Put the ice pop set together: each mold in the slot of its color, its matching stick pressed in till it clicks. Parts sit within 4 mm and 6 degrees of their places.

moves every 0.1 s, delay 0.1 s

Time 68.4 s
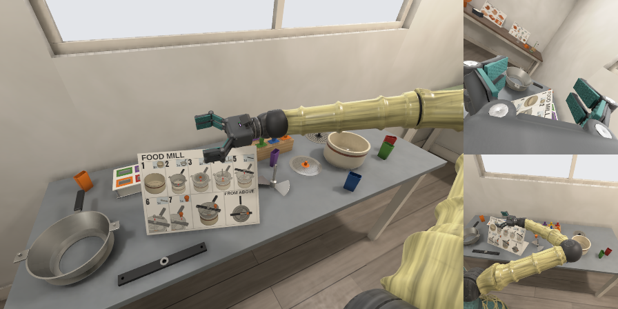C537 R476580374404507474473468591112e638543344

hold
R499500500
R498499503500501500500
R495499508500503499500
R492499514500504498500
R489499520500506498500
R487499525500507498500
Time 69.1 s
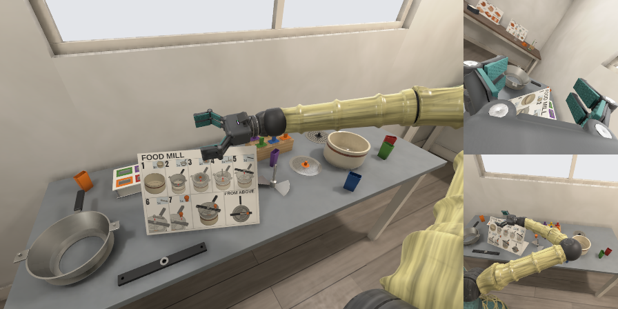C537 R474579378403508477476468592112e636542345

R484498530500509497500
R481499533500510496500
R479498537500511496500
R477499540500513495500e476486514
R474500543500514495500e472485516
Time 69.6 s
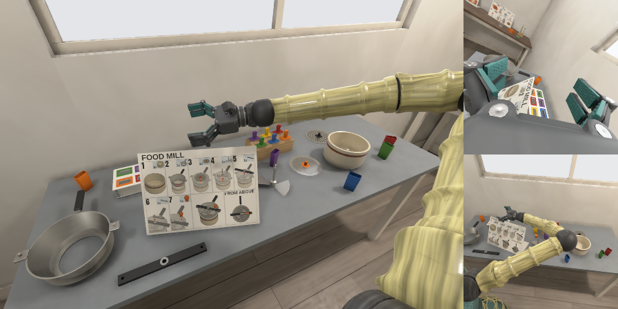C537 R465579395401514493489470595112e627536351

R472501544500514494500
R470502544499515494500
R467503543499515494500
R467505541498515493500
R465507538497515492500
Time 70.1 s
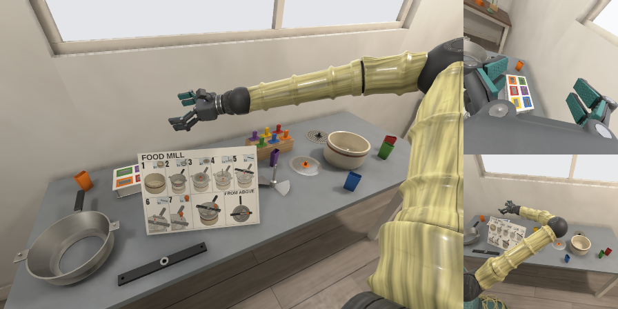C537 R449580419405524518510471595112e608529362

R462509534497514492500
R460512529496514492500e454501520
R461515524495513491500e456508520
R461518518494512491500e455511519
R461520512493511491500e455514518
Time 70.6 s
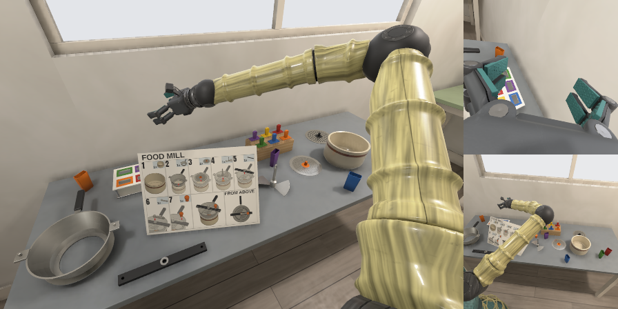C537 R428586437417540538530476592112e582526372

R460522506492510491500e454515516
R461523500492508491500e454513513
R463524495491507491500e455514511
R465524490491506491500e457514509
R467525486491505491500e459515507
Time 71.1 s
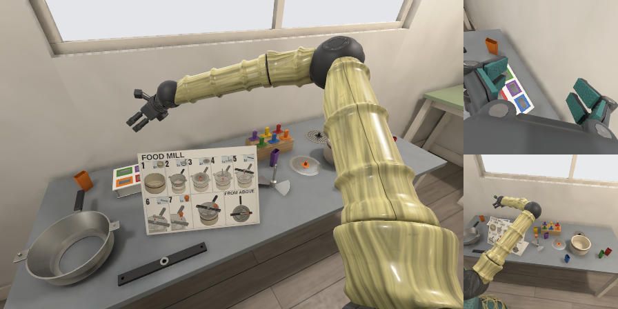C537 R407598440432560542542484590112e557533380

R469524483491504492500e461516506
R472522481491503493500e465514504
R475519480491502494500e468511502
R479517481492501494500e473511501
R482514482493501495500e477512501
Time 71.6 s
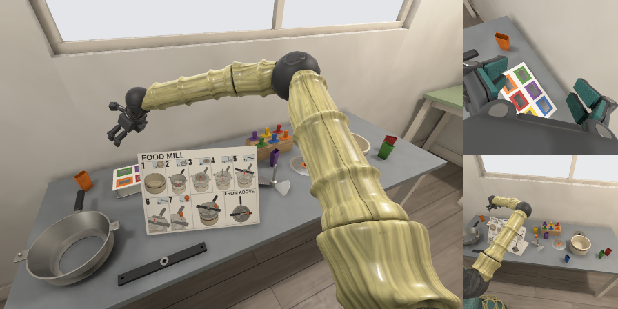C537 R390611431444576534546494589112e536541382

R485512485494501496500e481511501
R488510486496500496500e484508500
R492507490497500497500
R495503493498500499500
hold
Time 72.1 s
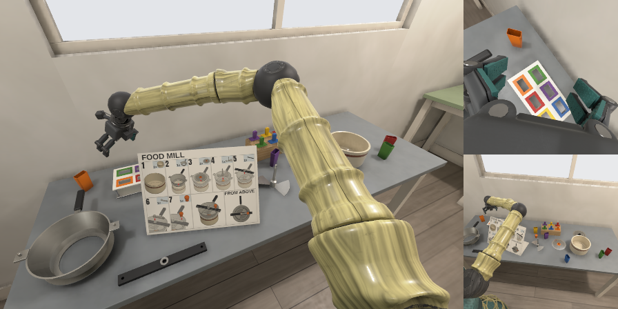C537 R383617423451583527547499588112e526546382

hold
R500500500
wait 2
R499500500
R497502501500500499500
R493505501499500499500
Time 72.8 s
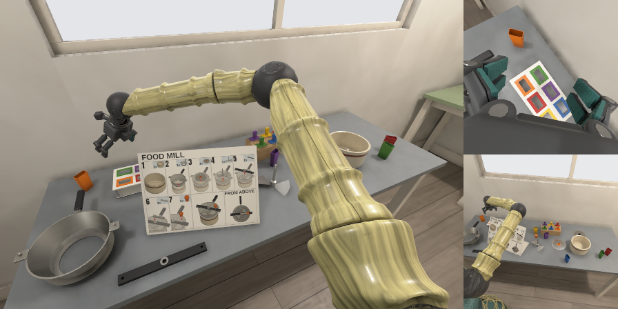C537 R382618423451583526547500588112e525546382

R488508502499500499500
R483510504499500498500e478503496
R479512504500499498500e472503495
R475513504500499498500e468507494
R473515503499499498500e466509492
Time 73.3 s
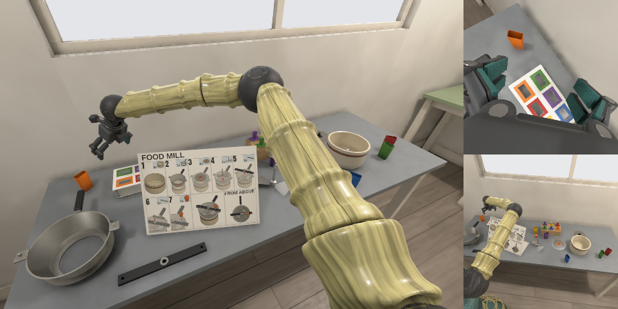C537 R375623424453585524546500589112e516549381

R471516503e462509491
R468515501500499499500e463511489
R467514499500499499500e460511487
R467514497500499499500e460511485
R466512496501498499500e461512483
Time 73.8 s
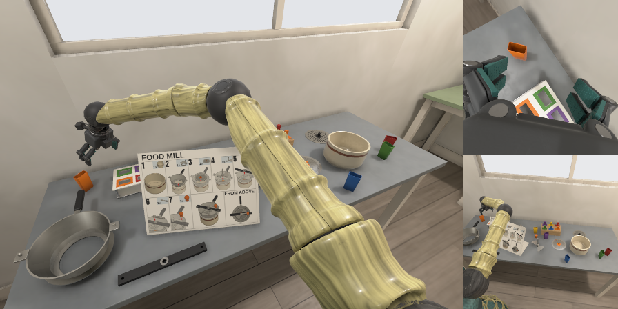C537 R358631425456587521544500590112e495555375

R466510495501498500500e463512482
R468508493e465510482
R471506492501499501500e469511484
R474505492501498501500e473509484
R477504492501498501500e477508485
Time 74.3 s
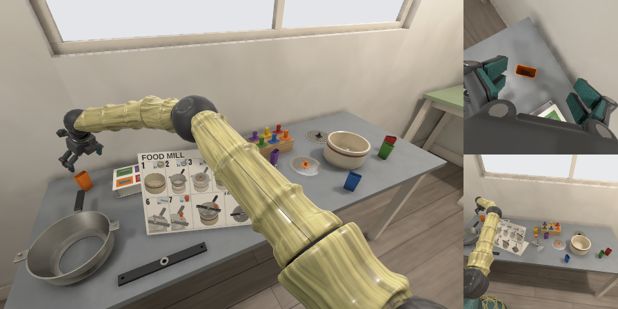C537 R341637422456587520541500591112e475562366

R480502493e481506486
R486501494500499501500e486504490
R491500496e492504494
R496500498
hold
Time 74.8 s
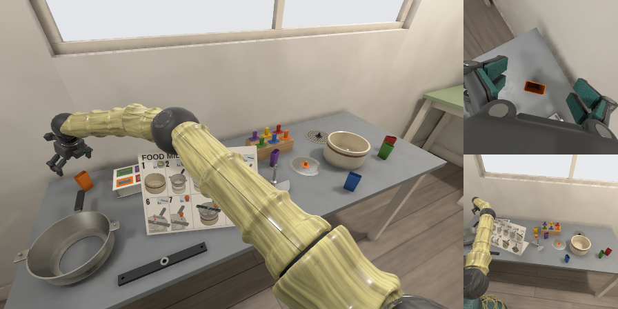C537 R331638419454587519539500592112e465565359

hold
hold
R500511500501500500480
R500521499501499501460
R500527499500499501460
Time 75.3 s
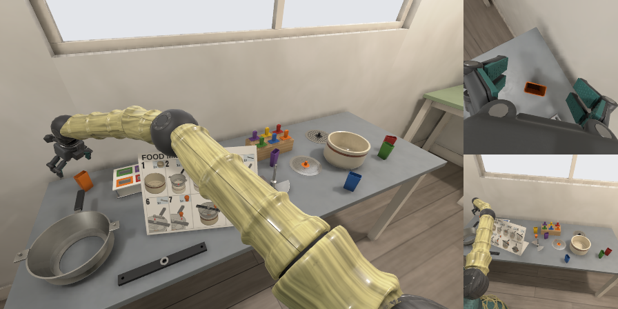C537 R331641419454587520539500592107e465566359

R501526501500500500472
R500522500
R500516499
R500509499
hold
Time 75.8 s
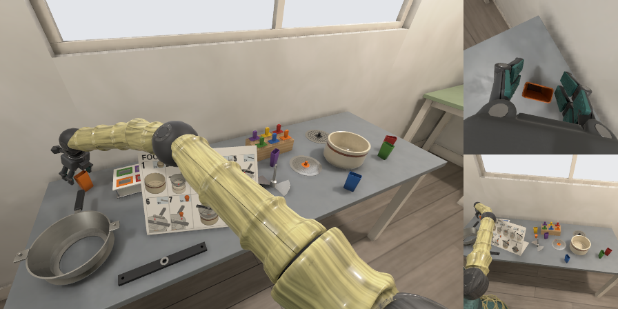C537 R331653419454587519538500592070e464574359

hold
R500499500500500500460
R500500500500500500460
R500500500500500500460
R500500500500500500460
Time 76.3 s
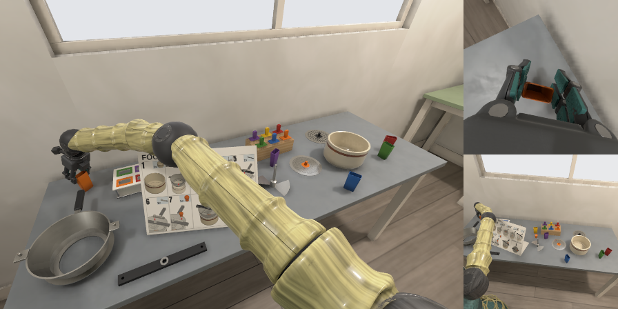C537 R331653419454586519538500592048e464575359

R500500500500500500490
R500500500500500500490
R500500500500500500490
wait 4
R501488500500502500500
R503476500500505500500
R515471500500510500500
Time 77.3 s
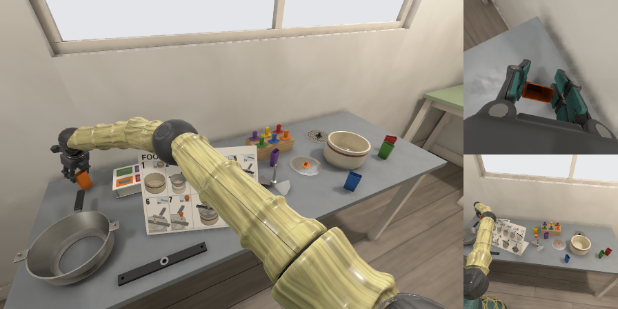C537 R331650419454586521541500591047e465573359

R528474499500515500500
R539478500500517500500e523441507
R545483500499518499500e523443502
R547485500499518499500
R547486500500518499500
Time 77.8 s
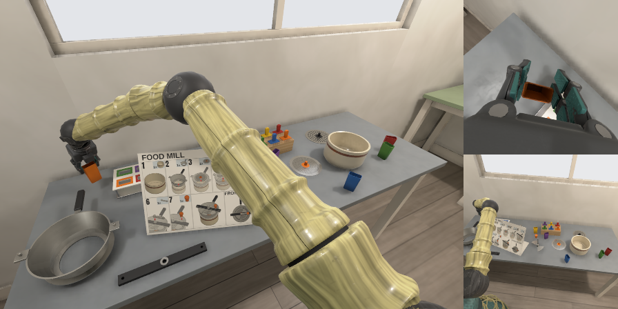C537 R350638419461586533565500576047e476546363

R547486500500518499500
R546486499499518499500
R545487499499518499500
R541490499500518498500
R527501499500514498500
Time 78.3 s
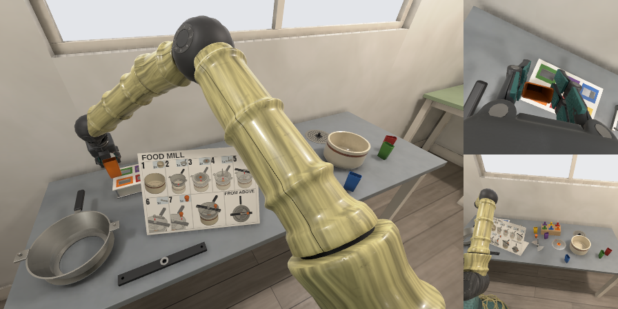C537 R374631418474586544587501550047e486521358

R513510499500510499500
R504510500
R500504500
hold
hold
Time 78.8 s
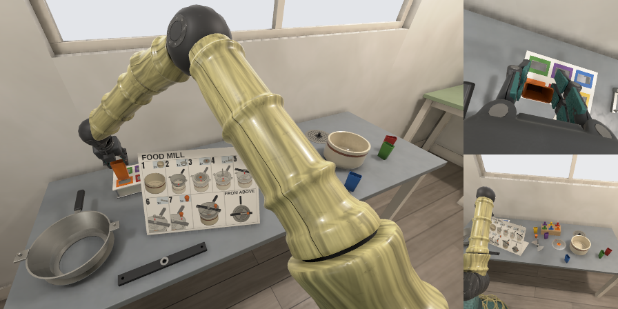C537 R380634418480586547592500539047e485517355

R499504499
R499508498
R499509498
R499509499
R499509499e495504499
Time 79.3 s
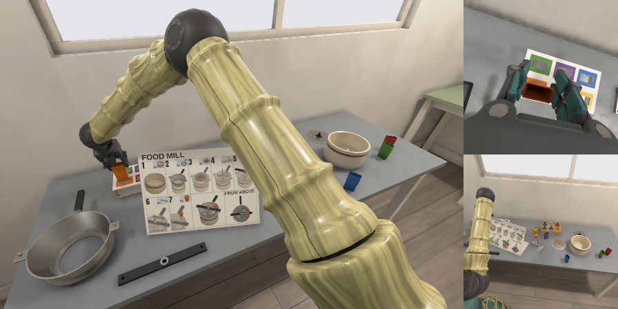C537 R380637418480586547592500539047e483519355

R500510500e495504499
R500513500e494507501
R499518499e493510502
R499520500e492511501
R500520500e493511501
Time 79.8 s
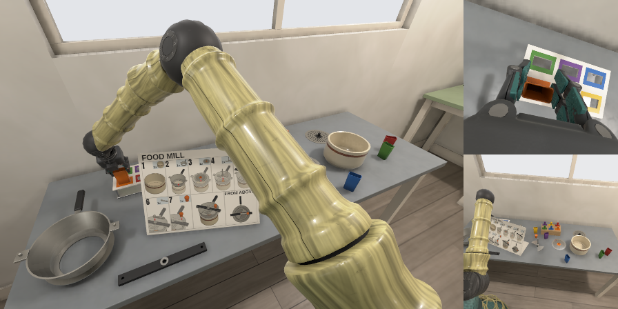C537 R379645417480586546592500539047e480522355

R501515500e495508501
R500510500e495506500
R500506499e497504500
Re499501500
hold
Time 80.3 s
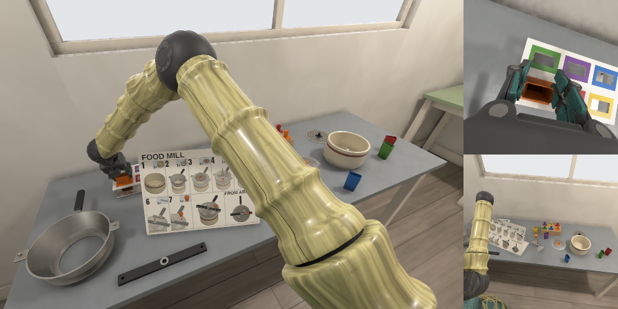C537 R379651418480586547592500539047e478526356

hold
R500500500499500500515
hold
hold
hold
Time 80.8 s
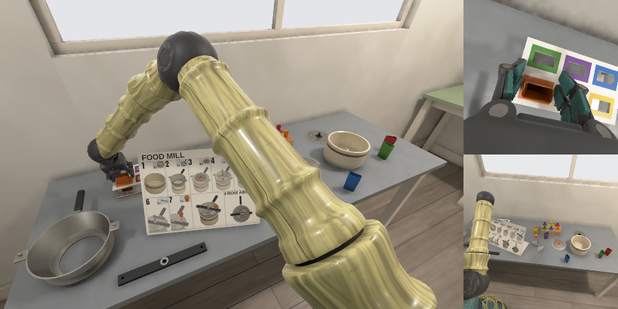C537 R379652417480587546592501539062e478527356

hold
R500500500
hold
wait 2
R500489500
R500478500
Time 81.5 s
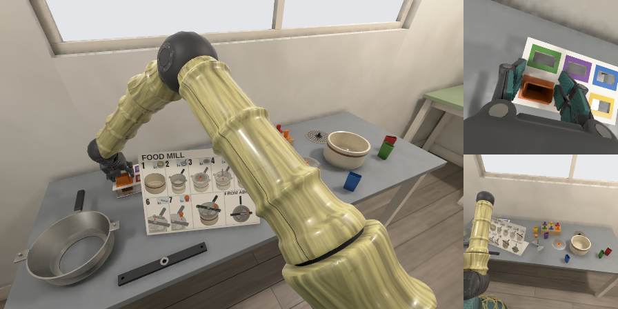C537 R379651417480587546592500539062e478527356

R500468500
R500465499
R500470500
R499479500e504489496
R500490500e500494496
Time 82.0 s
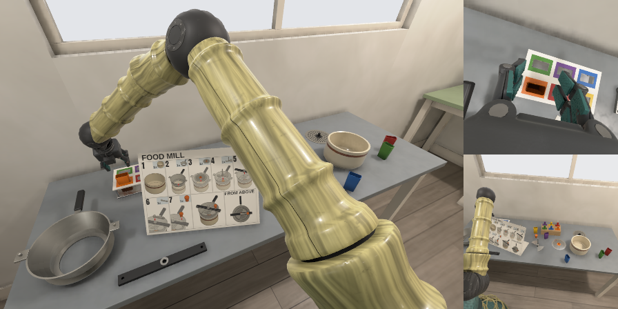C537 R379635418480586546592501539062e484519356

Re500499499
hold
hold
hold
R503498502500501500500
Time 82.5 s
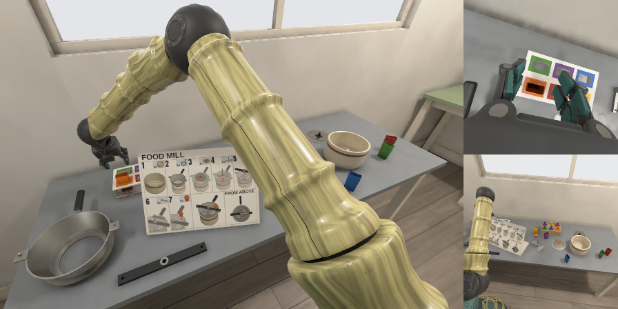C537 R379633417480587546592501539062e484517355

R508496506500503499500
R513494511500504499500e509498505
R518492514500506500500e514498508
R524490518500508500500e518497508
R528488521500509500500e521497509
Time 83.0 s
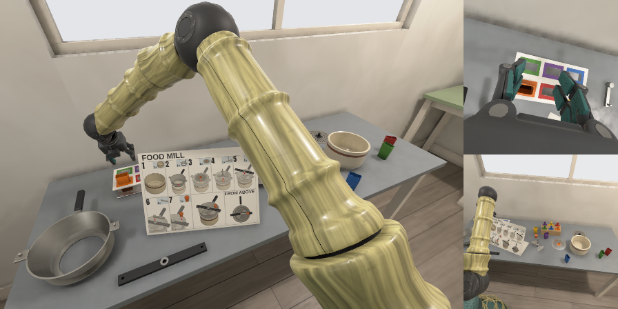C537 R386631423484587547595500531062e488516357

R533486523500510500500e524496510
R539485525500512500500e528495511
R544484527500514499500e531496512
R547483528500514499500e533497512
R551483528500515500500e536497511
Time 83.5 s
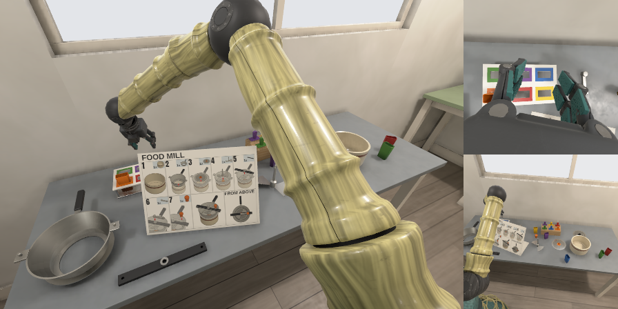C537 R407623437495587549600500510062e502514362

R555482527500516500500e538497510
R558481526501517499500e540498510
R561482525501518499500e542499510
R562483523500518500500e542500508
R562484520500518500500e542501506
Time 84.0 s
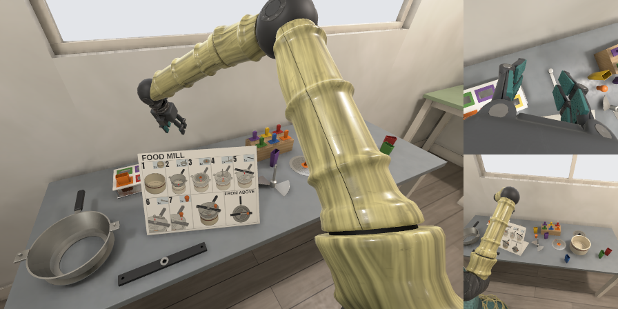C537 R439613452511587549598500478062e525513368

R563484517500518499500e542502505
R562485514500517499500e541503504
R561487512500517499500e541504503
R559489510500517499500e539505502
R555490507500515499500e536506501
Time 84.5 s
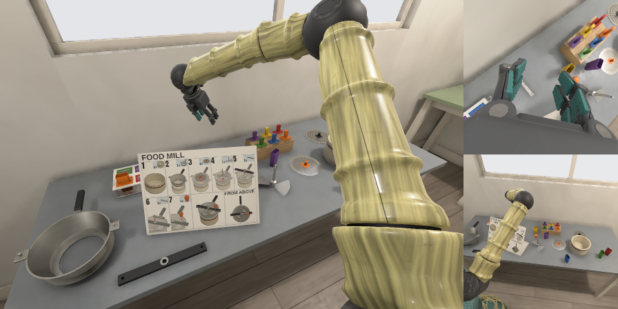C537 R474605461526587543585501447062e549514371

R551491505500514499500e534506499
R547492503501514499500e530506499
R542493502500512499500e527506499
R537495501500511499500e524505498
R532496500500509499500e520505498
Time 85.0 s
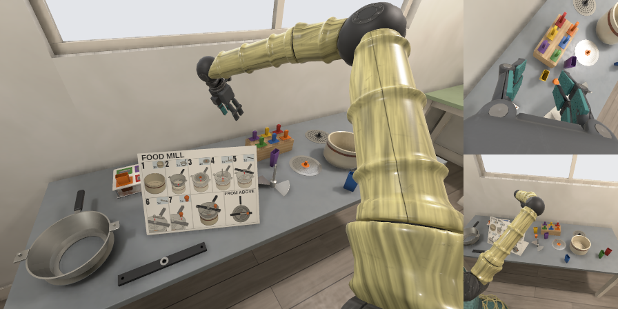C537 R501601463536587535569501428062e568517371

R526496499500507499500e516504498
R520497499500506499500e513504499
R513498499500505499500
R508499499
hold
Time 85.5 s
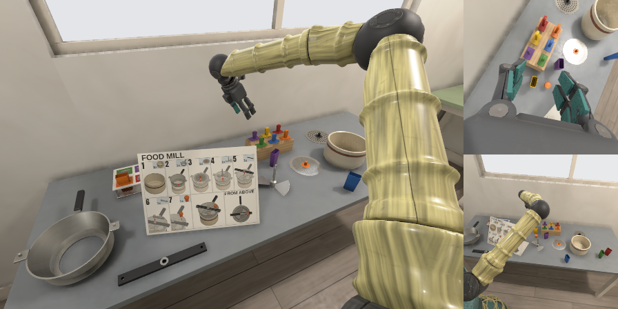C537 R513600463541586530560500420062e577519370

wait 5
R499499499
hold
R499499499
hold
hold
R499512499500500500497
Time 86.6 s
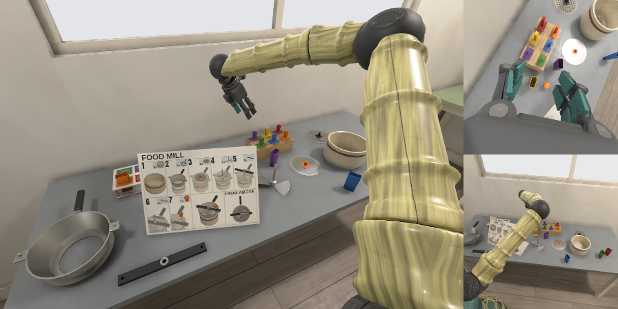C537 R513599463541586530560500420062e577519370

R499526499500500500495
R500536500500501500500
R500539500
R499539499
R499539499500500500495
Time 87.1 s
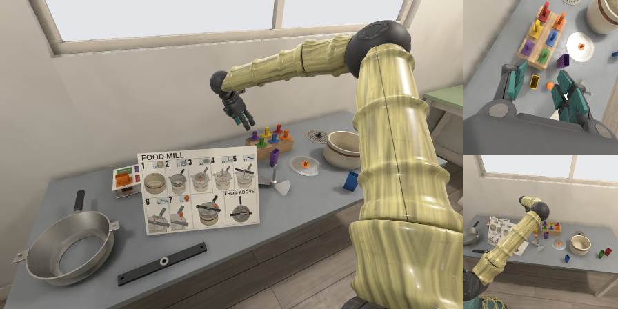C537 R513616463541586530559500419057e575524372

R499539499
R499539499
R499539499501500501497
R499538499501500501495
R499536499
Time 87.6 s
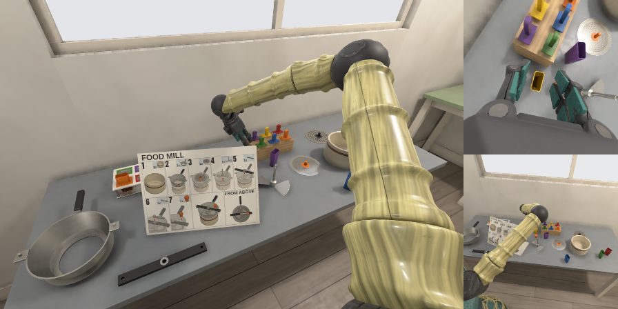C537 R512638463541586530559500419048e572533377

R499533499500500500500
R500526500
R500518500
R500509499
hold
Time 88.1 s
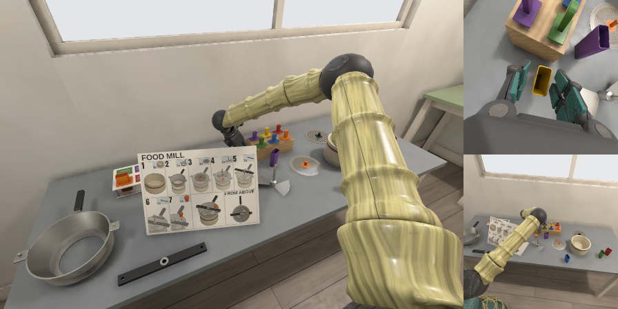C537 R512653463541586530559500419047e568541381

hold
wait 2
R500500500500500500460
R500500499500500500460
R499499499500500500460
hold
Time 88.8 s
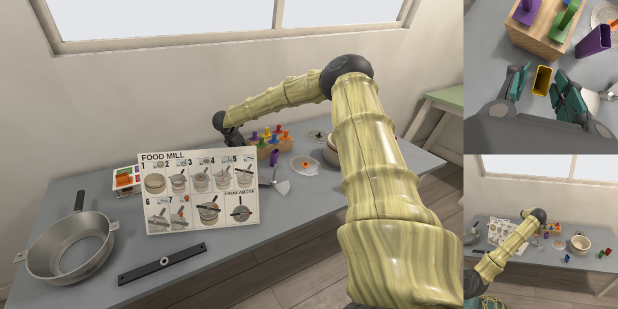C537 R512653463541586530559500419047e568541381

R499499500500500500460
R500500500500500500471
hold
hold
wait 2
R500489499500498500500
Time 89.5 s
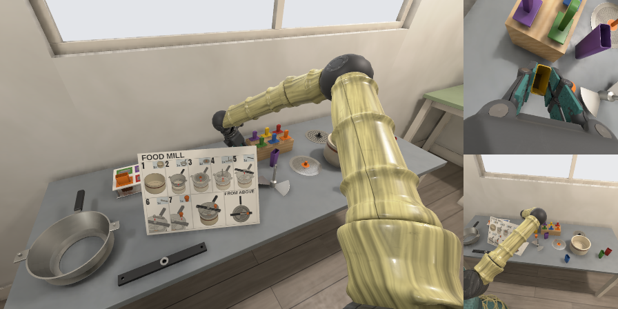C537 R512653463541586530559500419024e568541381

R499478499500494500500e512491495
R497474499500489500500
R495478498500485500500
R491481498500482500500
R489484497500482500500
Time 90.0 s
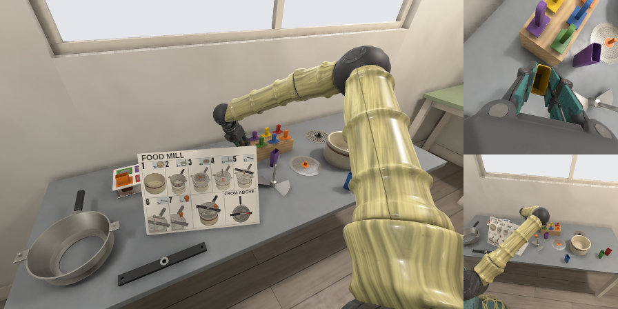C537 R510643462535586538573500432024e574536378

R487486495500482500500
R483489494500482500500
R480492493500482500500
R478494493500482500500
R476495492500482501500
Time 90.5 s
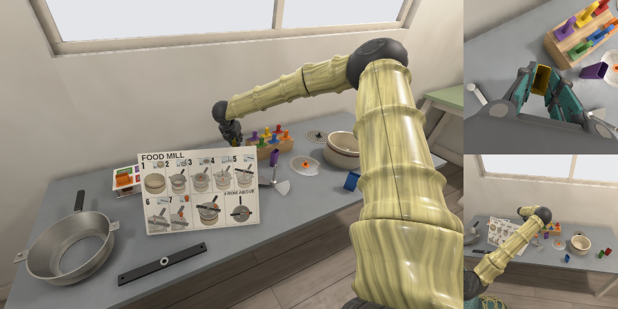C537 R502637459520586547592500461024e580532375

R476496492500482501500
R476497491499482500500
R475497491499482500500
R474497491500482501500
R475497491500482501500
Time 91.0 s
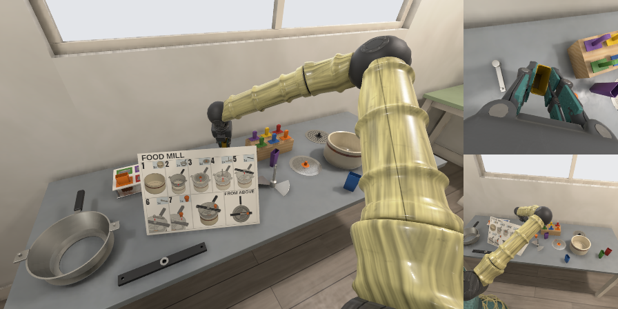C537 R488635455503586551600500495024e580531374

R476496492500482501500
R476496492500482500500
R475497491500482500500
R475497490500482501500
R475496491500481501500
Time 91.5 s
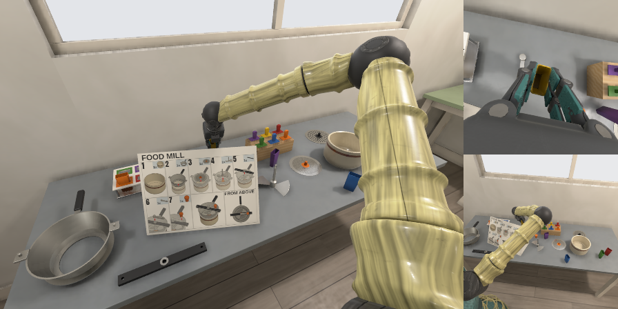C537 R474633450485586549596500529024e580531374

R476496491500482500500
R475497491499482500500
R475497491499482501500
R476497491500482501500
R476496491500482501500
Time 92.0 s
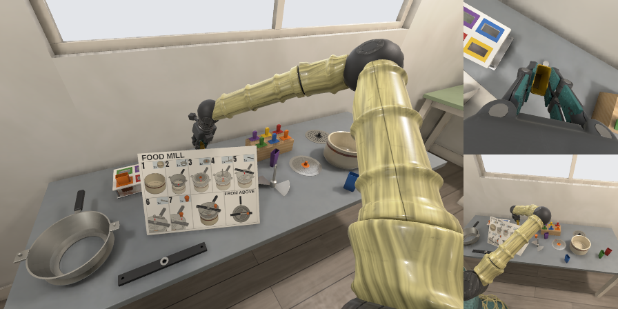C537 R461631445469586541580500560024e578533376

R475496491500482500500
R475497491500482500500
R476498490500482500500
R475496491500481501500
R475496490499481501500
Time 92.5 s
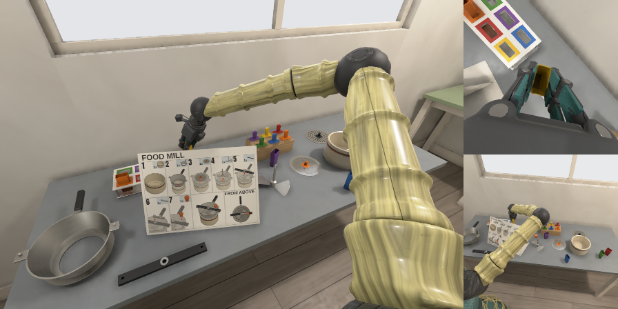C537 R447630440458586528554499584024e575537378

R475497490499482501500
R476497491500482501500
R476496491500482500500
R475496490500482500500
R475497490500482501500
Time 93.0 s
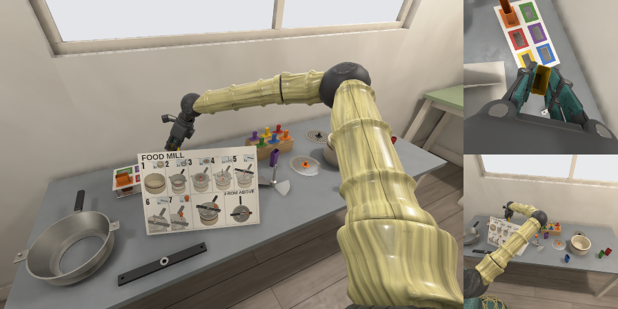C537 R434628435451586511522500598024e569546382

R476497490500482501500
R477498491500482500500
R478500492500482500500
R481504493500482501500
R486509494500482501500
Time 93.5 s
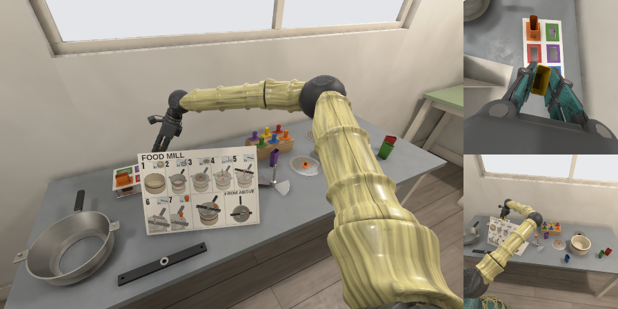C537 R421627431450586494487500599024e559555385

R491513496500483500500
R495515498500486500500
R497515498500489500500
R499509499
hold
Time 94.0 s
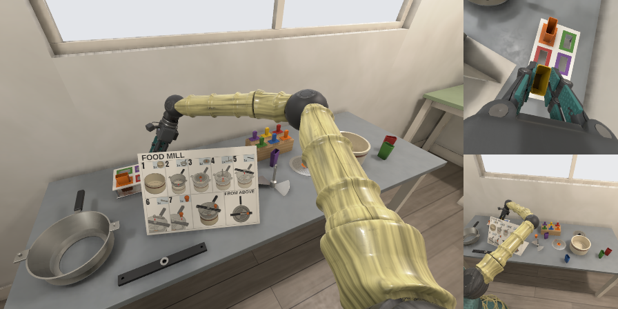C537 R418635429453586480461500592024e551565387

R500499499
hold
hold
R502503500
R503507501
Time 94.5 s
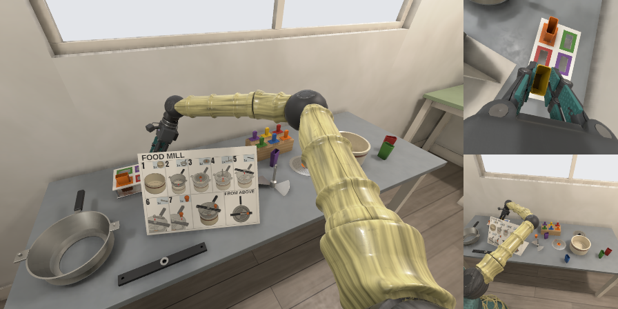C537 R418635429453586481462500592024e551565387

R502509501
R501510500
R500514500
R500517500
R500520500
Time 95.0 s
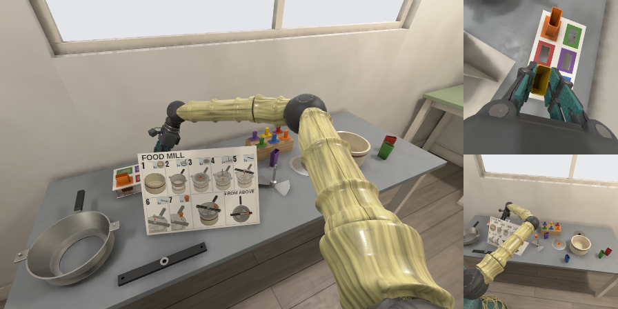C537 R419642429453586480462500592024e551568388

R500520500
R500517499
R499511499
R499505499
R500502500
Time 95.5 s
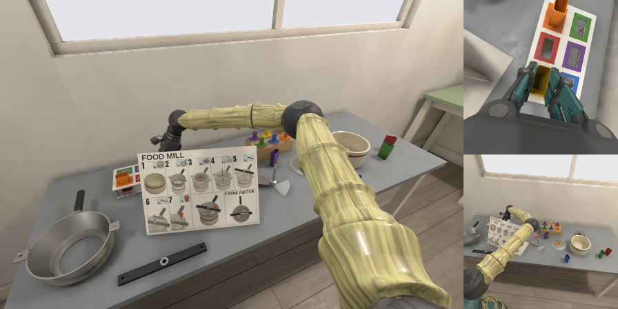C537 R419650429453586480462500592024e550573388

R500500500
hold
R500499500500500500515
hold
hold
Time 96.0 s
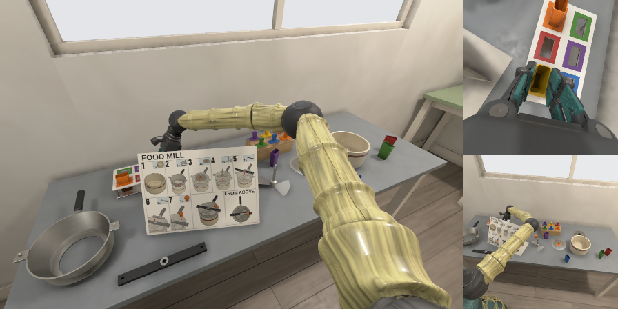C537 R419651430453586481462500592038e550573388

hold
R499500499
hold
hold
hold
R500486500
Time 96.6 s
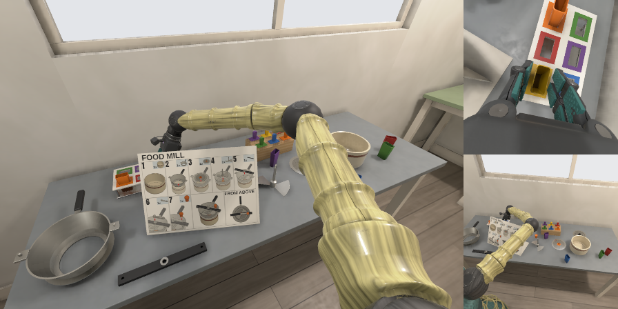C537 R419651429453586481462500592040e550573388

R500472500500501500500
R501463500500506500500
R504463500500511500500
R509468502500514500500
R514476503500517500503
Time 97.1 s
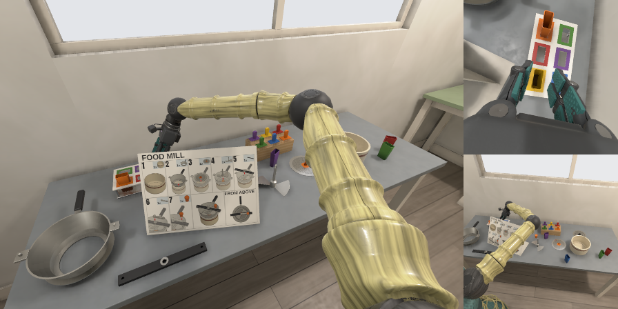C537 R420635430451586486473500596040e554565387

R521483505500518500500
R526489506500518500500
R532495508500518500500
R535499509500517500500e531481490
R537500509500517499500e528482490
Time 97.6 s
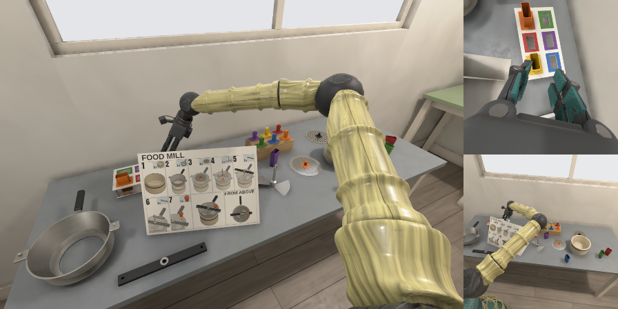C537 R434628434449586504507500600043e569553384

R537500508500518499503e527485490
R537501508500518500503e527486489
R537501508500518500500
R537500509500518499500
R538500509500518499500
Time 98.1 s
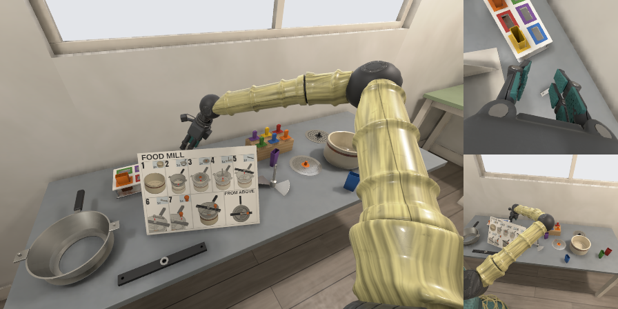C537 R455628438453585521540500591046e584544378

R537501508500518499500
R537501509500518499500
R537500509500518499503
R538500509500518499500
R538500508500518500500
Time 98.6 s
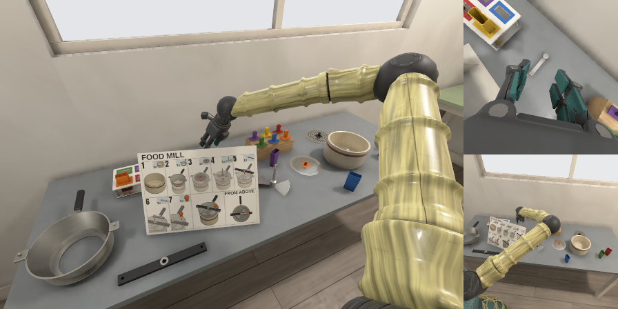C537 R476629444463586536569500572049e596539371

R538501508500518500500e521501490
R537501508500518499500e519502491
R537500509500518499500
R537500508500518499500
R538501508500518499503
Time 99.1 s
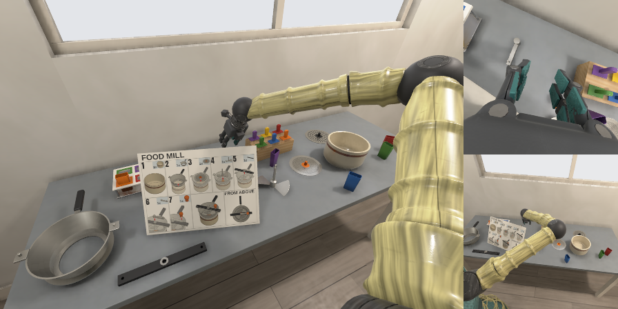C537 R497629449476586546590501545049e608539366

R537500508500518499500
R538501508500519499500
R537500508500518499500
R537500508500518499500
R537500508500518499500
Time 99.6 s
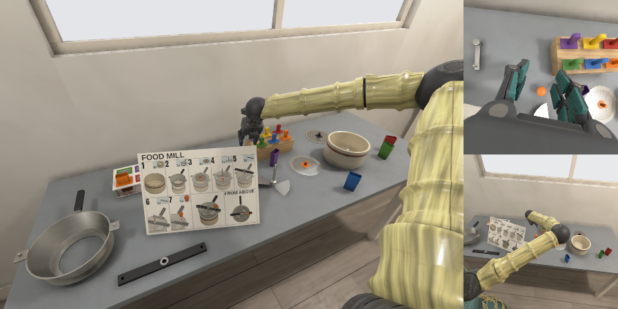C537 R518630453493586551599501512052e616540361

R537501508500518499503
R537500508500518499500
R537500508500518499500
R536501507500518499500
R534503507500518499500e505505498
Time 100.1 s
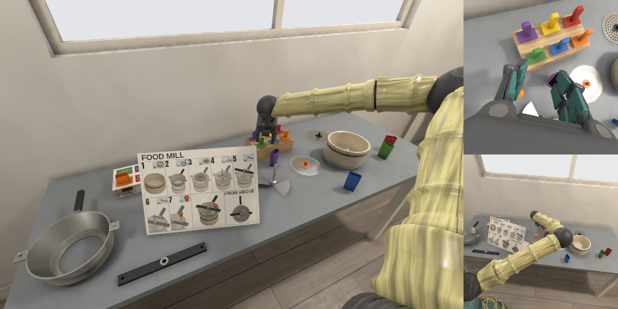C537 R539631458511586550597501477055e621542358

R529509506500519499500e500506502
R521516504500518499500
R511518502501514499500
R504516500501511499500
R502509499
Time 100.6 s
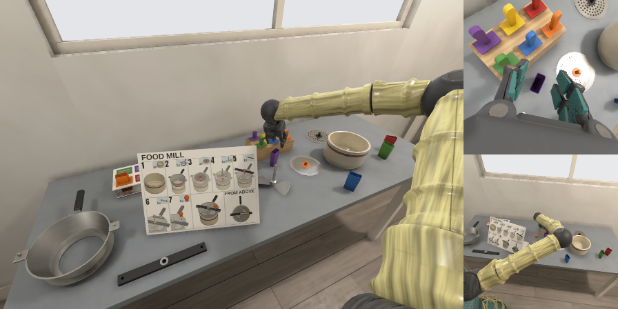C537 R552638460526586544586500448055e620544359

R500502500
R499500499500500500500
R499499499
R499499500
hold
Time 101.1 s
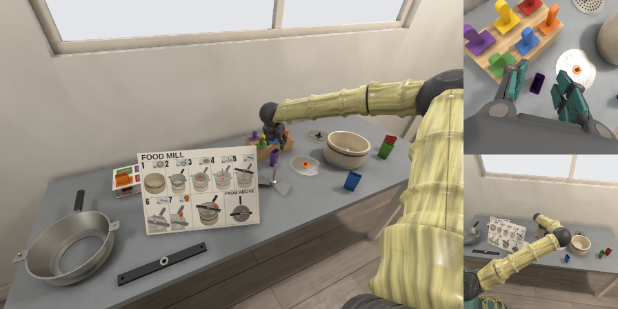C537 R552639461528586544584500446055e618544361

R499503499500503500497
R499511497500508500500
R498519497500509500495
R498524498500507500500
R499524498500504500500
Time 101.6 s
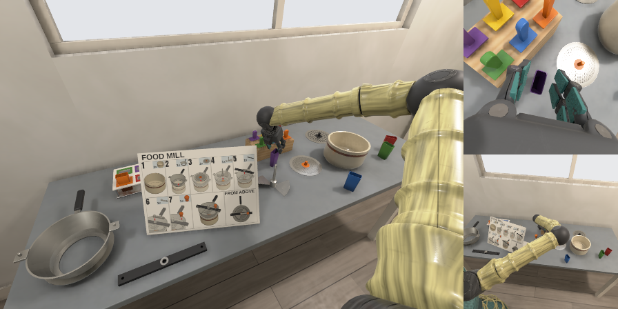C537 R552646460532586540578500437048e615545363

R500519499
R500512499
hold
hold
R499499500500500500460
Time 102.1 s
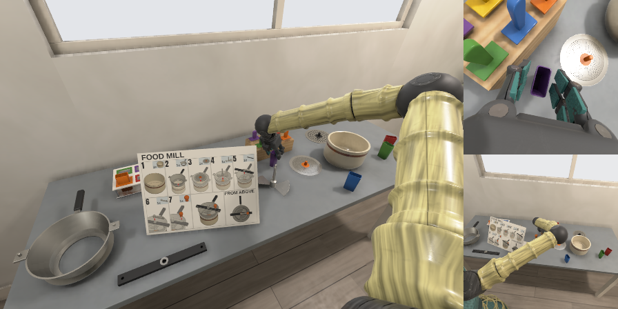C537 R551653460533586540576500435048e612548366

R499500500500500500460
R500500499500500500460
R500499499500500500475
hold
hold
hold
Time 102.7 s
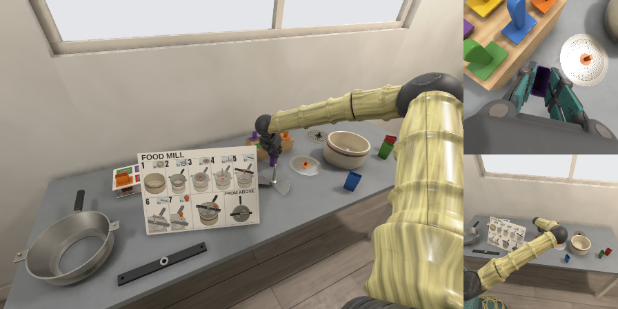C537 R551653460533586539576500435024e612548366

hold
R499487500500497500500
R498473500500494500500
R495465498500489500500
R491466498500484500500
R484470499500482500500
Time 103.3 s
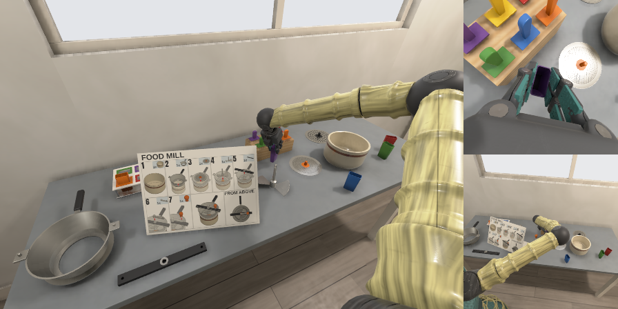C537 R550644460529586542582500443024e616545363

R479475498500482500500
R473480497500482500500
R468485496500482500500
R462490495500482500500
R458495494500482500500
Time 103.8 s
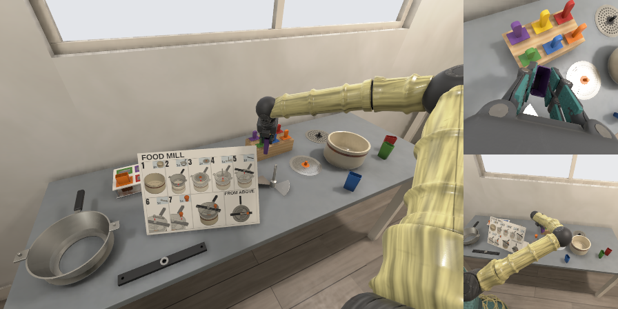C537 R538631458513586550597500475024e619541359

R457498494500482501500
R455498494500481501500
R455498494500481501500
R455499493499481501500
R454498493499481501500e484500510
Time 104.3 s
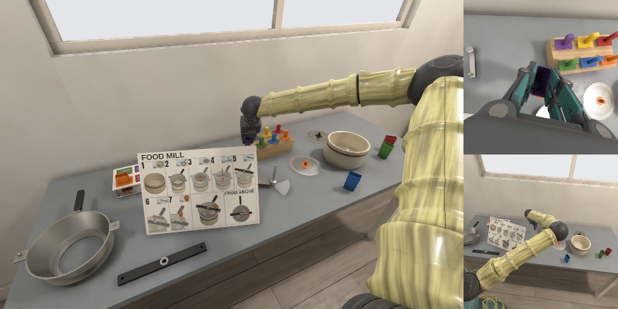C537 R514629455495586551600500510024e611538364

R455498494500481501500
R456499494500482501500
R455498493500482500500
R455498493500482500500
R455498494500481501500
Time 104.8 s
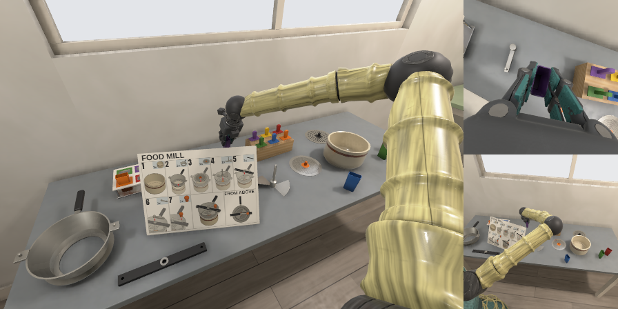C537 R489629452478586546590500544024e599537369

R455499494500481501500
R456498494500481501500
R455498493500482501500
R456498493500482501500
R456499493500482500500
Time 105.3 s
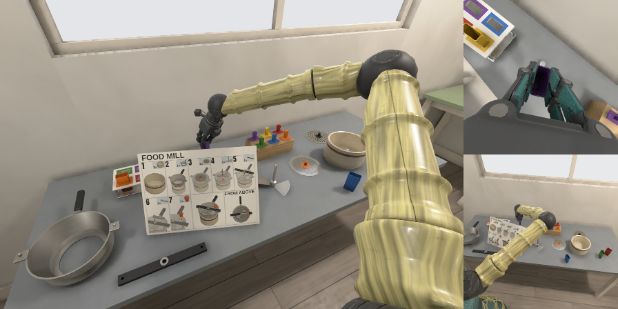C537 R464628448463586536569500572024e586538375

R456498494500482501500
R455498493500481501500
R455498493500481501500
R456498493500482501500
R456498493500482500500
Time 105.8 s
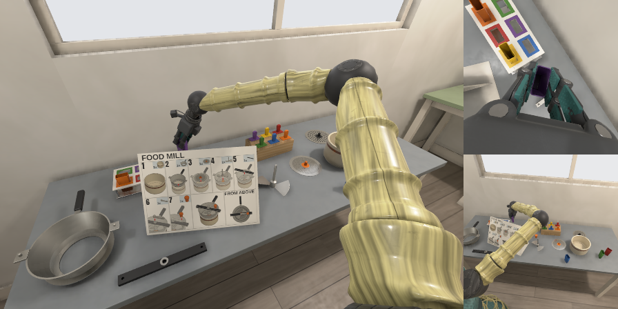C537 R440627445453586520539500592024e570545382

R456499493500482500500
R455498493500481501500
R456498493500482501500
R457498493500482501500
R456499493500482501500
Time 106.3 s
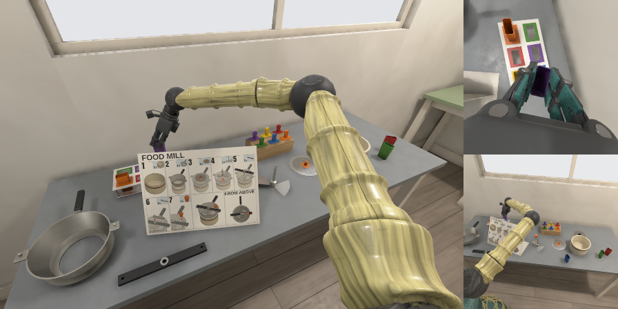C537 R415626441449586502505500600024e550556386

R457501494501482500500
R465508495501482500500
R474515495500483501500
R486520497500486501500
R495519499501490500500
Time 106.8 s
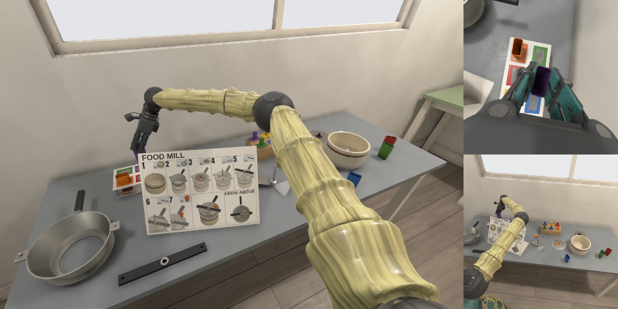C537 R395630438451586484470500595024e527567386

R499511499
hold
R500500500500500500500
hold
R500500500
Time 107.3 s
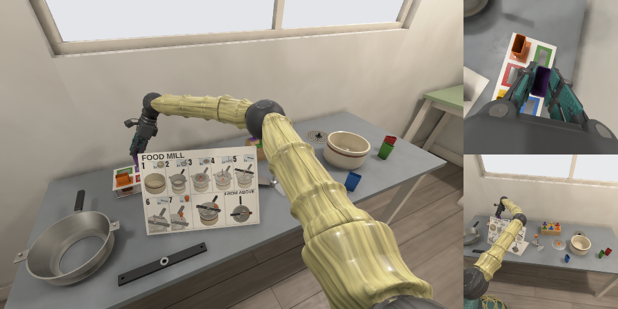C537 R394635438452586481462500592024e523572386

hold
hold
hold
R501500500
hold
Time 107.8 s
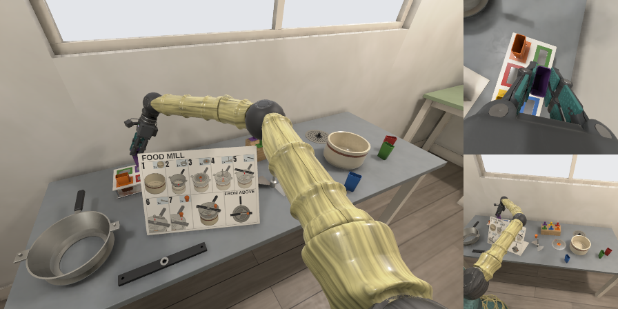C537 R394635438452586480462500592024e523572386

R500499500
hold
hold
R500504499
R500508499
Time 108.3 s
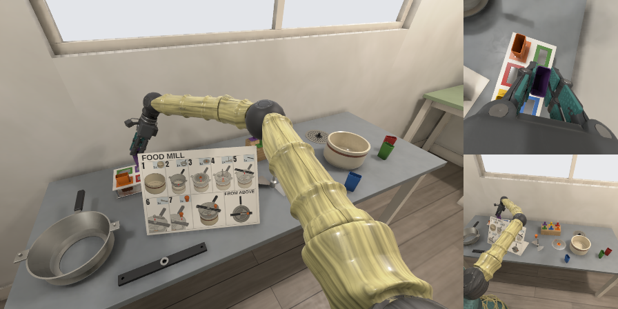C537 R394635438452586481462500592024e523572386

R499510499
R499510500
R500513500
R500517500
R500520500
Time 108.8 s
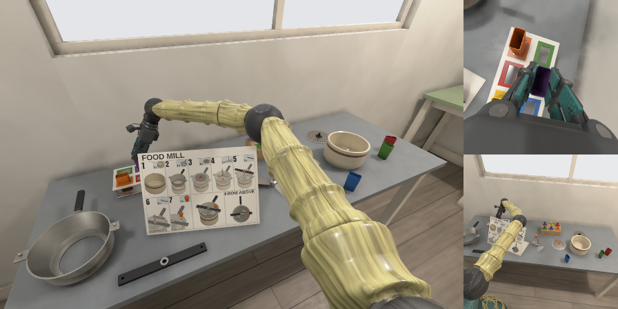C537 R394642438453586480462500592024e522575386

R500521499
R500516499
R500511499
R500506499
hold
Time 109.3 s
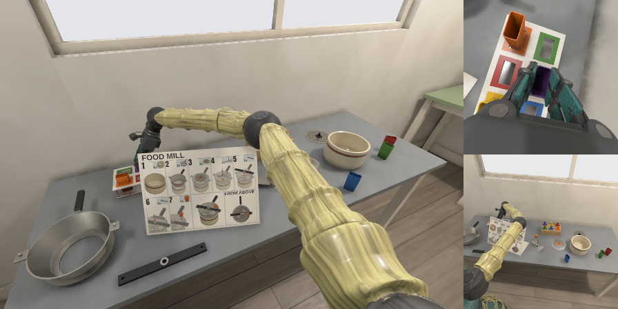C537 R394651438452586480462500592024e522580386

hold
hold
R499499500500500500515
hold
R500500499
hold
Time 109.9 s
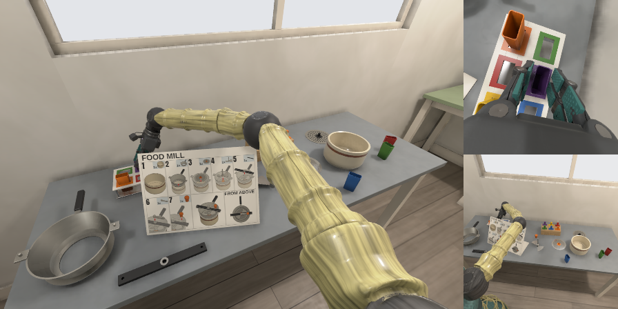C537 R394651438452586481462500592040e521581386

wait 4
R499500500
hold
hold
hold
R500485500
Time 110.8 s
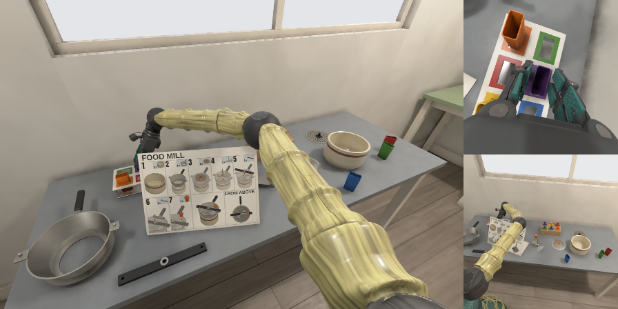C537 R394651438452586480462500592039e521581386

R500470500500501500505
R501456501500504500500
R503449504500507500512
R508449512500509501500
R511456519499511501503
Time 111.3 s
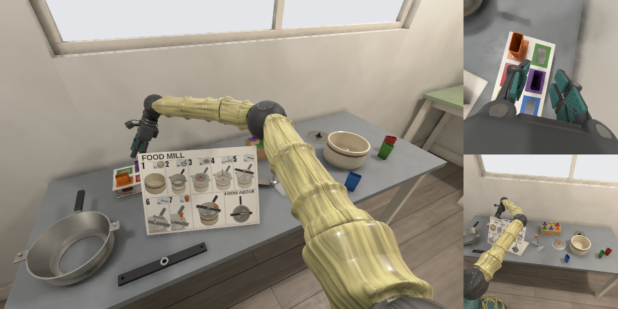C537 R394634438451586483467500595052e525571386

R512468521499510500500
R510481518500507500500
R506493509
R502498502
hold
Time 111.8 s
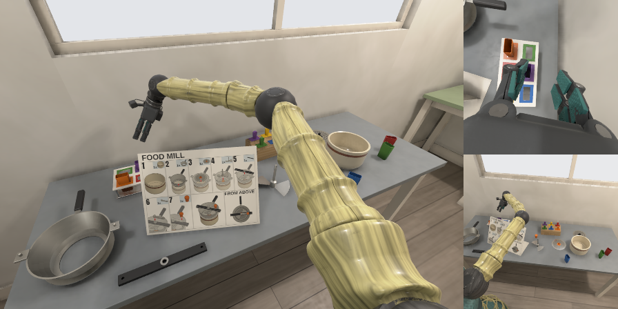C537 R400619447448585490481500598055e529563386

hold
B500500498
B500500491
B500500482
B500500473
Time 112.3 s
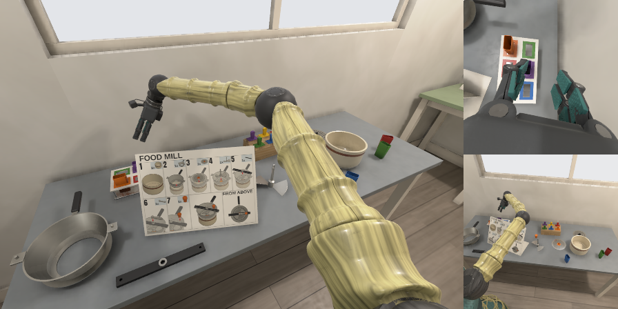C537 R400619447449585490481500598055e528563386

R502499501 B500500464
B500500455
R502500500 B500500447
B500500441
R501499500 B500500435
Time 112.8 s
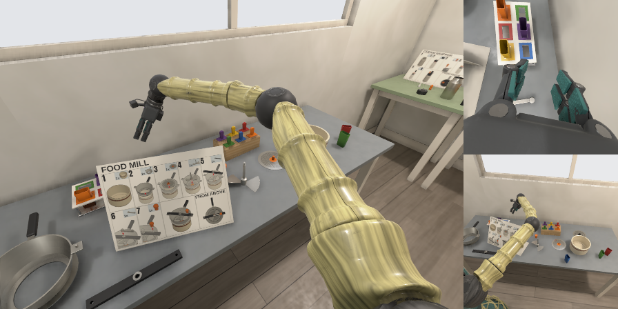C537 R400619448449585490481500598055e526563387

B500500429
B500500425
R501499500 B500500422
B500500422
R500500499500501500500 B500500420
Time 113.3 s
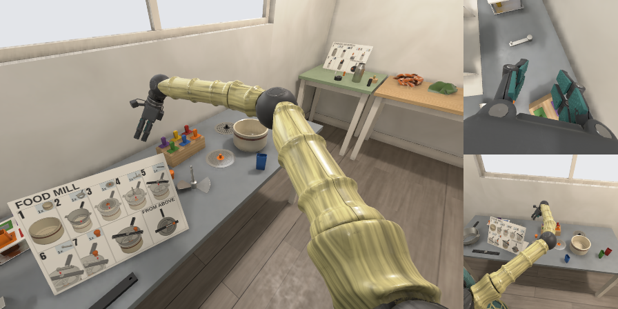C537 R401619448448585490481500598055e524563387

B500500421
B500500422
B500500425
B500500430
B500500434
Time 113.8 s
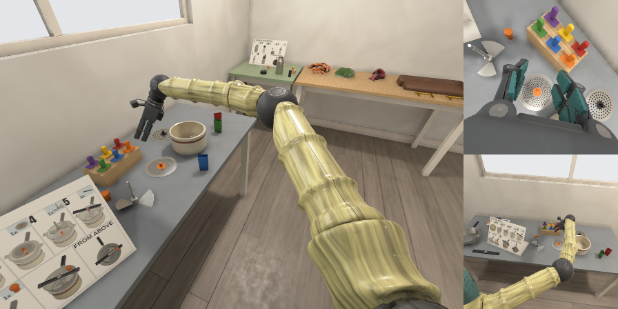C537 R401619448448585490482500598055e526563387

R498500499 B500500440
Re498496499 B500500448
B500500456
R498499499 B500500464
R498499499 B500500473
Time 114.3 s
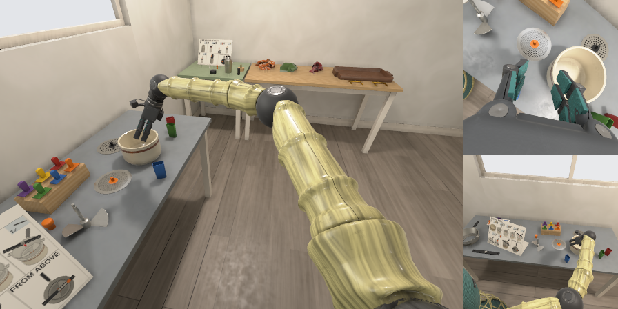C537 R400619448448585490482500598055e527562386

B500500481
R498500499 B500500491
R498500499500499500500 B504500498
B513500500
B524500500
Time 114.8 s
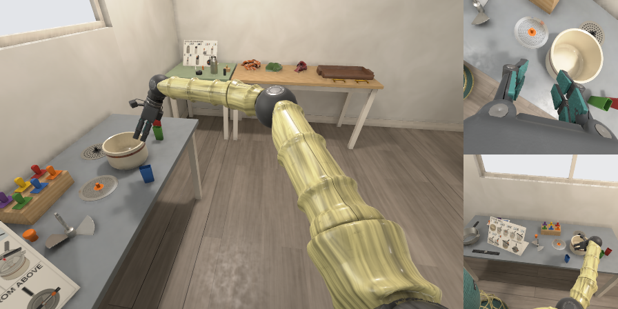C537 R400618448448585490481500598055e529562386

B535500500
B544500500
B550500500
B554500499
B554500499
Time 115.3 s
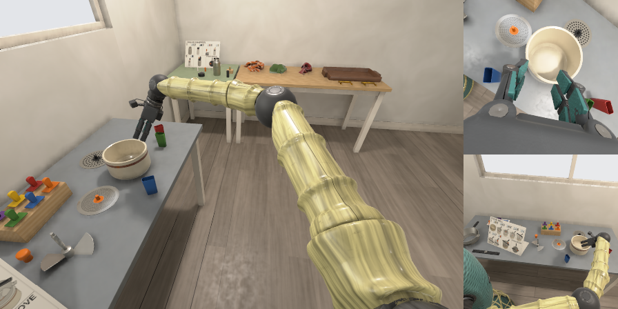C537 R400618447448585490481500598055e530562384

B553500500
B550500500
B543500499
B534500499
B524500500
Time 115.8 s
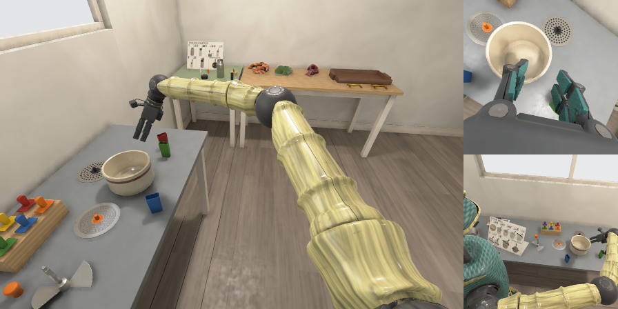C537 R400619447448585490481500598055e530562384

B511500500
hold
hold
hold
hold
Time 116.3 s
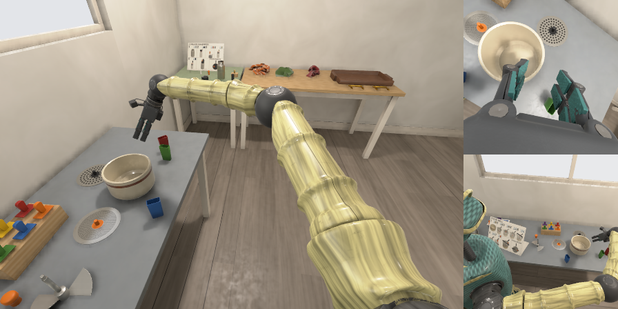C537 R400618448448585490481500598055e529562386

hold
hold
hold
hold
hold
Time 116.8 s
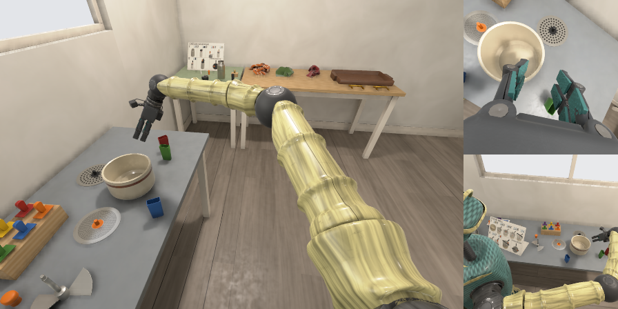C537 R400619447448585490481500598055e529562386

R505506508500504500500
R510514518500508500500
R515522529500512501500
R519528536500515501500
R521529538500516501500
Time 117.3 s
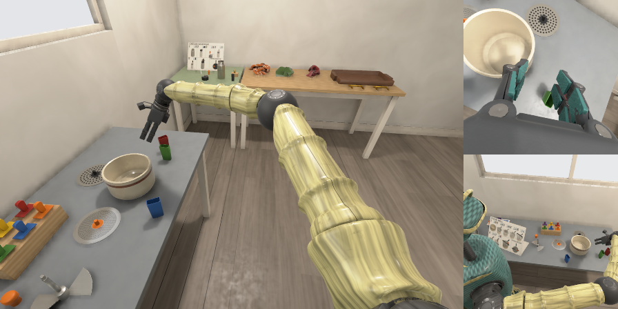C537 R405626457447585497495500600055e531565387

R519527534501515501500
R514523524501513501500
R508520514501509501500
R502510506501505500500
R500503501
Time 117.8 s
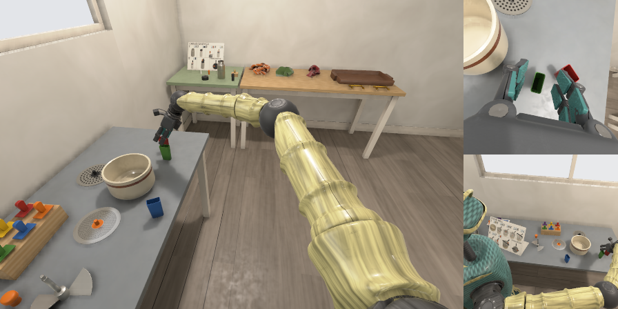C537 R412639471446584509517500598055e533572387

hold
hold
R500509500500500500496
R499520500500500500492
R499525499
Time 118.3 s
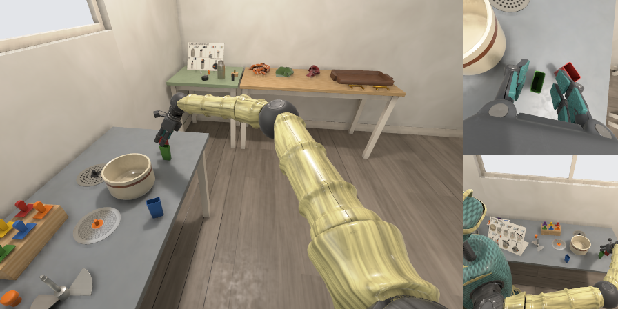C537 R412642471446584510518500598047e533572387

R500524499
R500519499
R500515499
R500508500
R500502500
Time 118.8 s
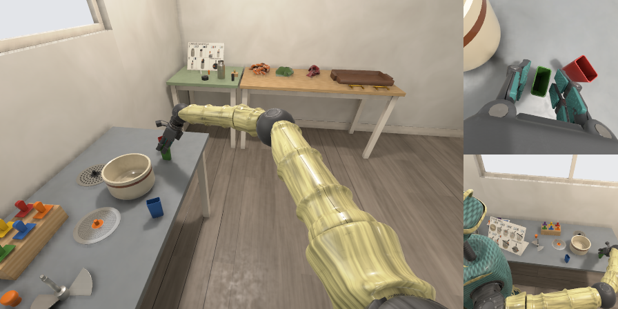C537 R412653471446584510518500598047e531579387

hold
R500499499500500500460
R500499500500500500460
R500500500500500500460
R500500499500500500468
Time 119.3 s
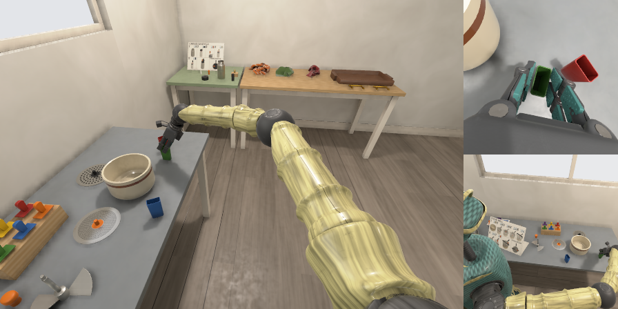C537 R412653471446584510518500598025e531579387

hold
hold
R499500500
hold
hold
hold
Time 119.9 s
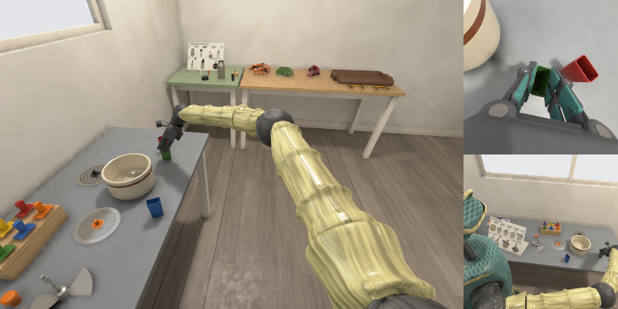C537 R412653471446584510518500598024e531579387

R500487500
R500473499
R499460496500498500500
R496454493500497500500
R493451489500496500500e503471498
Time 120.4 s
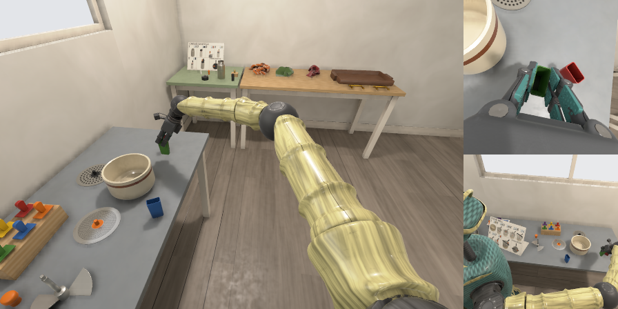C537 R412640470446584509517500599024e533574387

R491453483500496500500
R488457476500496500500
R485462470499495500500
R483469466499495500500
R480475462500496500500
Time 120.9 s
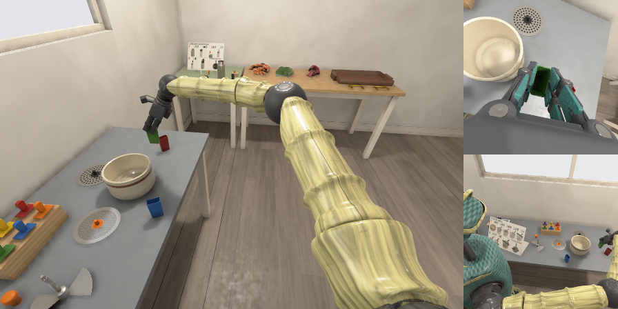C537 R406617458445583505509500600024e535559386

R479481459500496500500
R479486457499496500500
R478490456499497500500
R477491456500497500500
R477492456500496500500
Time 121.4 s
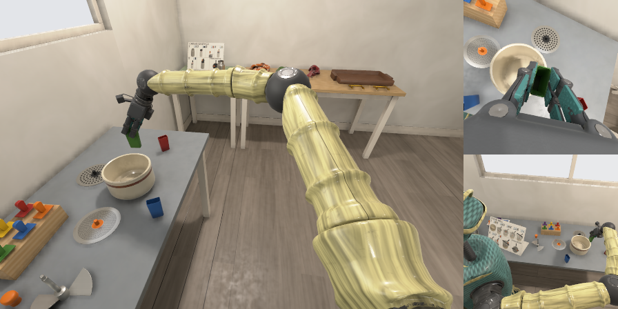C537 R394608434445583502503500600024e535550384

R477491455500496500500
R478492456499497500500
R479492458499497500500
R483493467500497500500
R489496477e492490496
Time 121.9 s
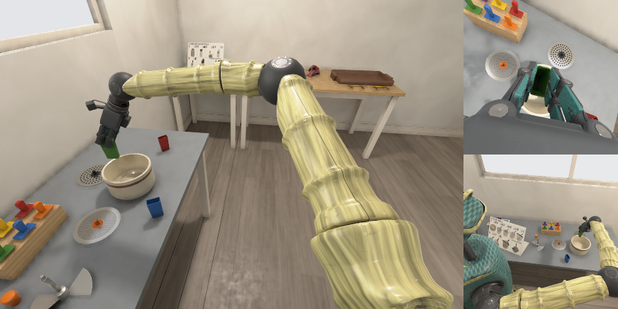C537 R382604411445583498496500600024e530543382

R495498489
R498499497
hold
R500500500
hold
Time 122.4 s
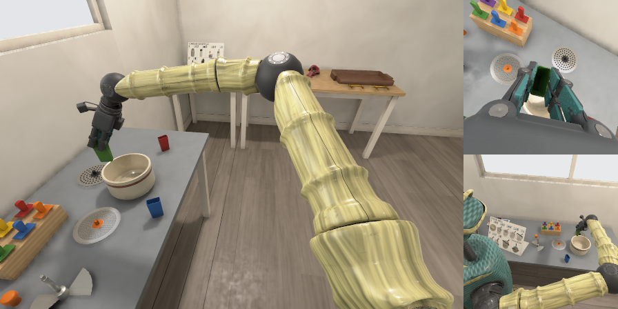C537 R380603406445583498495500600024e528540381

B500500505
B500500514
B500500524
R497500498 B500500534
B500500543
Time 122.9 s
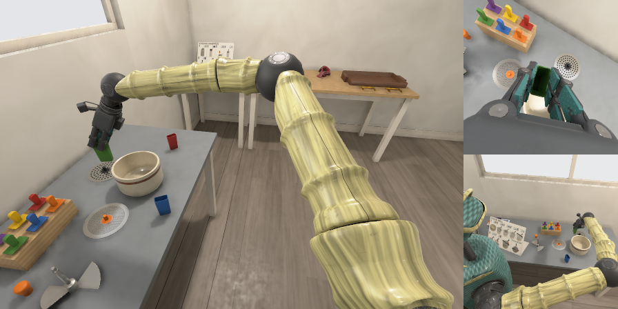C537 R380603406445583498495500600024e530540381

B500500551
R499500499500499500500 B500500559
B500500565
B500500570
R499499499 B500500575
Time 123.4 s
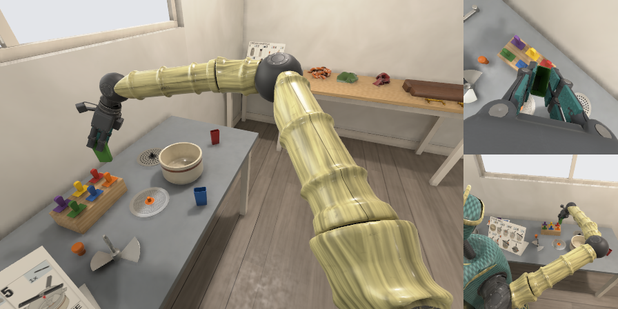C537 R379603406445583497494500600024e532541380

R499499499 B500500578
B500500578
B500500579
B500500578
B500500576
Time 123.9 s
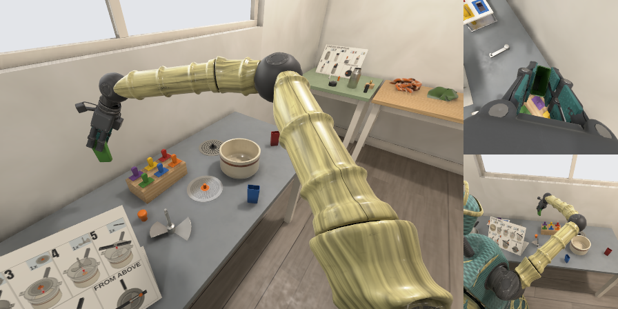C537 R379603406445583497494500600024e532541380

B500500570
B500500566
B500500560
B500500553
R501499500 B500500544
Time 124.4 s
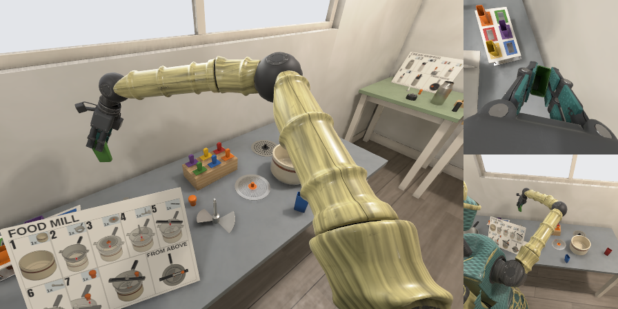C537 R379603406445584497495500600024e530540381

R502499500 B500500536
B500500526
R501500501 B500500516
R502500501 B500500507
hold
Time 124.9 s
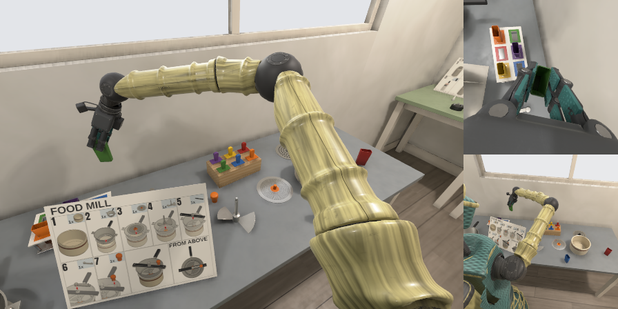C537 R379603406445584497495500600024e528540381

R501499500
hold
hold
hold
hold
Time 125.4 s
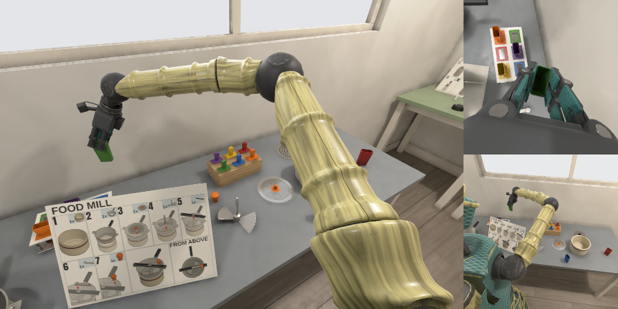C537 R380603406445583497495500600024e528541381

R491504492500498500500
R480509484500495500500
R470515477500493500500
R465518472500492500500
R463520470500491500500
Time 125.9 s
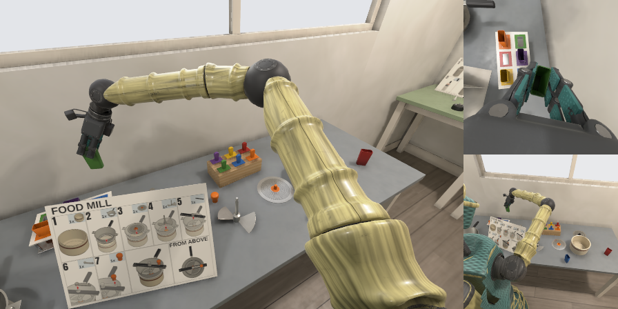C537 R370608399446584492486500599024e521544381

R463520469500491500500
R463519470500491501500
R463519470500491501500
R463519470500491501500
R462520468501491500500e460518486
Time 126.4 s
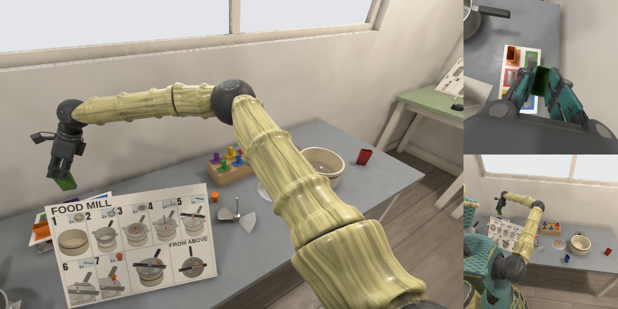C537 R349619382448583482469501595024e500555377

R463522470501491500500e459519484
R468521474500492501500e464519485
R480522483500493501500
R492519493500496501500
R498512498500498500500
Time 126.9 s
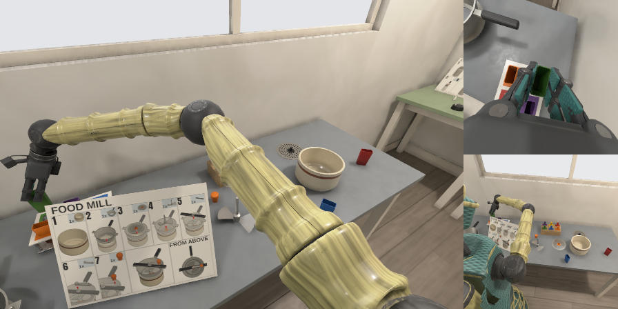C537 R334631369451584475455500589024e481565370

hold
R500500499
hold
hold
R501499501
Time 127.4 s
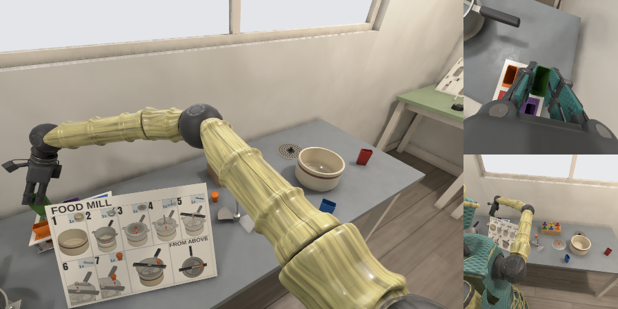C537 R333633369452584475454500589024e479568369

R501499501
R501499501
hold
hold
hold
R499505499
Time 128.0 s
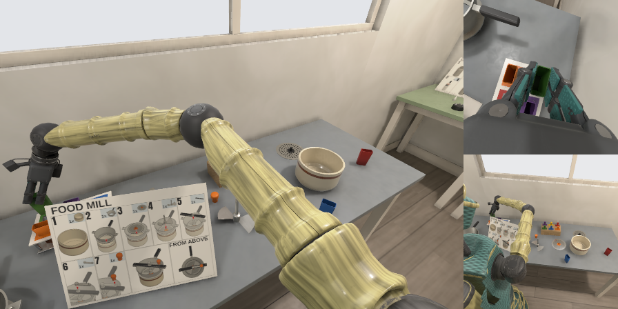C537 R334633369452584475454500589024e480567369

R499509499
R499511499
R499511500500500501500
R499513499
R500516500
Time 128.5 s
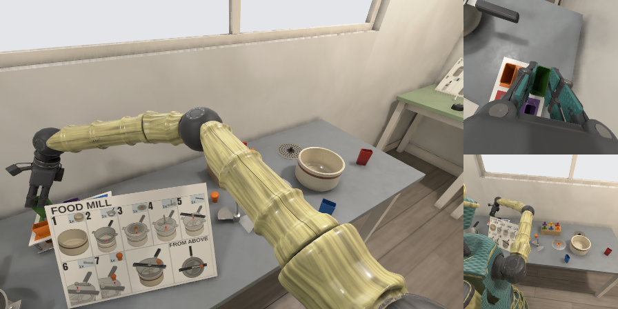C537 R333637369451584475454500589024e479570369

R500521499
R500524499
R500521500
R501514500
R501507500
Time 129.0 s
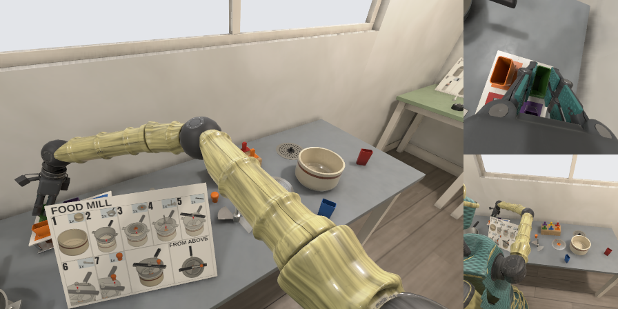C537 R333648369451583474454500589024e478577369

hold
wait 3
R499500499
R499500498
hold
hold
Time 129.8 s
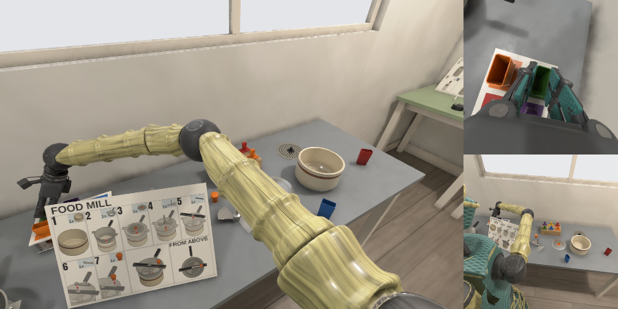C537 R333650369451583475454500589024e478578369

R500499500500500500515
hold
hold
hold
R500500500
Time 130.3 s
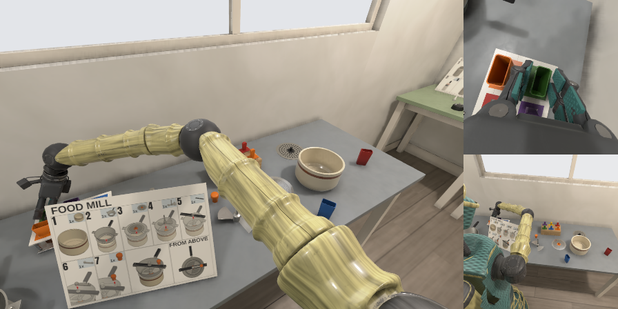C537 R333650369451583475454500589040e478578369

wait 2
R500488500
R501475500500500500513
R503463498
R507461495500500500531
R518465490e520469509
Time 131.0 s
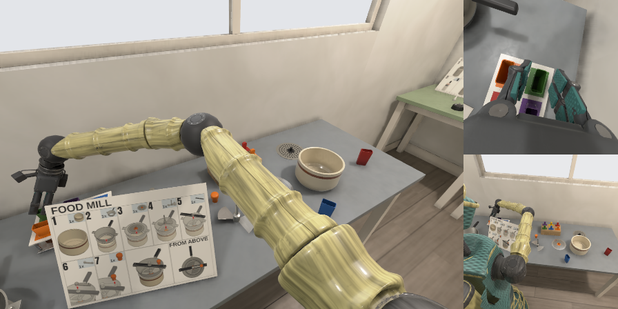C537 R334641368451583475454500589052e480573370

R528474485500500499510
R527483485
R521492489499499500500
R511498495
hold
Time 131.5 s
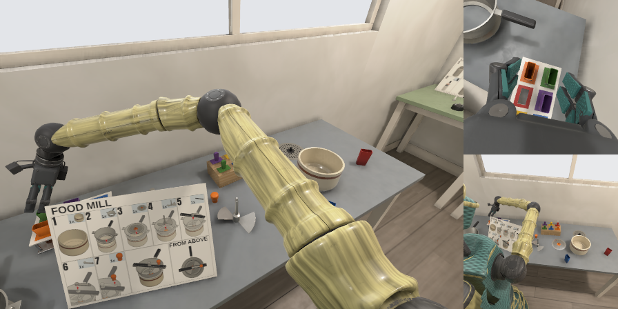C537 R345628362451583475454499589078e492560375

hold
R500500499
hold
B500500490
B500500473
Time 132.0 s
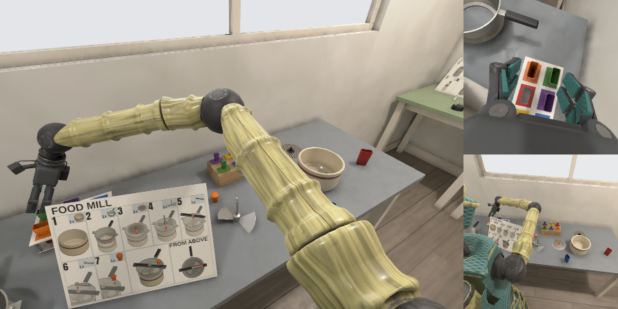C537 R346628362451583474454500589078e493560375

R502499502 B500500456
R503499502 B500500446
R502500501 B500500443
B500500447
B500500460
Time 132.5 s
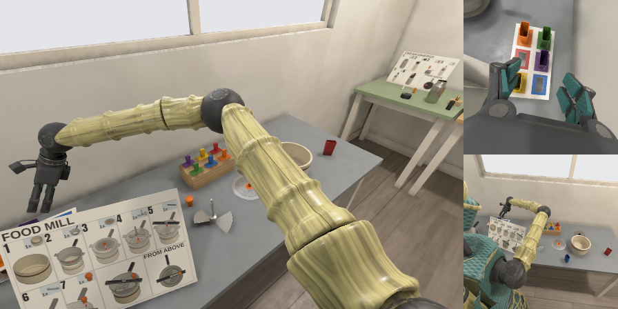C537 R347628362451583474454500589078e493560375

B500500477
R498500498
R497500497
hold
hold
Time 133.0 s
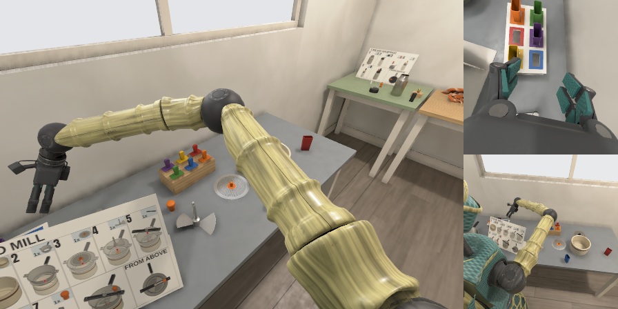C537 R346628362451583474454500589078e493560375

R501500501
hold
hold
hold
hold
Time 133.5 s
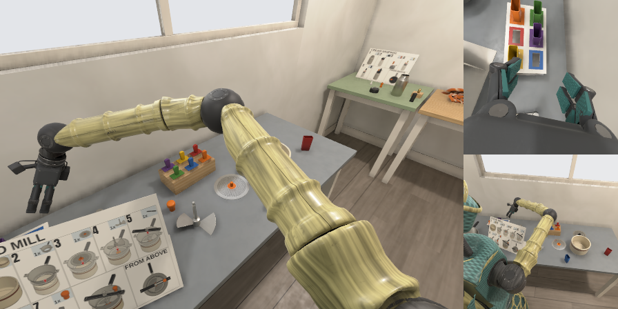C537 R346628362451583474454500589078e493560375

R511500504500504500500
R524500509500508500500
R538498513500512500500
R547499516500515499500
R550500517500516499500
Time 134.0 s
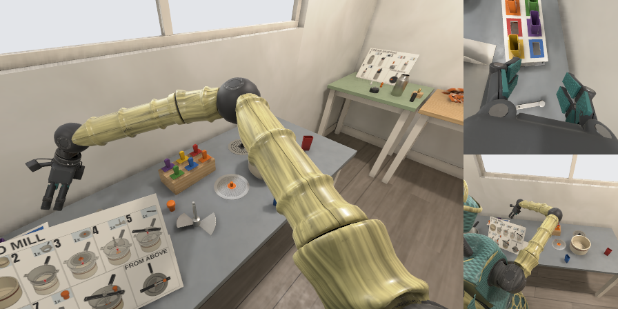C537 R359628366448583482467500594078e503554378

R550501516500516499500
R552501517500516498500e540462498
R552500516500516498500e537461494
R551500515500516498500e535463492
R551501515500516498500e533466491
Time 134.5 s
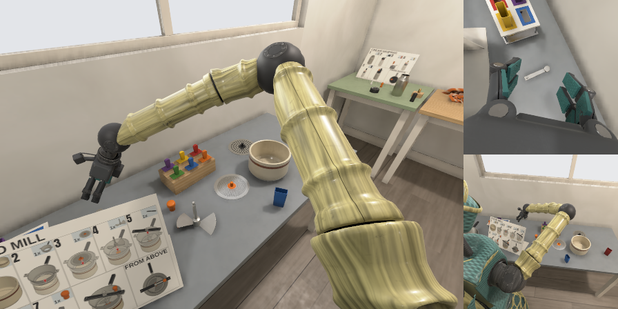C537 R387628375446584499498500600078e527535379

R552500515500517498500e532468489
R552500514500517498500e532470488
R551500513500517498500e532475489
R551500513500517498500
R552501512500517498500
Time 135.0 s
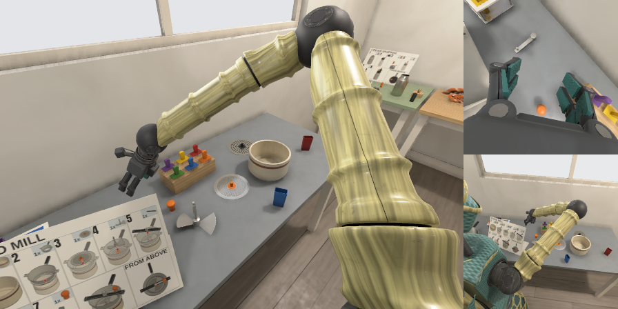C537 R416629383449585515530501595078e546518374

R552501511500517498500
R552501511500517498500
R552500511500517498500e541500494
R552501511500517498500
R553500510500517498500
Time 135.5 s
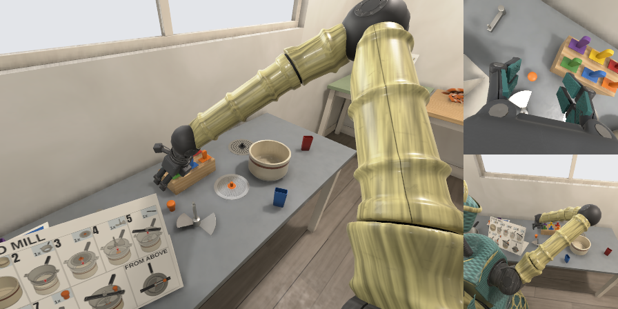C537 R445629389458586530559501581078e567514369

R553501509500517498500
R552500508500517498500
R553501508500518498500
R554500508500518498500
R554500507500518499500
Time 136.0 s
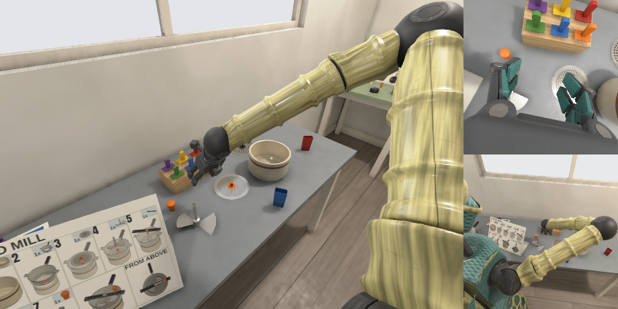C537 R475630394470586541582501558078e591516363

R553500507500517499500
R553501506499517498500
R554501505499518498500e541515481
R555500504500518498500e542518479
R555500505500518498500e541520478
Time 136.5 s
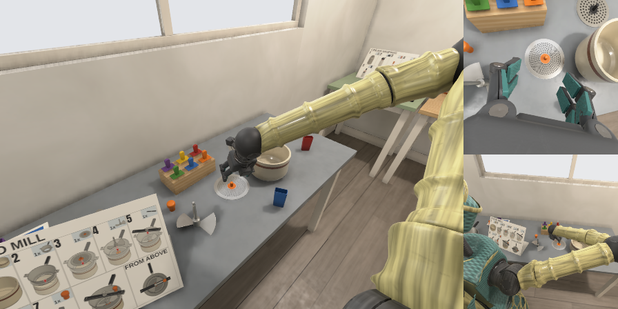C537 R505630397485587547596502528078e616523353

R554500504499518498500e540522477
R553500503499518498500
R555499502499518498500
R554501502499518498500e540541473
R547508501500518498500e535554479
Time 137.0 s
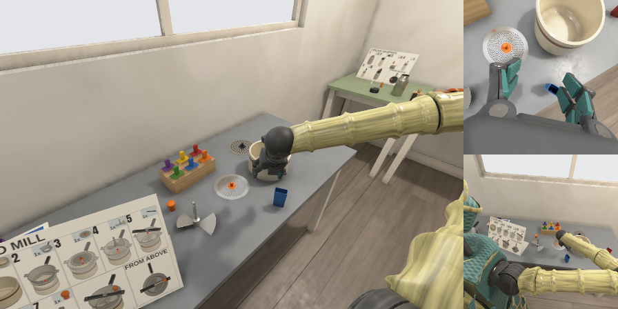C537 R534630398501588547600502495078e640539339

R539516501500518498500e526559486
R525520501499514498500e511538496
R512519501499510498500
R504510500500506498500
R499502499
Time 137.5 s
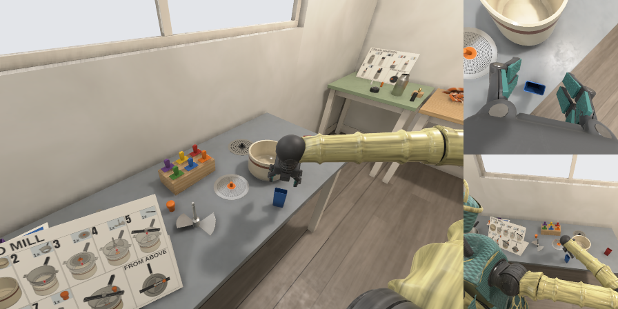C537 R548640398513589544595501470078e651562332

hold
hold
hold
hold
R500500500
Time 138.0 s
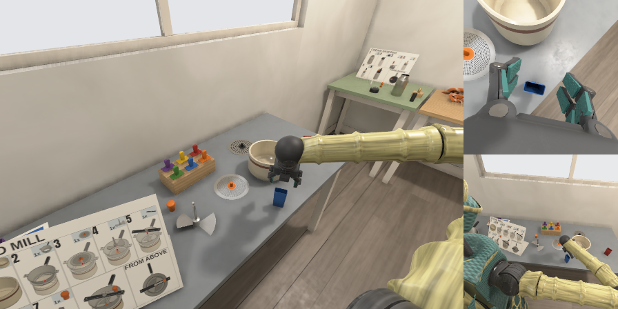C537 R549640399514588544595500469078e650560333

R500499500
hold
R500500500
hold
hold
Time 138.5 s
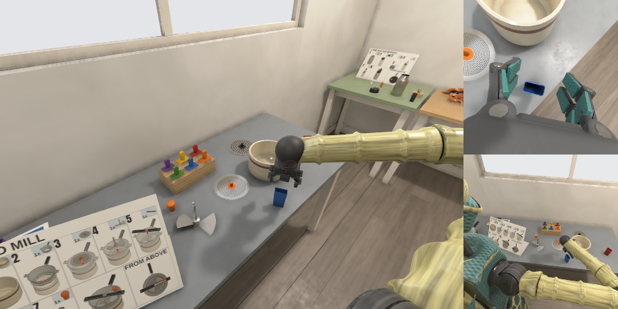C537 R549640399514588544595500469078e651560333

R498510499500499500496
R497520499500499500492
R497524499
R498523499
R499520499
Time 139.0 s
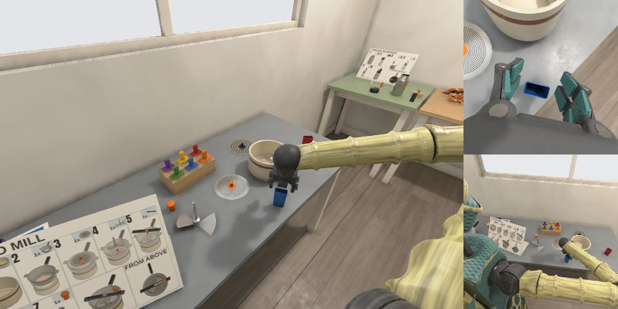C537 R548649399514588545595500470070e648558336

R499514499
R500507500
R500502500
hold
R499499499500500500460
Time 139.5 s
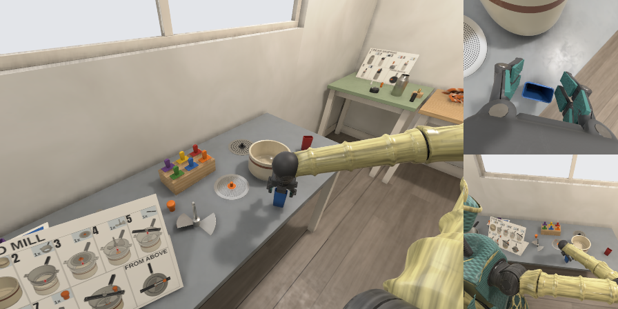C537 R548654399514588545595500470070e646557339

R499499499500500500460
R500499500500500500460
R500500500500500500460
R499500500500500500490
R499500499500500500490
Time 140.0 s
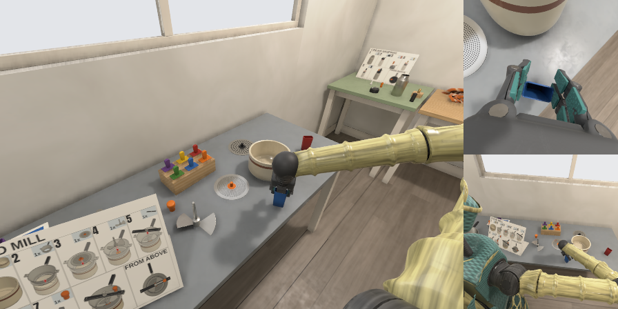C537 R548654399514588544595500470047e646557339

R500500499500500500490
hold
R500500500
hold
hold
R499486500
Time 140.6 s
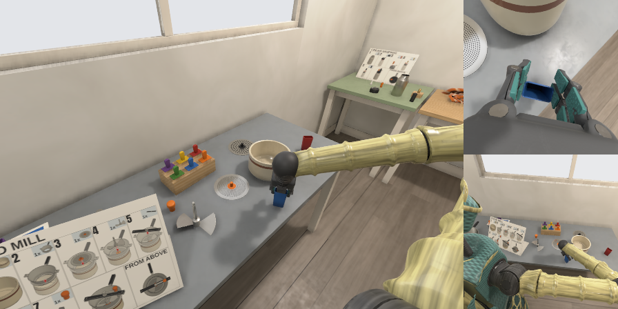C537 R548654399514589544595500470047e646557339

R497471500501498500500
R491460499500496500500
R483456498500494500500
R469463499500492499500
R458474499500492499500
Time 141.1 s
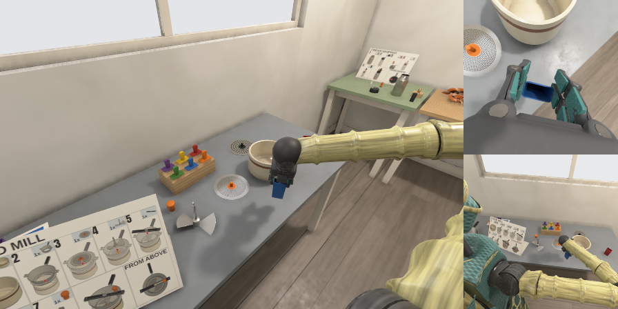C537 R544638398511588546597501476047e648556336

R450486498500493500500
R447494497500493501500
R447498496500493501500
R447499496500493501500
R446499495499493501500
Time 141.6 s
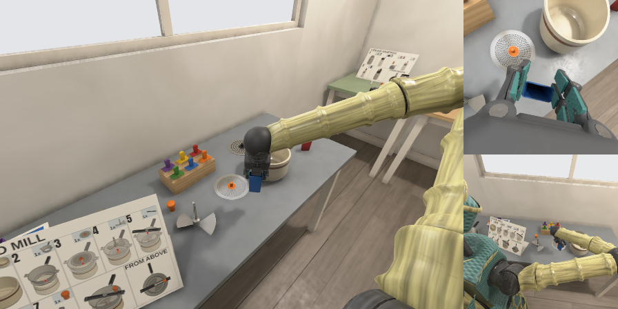C537 R518630397506588547599499489047e622530352

R446498495499493501500
R446498495500494501500
R446498494500494501500e449489519
R447499493500493500500e451493517
R447499493500493501500e450492514
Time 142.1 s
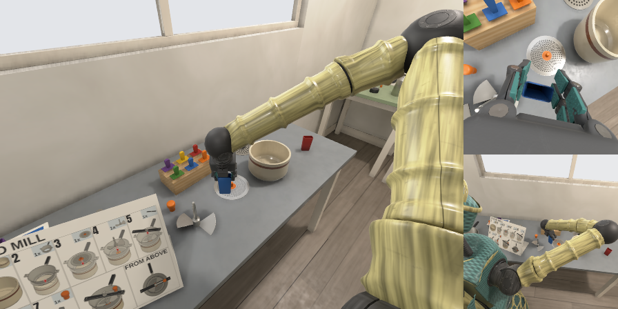C537 R488629394500588547600500501047e593519364

R447498493500493501500e451492511
R446498492500493501500e451495510
R447498492500494501500e453497508
R448498491500494501500
R448499490500493501500
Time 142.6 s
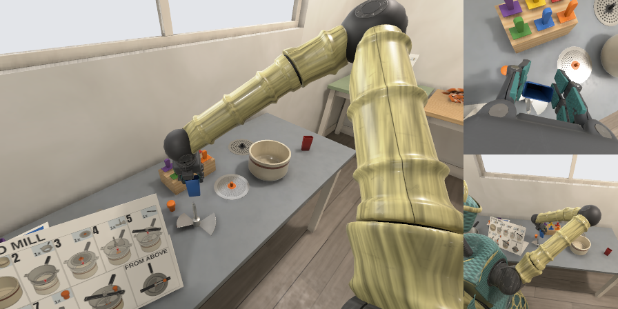C537 R459628390494589546599500514047e565515370

R447498490501493501500
R447498490501493500500
R447499490500493500500
R447498489500494501500
R448498488500494501500
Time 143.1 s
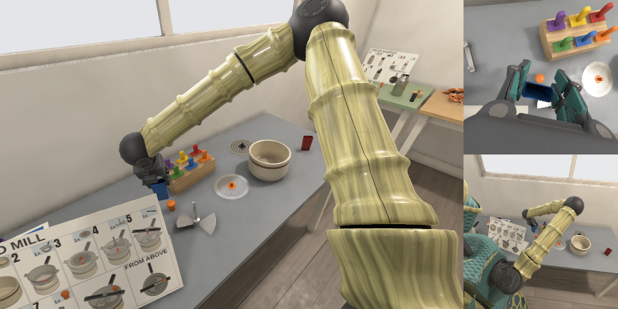C537 R430628384489588545597499526047e538514371

R448498488500493501500
R448498487500493501500
R449498487500494501500
R449498487500494501500
R449498486500493500500
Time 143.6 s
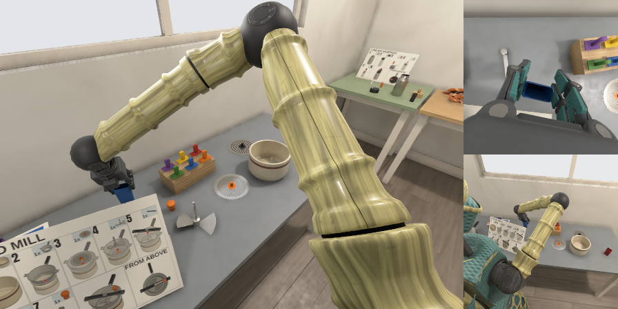C537 R401627377483589543593500537047e514517368

R449499485501494500500
R449498485501494501500
R449498485500494501500
R450498485500494501500
R450499484500493501500
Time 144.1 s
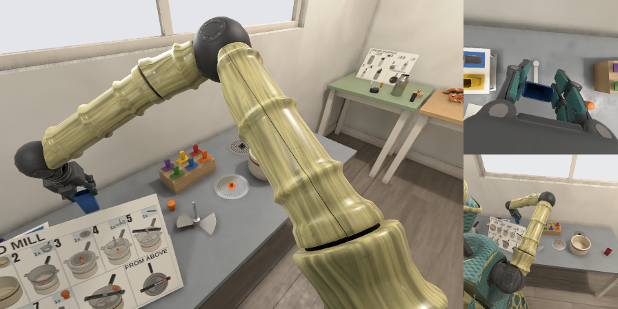C537 R373626368479589541588499547047e492523363

R449498483501493501500
R450498483501494501500
R450498483500494501500
R450499483500494501500
R453506483501493501500
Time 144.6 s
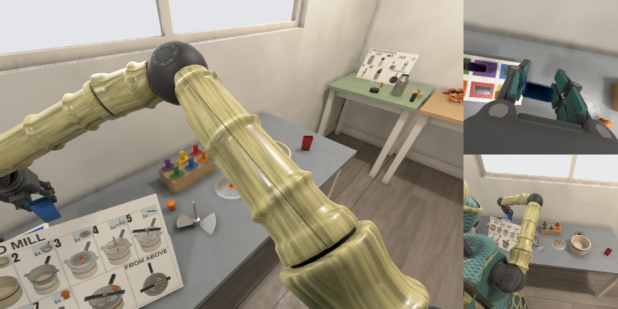C537 R345625359474589538582500558047e471531354

R459514485501493501500
R475520491500495501500
R490521497500496501500
R499513501
hold
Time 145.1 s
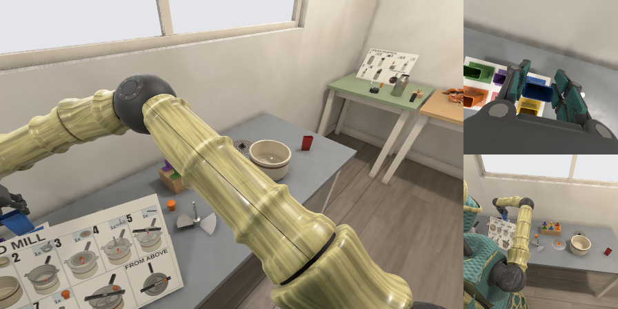C537 R327633352470589535575499566047e458543347

hold
hold
R500505500
R500509499
R500511499
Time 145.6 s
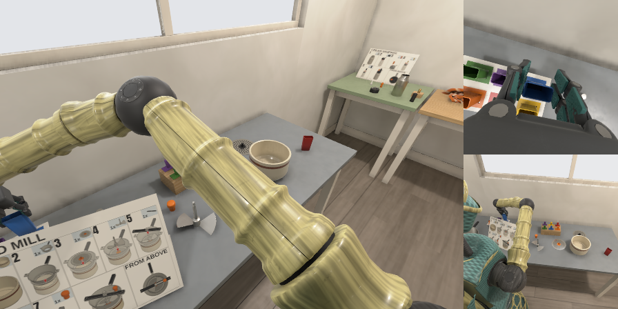C537 R327635352469588535575500566047e457544347

R500511499
R500513500
R500516500
R500521499
R500524499500499501500
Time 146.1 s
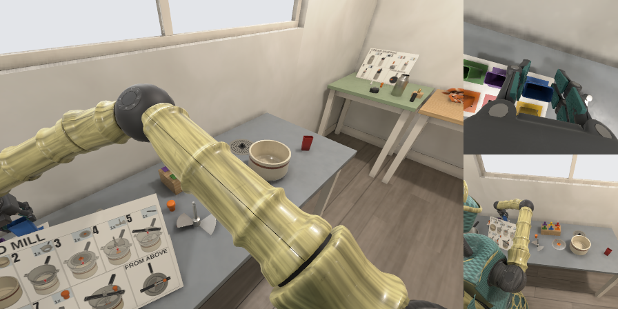C537 R327642352469588535575500566047e456548347

R499520500
R500514501
R499508501
hold
hold
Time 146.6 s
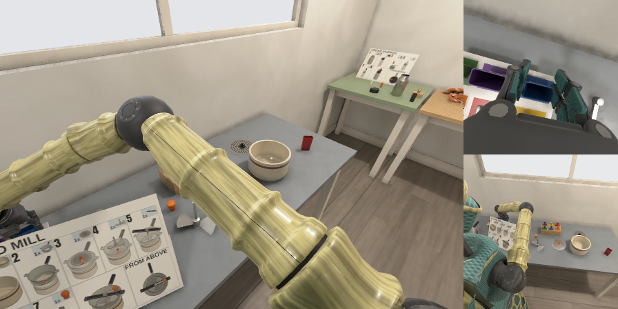C537 R327651352469589535575500567047e455553347

R500500500500500500500
hold
hold
hold
R500500500500500500515
hold
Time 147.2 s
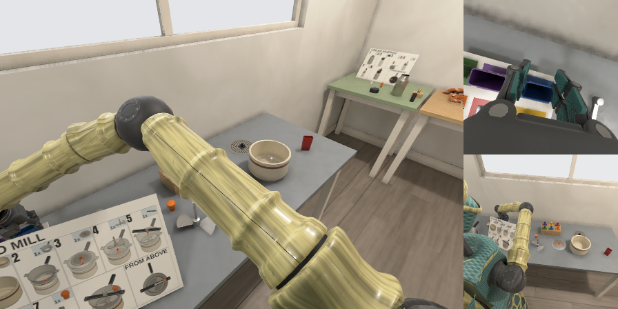C537 R327651352469589535575500567047e455553347

hold
hold
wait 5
R500499499
hold
hold
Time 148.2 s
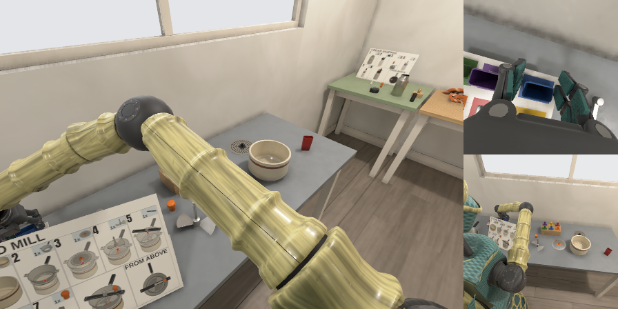C537 R327651351469589535575500567063e455553347

R500500500
R500499500
R500489500
R500475501500500500503
R507465504500503500500
R518462506499506499500
R531468511498507498500
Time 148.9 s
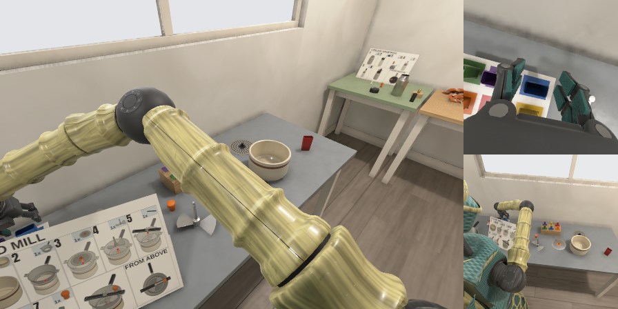C537 R328642352470588535576500565066e457547348

R543480517498507498504
R548490519498506498500
R550493519498505498500
R550496519498504498500
R551498519498504498503
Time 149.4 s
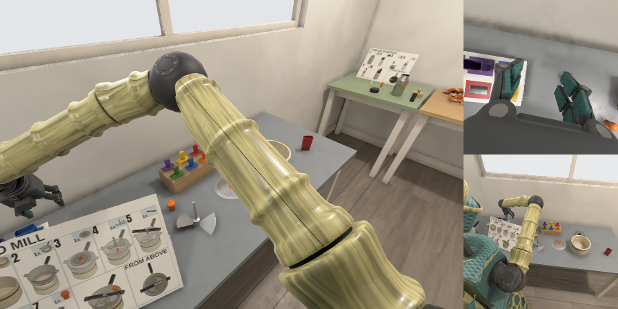C537 R351631360476590536583500556070e475534357

R551498519498505498500
R551498519498506498500
R552499519498506498500
R551499519497506499504
R550499519497506498500
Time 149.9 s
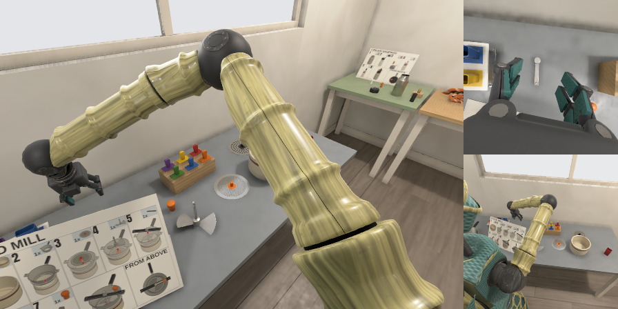C537 R378629371481592535587500548073e498527367

R550499519498506498500
R541499515498505498500
R529499510
R516500506499502499500
hold
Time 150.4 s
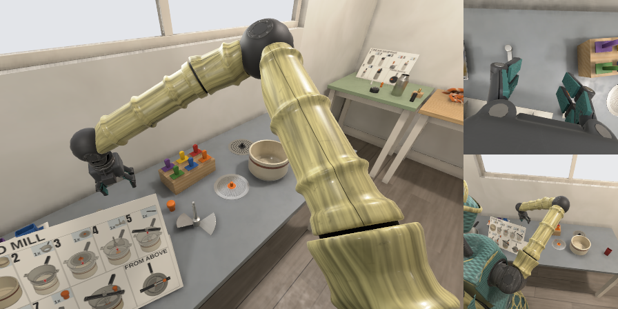C537 R401629380485593533591500541077e518523372

hold
hold
hold
B500500492
B500500477
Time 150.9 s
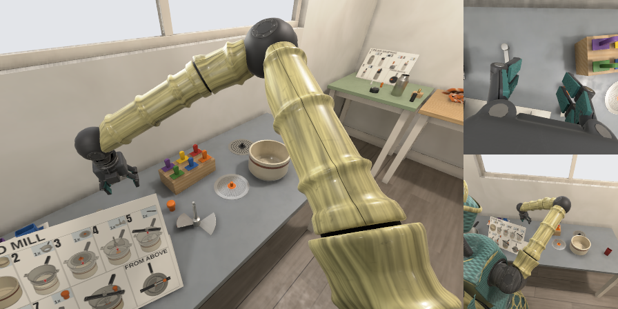C537 R403629380486593533592500540077e519523373

R502499501 B500500460
R503499501 B500500448
B500500440
R501500500 B500500440
B500500447
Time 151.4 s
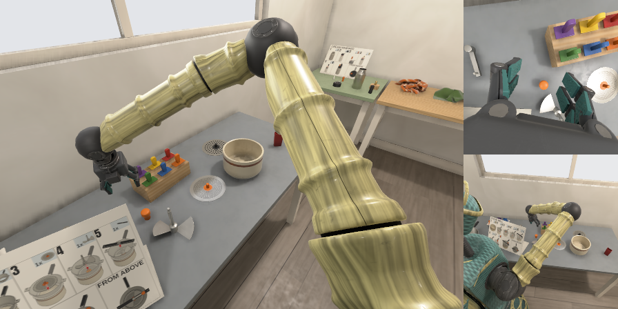C537 R403629380486593533592500540077e519523373

R500500499 B500500461
R498500499 B500500477
R497500498
R497500498
hold
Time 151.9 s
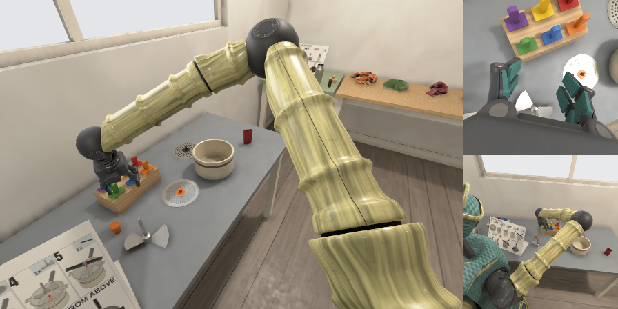C537 R403629380485593533592500540077e519523373

hold
hold
R508499509
R518499520
R528499531499501500500
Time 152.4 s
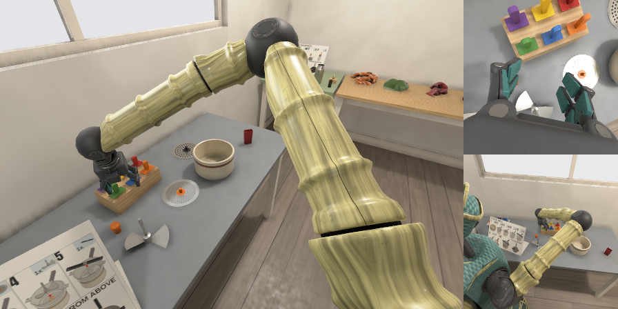C537 R404629382486593533592500540077e521523373

R533499537
R534498538500501500500
R535498538500502500500
R535499538
R535500539
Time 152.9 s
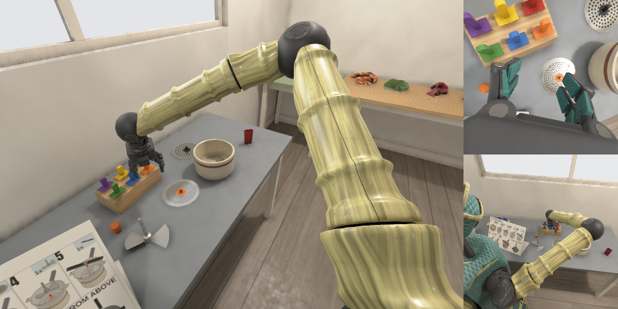C537 R422628401486594532593500538077e539525377

R536499540500501499500
R535498538500502499500
R535498538
R534499538499501500500
R534499538499501500500e528511501
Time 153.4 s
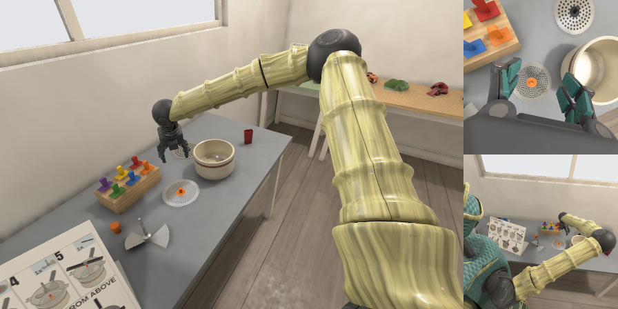C537 R442627423488594532593500536077e557529378

R534499539500501500500e526512501
R534499538e523511500
R534498538500502500500e521510500
R534498538
R534499539
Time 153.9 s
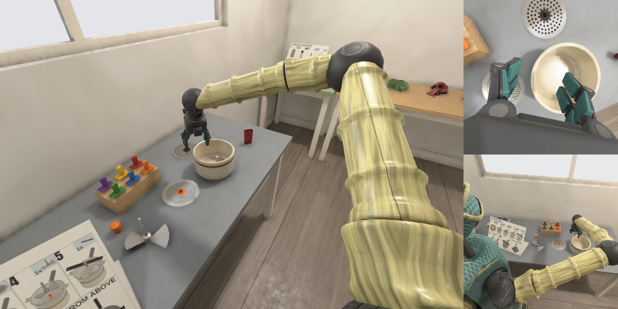C537 R461627445488594531594501534077e571535378

R534499539500501499500
R534498539
R534498538500501500500
R535498538500502500500
R534499538
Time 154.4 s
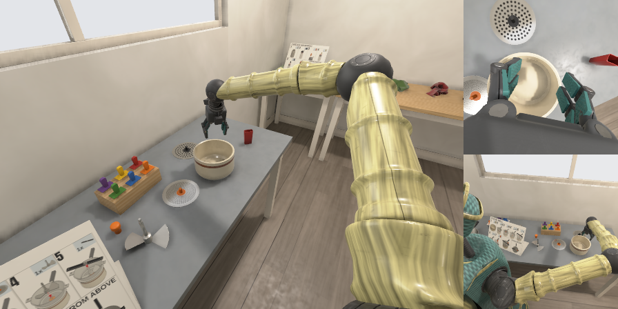C537 R480627467489595530595501532077e579541378

R533499538
R534498538501501500500
R535498539500502500500
R534498538
R533499538501501499500
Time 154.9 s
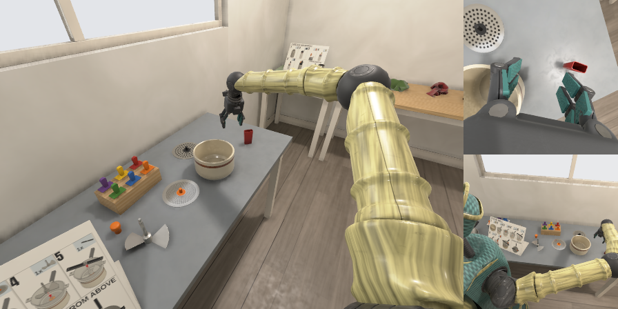C537 R500626489490595530595501530077e580548380

R534500539501502499500
R533504538
R527518532
R521530525500501499500
R512531515500502499500
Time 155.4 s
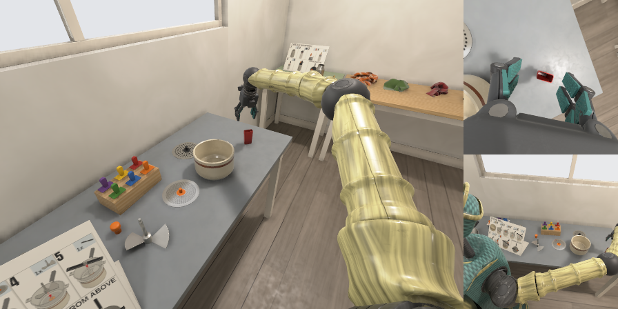C537 R518630509491595529596501528077e573558384

R503525505
R500513499
hold
hold
hold
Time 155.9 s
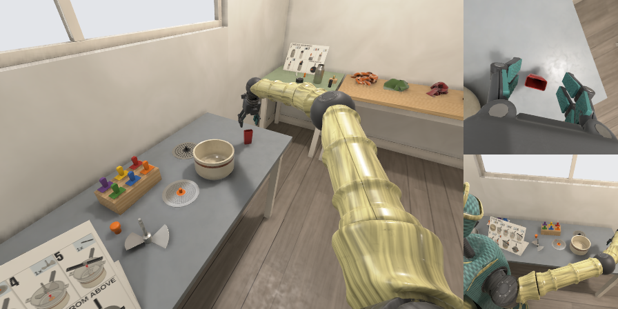C537 R521641513492595529596500527077e569565385

hold
hold
hold
R499498499
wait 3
R498510500500500500497
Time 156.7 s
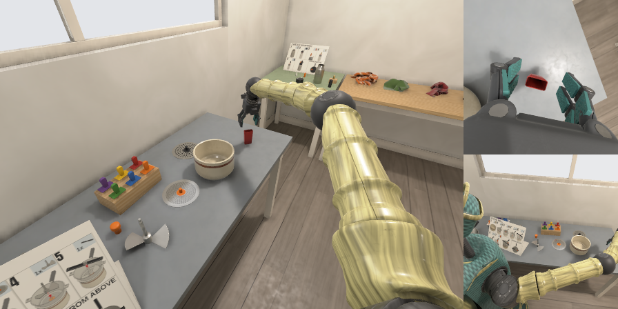C537 R521640513492595529596500527077e569565385

R498520500500500500494
R498525499
R499524499
R499519499
R499513499
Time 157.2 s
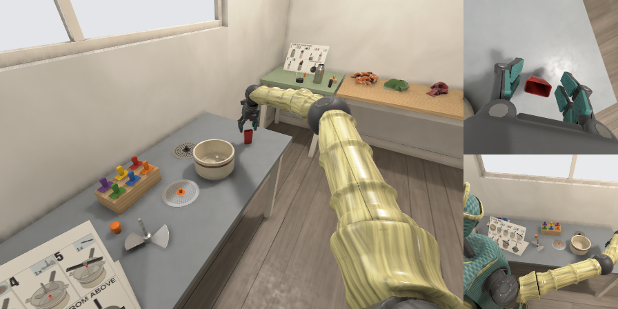C537 R521650513492595529596500527071e567570386

R499506500
hold
hold
R499499499501501500460
R500500499501501500460
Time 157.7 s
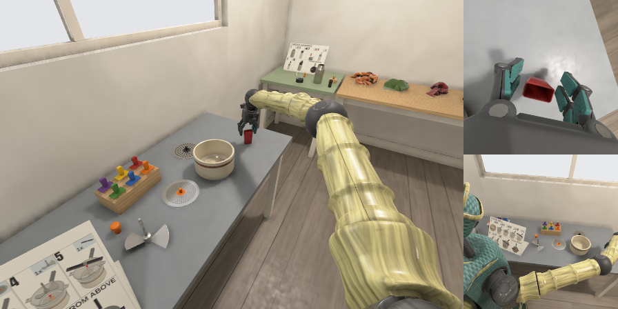C537 R521654513492595529596500527071e567572386

R500499499500500500460
R500499499500500500460
R499500499500500500490
R500499500500500500490
R500499500500500500490
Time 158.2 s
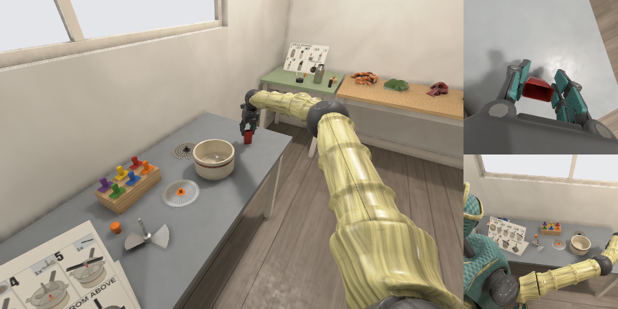C537 R521654513492595530597500526047e567572386

hold
R499499499
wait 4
R499485499
R499470499500499500500
R497457496
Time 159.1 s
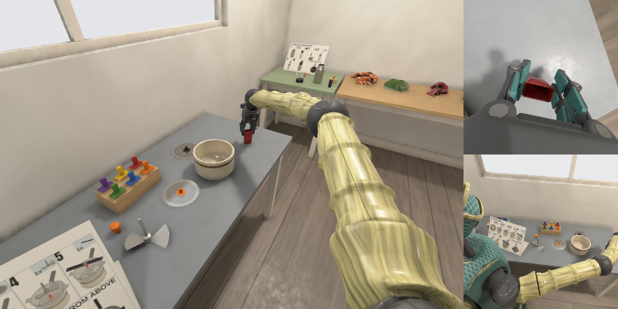C537 R521652513492595530597500526047e568571386

R493451493500499500500
R488449489
R483453485499498500500
R475458479
R470465473
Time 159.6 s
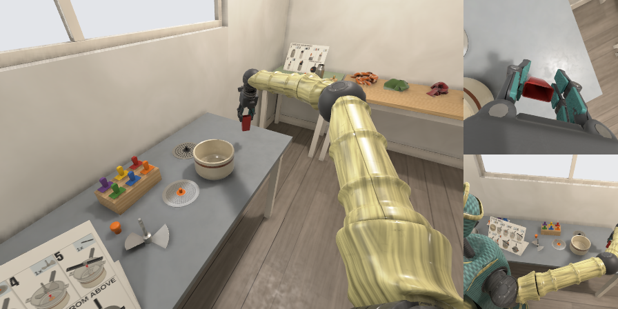C537 R516627508491595530596500528047e572556383

R466473469500499500500
R463480467499498500500
R461488466499498500500
R459493465
R459496464499499500500
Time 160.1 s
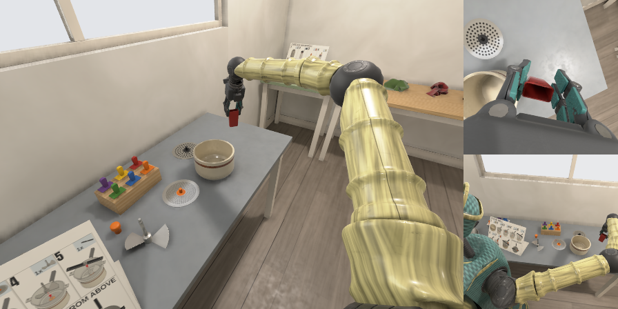C537 R497614492490595530595500531047e575544380

R460496464
R460496464500498500500
R459495464
R460496465499499500500
R460496465499499500500
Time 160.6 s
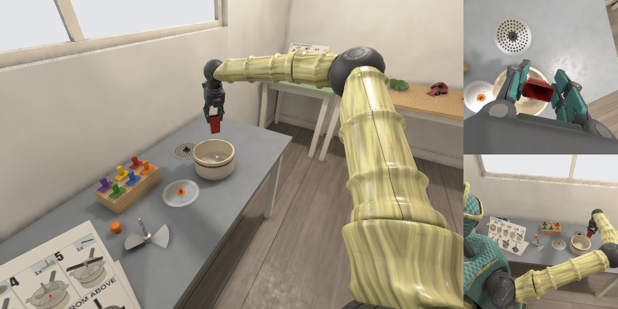C537 R475611472490595530594500533047e571536379

R460496465
R460496465500499500500
R460495465500498500500
R460495464
R461496464
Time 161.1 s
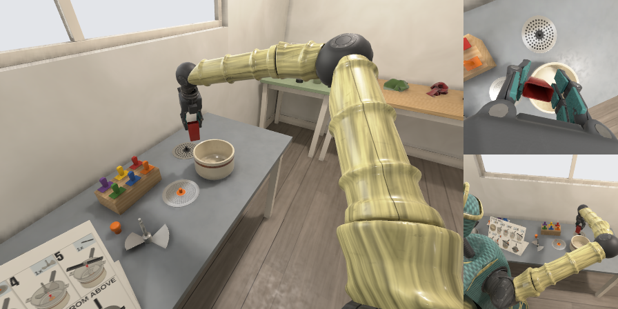C537 R453609453489595530594500535047e561530378

R460496465499499500500
R459496465499498500500
R460496465
R460496464500499500500
R460495465
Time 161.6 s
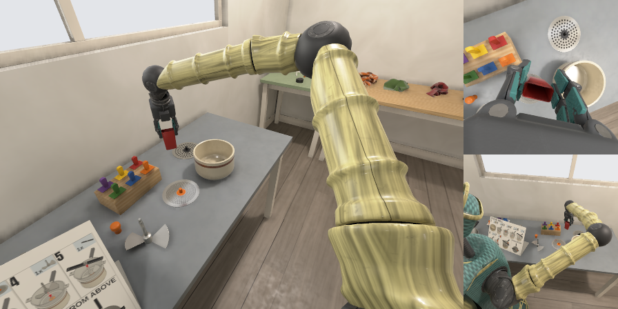C537 R431607433489595529593500537047e547524376

R460495465500499500500
R460496465500498500500
R461496465
R463496467500499501500
R470497473
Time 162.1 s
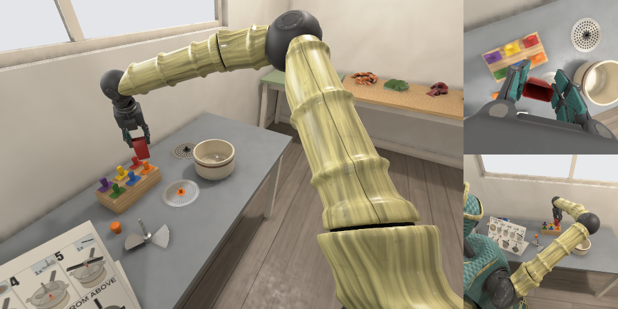C537 R409605414489595529592500539047e529519373

R479498481
R489498491
R497499497500499500500
hold
R499500500
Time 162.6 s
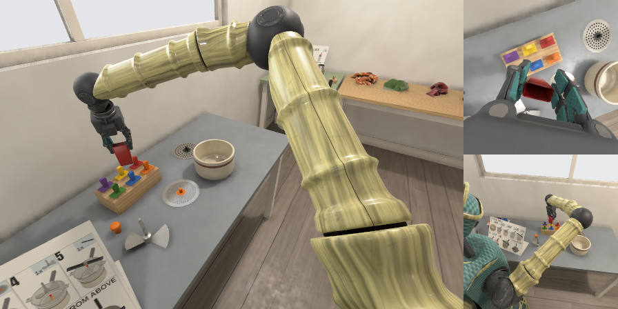C537 R399604405488595529592500540047e520518370

R499500500
R500500500
hold
R502500500
R502500501
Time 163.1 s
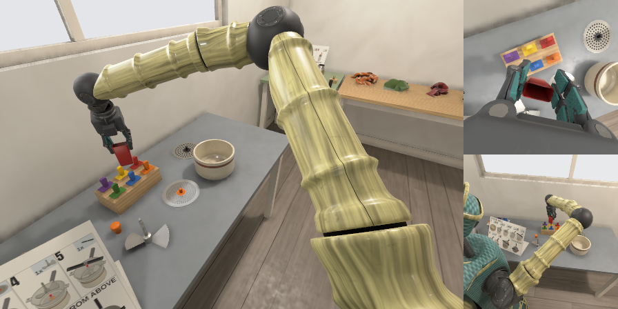C537 R399604405488595529592500540047e520518371

hold
hold
hold
R498500499 B500500503
B500500512
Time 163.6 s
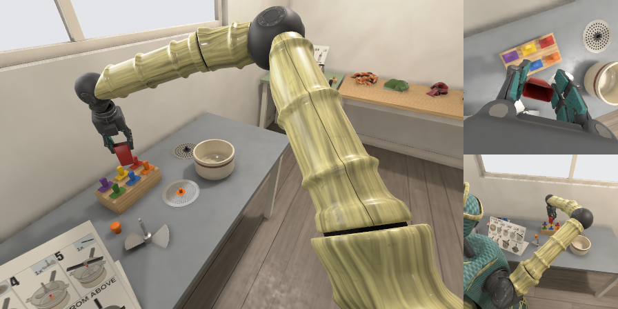C537 R399604405488595529592500540047e521518371

R499500499 B500500526
R498500498 B500500540
B500500551
R498500499 B500500561
R498500499 B500500568
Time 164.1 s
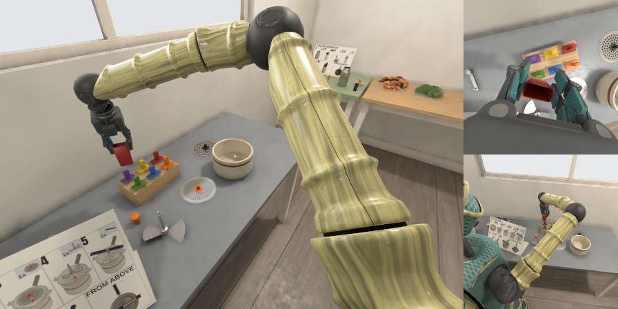C537 R398604405487595528592500540047e520518371

B500500572
B500500572
B500500571
B500500566
B500500558
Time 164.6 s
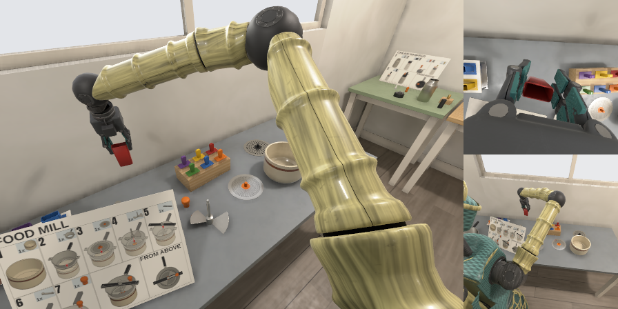C537 R398604405488595529592500540047e520518370

R501499500 B500500548
B500500537
R502499500 B500500524
B500500509
R503500501
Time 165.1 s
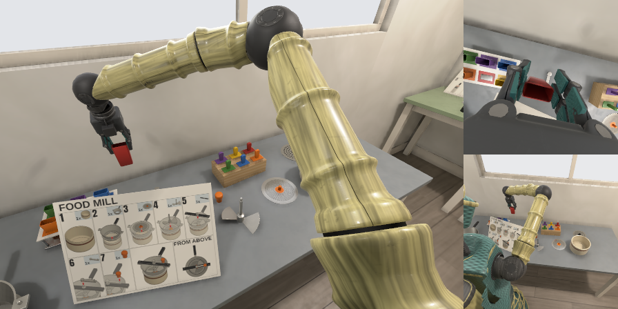C537 R398604405488595529592500540047e520518370

hold
R500500500
hold
hold
hold
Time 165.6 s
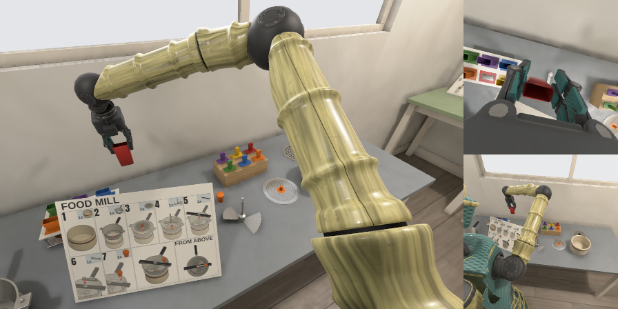C537 R399604405488595529592500540047e521518371

R491506491
R480512482
R470518474500499500500
R465521470500498500500
R464524468
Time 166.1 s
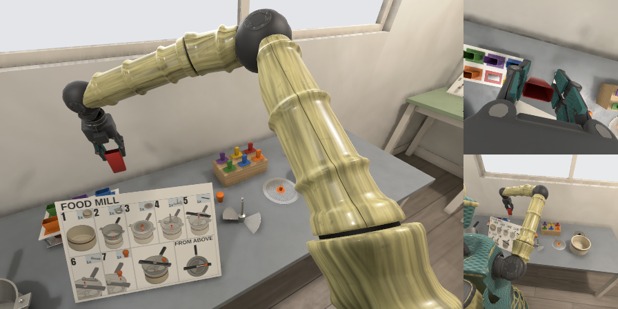C537 R391609398487595528591500540047e513520369

R463524467
R463523468500499500500
R464523468500498500500
R465524468
R467524470501499501500
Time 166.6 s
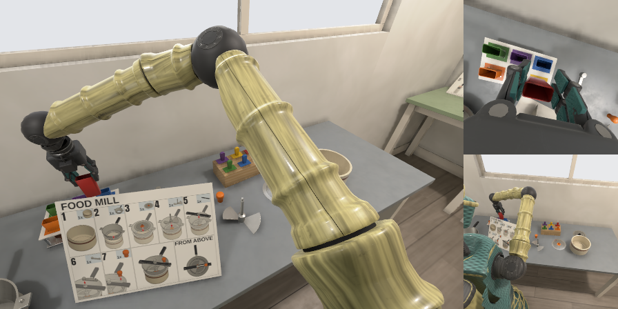C537 R371623380488595528590499543047e491526364

R477524479
R489522490500499501500
R497514497
hold
hold
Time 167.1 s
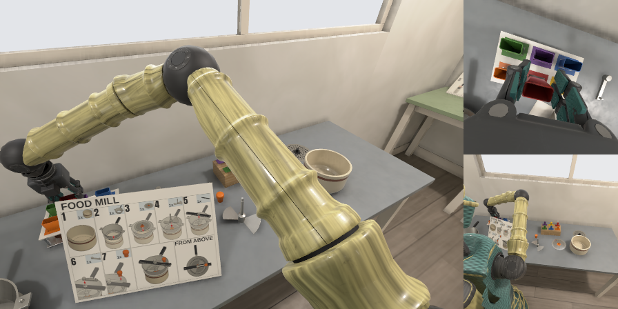C537 R360635371486595528590500544047e479533360

hold
hold
R501500501
hold
R500500500
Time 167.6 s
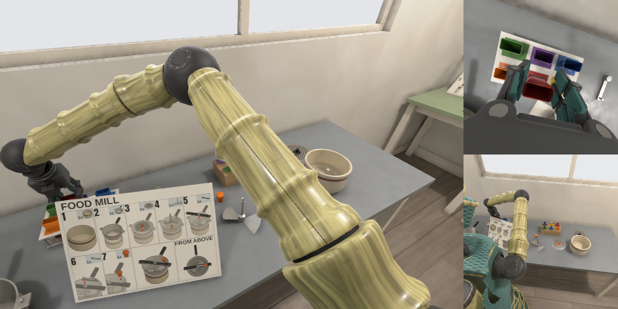C537 R360634371486595528590500544047e479533360

hold
hold
hold
R500504499
R499508499
R499510499
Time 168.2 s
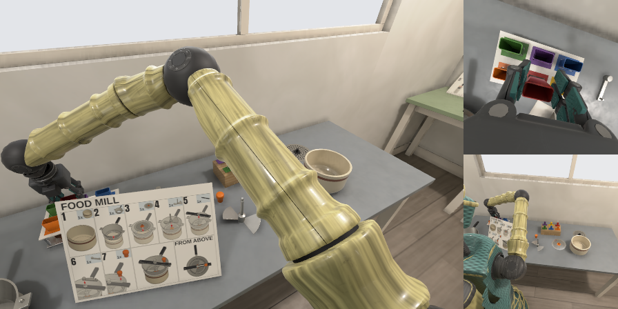C537 R360636371486595528590500544047e479534360

R500510499
R500510499
R500509499
hold
hold
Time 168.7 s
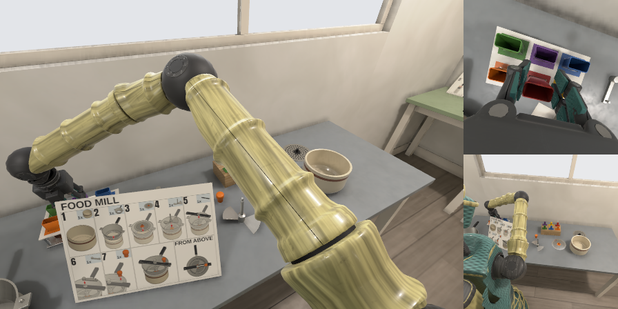C537 R360641370486595528590500544047e477536360

R501499500
hold
R500500500
hold
R499500499
hold
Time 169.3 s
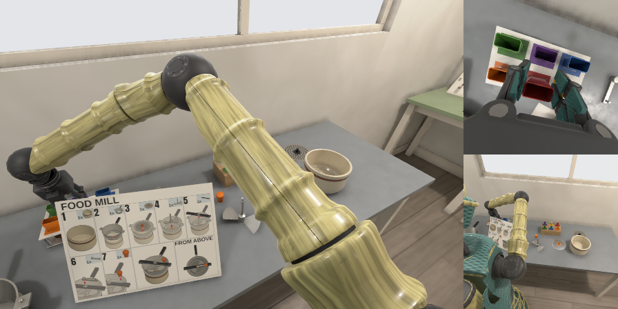C537 R360641371486595528590500544047e477537360

R499500499
hold
hold
R500508500
R500517500
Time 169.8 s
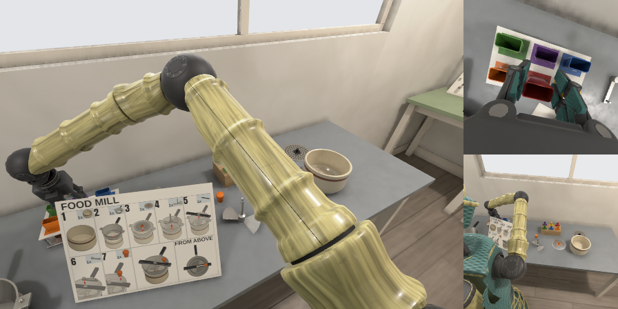C537 R360641370486595528590500544047e477537360

R500520500
R500518500
R500514499500500500500
R500510499
R500506500
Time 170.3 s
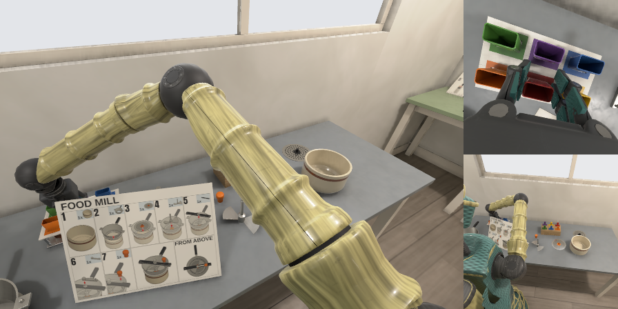C537 R360650370487595528590500544047e475542361

hold
hold
R500500499
R500500499500500500515
hold
hold
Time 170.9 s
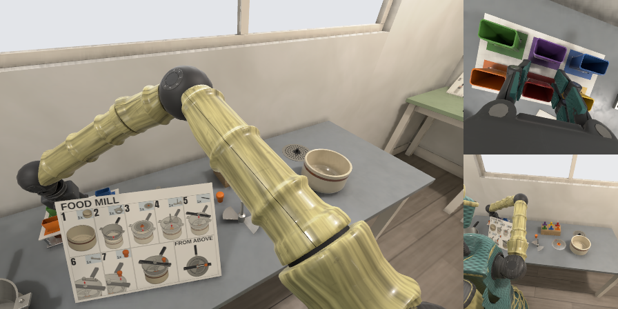C537 R360652370487595528590500544050e474543361

hold
hold
hold
R500487500
R500472500
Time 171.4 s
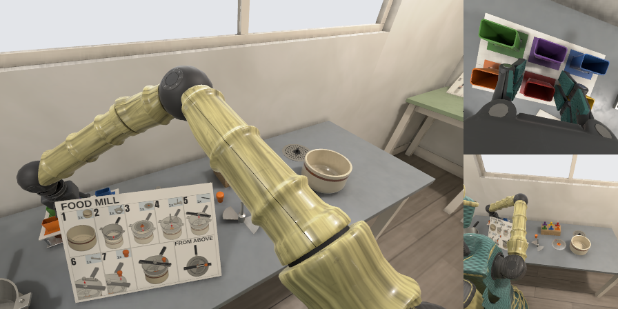C537 R360651370487595528590500544062e475543361

R503459501
R507454503501500501500
R521461510
R534473516502499500500
R543484521502499501500
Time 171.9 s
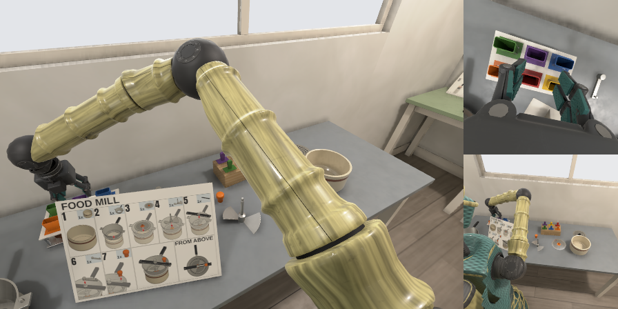C537 R367631374485594530590500544062e483530362

R545493521501499501500
R546498521501499500500
R547498521501500500500
R548498522501500500500
R548497522502499500500
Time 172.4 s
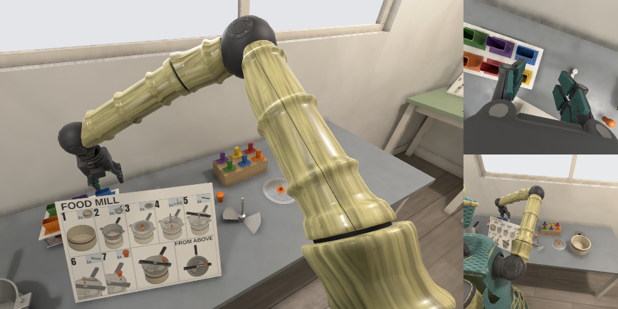C537 R392627385483593532589500545062e507522369

R546498521
R546498521501500500500
R546497522501500501500
R547497522501500501500
R547497521502500500500
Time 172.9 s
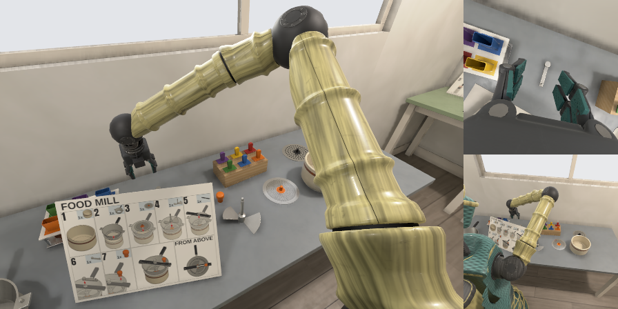C537 R418626398481592535588500547062e533518373

R547497521502499500500
R546498520501499500500
R546497521501500501500
R546498521501500501500
R546497522502499500500
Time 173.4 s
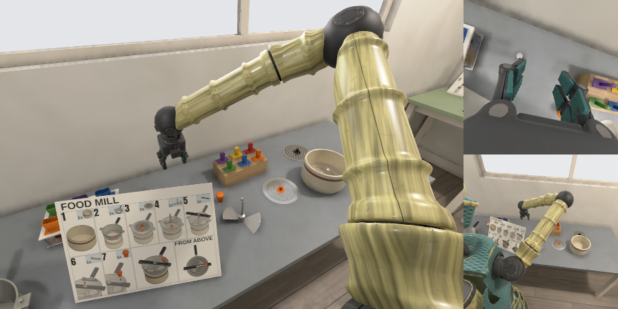C537 R444624410479590537588501548062e560518373

R546497521502499500500
R546498521
R546497521502500501500
R547498521
R547497521502500501500
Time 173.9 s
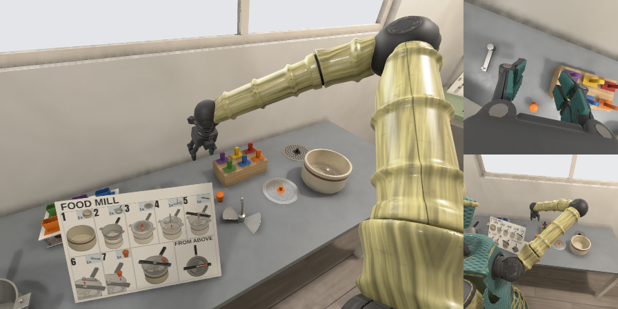C537 R470623422477589540587500549062e586522369

R546498521
R543504520502499500500
R539511519502499500500
R525518512
R510520504501500501500
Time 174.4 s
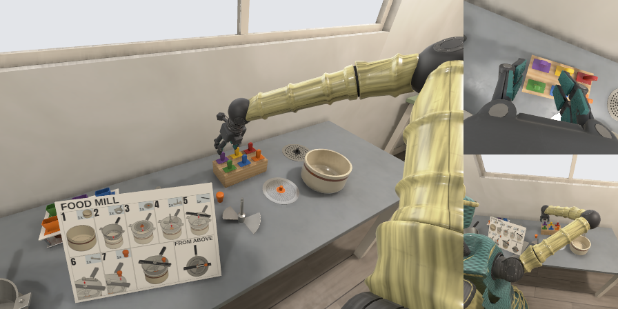C537 R494626433475587542587500550062e608530362

R501513500
hold
hold
hold
hold
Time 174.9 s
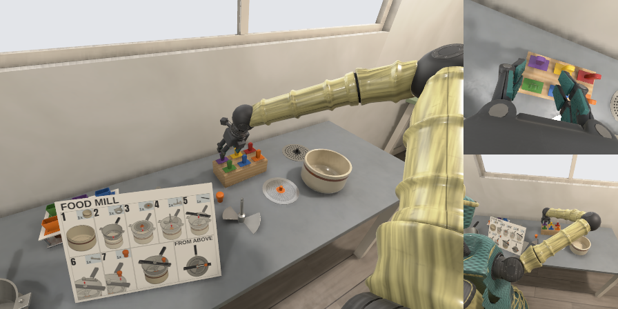C537 R495631433475587543587500550062e609533362

hold
R498499500
hold
hold
R501499500
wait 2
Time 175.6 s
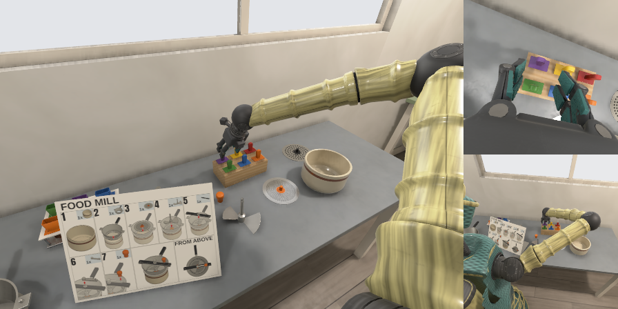C537 R495631434475587543587500550062e609533362

R498511497500500500487e497506504
R497522494500501500475e495509507
R497527496e494510508
R499526498
R500522499
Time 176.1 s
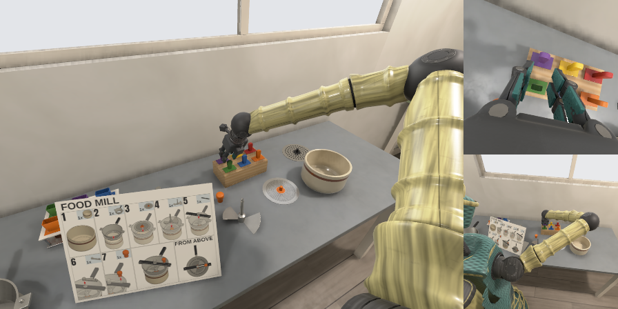C537 R494639432475587543587500549038e607536365

R500516499
R500509499
hold
hold
R499499499500500500462
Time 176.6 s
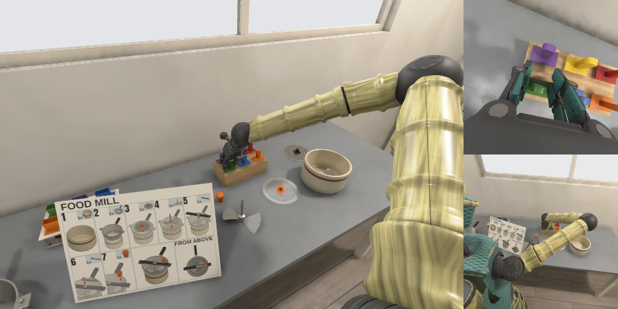C537 R494646432475587543587500549038e606539367

hold
hold
hold
hold
hold
R500486500
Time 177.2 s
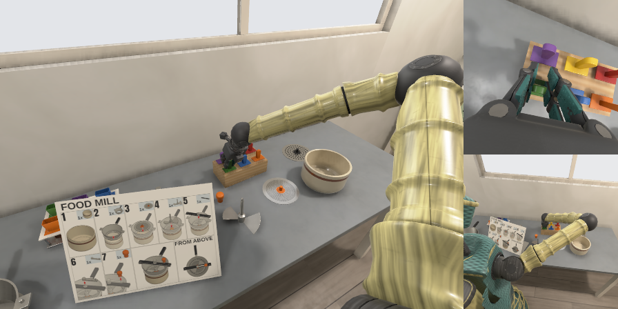C537 R494646432475587543587500549021e606539367

R499472500
R499458499
R497451499500500499500
R488452496
R477458492
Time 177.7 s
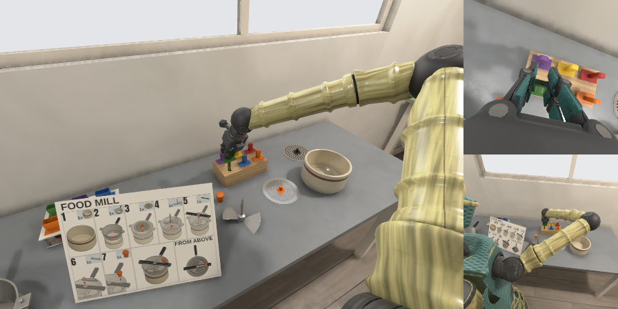C537 R494629432475587544587500550021e609532362

R464472488500501500500
R455487485
R450496483e458486513
R449498483500500500500e455488513
R450498483500501500500e454489512
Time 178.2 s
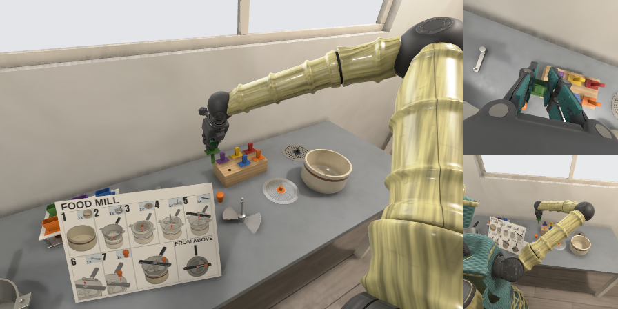C537 R474617425476587543587500549021e594521365

R451498482
R450498482
R450498482
R450498482
R451499482
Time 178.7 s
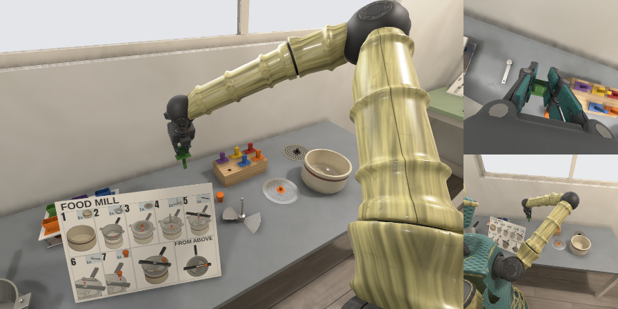C537 R446616415477587544588500548021e567515370

R451498483501501500500
R451498483
R451499483
R452498483
R452497483500500501500
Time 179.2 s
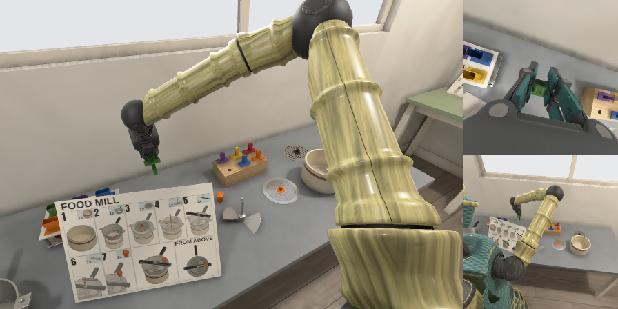C537 R418615406477587544588499547021e539513371

R451498482500501501500
R450499482
R450499483
R450498483
R452498483
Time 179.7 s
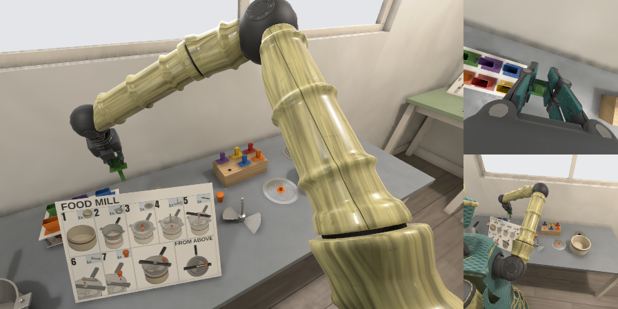C537 R391614396478587544589500546021e513515367

R452498482
R450499482501501500500
R450498483
R450498482
R450499482500500501500
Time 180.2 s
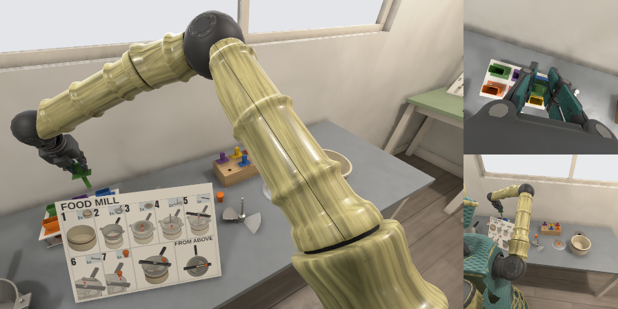C537 R364614386479587544589499545021e488520359

R451499483
R454506484
R459514486501500501500
R475520491
R490521496501500501500
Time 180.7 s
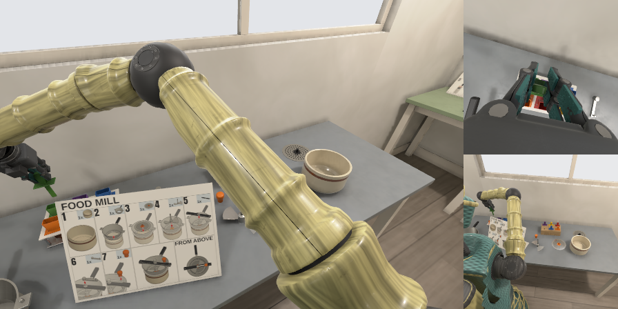C537 R338617377479587544590500544021e466532349

R499513500
R501504500
hold
hold
R501500501
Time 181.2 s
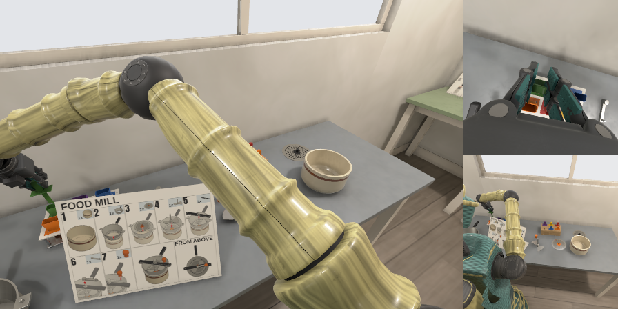C537 R335622376478587545590500544021e462535348

hold
R501500501
R502500501
hold
hold
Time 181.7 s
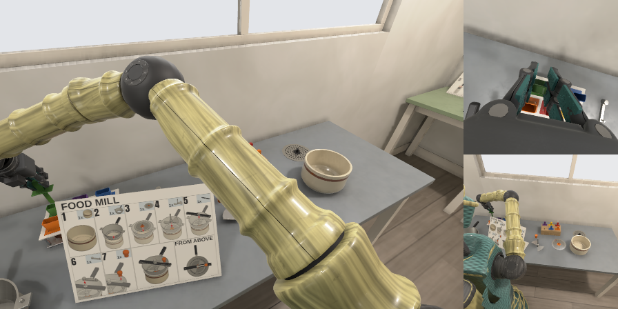C537 R336623377478587545590500544021e463535348

hold
R500510499
R500522499
R500529500
R500530500
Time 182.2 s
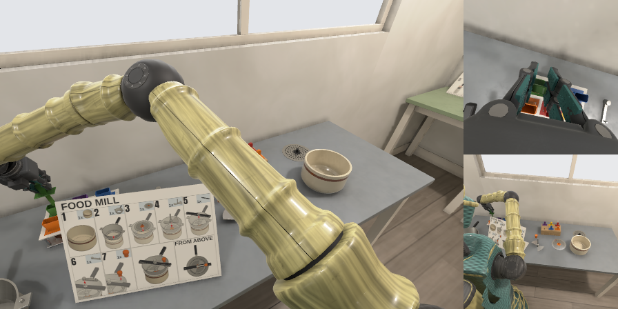C537 R336627376478587545590500544021e462538348

R501525499
R500520499
R500514499
R500511499
R500509500
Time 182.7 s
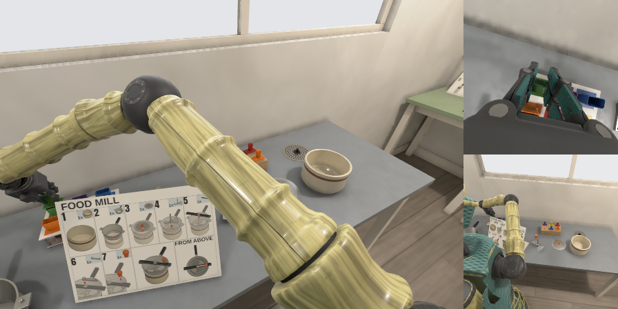C537 R336640376478587545590500544021e460544349

R501508500
R500512500
R500515500
hold
hold
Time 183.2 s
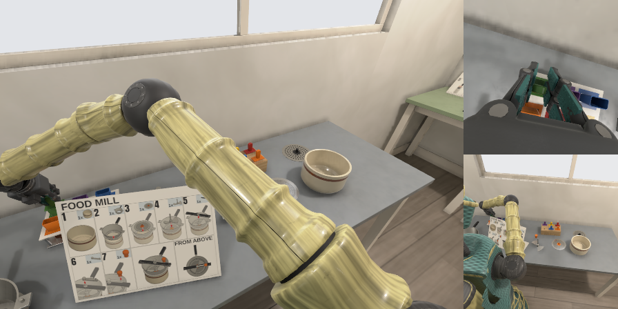C537 R335642377478587545590500544021e459546350

hold
R499507501
R499502501500500499516
R500500501
hold
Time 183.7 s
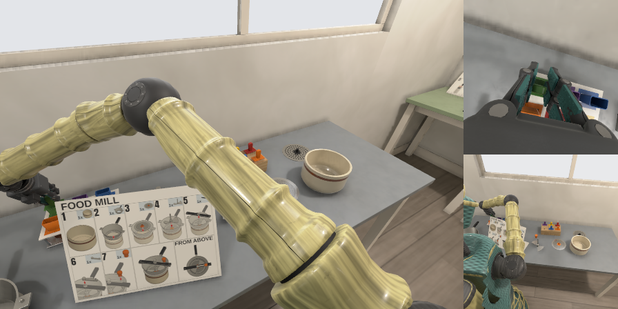C537 R336642376478587545590500544024e459545349

hold
hold
hold
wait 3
R499500498
hold
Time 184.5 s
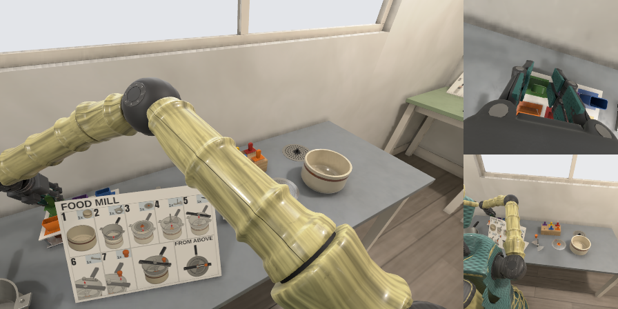C537 R336642376478587545590500544037e459545349

hold
hold
R500485500
R500470500
R502457501
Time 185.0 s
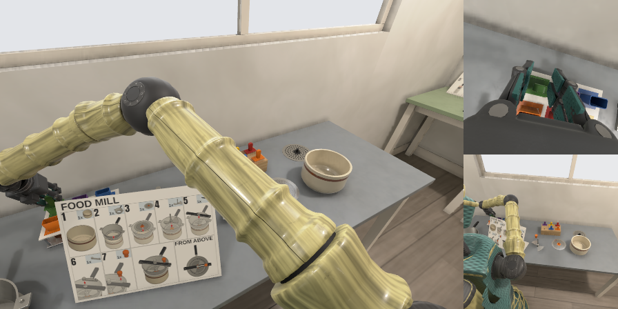C537 R336639376478587545590500544037e460544349

R506453503500500500503
R520459510500500500500
R534471516
R545485521
R547498522499499500503e542482520
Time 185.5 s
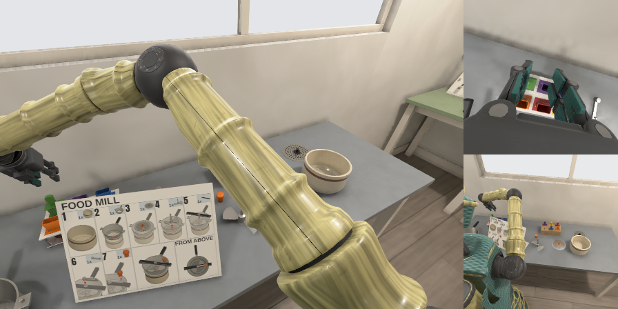C537 R344618380478586545590500544040e471530352

R548503523
R549502523
R551502524
R550502523500500499504
R548502523500499499500
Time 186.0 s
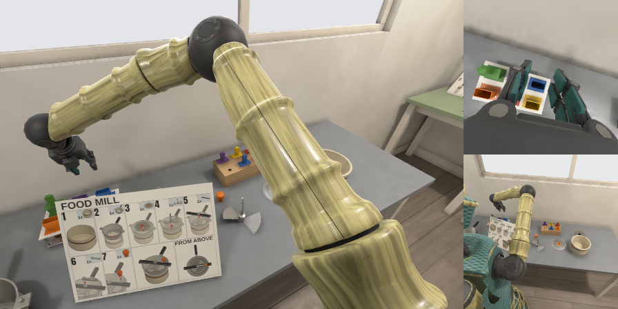C537 R371617393477586545589500545043e495521363

R548502522
R548502522
R550501523500500500503
R549501523
R548502522
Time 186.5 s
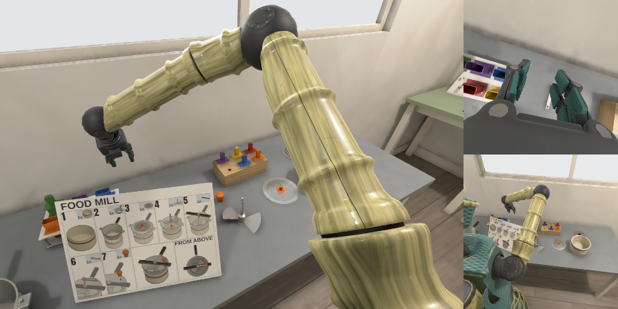C537 R398618405476586545589500546050e520518370

R548502522499499499500
R548501523499499500503
R548502523500500500500
R548502522
R547502521
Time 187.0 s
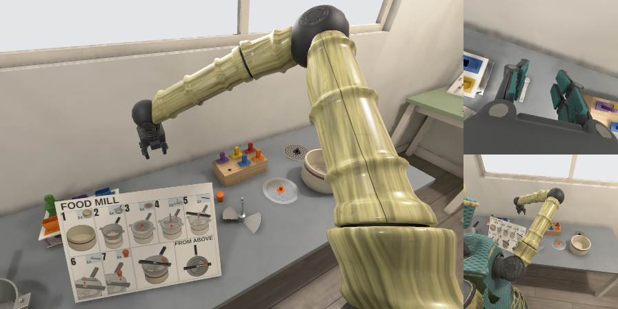C537 R425619418476586544588501547053e545518373

R547501522500499500504
R549502522
R549502523
R547501522
R547501522500499499503
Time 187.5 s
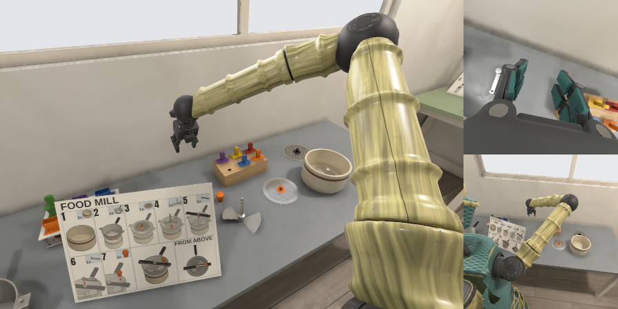C537 R452621431475586544588501548057e570521372

R548501522
R548503522
R546507521500500500500
R540514519
R526519512
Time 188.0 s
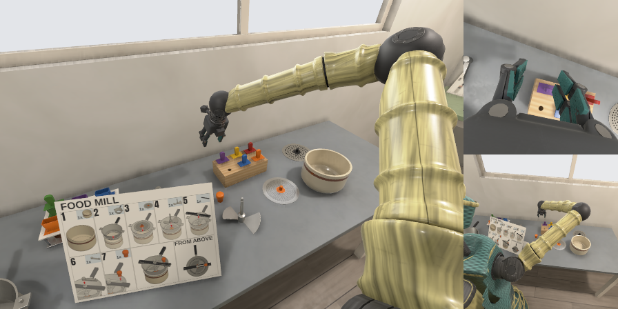C537 R478623443475586544587500549060e592527369

R511521505
R502514501500500500500
hold
R500499499500500500503
R500499499500500500503
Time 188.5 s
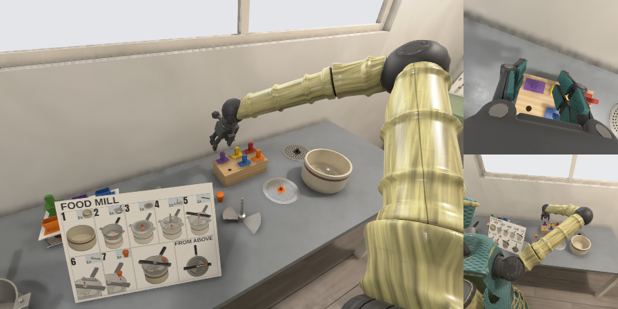C537 R486631447475586544587500549060e597532369

hold
hold
R498499499
hold
hold
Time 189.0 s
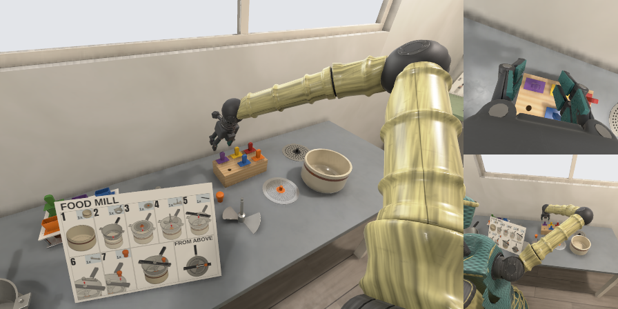C537 R485630447475586544587500549063e596532369

R501500500
R501506500500500500487
R500516500500499500500
R499524499500499500477
R499527499
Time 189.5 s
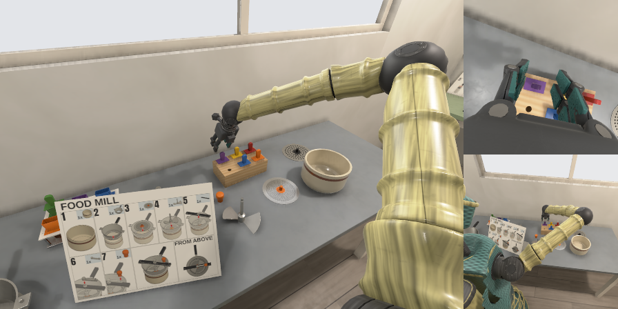C537 R486634447475586543587500550049e596533370

R500525499e497512506
R500519500e498511505
R500512499
R499504499
hold
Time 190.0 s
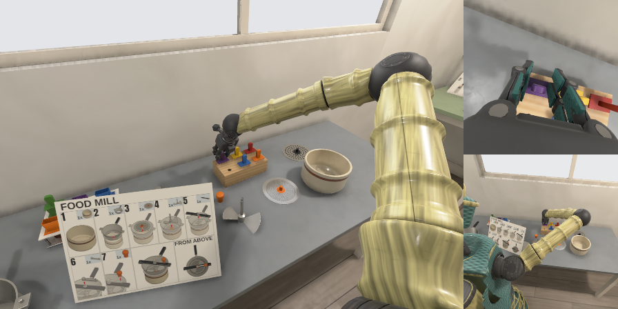C537 R486646447474586543587501550038e594539372

hold
R500500500500500500462
hold
hold
hold
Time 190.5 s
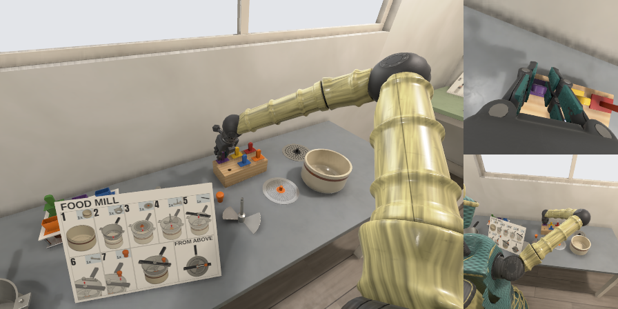C537 R485646447474586543587501550021e594539373

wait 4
R499499500
hold
hold
hold
R499486499
R499471499
R499457499
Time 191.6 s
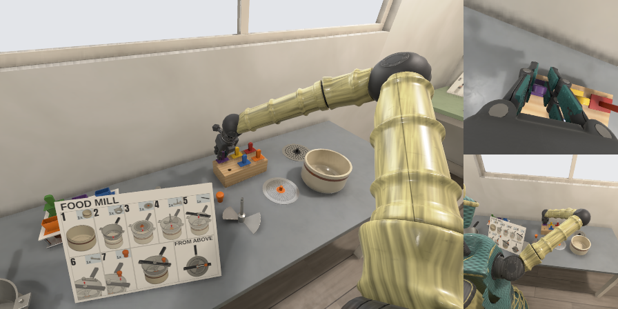C537 R485644447474586543586501550021e594538372

R497451498
R488452495
R478459490500501499500
R465473484
R455486480
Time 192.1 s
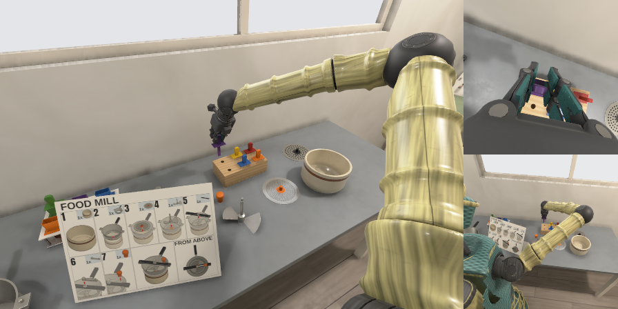C537 R480620445475586544587500550021e595527367

R452495478500501500500
R451498478
R452498478
R452498477501500500500e459493506
R452498477501501500500
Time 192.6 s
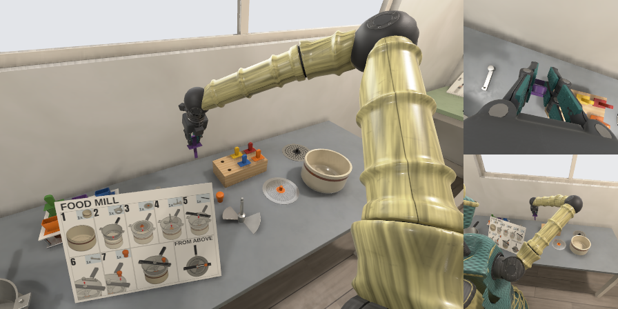C537 R455616433476587544587500549021e573519371

R451498478
R451498478
R453498478
R454498477500501501500
R453498477
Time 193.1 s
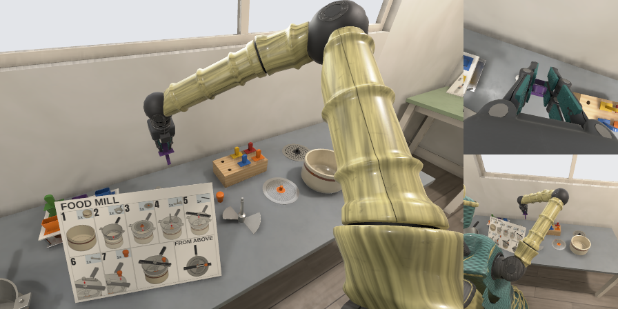C537 R428615420476586545588500548021e549516372

R452499477
R451498478
R452497478500500500500
R453498478500501500500
R452498478
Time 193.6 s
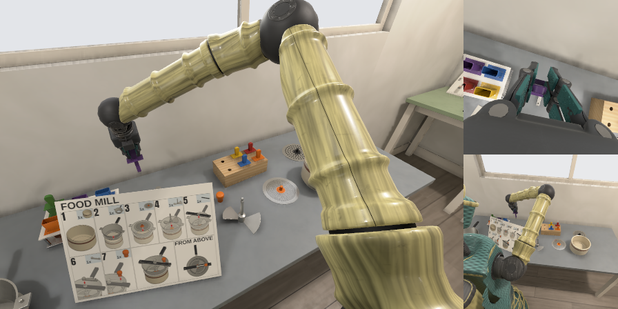C537 R402614408476586544589500547021e524515370

R452498478
R452498477
R452498477501501500500
R452498478
R453499478
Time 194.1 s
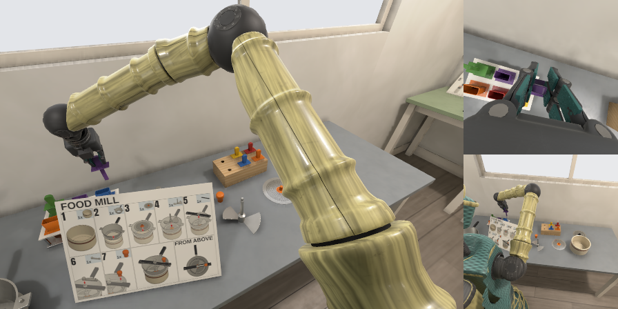C537 R375613395478587545589500545021e499518363

R456506479
R461514481500501501500
R475520488
R490521496501500501500
R499513500
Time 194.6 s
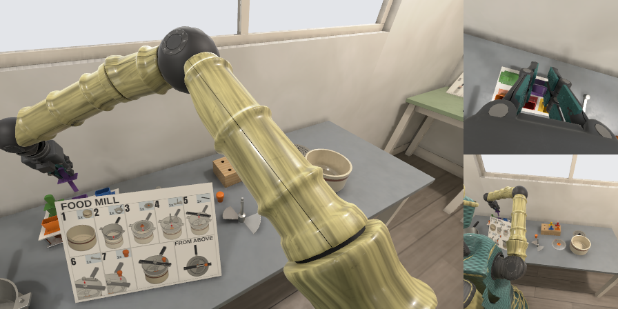C537 R354619385479587545590500544021e478526356

R501504499
hold
hold
R501500501
hold
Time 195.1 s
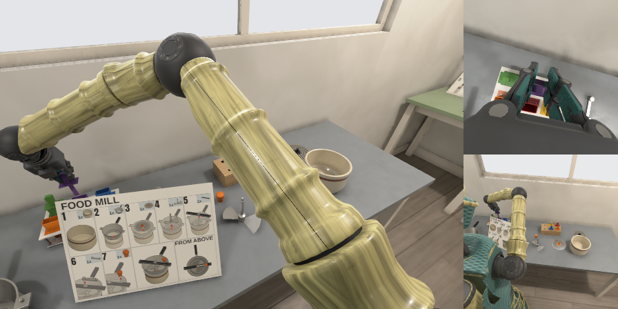C537 R353622385478586546590500544021e477527356

R501500501
R501500501
hold
R501500500
hold
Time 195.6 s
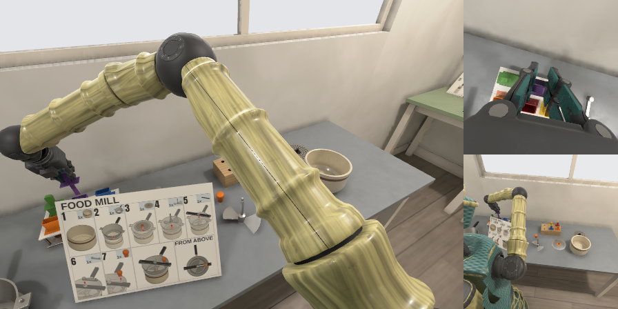C537 R353622386478586546590500544021e477527356

hold
R500510499
R500522498
R499529499
R499529500
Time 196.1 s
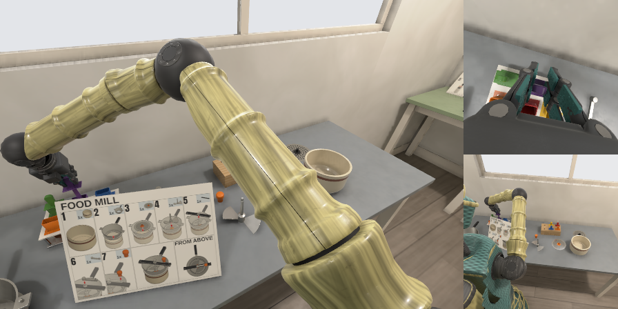C537 R353629385478586546590500544021e476530356

R500525500
R501520499
R501514499
R500511499
R500508500
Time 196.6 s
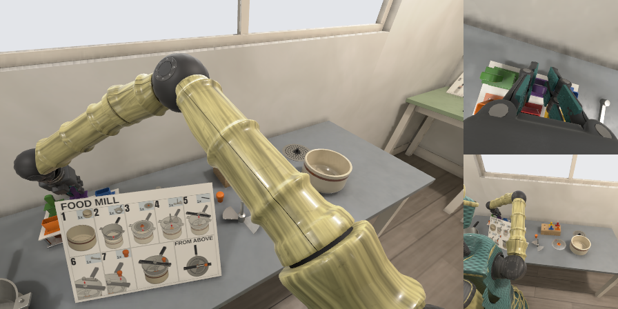C537 R353641385478586546590500544021e474536357

R500508500
R500511500
R500513500
R500513501
hold
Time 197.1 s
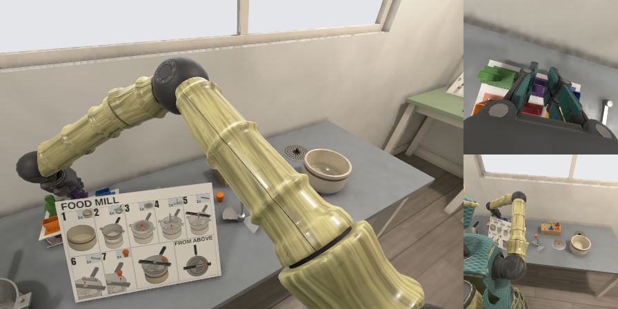C537 R353642385477586545590501544021e473538358

hold
R499507501
R499501501500500499516
R500500501
R500500500
hold
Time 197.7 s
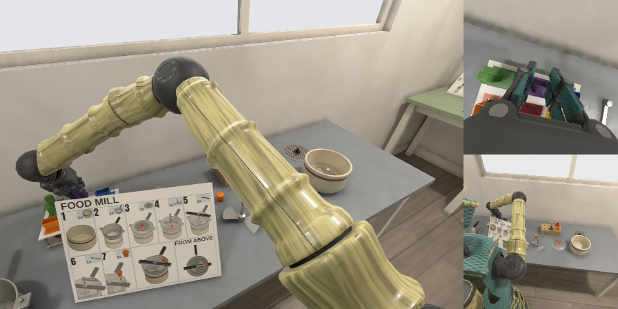C537 R353642385478587545590500544036e474537358

hold
hold
hold
hold
hold
R499499498
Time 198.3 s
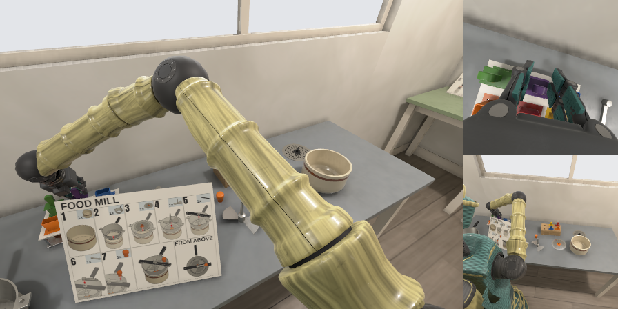C537 R353642385478586545590500544037e473537358

hold
hold
R500500500
hold
R500499500
R500487500
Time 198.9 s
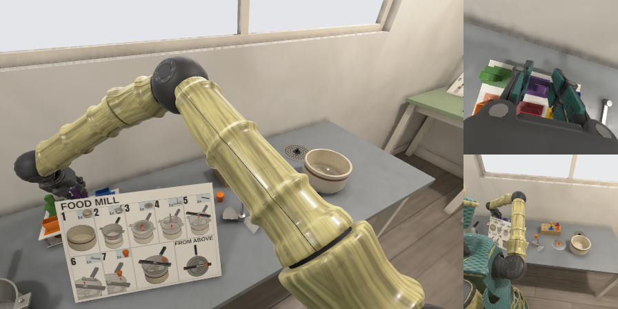C537 R353641385478586545590500544037e473537357

R500473500
R502459500
R506452501500500500503
R520458507
R535471513500499500500
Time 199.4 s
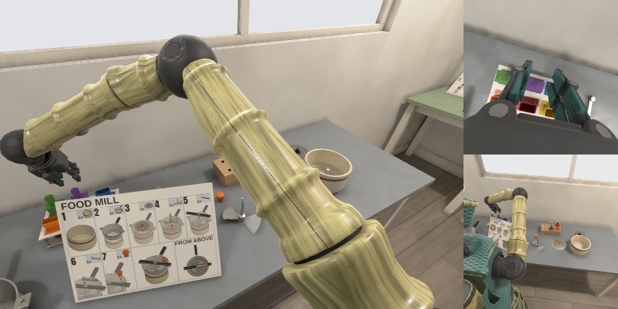C537 R355622385477586546590500544040e478528357

R546486517
R550496518499499499503
R550501518
R551503519
R552503519e545490511
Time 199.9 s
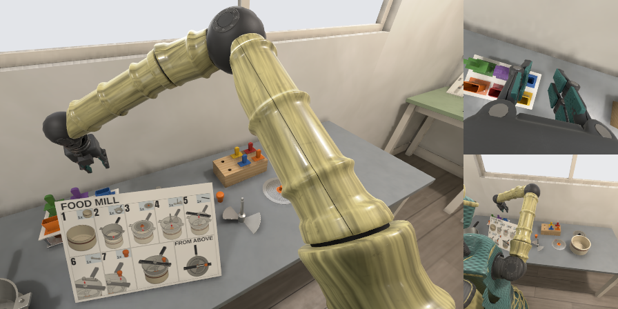C537 R381617395477586545589500546043e501518364

R552502519500500500504e546490509
R552502518
R551502518499499499500
R551502518
R551502519500500500503
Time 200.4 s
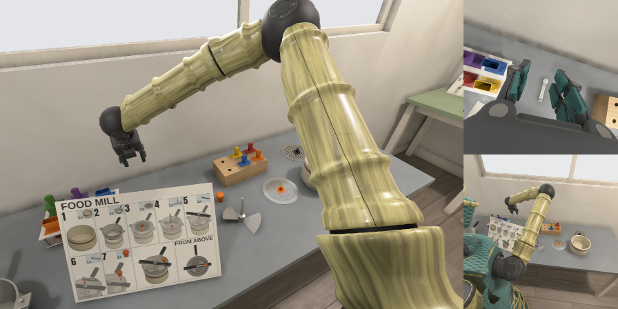C537 R409618405476586544588500547047e527514370

R550501518500500500500
R551502517
R551501518499499499500
R551501518499499499503
R551502518
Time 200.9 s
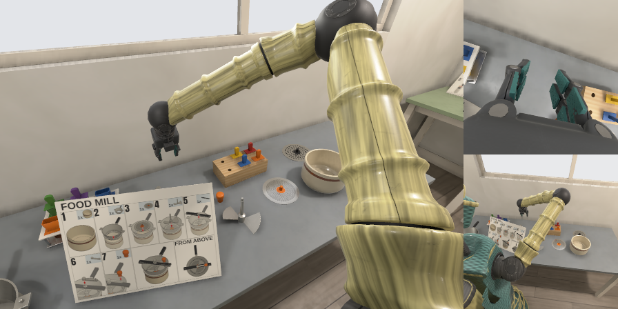C537 R438619415476587544588500548052e554514371

R550502517
R549501518
R550501518500499500504
R550501518
R551502518
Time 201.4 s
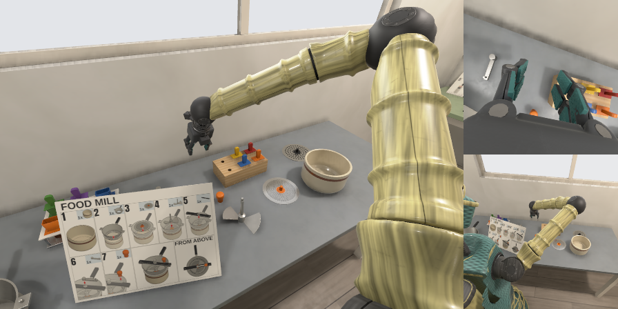C537 R466620426475586544587501549057e581518368

R550502518500500499500
R550501517500499499503
R550501517
R550502518
R547507517e537522487
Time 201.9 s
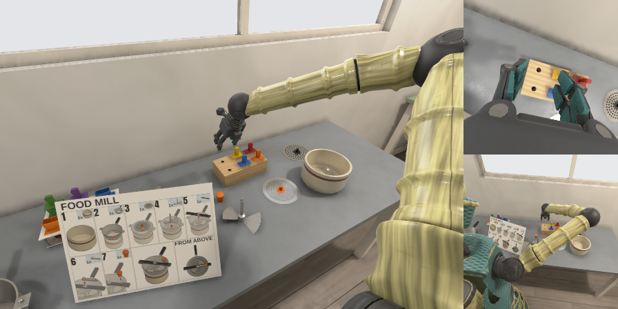C537 R494621436475587543587500550060e606526361

R543513516500500500500
R530520510
R513522504500500499503
R502514501500500499500
R499504500
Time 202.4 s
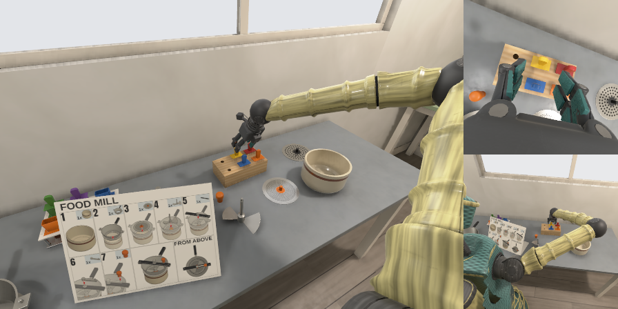C537 R510630442475587543587500550063e619536357

hold
hold
hold
hold
R498499499
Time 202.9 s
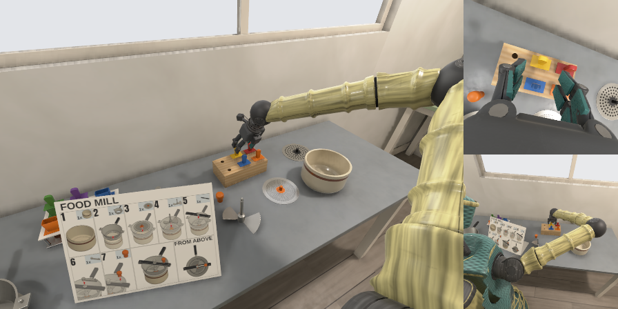C537 R511631442475587543587500550063e619536357

hold
hold
R501500499
R501499499
R500504500500500500487
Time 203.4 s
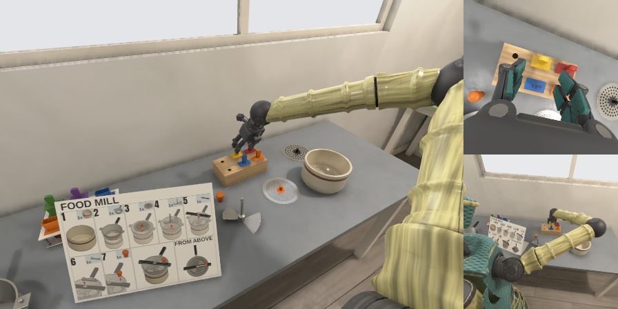C537 R511631442475587543587500550063e619536357

R499515500
R499524500500499500477
R500527500
R500524499
R500519499
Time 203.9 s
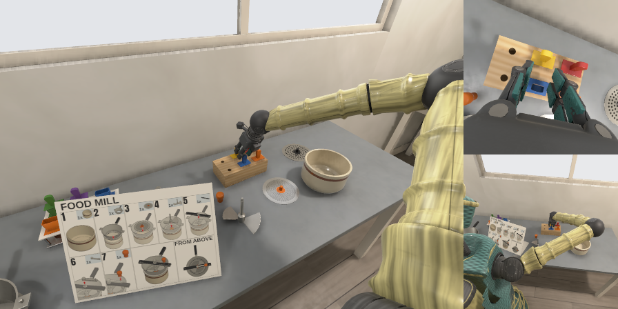C537 R511641442475587543586500551038e617539359

R499512499
R499505499
hold
hold
R500499499500500500462
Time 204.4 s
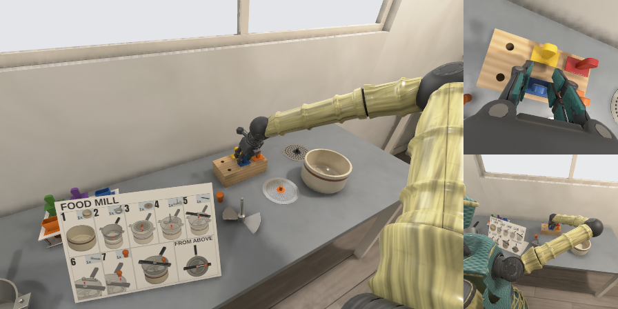C537 R511646442475587543586500551038e616541361

hold
hold
R499499500
hold
hold
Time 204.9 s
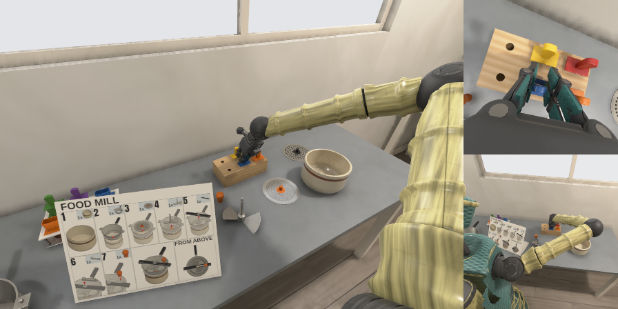C537 R511646442475587543586500551021e616541361

hold
R499486499
R499470499
R499456499
R497451499
R487452496500501500500
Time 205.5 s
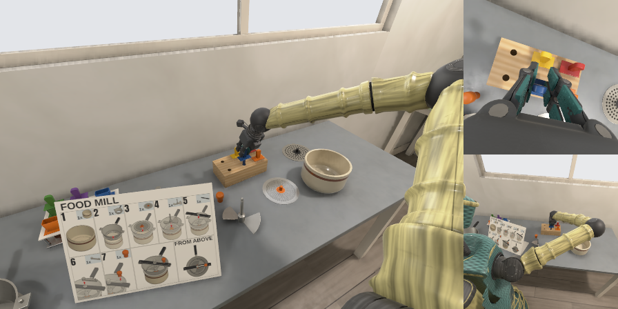C537 R511635442475587543586500551021e619537358

R475459492
R462473488500501499500
R453487484500501499500
R449496482
R449498482
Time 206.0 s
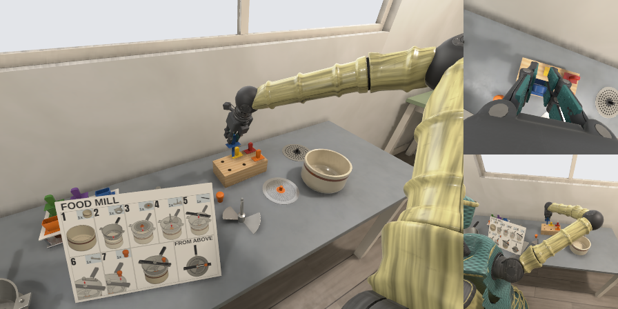C537 R495617437476587543587500549021e609525359

R450498482500501500500e459487514
R450498483
R449498483
R448498482
R449498482500500501500
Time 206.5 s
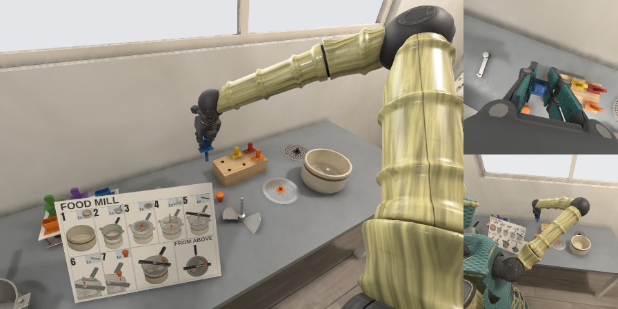C537 R467616427477587543588499548021e584517366

R449498482500501501500
R449498483
R450498483
R451498482501500500500
R451498482501501500500
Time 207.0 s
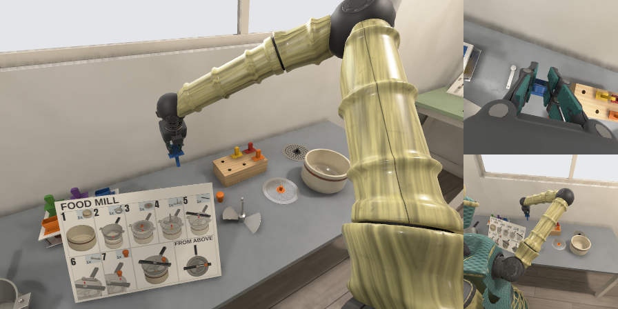C537 R439615417477587543588500547021e558512369

R450498483
R449498483
R450498483
R450498482500501501500
R450498482
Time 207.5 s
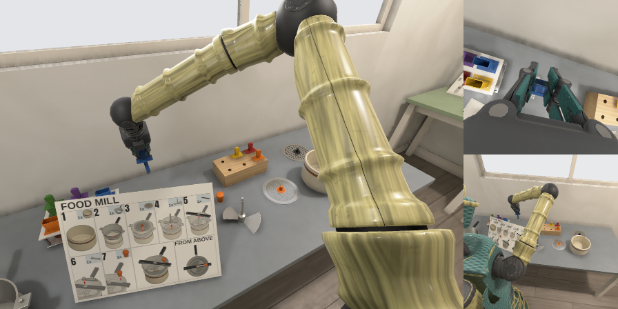C537 R411614407478587544589499546021e531511368

R450498482
R450498483501500500500
R450499483
R453506483500501500500
R458513485
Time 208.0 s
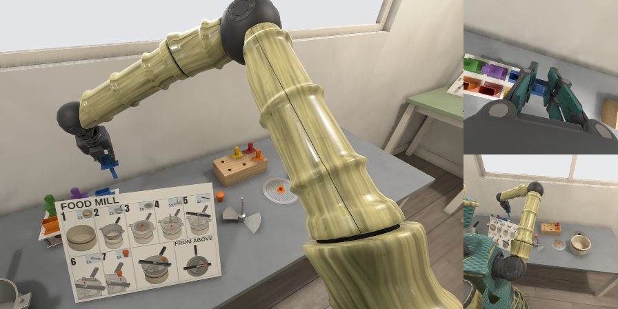C537 R383613398478587544589499545021e505514364

R473520491
R490522497501500501500
R499514499
R500504499
hold
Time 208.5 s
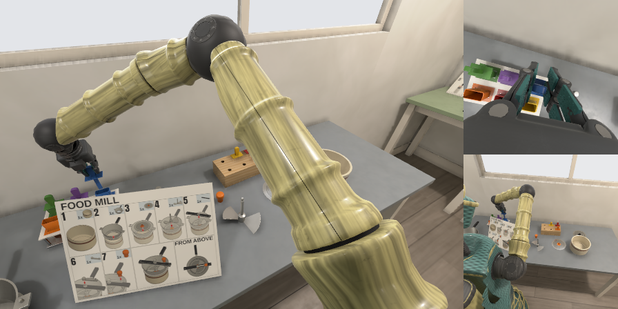C537 R370622393478587545590500544021e491521361

hold
R502511501
R502522501
R500529500
R500529500
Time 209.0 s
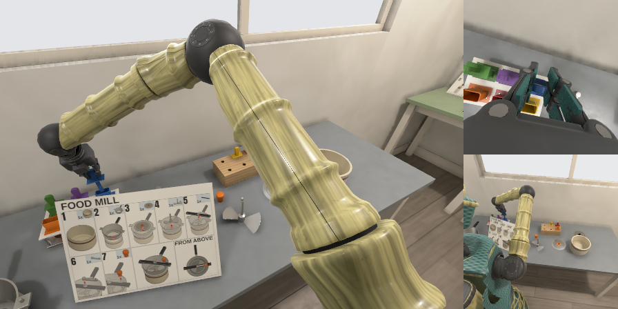C537 R371627393478587545590500544021e490523362

R501526499
R500519500
R500514500
R500511499
R500508499
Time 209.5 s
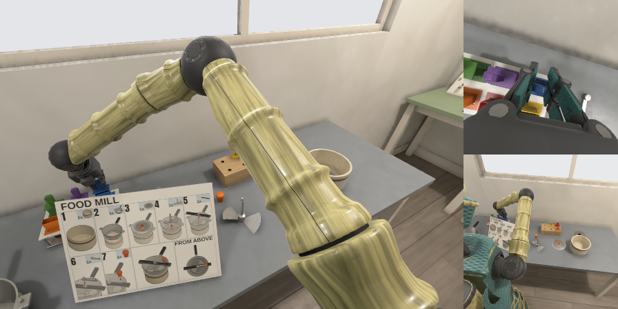C537 R371640393478587545590500544021e487530363

R501508500
R501511501
R500513501
R500513501
hold
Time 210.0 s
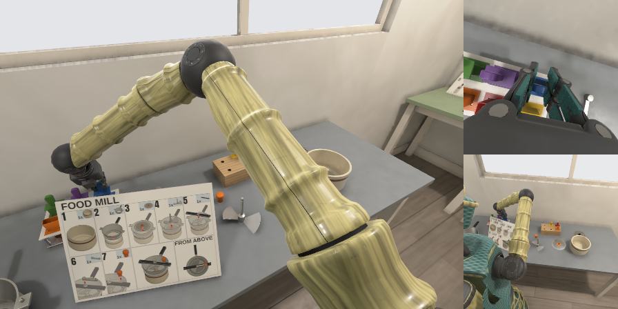C537 R370642394478587545590500544021e486531364

hold
R500507501
R500501501500500499516
R500500501
R500499500
hold
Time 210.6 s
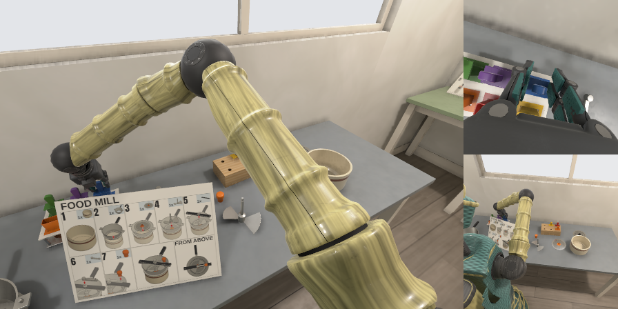C537 R371642393478587544590500544037e487531364

hold
hold
hold
hold
R500485500
R500470500
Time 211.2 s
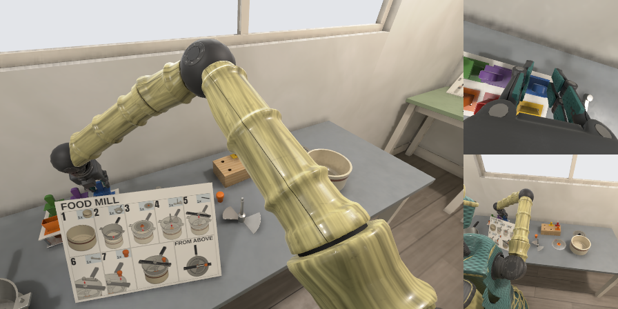C537 R371641393478587545590500544037e487531364

R502456501
R507453501500500500503
R521459508
R536472514500499500500
R546486517
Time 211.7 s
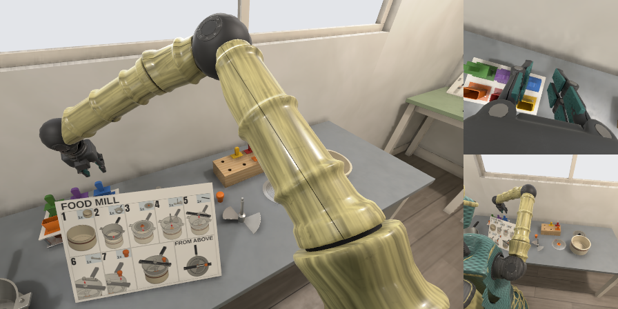C537 R375620395478587545590500544040e497519363

R549497518499499500503
R549502518
R551503519
R552502519
R551502519500500500504
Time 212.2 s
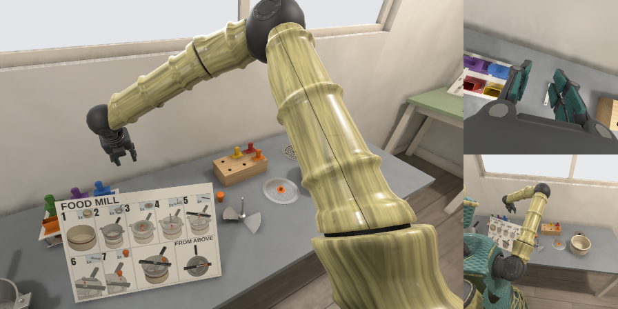C537 R402617405477587544589500546043e522514368

R550501518
R550502518
R551502518500499499500
R551502519500499499503
R550501518
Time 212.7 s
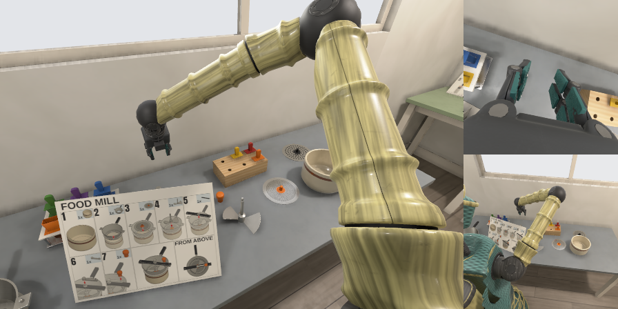C537 R430618415476586545588500547047e549513371

R550501518
R550501518500499500500
R550502519500499500503
R550502518
R550502518
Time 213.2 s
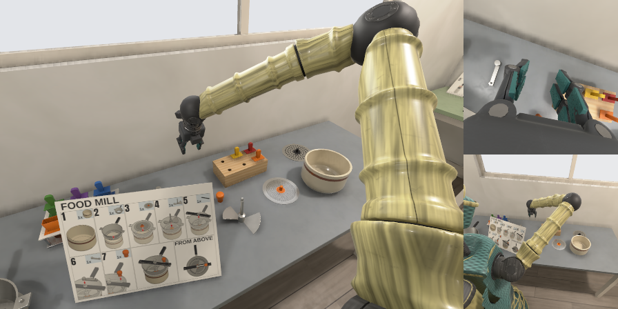C537 R458619426476586544588500548053e575517369

R550501518
R549500518500499500504
R550502518
R550502518
R550501518
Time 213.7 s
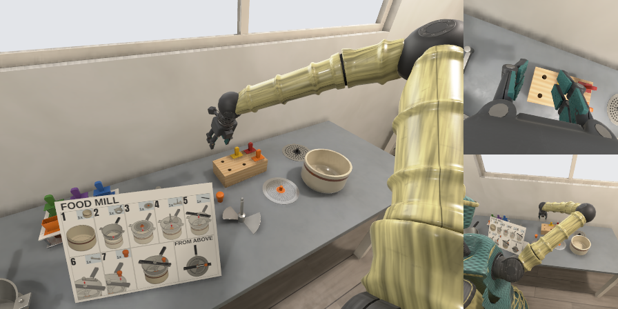C537 R486620436475586544587500549057e601524363

R549501518500500499503
R549501518
R550502519500499500500
R548507518
R542514515
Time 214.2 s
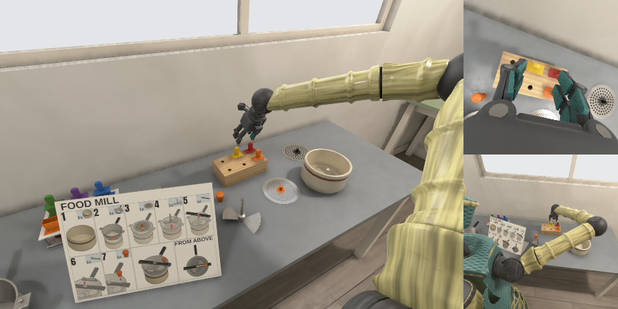C537 R515621447475586544587500550060e621534354

R527519510
R511521504500500499503
R502514500500499499503
R499504499
hold
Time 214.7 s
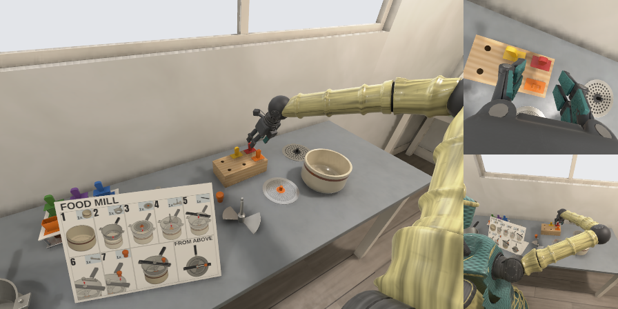C537 R528631452475587543586500551063e628541352

hold
hold
hold
R498499500
hold
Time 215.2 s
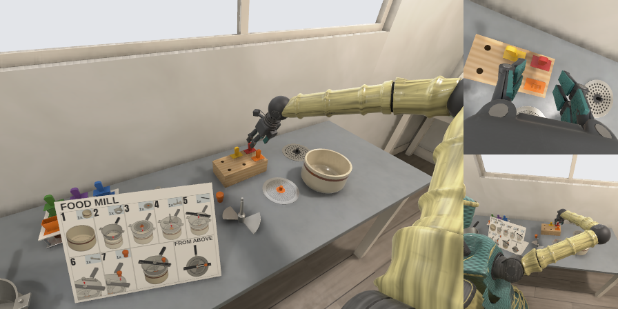C537 R528631452475587543586500551063e628541352

R500499499
R501501499500500500487
R501510499
R500521500500501500475
R500527500
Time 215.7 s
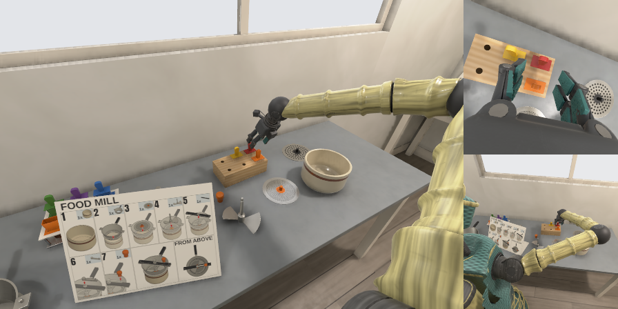C537 R528632452475587543586500551063e627541353

R500527499
R500522499
R500515499
R500508499
hold
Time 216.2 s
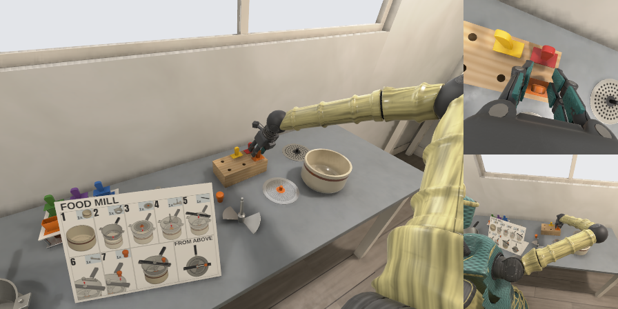C537 R528645452475587543587500550038e625544356

hold
R499499499500500500462
hold
hold
hold
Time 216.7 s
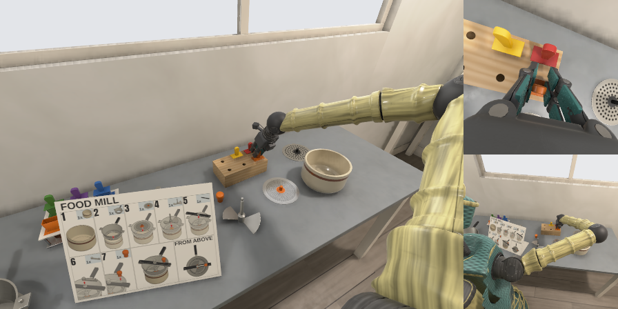C537 R528646452475587543587500550021e625544356

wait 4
R499499500
hold
hold
hold
R499486500
R499470500
R499457499
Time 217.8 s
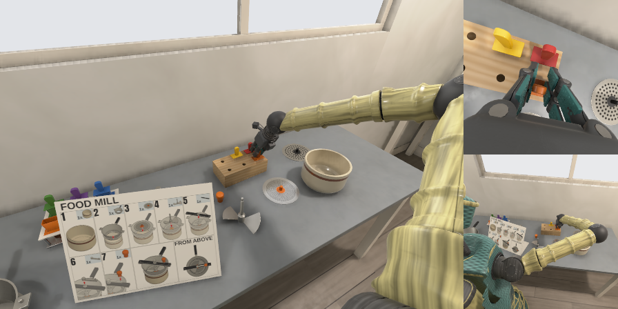C537 R528644452475587543587500550021e625544355

R497451498
R488452494e503488493
R477458489
R464473483500501500500
R455488479
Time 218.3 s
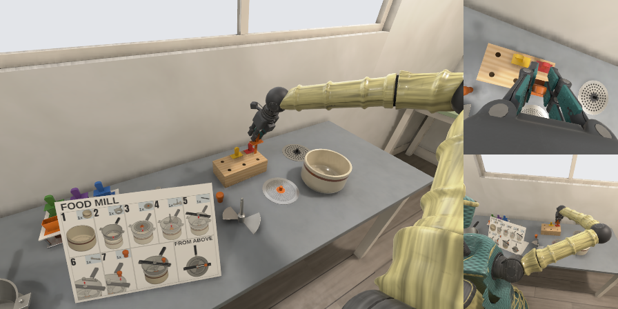C537 R523620449475586543587500550021e627537351

R452496477
R453498477500500500500
R453498476
R452498476500500500500
R452499476
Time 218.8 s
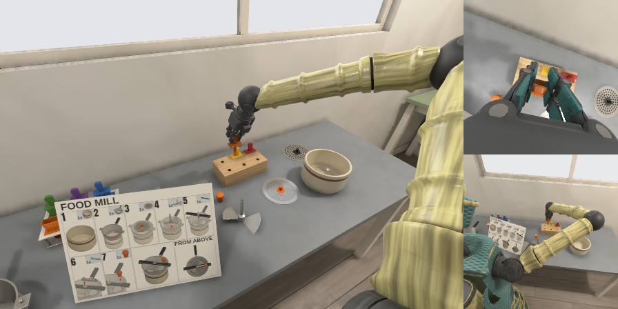C537 R497616437475586544587500549021e611525358

R452499476500501500500
R452498476
R453498477
R453498477
R453498477
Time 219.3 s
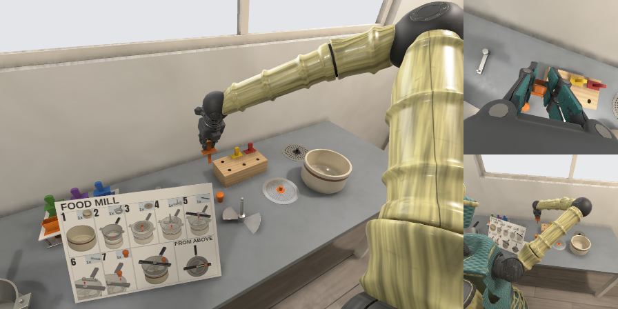C537 R471616424476586544588500548021e588516364

R452499477500501500500
R452499477e456493506
R452498476
R453498476
R453498477
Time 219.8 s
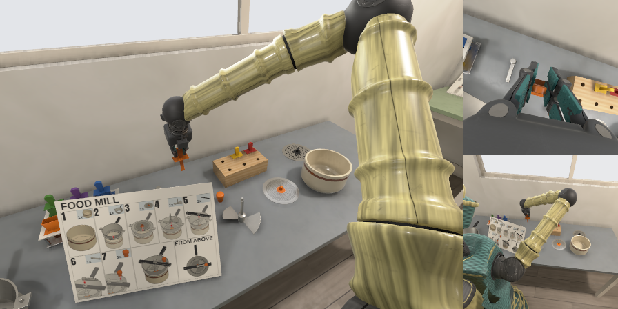C537 R444615411477587544588500547021e563510367

R452499477
R452499477500501501500
R452498476
R453498476501500500500
R453499476
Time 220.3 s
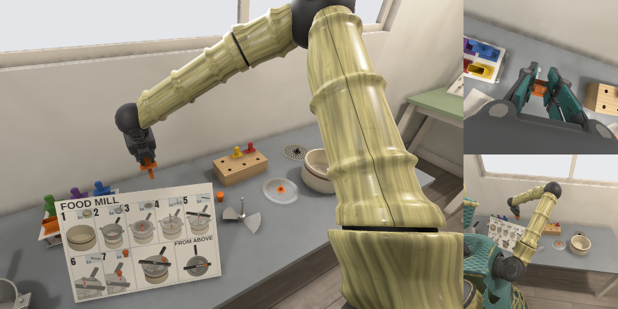C537 R418614398477587544589500546021e537507366

R452499477
R452498477
R453498477500501501500
R452499476
R452499477
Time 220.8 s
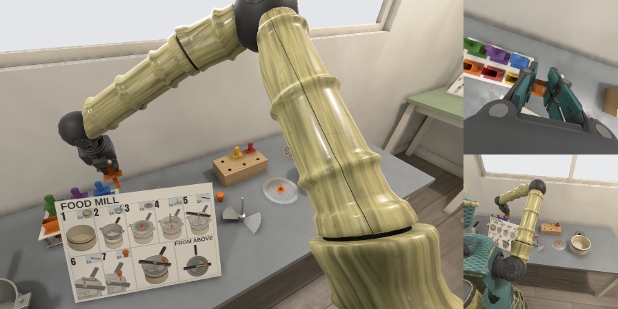C537 R391613385477587545589500545021e511508362

R453498477
R453498477
R453498476
R453499477501501500500
R452501476
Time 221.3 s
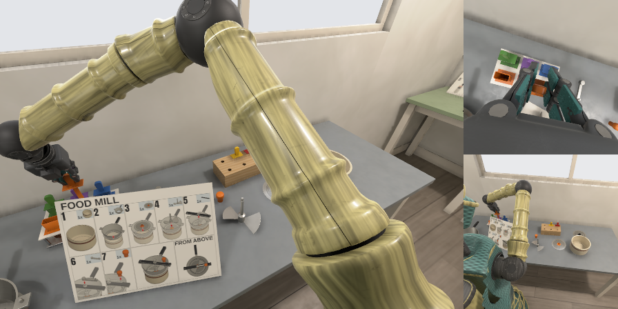C537 R365613372477587545589500545021e487513354

R454507478
R461513481500500501500
R476519488
R491521495
R499513499
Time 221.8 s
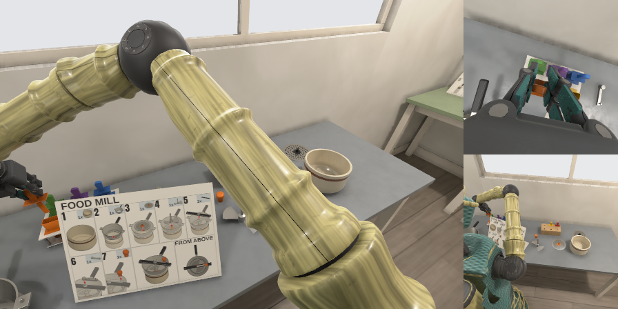C537 R344618361479587545590499544021e467523345

R500504499
hold
hold
R501500501
hold
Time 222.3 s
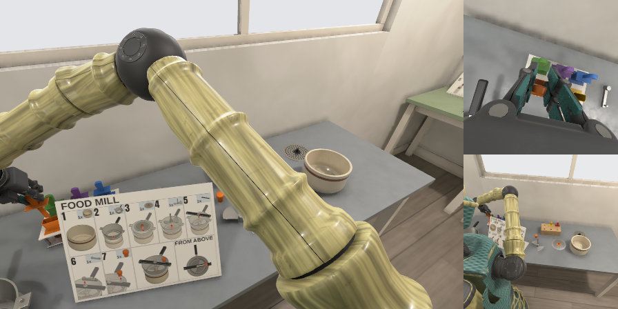C537 R343622361478586545590500544021e465524345

R501500501
R501500501
hold
R501500500
hold
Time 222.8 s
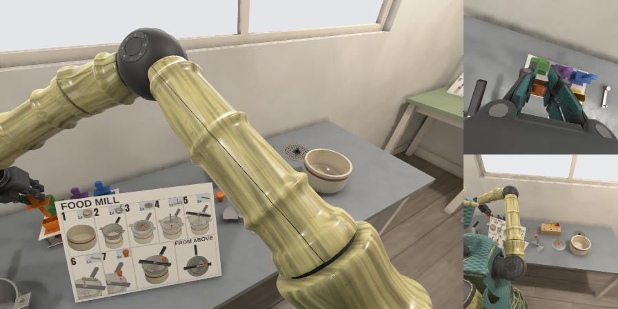C537 R343622361478586545590500544021e466524345

hold
R500510499
R500521499
R499528499
R499529499
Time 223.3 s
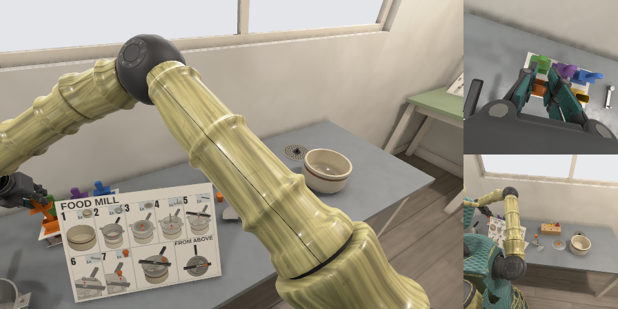C537 R343628361478587545590500544021e465526345

R500526500
R501521500
R501515500
R500510499
R500508499
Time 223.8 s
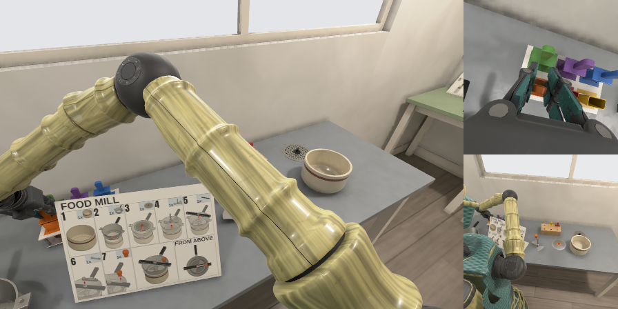C537 R343640361478587545590500544021e461533346

R500508500
R500511500
R500514500
hold
hold
R500507500
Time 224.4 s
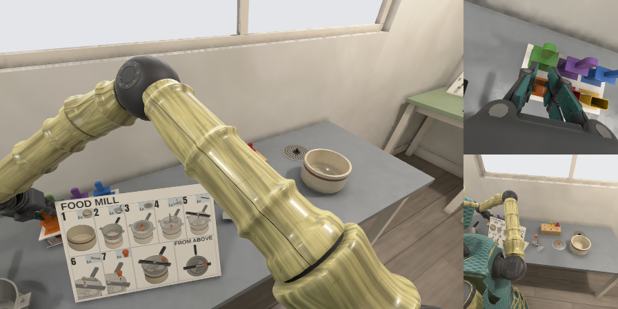C537 R343642361478586545590500544021e460535347

R500501500500500500516
R500500501
hold
R500498500
hold
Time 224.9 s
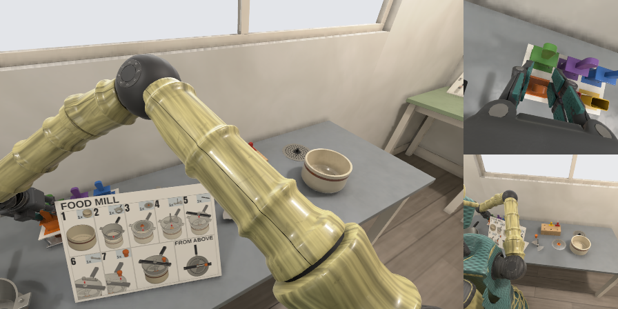C537 R343641361478586545590500544037e461534346

hold
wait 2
R500500499
R499500498
hold
hold
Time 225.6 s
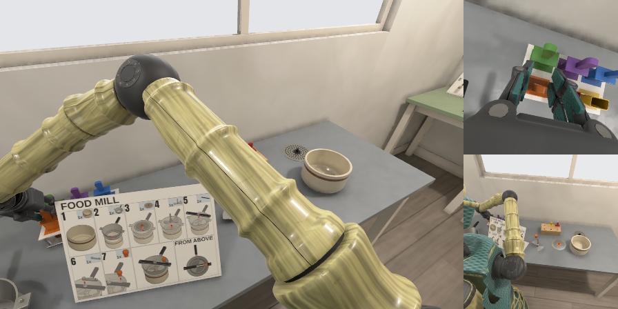C537 R343641361478586545590500544037e461534346

hold
R500486500
R500471500500501500500
R502458501500503500500e507476494
R506454503500506500500e509473493
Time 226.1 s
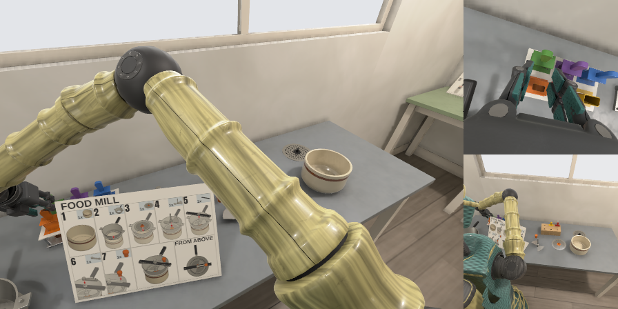C537 R343633360478586545590500543037e462531346

R518458511500510499500e516474499
R531470518500513499503
R541484524500513500500
R545496526500512500500
R545502526500511499500
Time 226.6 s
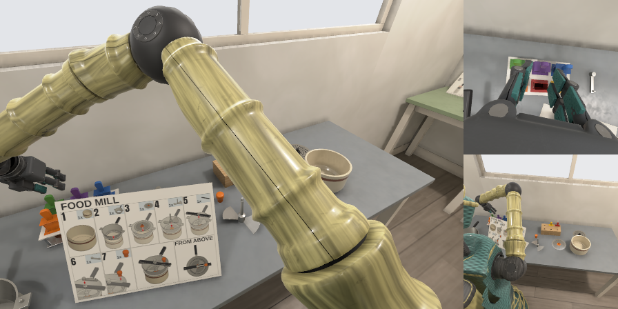C537 R358616369487586549597501524040e472517346

R546503527500512499500
R547502527500512500500
R549502527500512499503
R548502527500511499500
R546501527500511499503
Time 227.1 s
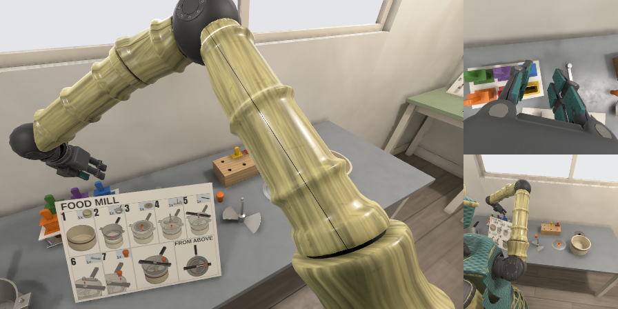C537 R383618384498586550600501503043e488511354

R545501526500511499500
R546502526500512499500
R546502526500512500500
R546501526500511500500
R545501526500511499503
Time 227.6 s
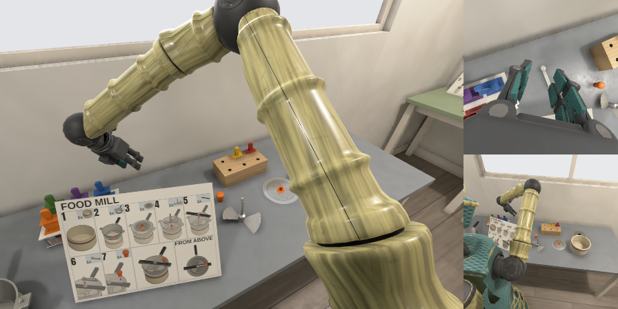C537 R409619399509586550598501481043e505508359

R546501526500511499500
R546501526500511500500
R546501526500511500500
R546501526500512499500
R545501525500511499500
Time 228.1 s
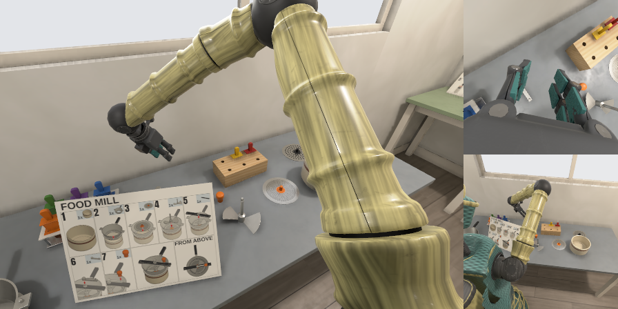C537 R434619414519587546592501461046e522506364

R545501526500511500503
R545501525500511500500
R546501526500511499500
R546501526500511499500
R545501525500511500500
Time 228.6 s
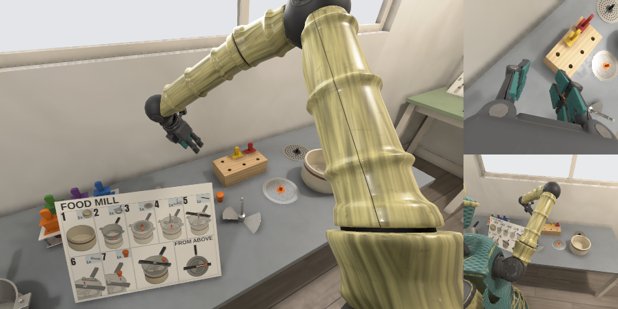C537 R460620429529587541582500443049e537507367

R545501525500511500500
R545501526501511499500
R545501526501511499503
R544501525500511500500
R544502525500512500504
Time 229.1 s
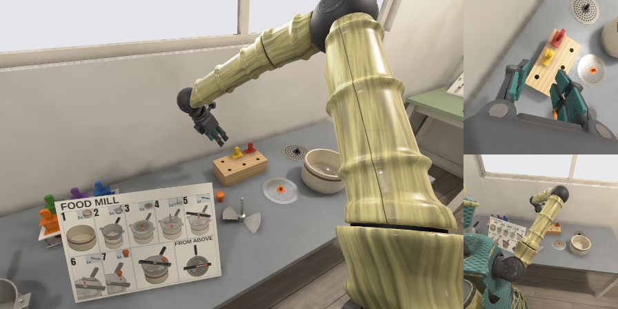C537 R486621443537587534568500427053e552510369

R541508523500512499500
R536515520500511499500
R522519513501509499500
R509520505501507500500
R501511500
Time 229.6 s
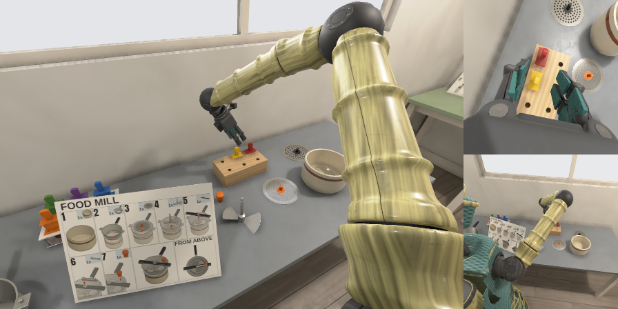C537 R503628454543587526552500414054e558517372

R499503499
hold
hold
hold
hold
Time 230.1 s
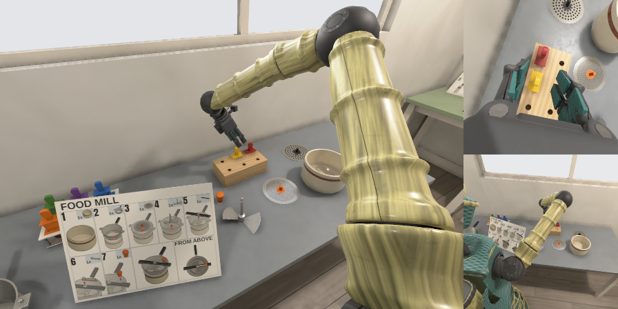C537 R504630454543587525550500414054e558518373

R499499499
hold
R499499500
hold
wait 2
R498511499500500499487
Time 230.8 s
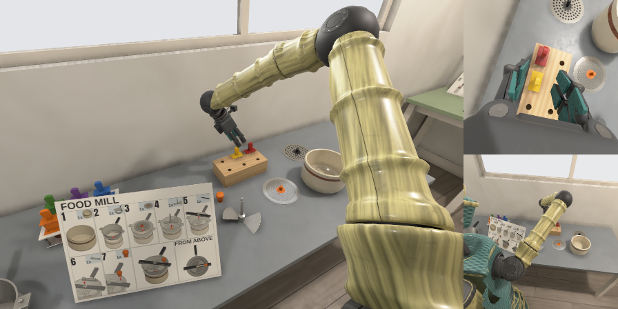C537 R503630454543587525550500414054e558518373

R497522499500500499473
R498528500500500500500
R500527500
R501521500
R500516499
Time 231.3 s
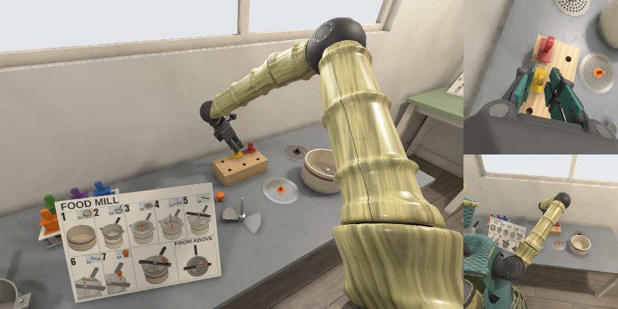C537 R503641454544586525550500414027e554524376

R499509499
hold
hold
R500499499500500500473
hold
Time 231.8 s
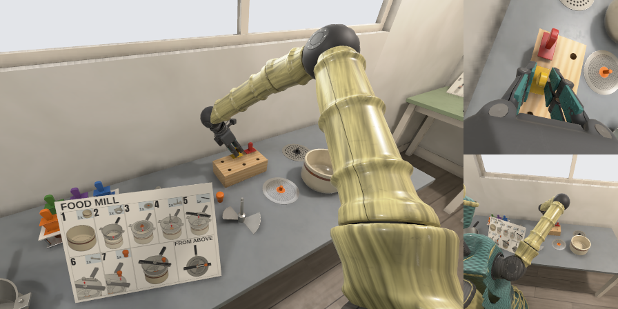C537 R503646454543586525550500414027e553526377

hold
hold
hold
hold
R500486500
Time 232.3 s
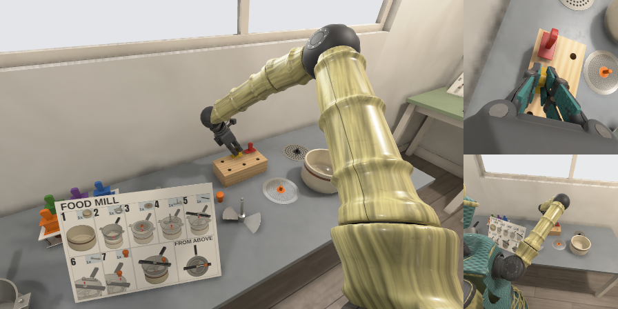C537 R503646454543586525550500414011e553526377

R500470500
R499458499500499500500
R499454499500496500500
R496460499500490500500
R493469497500484500500
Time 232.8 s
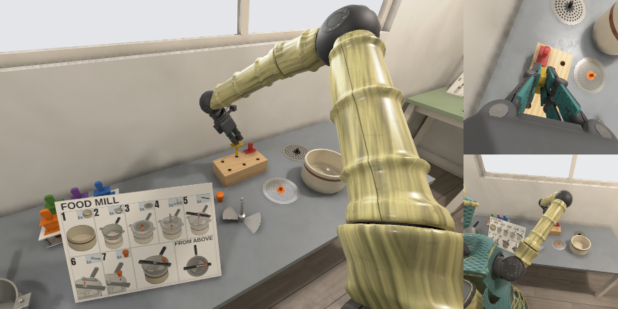C537 R503627454542587528555501416011e558518373

R489478494500482500500
R485482491499482500500
R481487488499482500500
R477491486500482500500
R473496484500482500500
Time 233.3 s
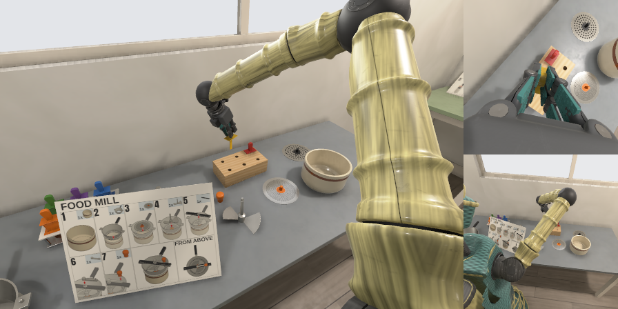C537 R495617449530587540580500440011e564510367

R471498483500482500500
R470499482500482500500
R470498481500481501500
R471498481500482501500
R471499482499482501500
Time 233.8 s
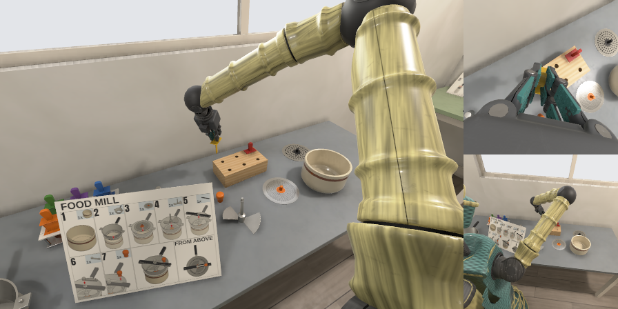C537 R479616439515586548596500471011e564507365

R470500482499481500500
R471499482500482500500
R471499481500482501500
R470499481500482501500
R470499482499481500500
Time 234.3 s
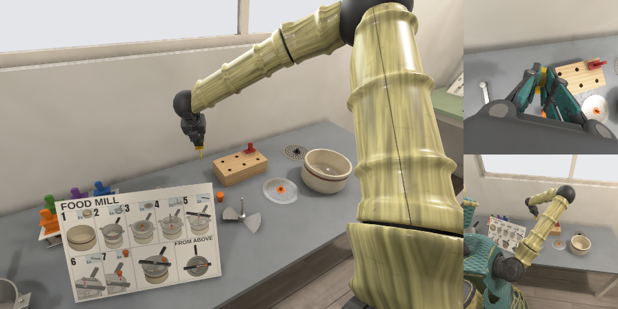C537 R462615429497586550600500505011e562506365

R471499482499481500500
R470498482500482501500
R471499482500482501500
R470499481500481501500
R470499481499481500500
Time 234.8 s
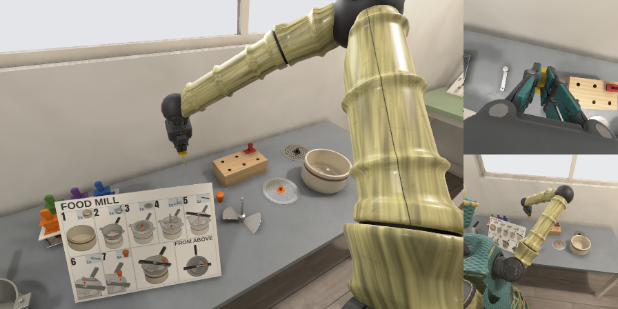C537 R446615419480586546592500540011e560507366

R471499481499482500500
R471499481500482501500
R470499481500481501500
R471499482499482500500
R471499481499482501500
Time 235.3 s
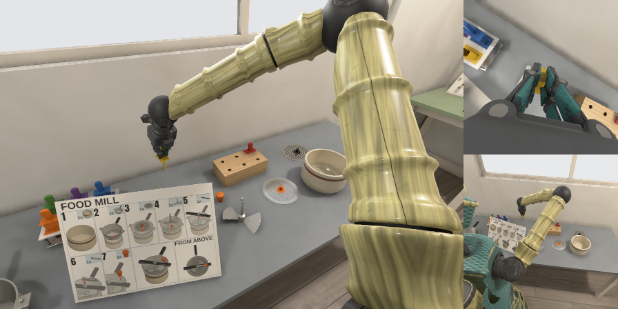C537 R430614408466587536572500569011e555510368

R471499481500482501500
R471499481500481501500
R470499481500481500500
R471499481499482500500
R471499481499482501500
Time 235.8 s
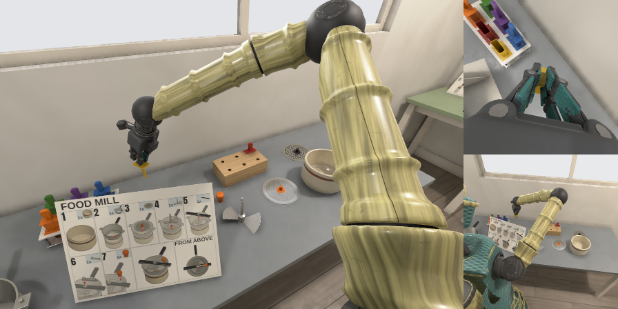C537 R413614398456587522544499590011e549515372

R471499481500481501500
R471499481500482501500
R470499481500482500500
R471499481500482500500
R471499480499481501500
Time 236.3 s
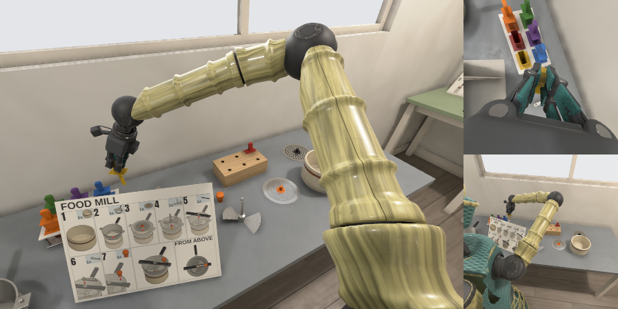C537 R397613387451587506510499599011e541526377

R471499481499481501500
R473501482500482501500
R475504483500482500500
R480510486499482500500
R486516490499482501500
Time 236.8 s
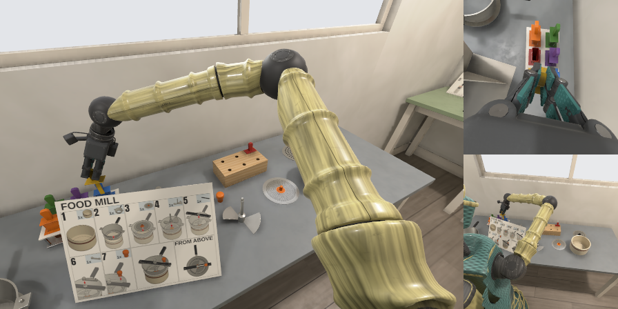C537 R383614377452587488475500597011e529539381

R493519495500486501500
R497517498500490501500
R499509498500494500500
R500503499
hold
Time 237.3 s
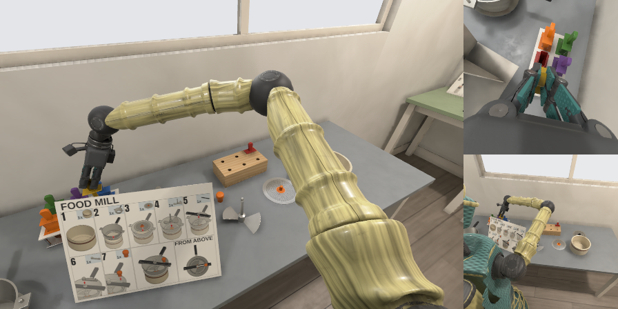C537 R380622375455587478456500590011e524551383

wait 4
R501500500
hold
hold
hold
R500509501
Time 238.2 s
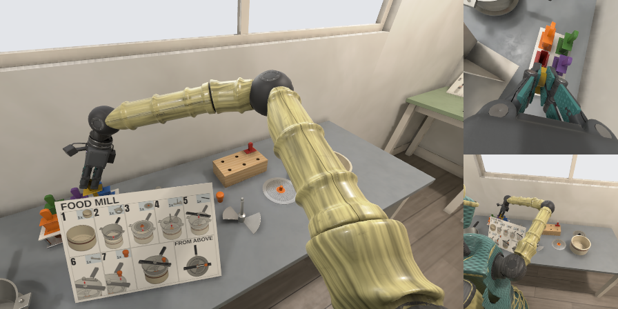C537 R380622375455587478456500590011e524551383

R501520502
R501528502
R501529501
R500526499
R500522499
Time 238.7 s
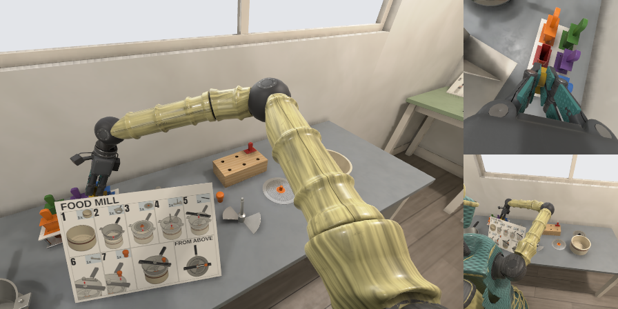C537 R381633376455587478456500590011e523557384

R500516500
R500511500
R500508499
R500508499500501500500
R500512499
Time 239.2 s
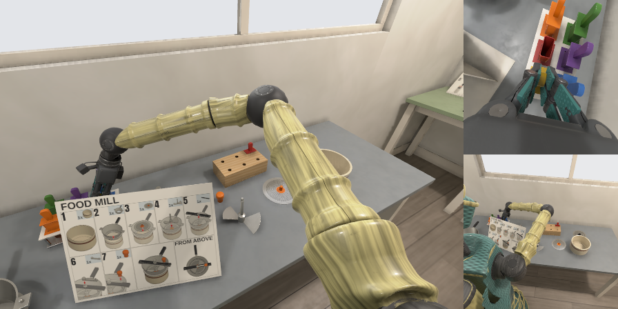C537 R380641376455586478456500590011e523561385

R500515499
hold
hold
R499507500
R499501500500500498515
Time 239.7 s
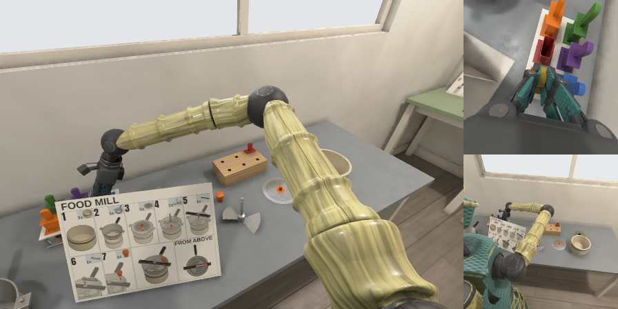C537 R380641377454586479457499590011e523562386

R500500499
hold
hold
hold
hold
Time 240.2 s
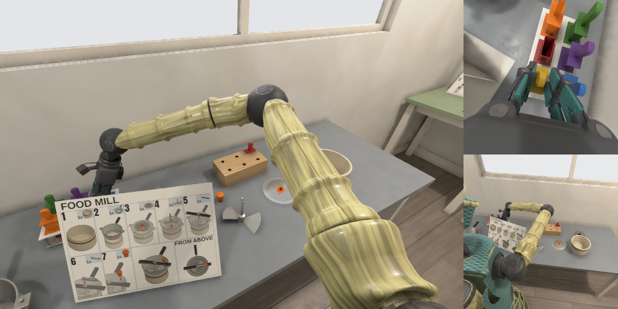C537 R381641376455587479457500590026e523561385

R499486500e501492499
R500471500e503483498
R501462501500504500500e506476497
R502461501500508500503e506470495
R505465504500513500500
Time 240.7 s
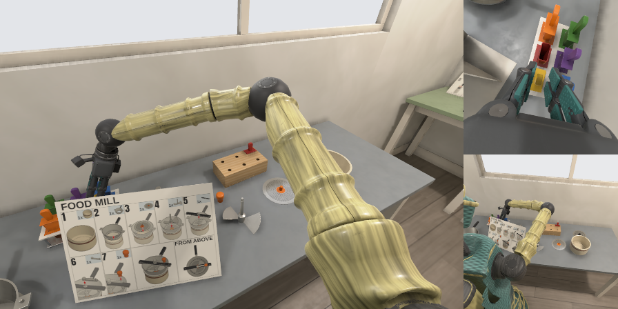C537 R381631376454587480459500591026e524554384

R509473506500516500500
R515481510500518500500
R520487514500518500500
R525494517500518500500
R529498519500518500503
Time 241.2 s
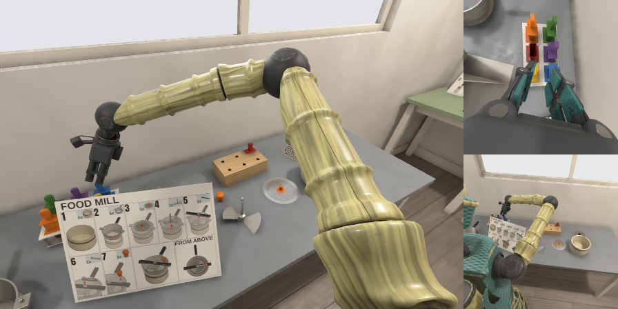C537 R387617381450586494488500599029e532537381

R531500520500518500500
R532501521500518499504
R532501520500518499500
R532501520501518499500
R532501520501518499500
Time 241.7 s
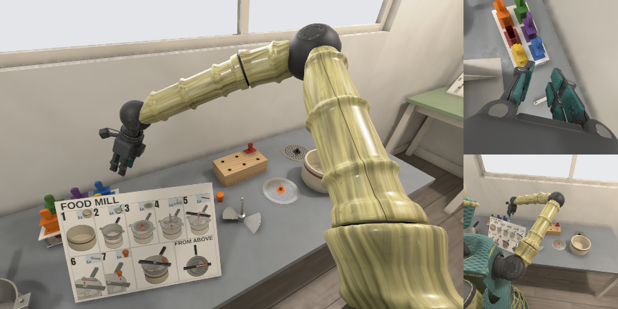C537 R404617392451586511522501597033e545525377

R531501520500518499503
R531501520500518500500
R532501520501518500500
R532501520501518499500
R532501520500518499500
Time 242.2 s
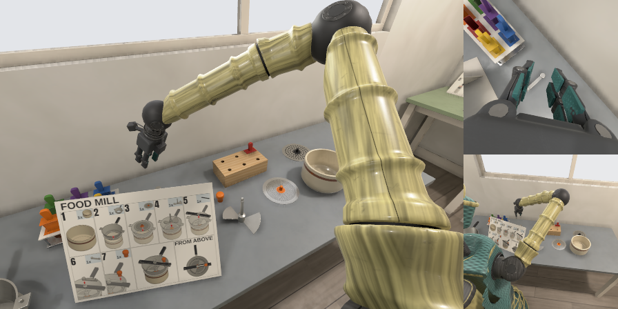C537 R422618403457586527554501584036e553515372

R531501520500518499500
R532501520500518499504
R532501519500518499500
R532501519501518499505
R532501520501518499500
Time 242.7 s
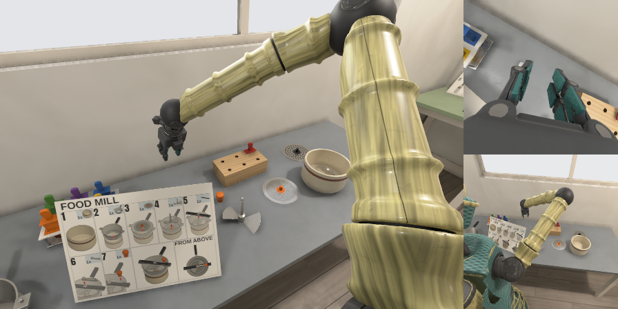C537 R440618415469586540579501561040e560511368

R531501520500518500500
R531501520500518499500
R531500519501518499503
R532501519501518499500
R532501519500518499500
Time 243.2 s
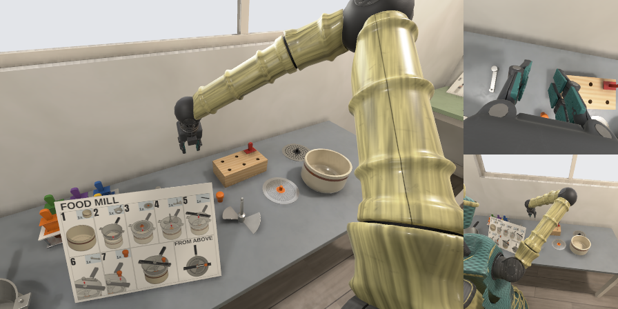C537 R458619426484586548595500530044e566509366

R532501519500518499500
R532500520500518500500
R531500519500518500500
R531501519501518499504
R532501519501518499500
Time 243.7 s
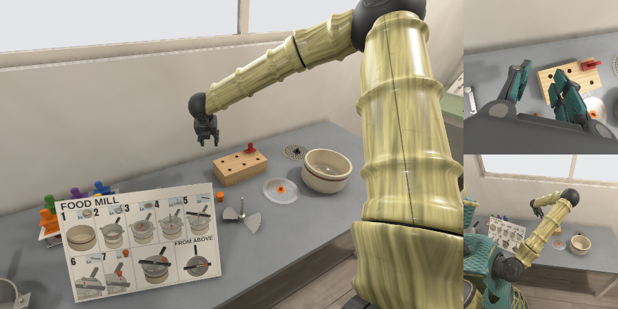C537 R476620437501586550600501496044e570509366

R532501519500519499500
R532501519500518499500
R531502519500518499500
R531501519500518500500
R531500519501518500504
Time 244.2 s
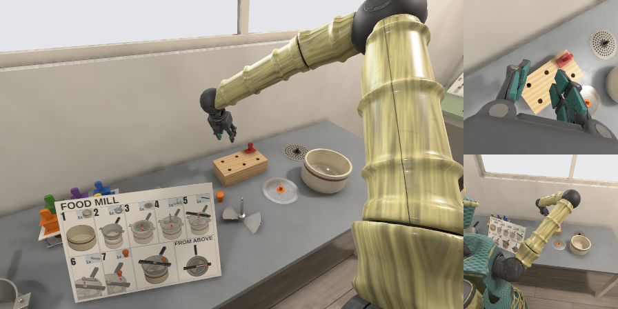C537 R494621448519586547592500462048e571511366

R532500518501518499500
R531501518500518499500
R530502518500518499500
R529504517500518499500
R523509514501518499500
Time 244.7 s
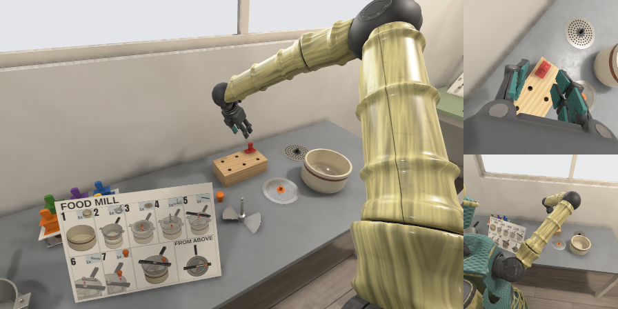C537 R511622459534586537574500433052e572514368

R516515510501517499500
R509518505500514499500
R504517502500510500500
R502509500501506500500
hold
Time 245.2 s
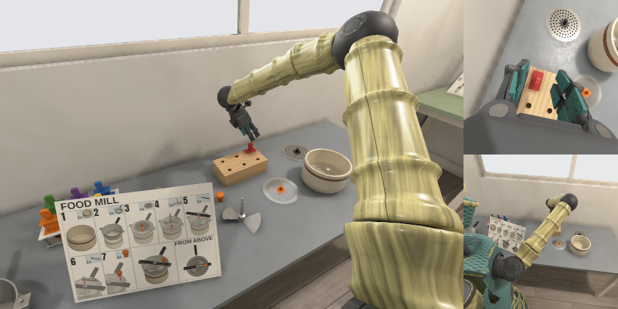C537 R520630464544586526552500414052e567521373

R499499499
hold
hold
hold
R500511499500500500488
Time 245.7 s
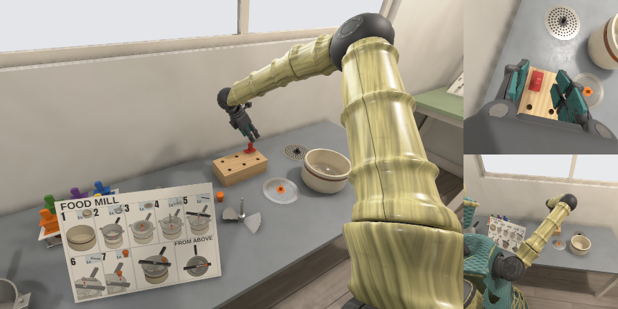C537 R520630464544586526550500413052e566521373

R500522499500500500475
R500528500
R499527500
R499522499
R500515499
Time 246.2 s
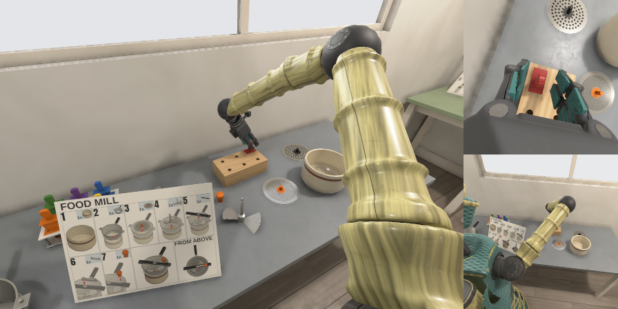C537 R520643463544586525550500413052e564526376

R500507500
hold
hold
R499499499500500500473
hold
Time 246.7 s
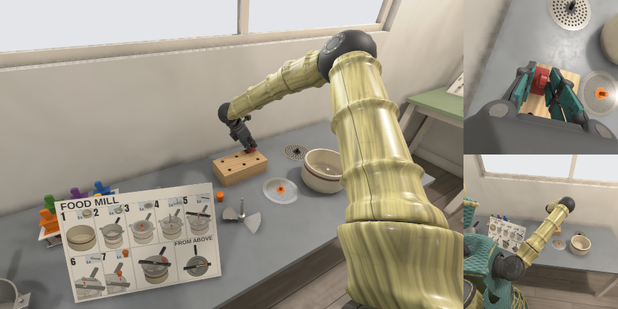C537 R520646464544586526550500413024e563529377

hold
hold
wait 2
R500486499
R500470499500499500500
R499457499500498500500
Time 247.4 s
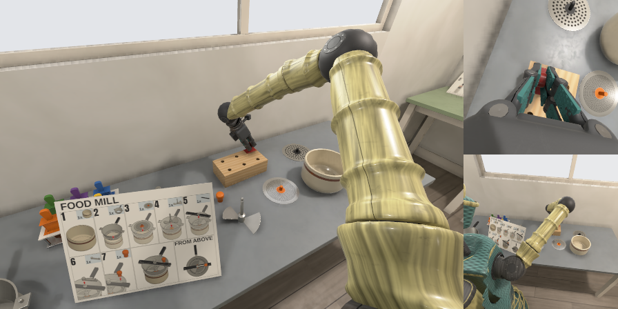C537 R520644463544586526550500413011e564527376

R498452499500496500500
R494457497500490500500
R490465494499484500500
R484475490499482500500
R476482487500482500500
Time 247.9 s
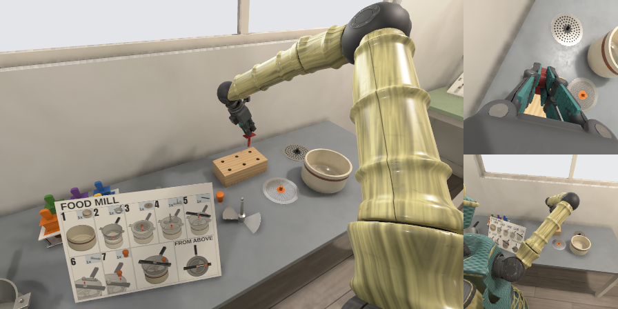C537 R518622462539586532563500422011e571516369

R469489483500482500500
R465494480500482500500
R463496478500482500500
R462497478500482500500e498496498
R462498477500482500500
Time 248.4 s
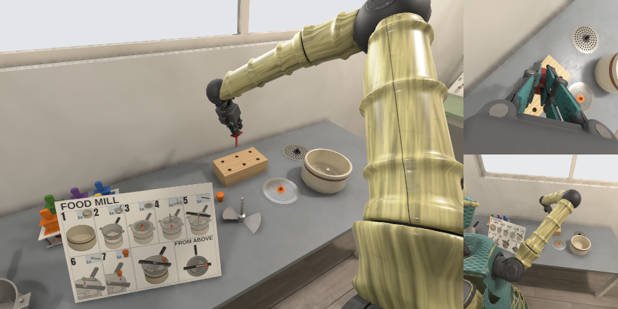C537 R501616452526586544586500449011e572509366

R463498478499482501500
R462497478499482501500
R462497477500481501500
R462497477500481501500
R462497477500482500500
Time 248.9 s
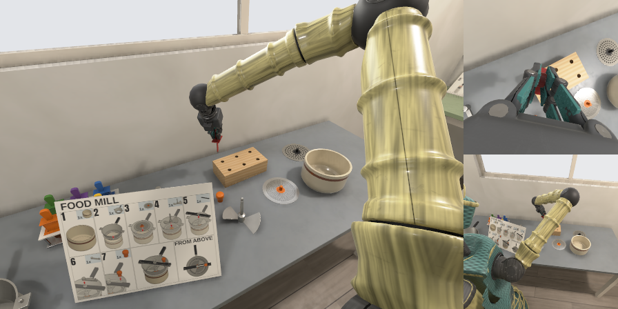C537 R480614440510586550598500481011e569507365

R462498478499482500500
R462498478499481501500
R462497477500481501500
R463497477500482501500
R462497477500482500500
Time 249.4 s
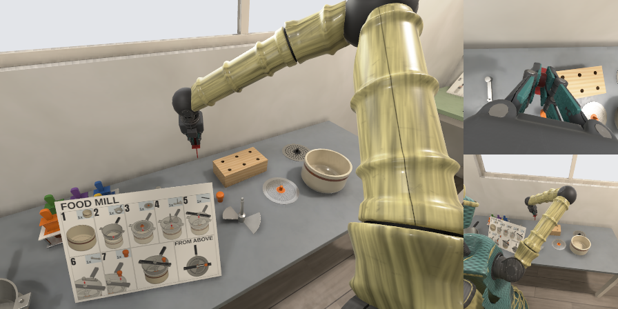C537 R459613427492586550599500517011e564506365

R462498478500482500500
R462498478499482501500
R462497477499481501500
R463497477500481501500
R462497477500481501500
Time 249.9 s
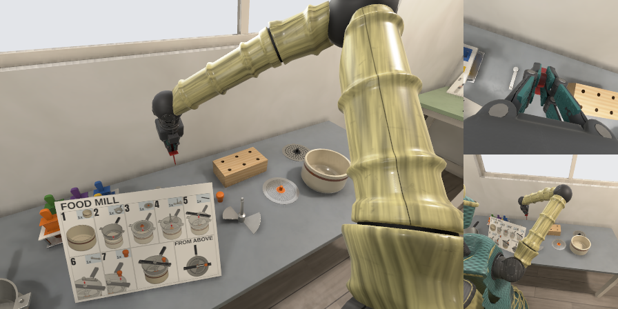C537 R438612415475586544587500550011e556507366

R462497477499482500500
R462498477499482500500
R462498478500481501500
R462497478500481501500
R462497477499482501500
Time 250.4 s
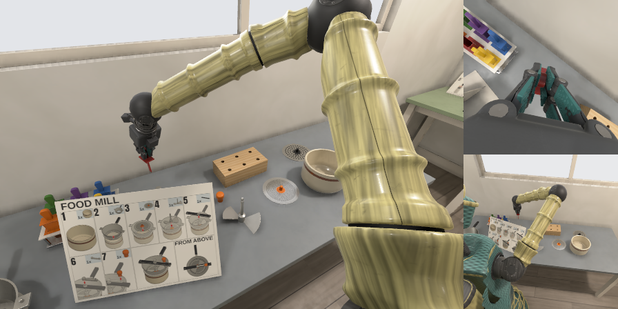C537 R417610402461586533564499577011e547510369

R462497477500482501500
R462498477500481500500
R462497477499481500500
R463497477499482501500
R463498477500482501500
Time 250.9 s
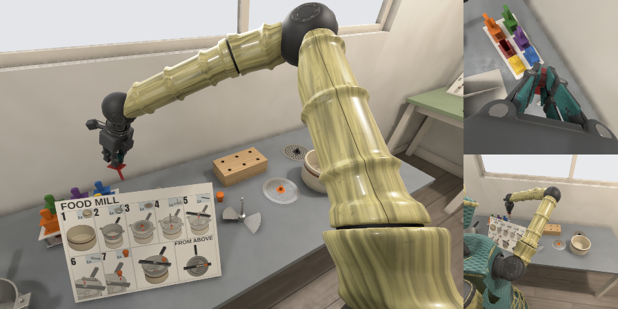C537 R396609389453586517533500594011e536518373

R463498477500482501500
R462498476499481501500
R464498478499482501500
R466501479500482501500
R471507481500482501500
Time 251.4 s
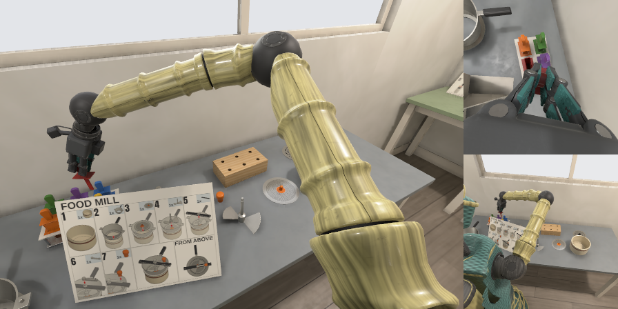C537 R375608376449586499499500600011e522530377

R475513484500482501500
R482520488500482501500
R488526491500482500500
R493526494500486500500
R497521498500491500500
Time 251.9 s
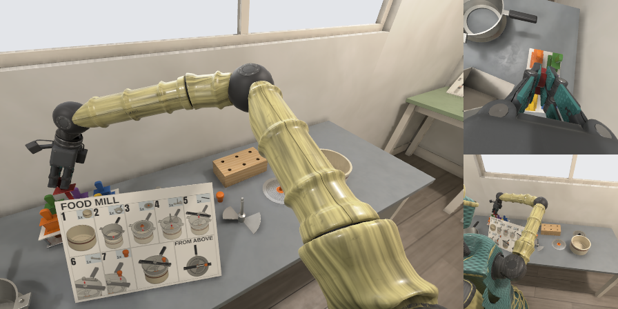C537 R363616368453586482464500593011e509548379

R500511499
R501504499500499501500
hold
hold
R500510500
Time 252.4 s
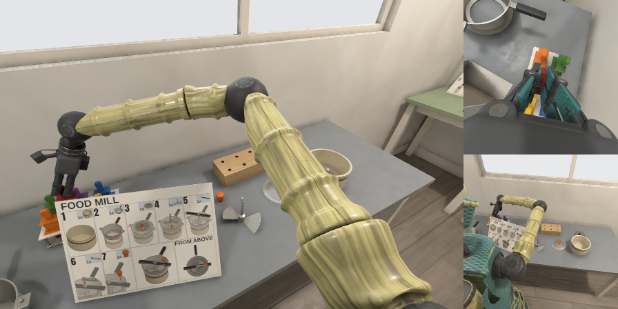C537 R363622367454586478457500590011e508554380

R500521500
R500528500
R500529500
R500525499
R500521499
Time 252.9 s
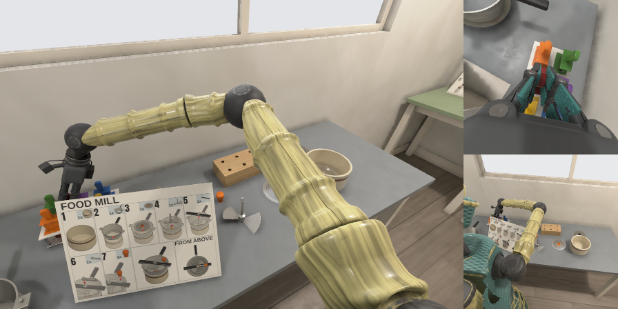C537 R363634367454586478457500590011e507560381

R500515500e497505500
R500511500e496501499
R500508499e499503500
R500508499500500499500e499505500
R500512499e499506500
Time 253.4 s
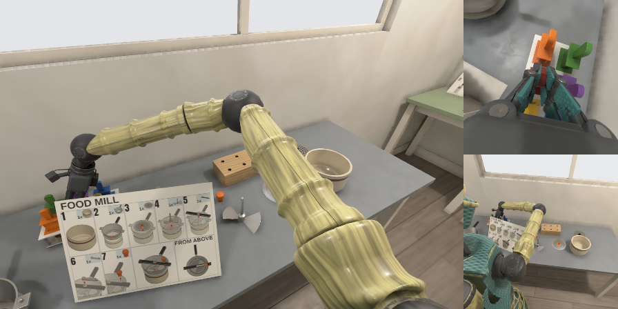C537 R363641368453586478457499590011e506563381

R500514499e498507500
R500514499e498506500
Re496504499
hold
hold
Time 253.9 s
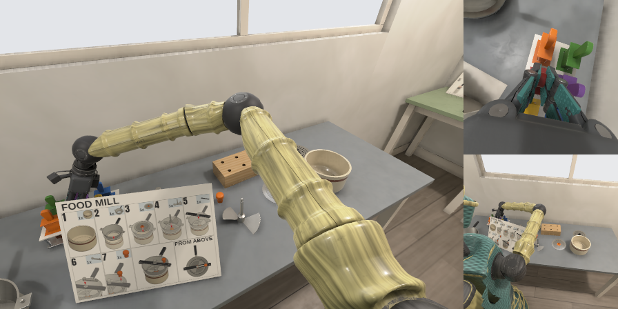C537 R362642368453585478457499590011e506564382

R500507499
R500501499499500499515
R500500499
R499498499500500499500
hold
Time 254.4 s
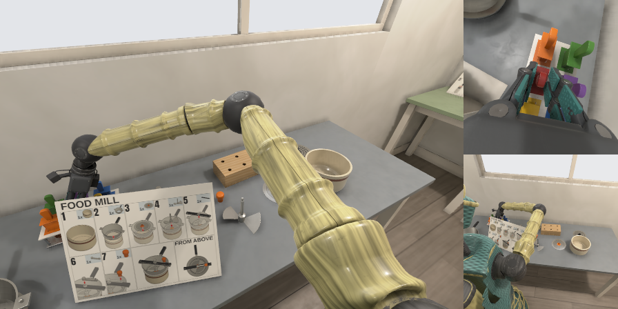C537 R363642367453586478457500590026e507564381

R500497499
R500489500
R500477500
R500465499
R501458500500500500503
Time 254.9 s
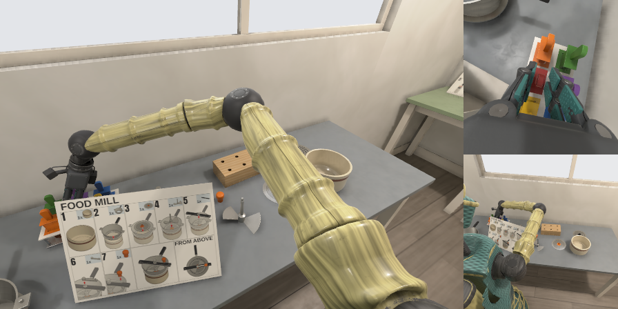C537 R363636367454586478457500590026e507561381

R503457502
R506458503500500500521
R510462505
R513467506500499500528
R516470507
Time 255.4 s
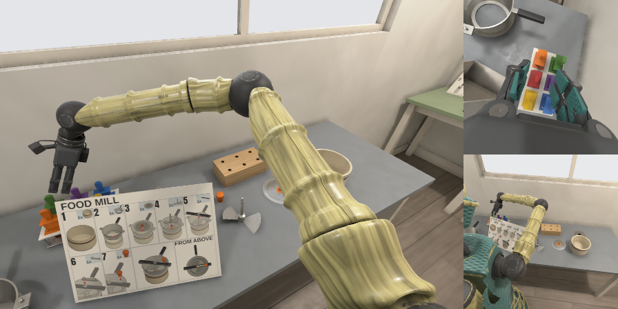C537 R366613369453586478457500590048e512550380

R517471508499500499520
R515476507
R511482506500500500500
R505491503
hold
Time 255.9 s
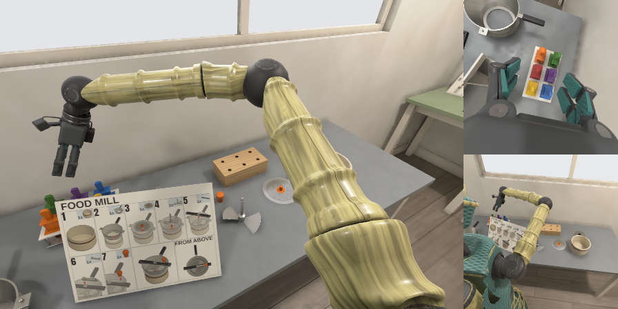C537 R374599373454586478457500590080e520544381

hold
R500501499
hold
hold
hold
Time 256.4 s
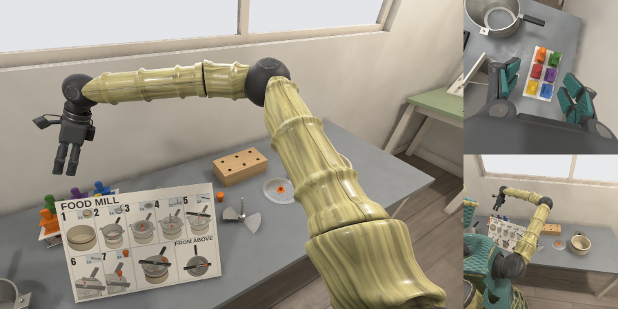C537 R374599373454586478457500590080e520543381

hold
hold
hold
hold
hold
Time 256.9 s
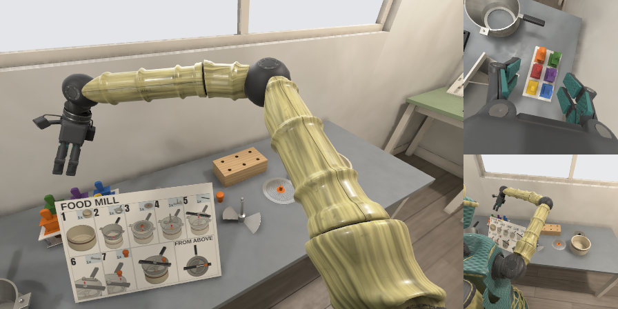C537 R374599373454586478457500590080e520543381

hold
hold
hold
hold
hold
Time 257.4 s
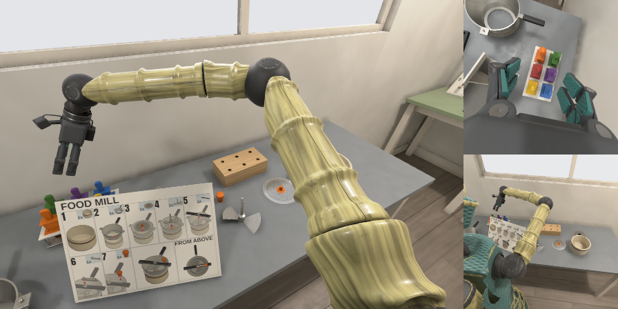C537 R374599373454586478457500590080e521543381

done
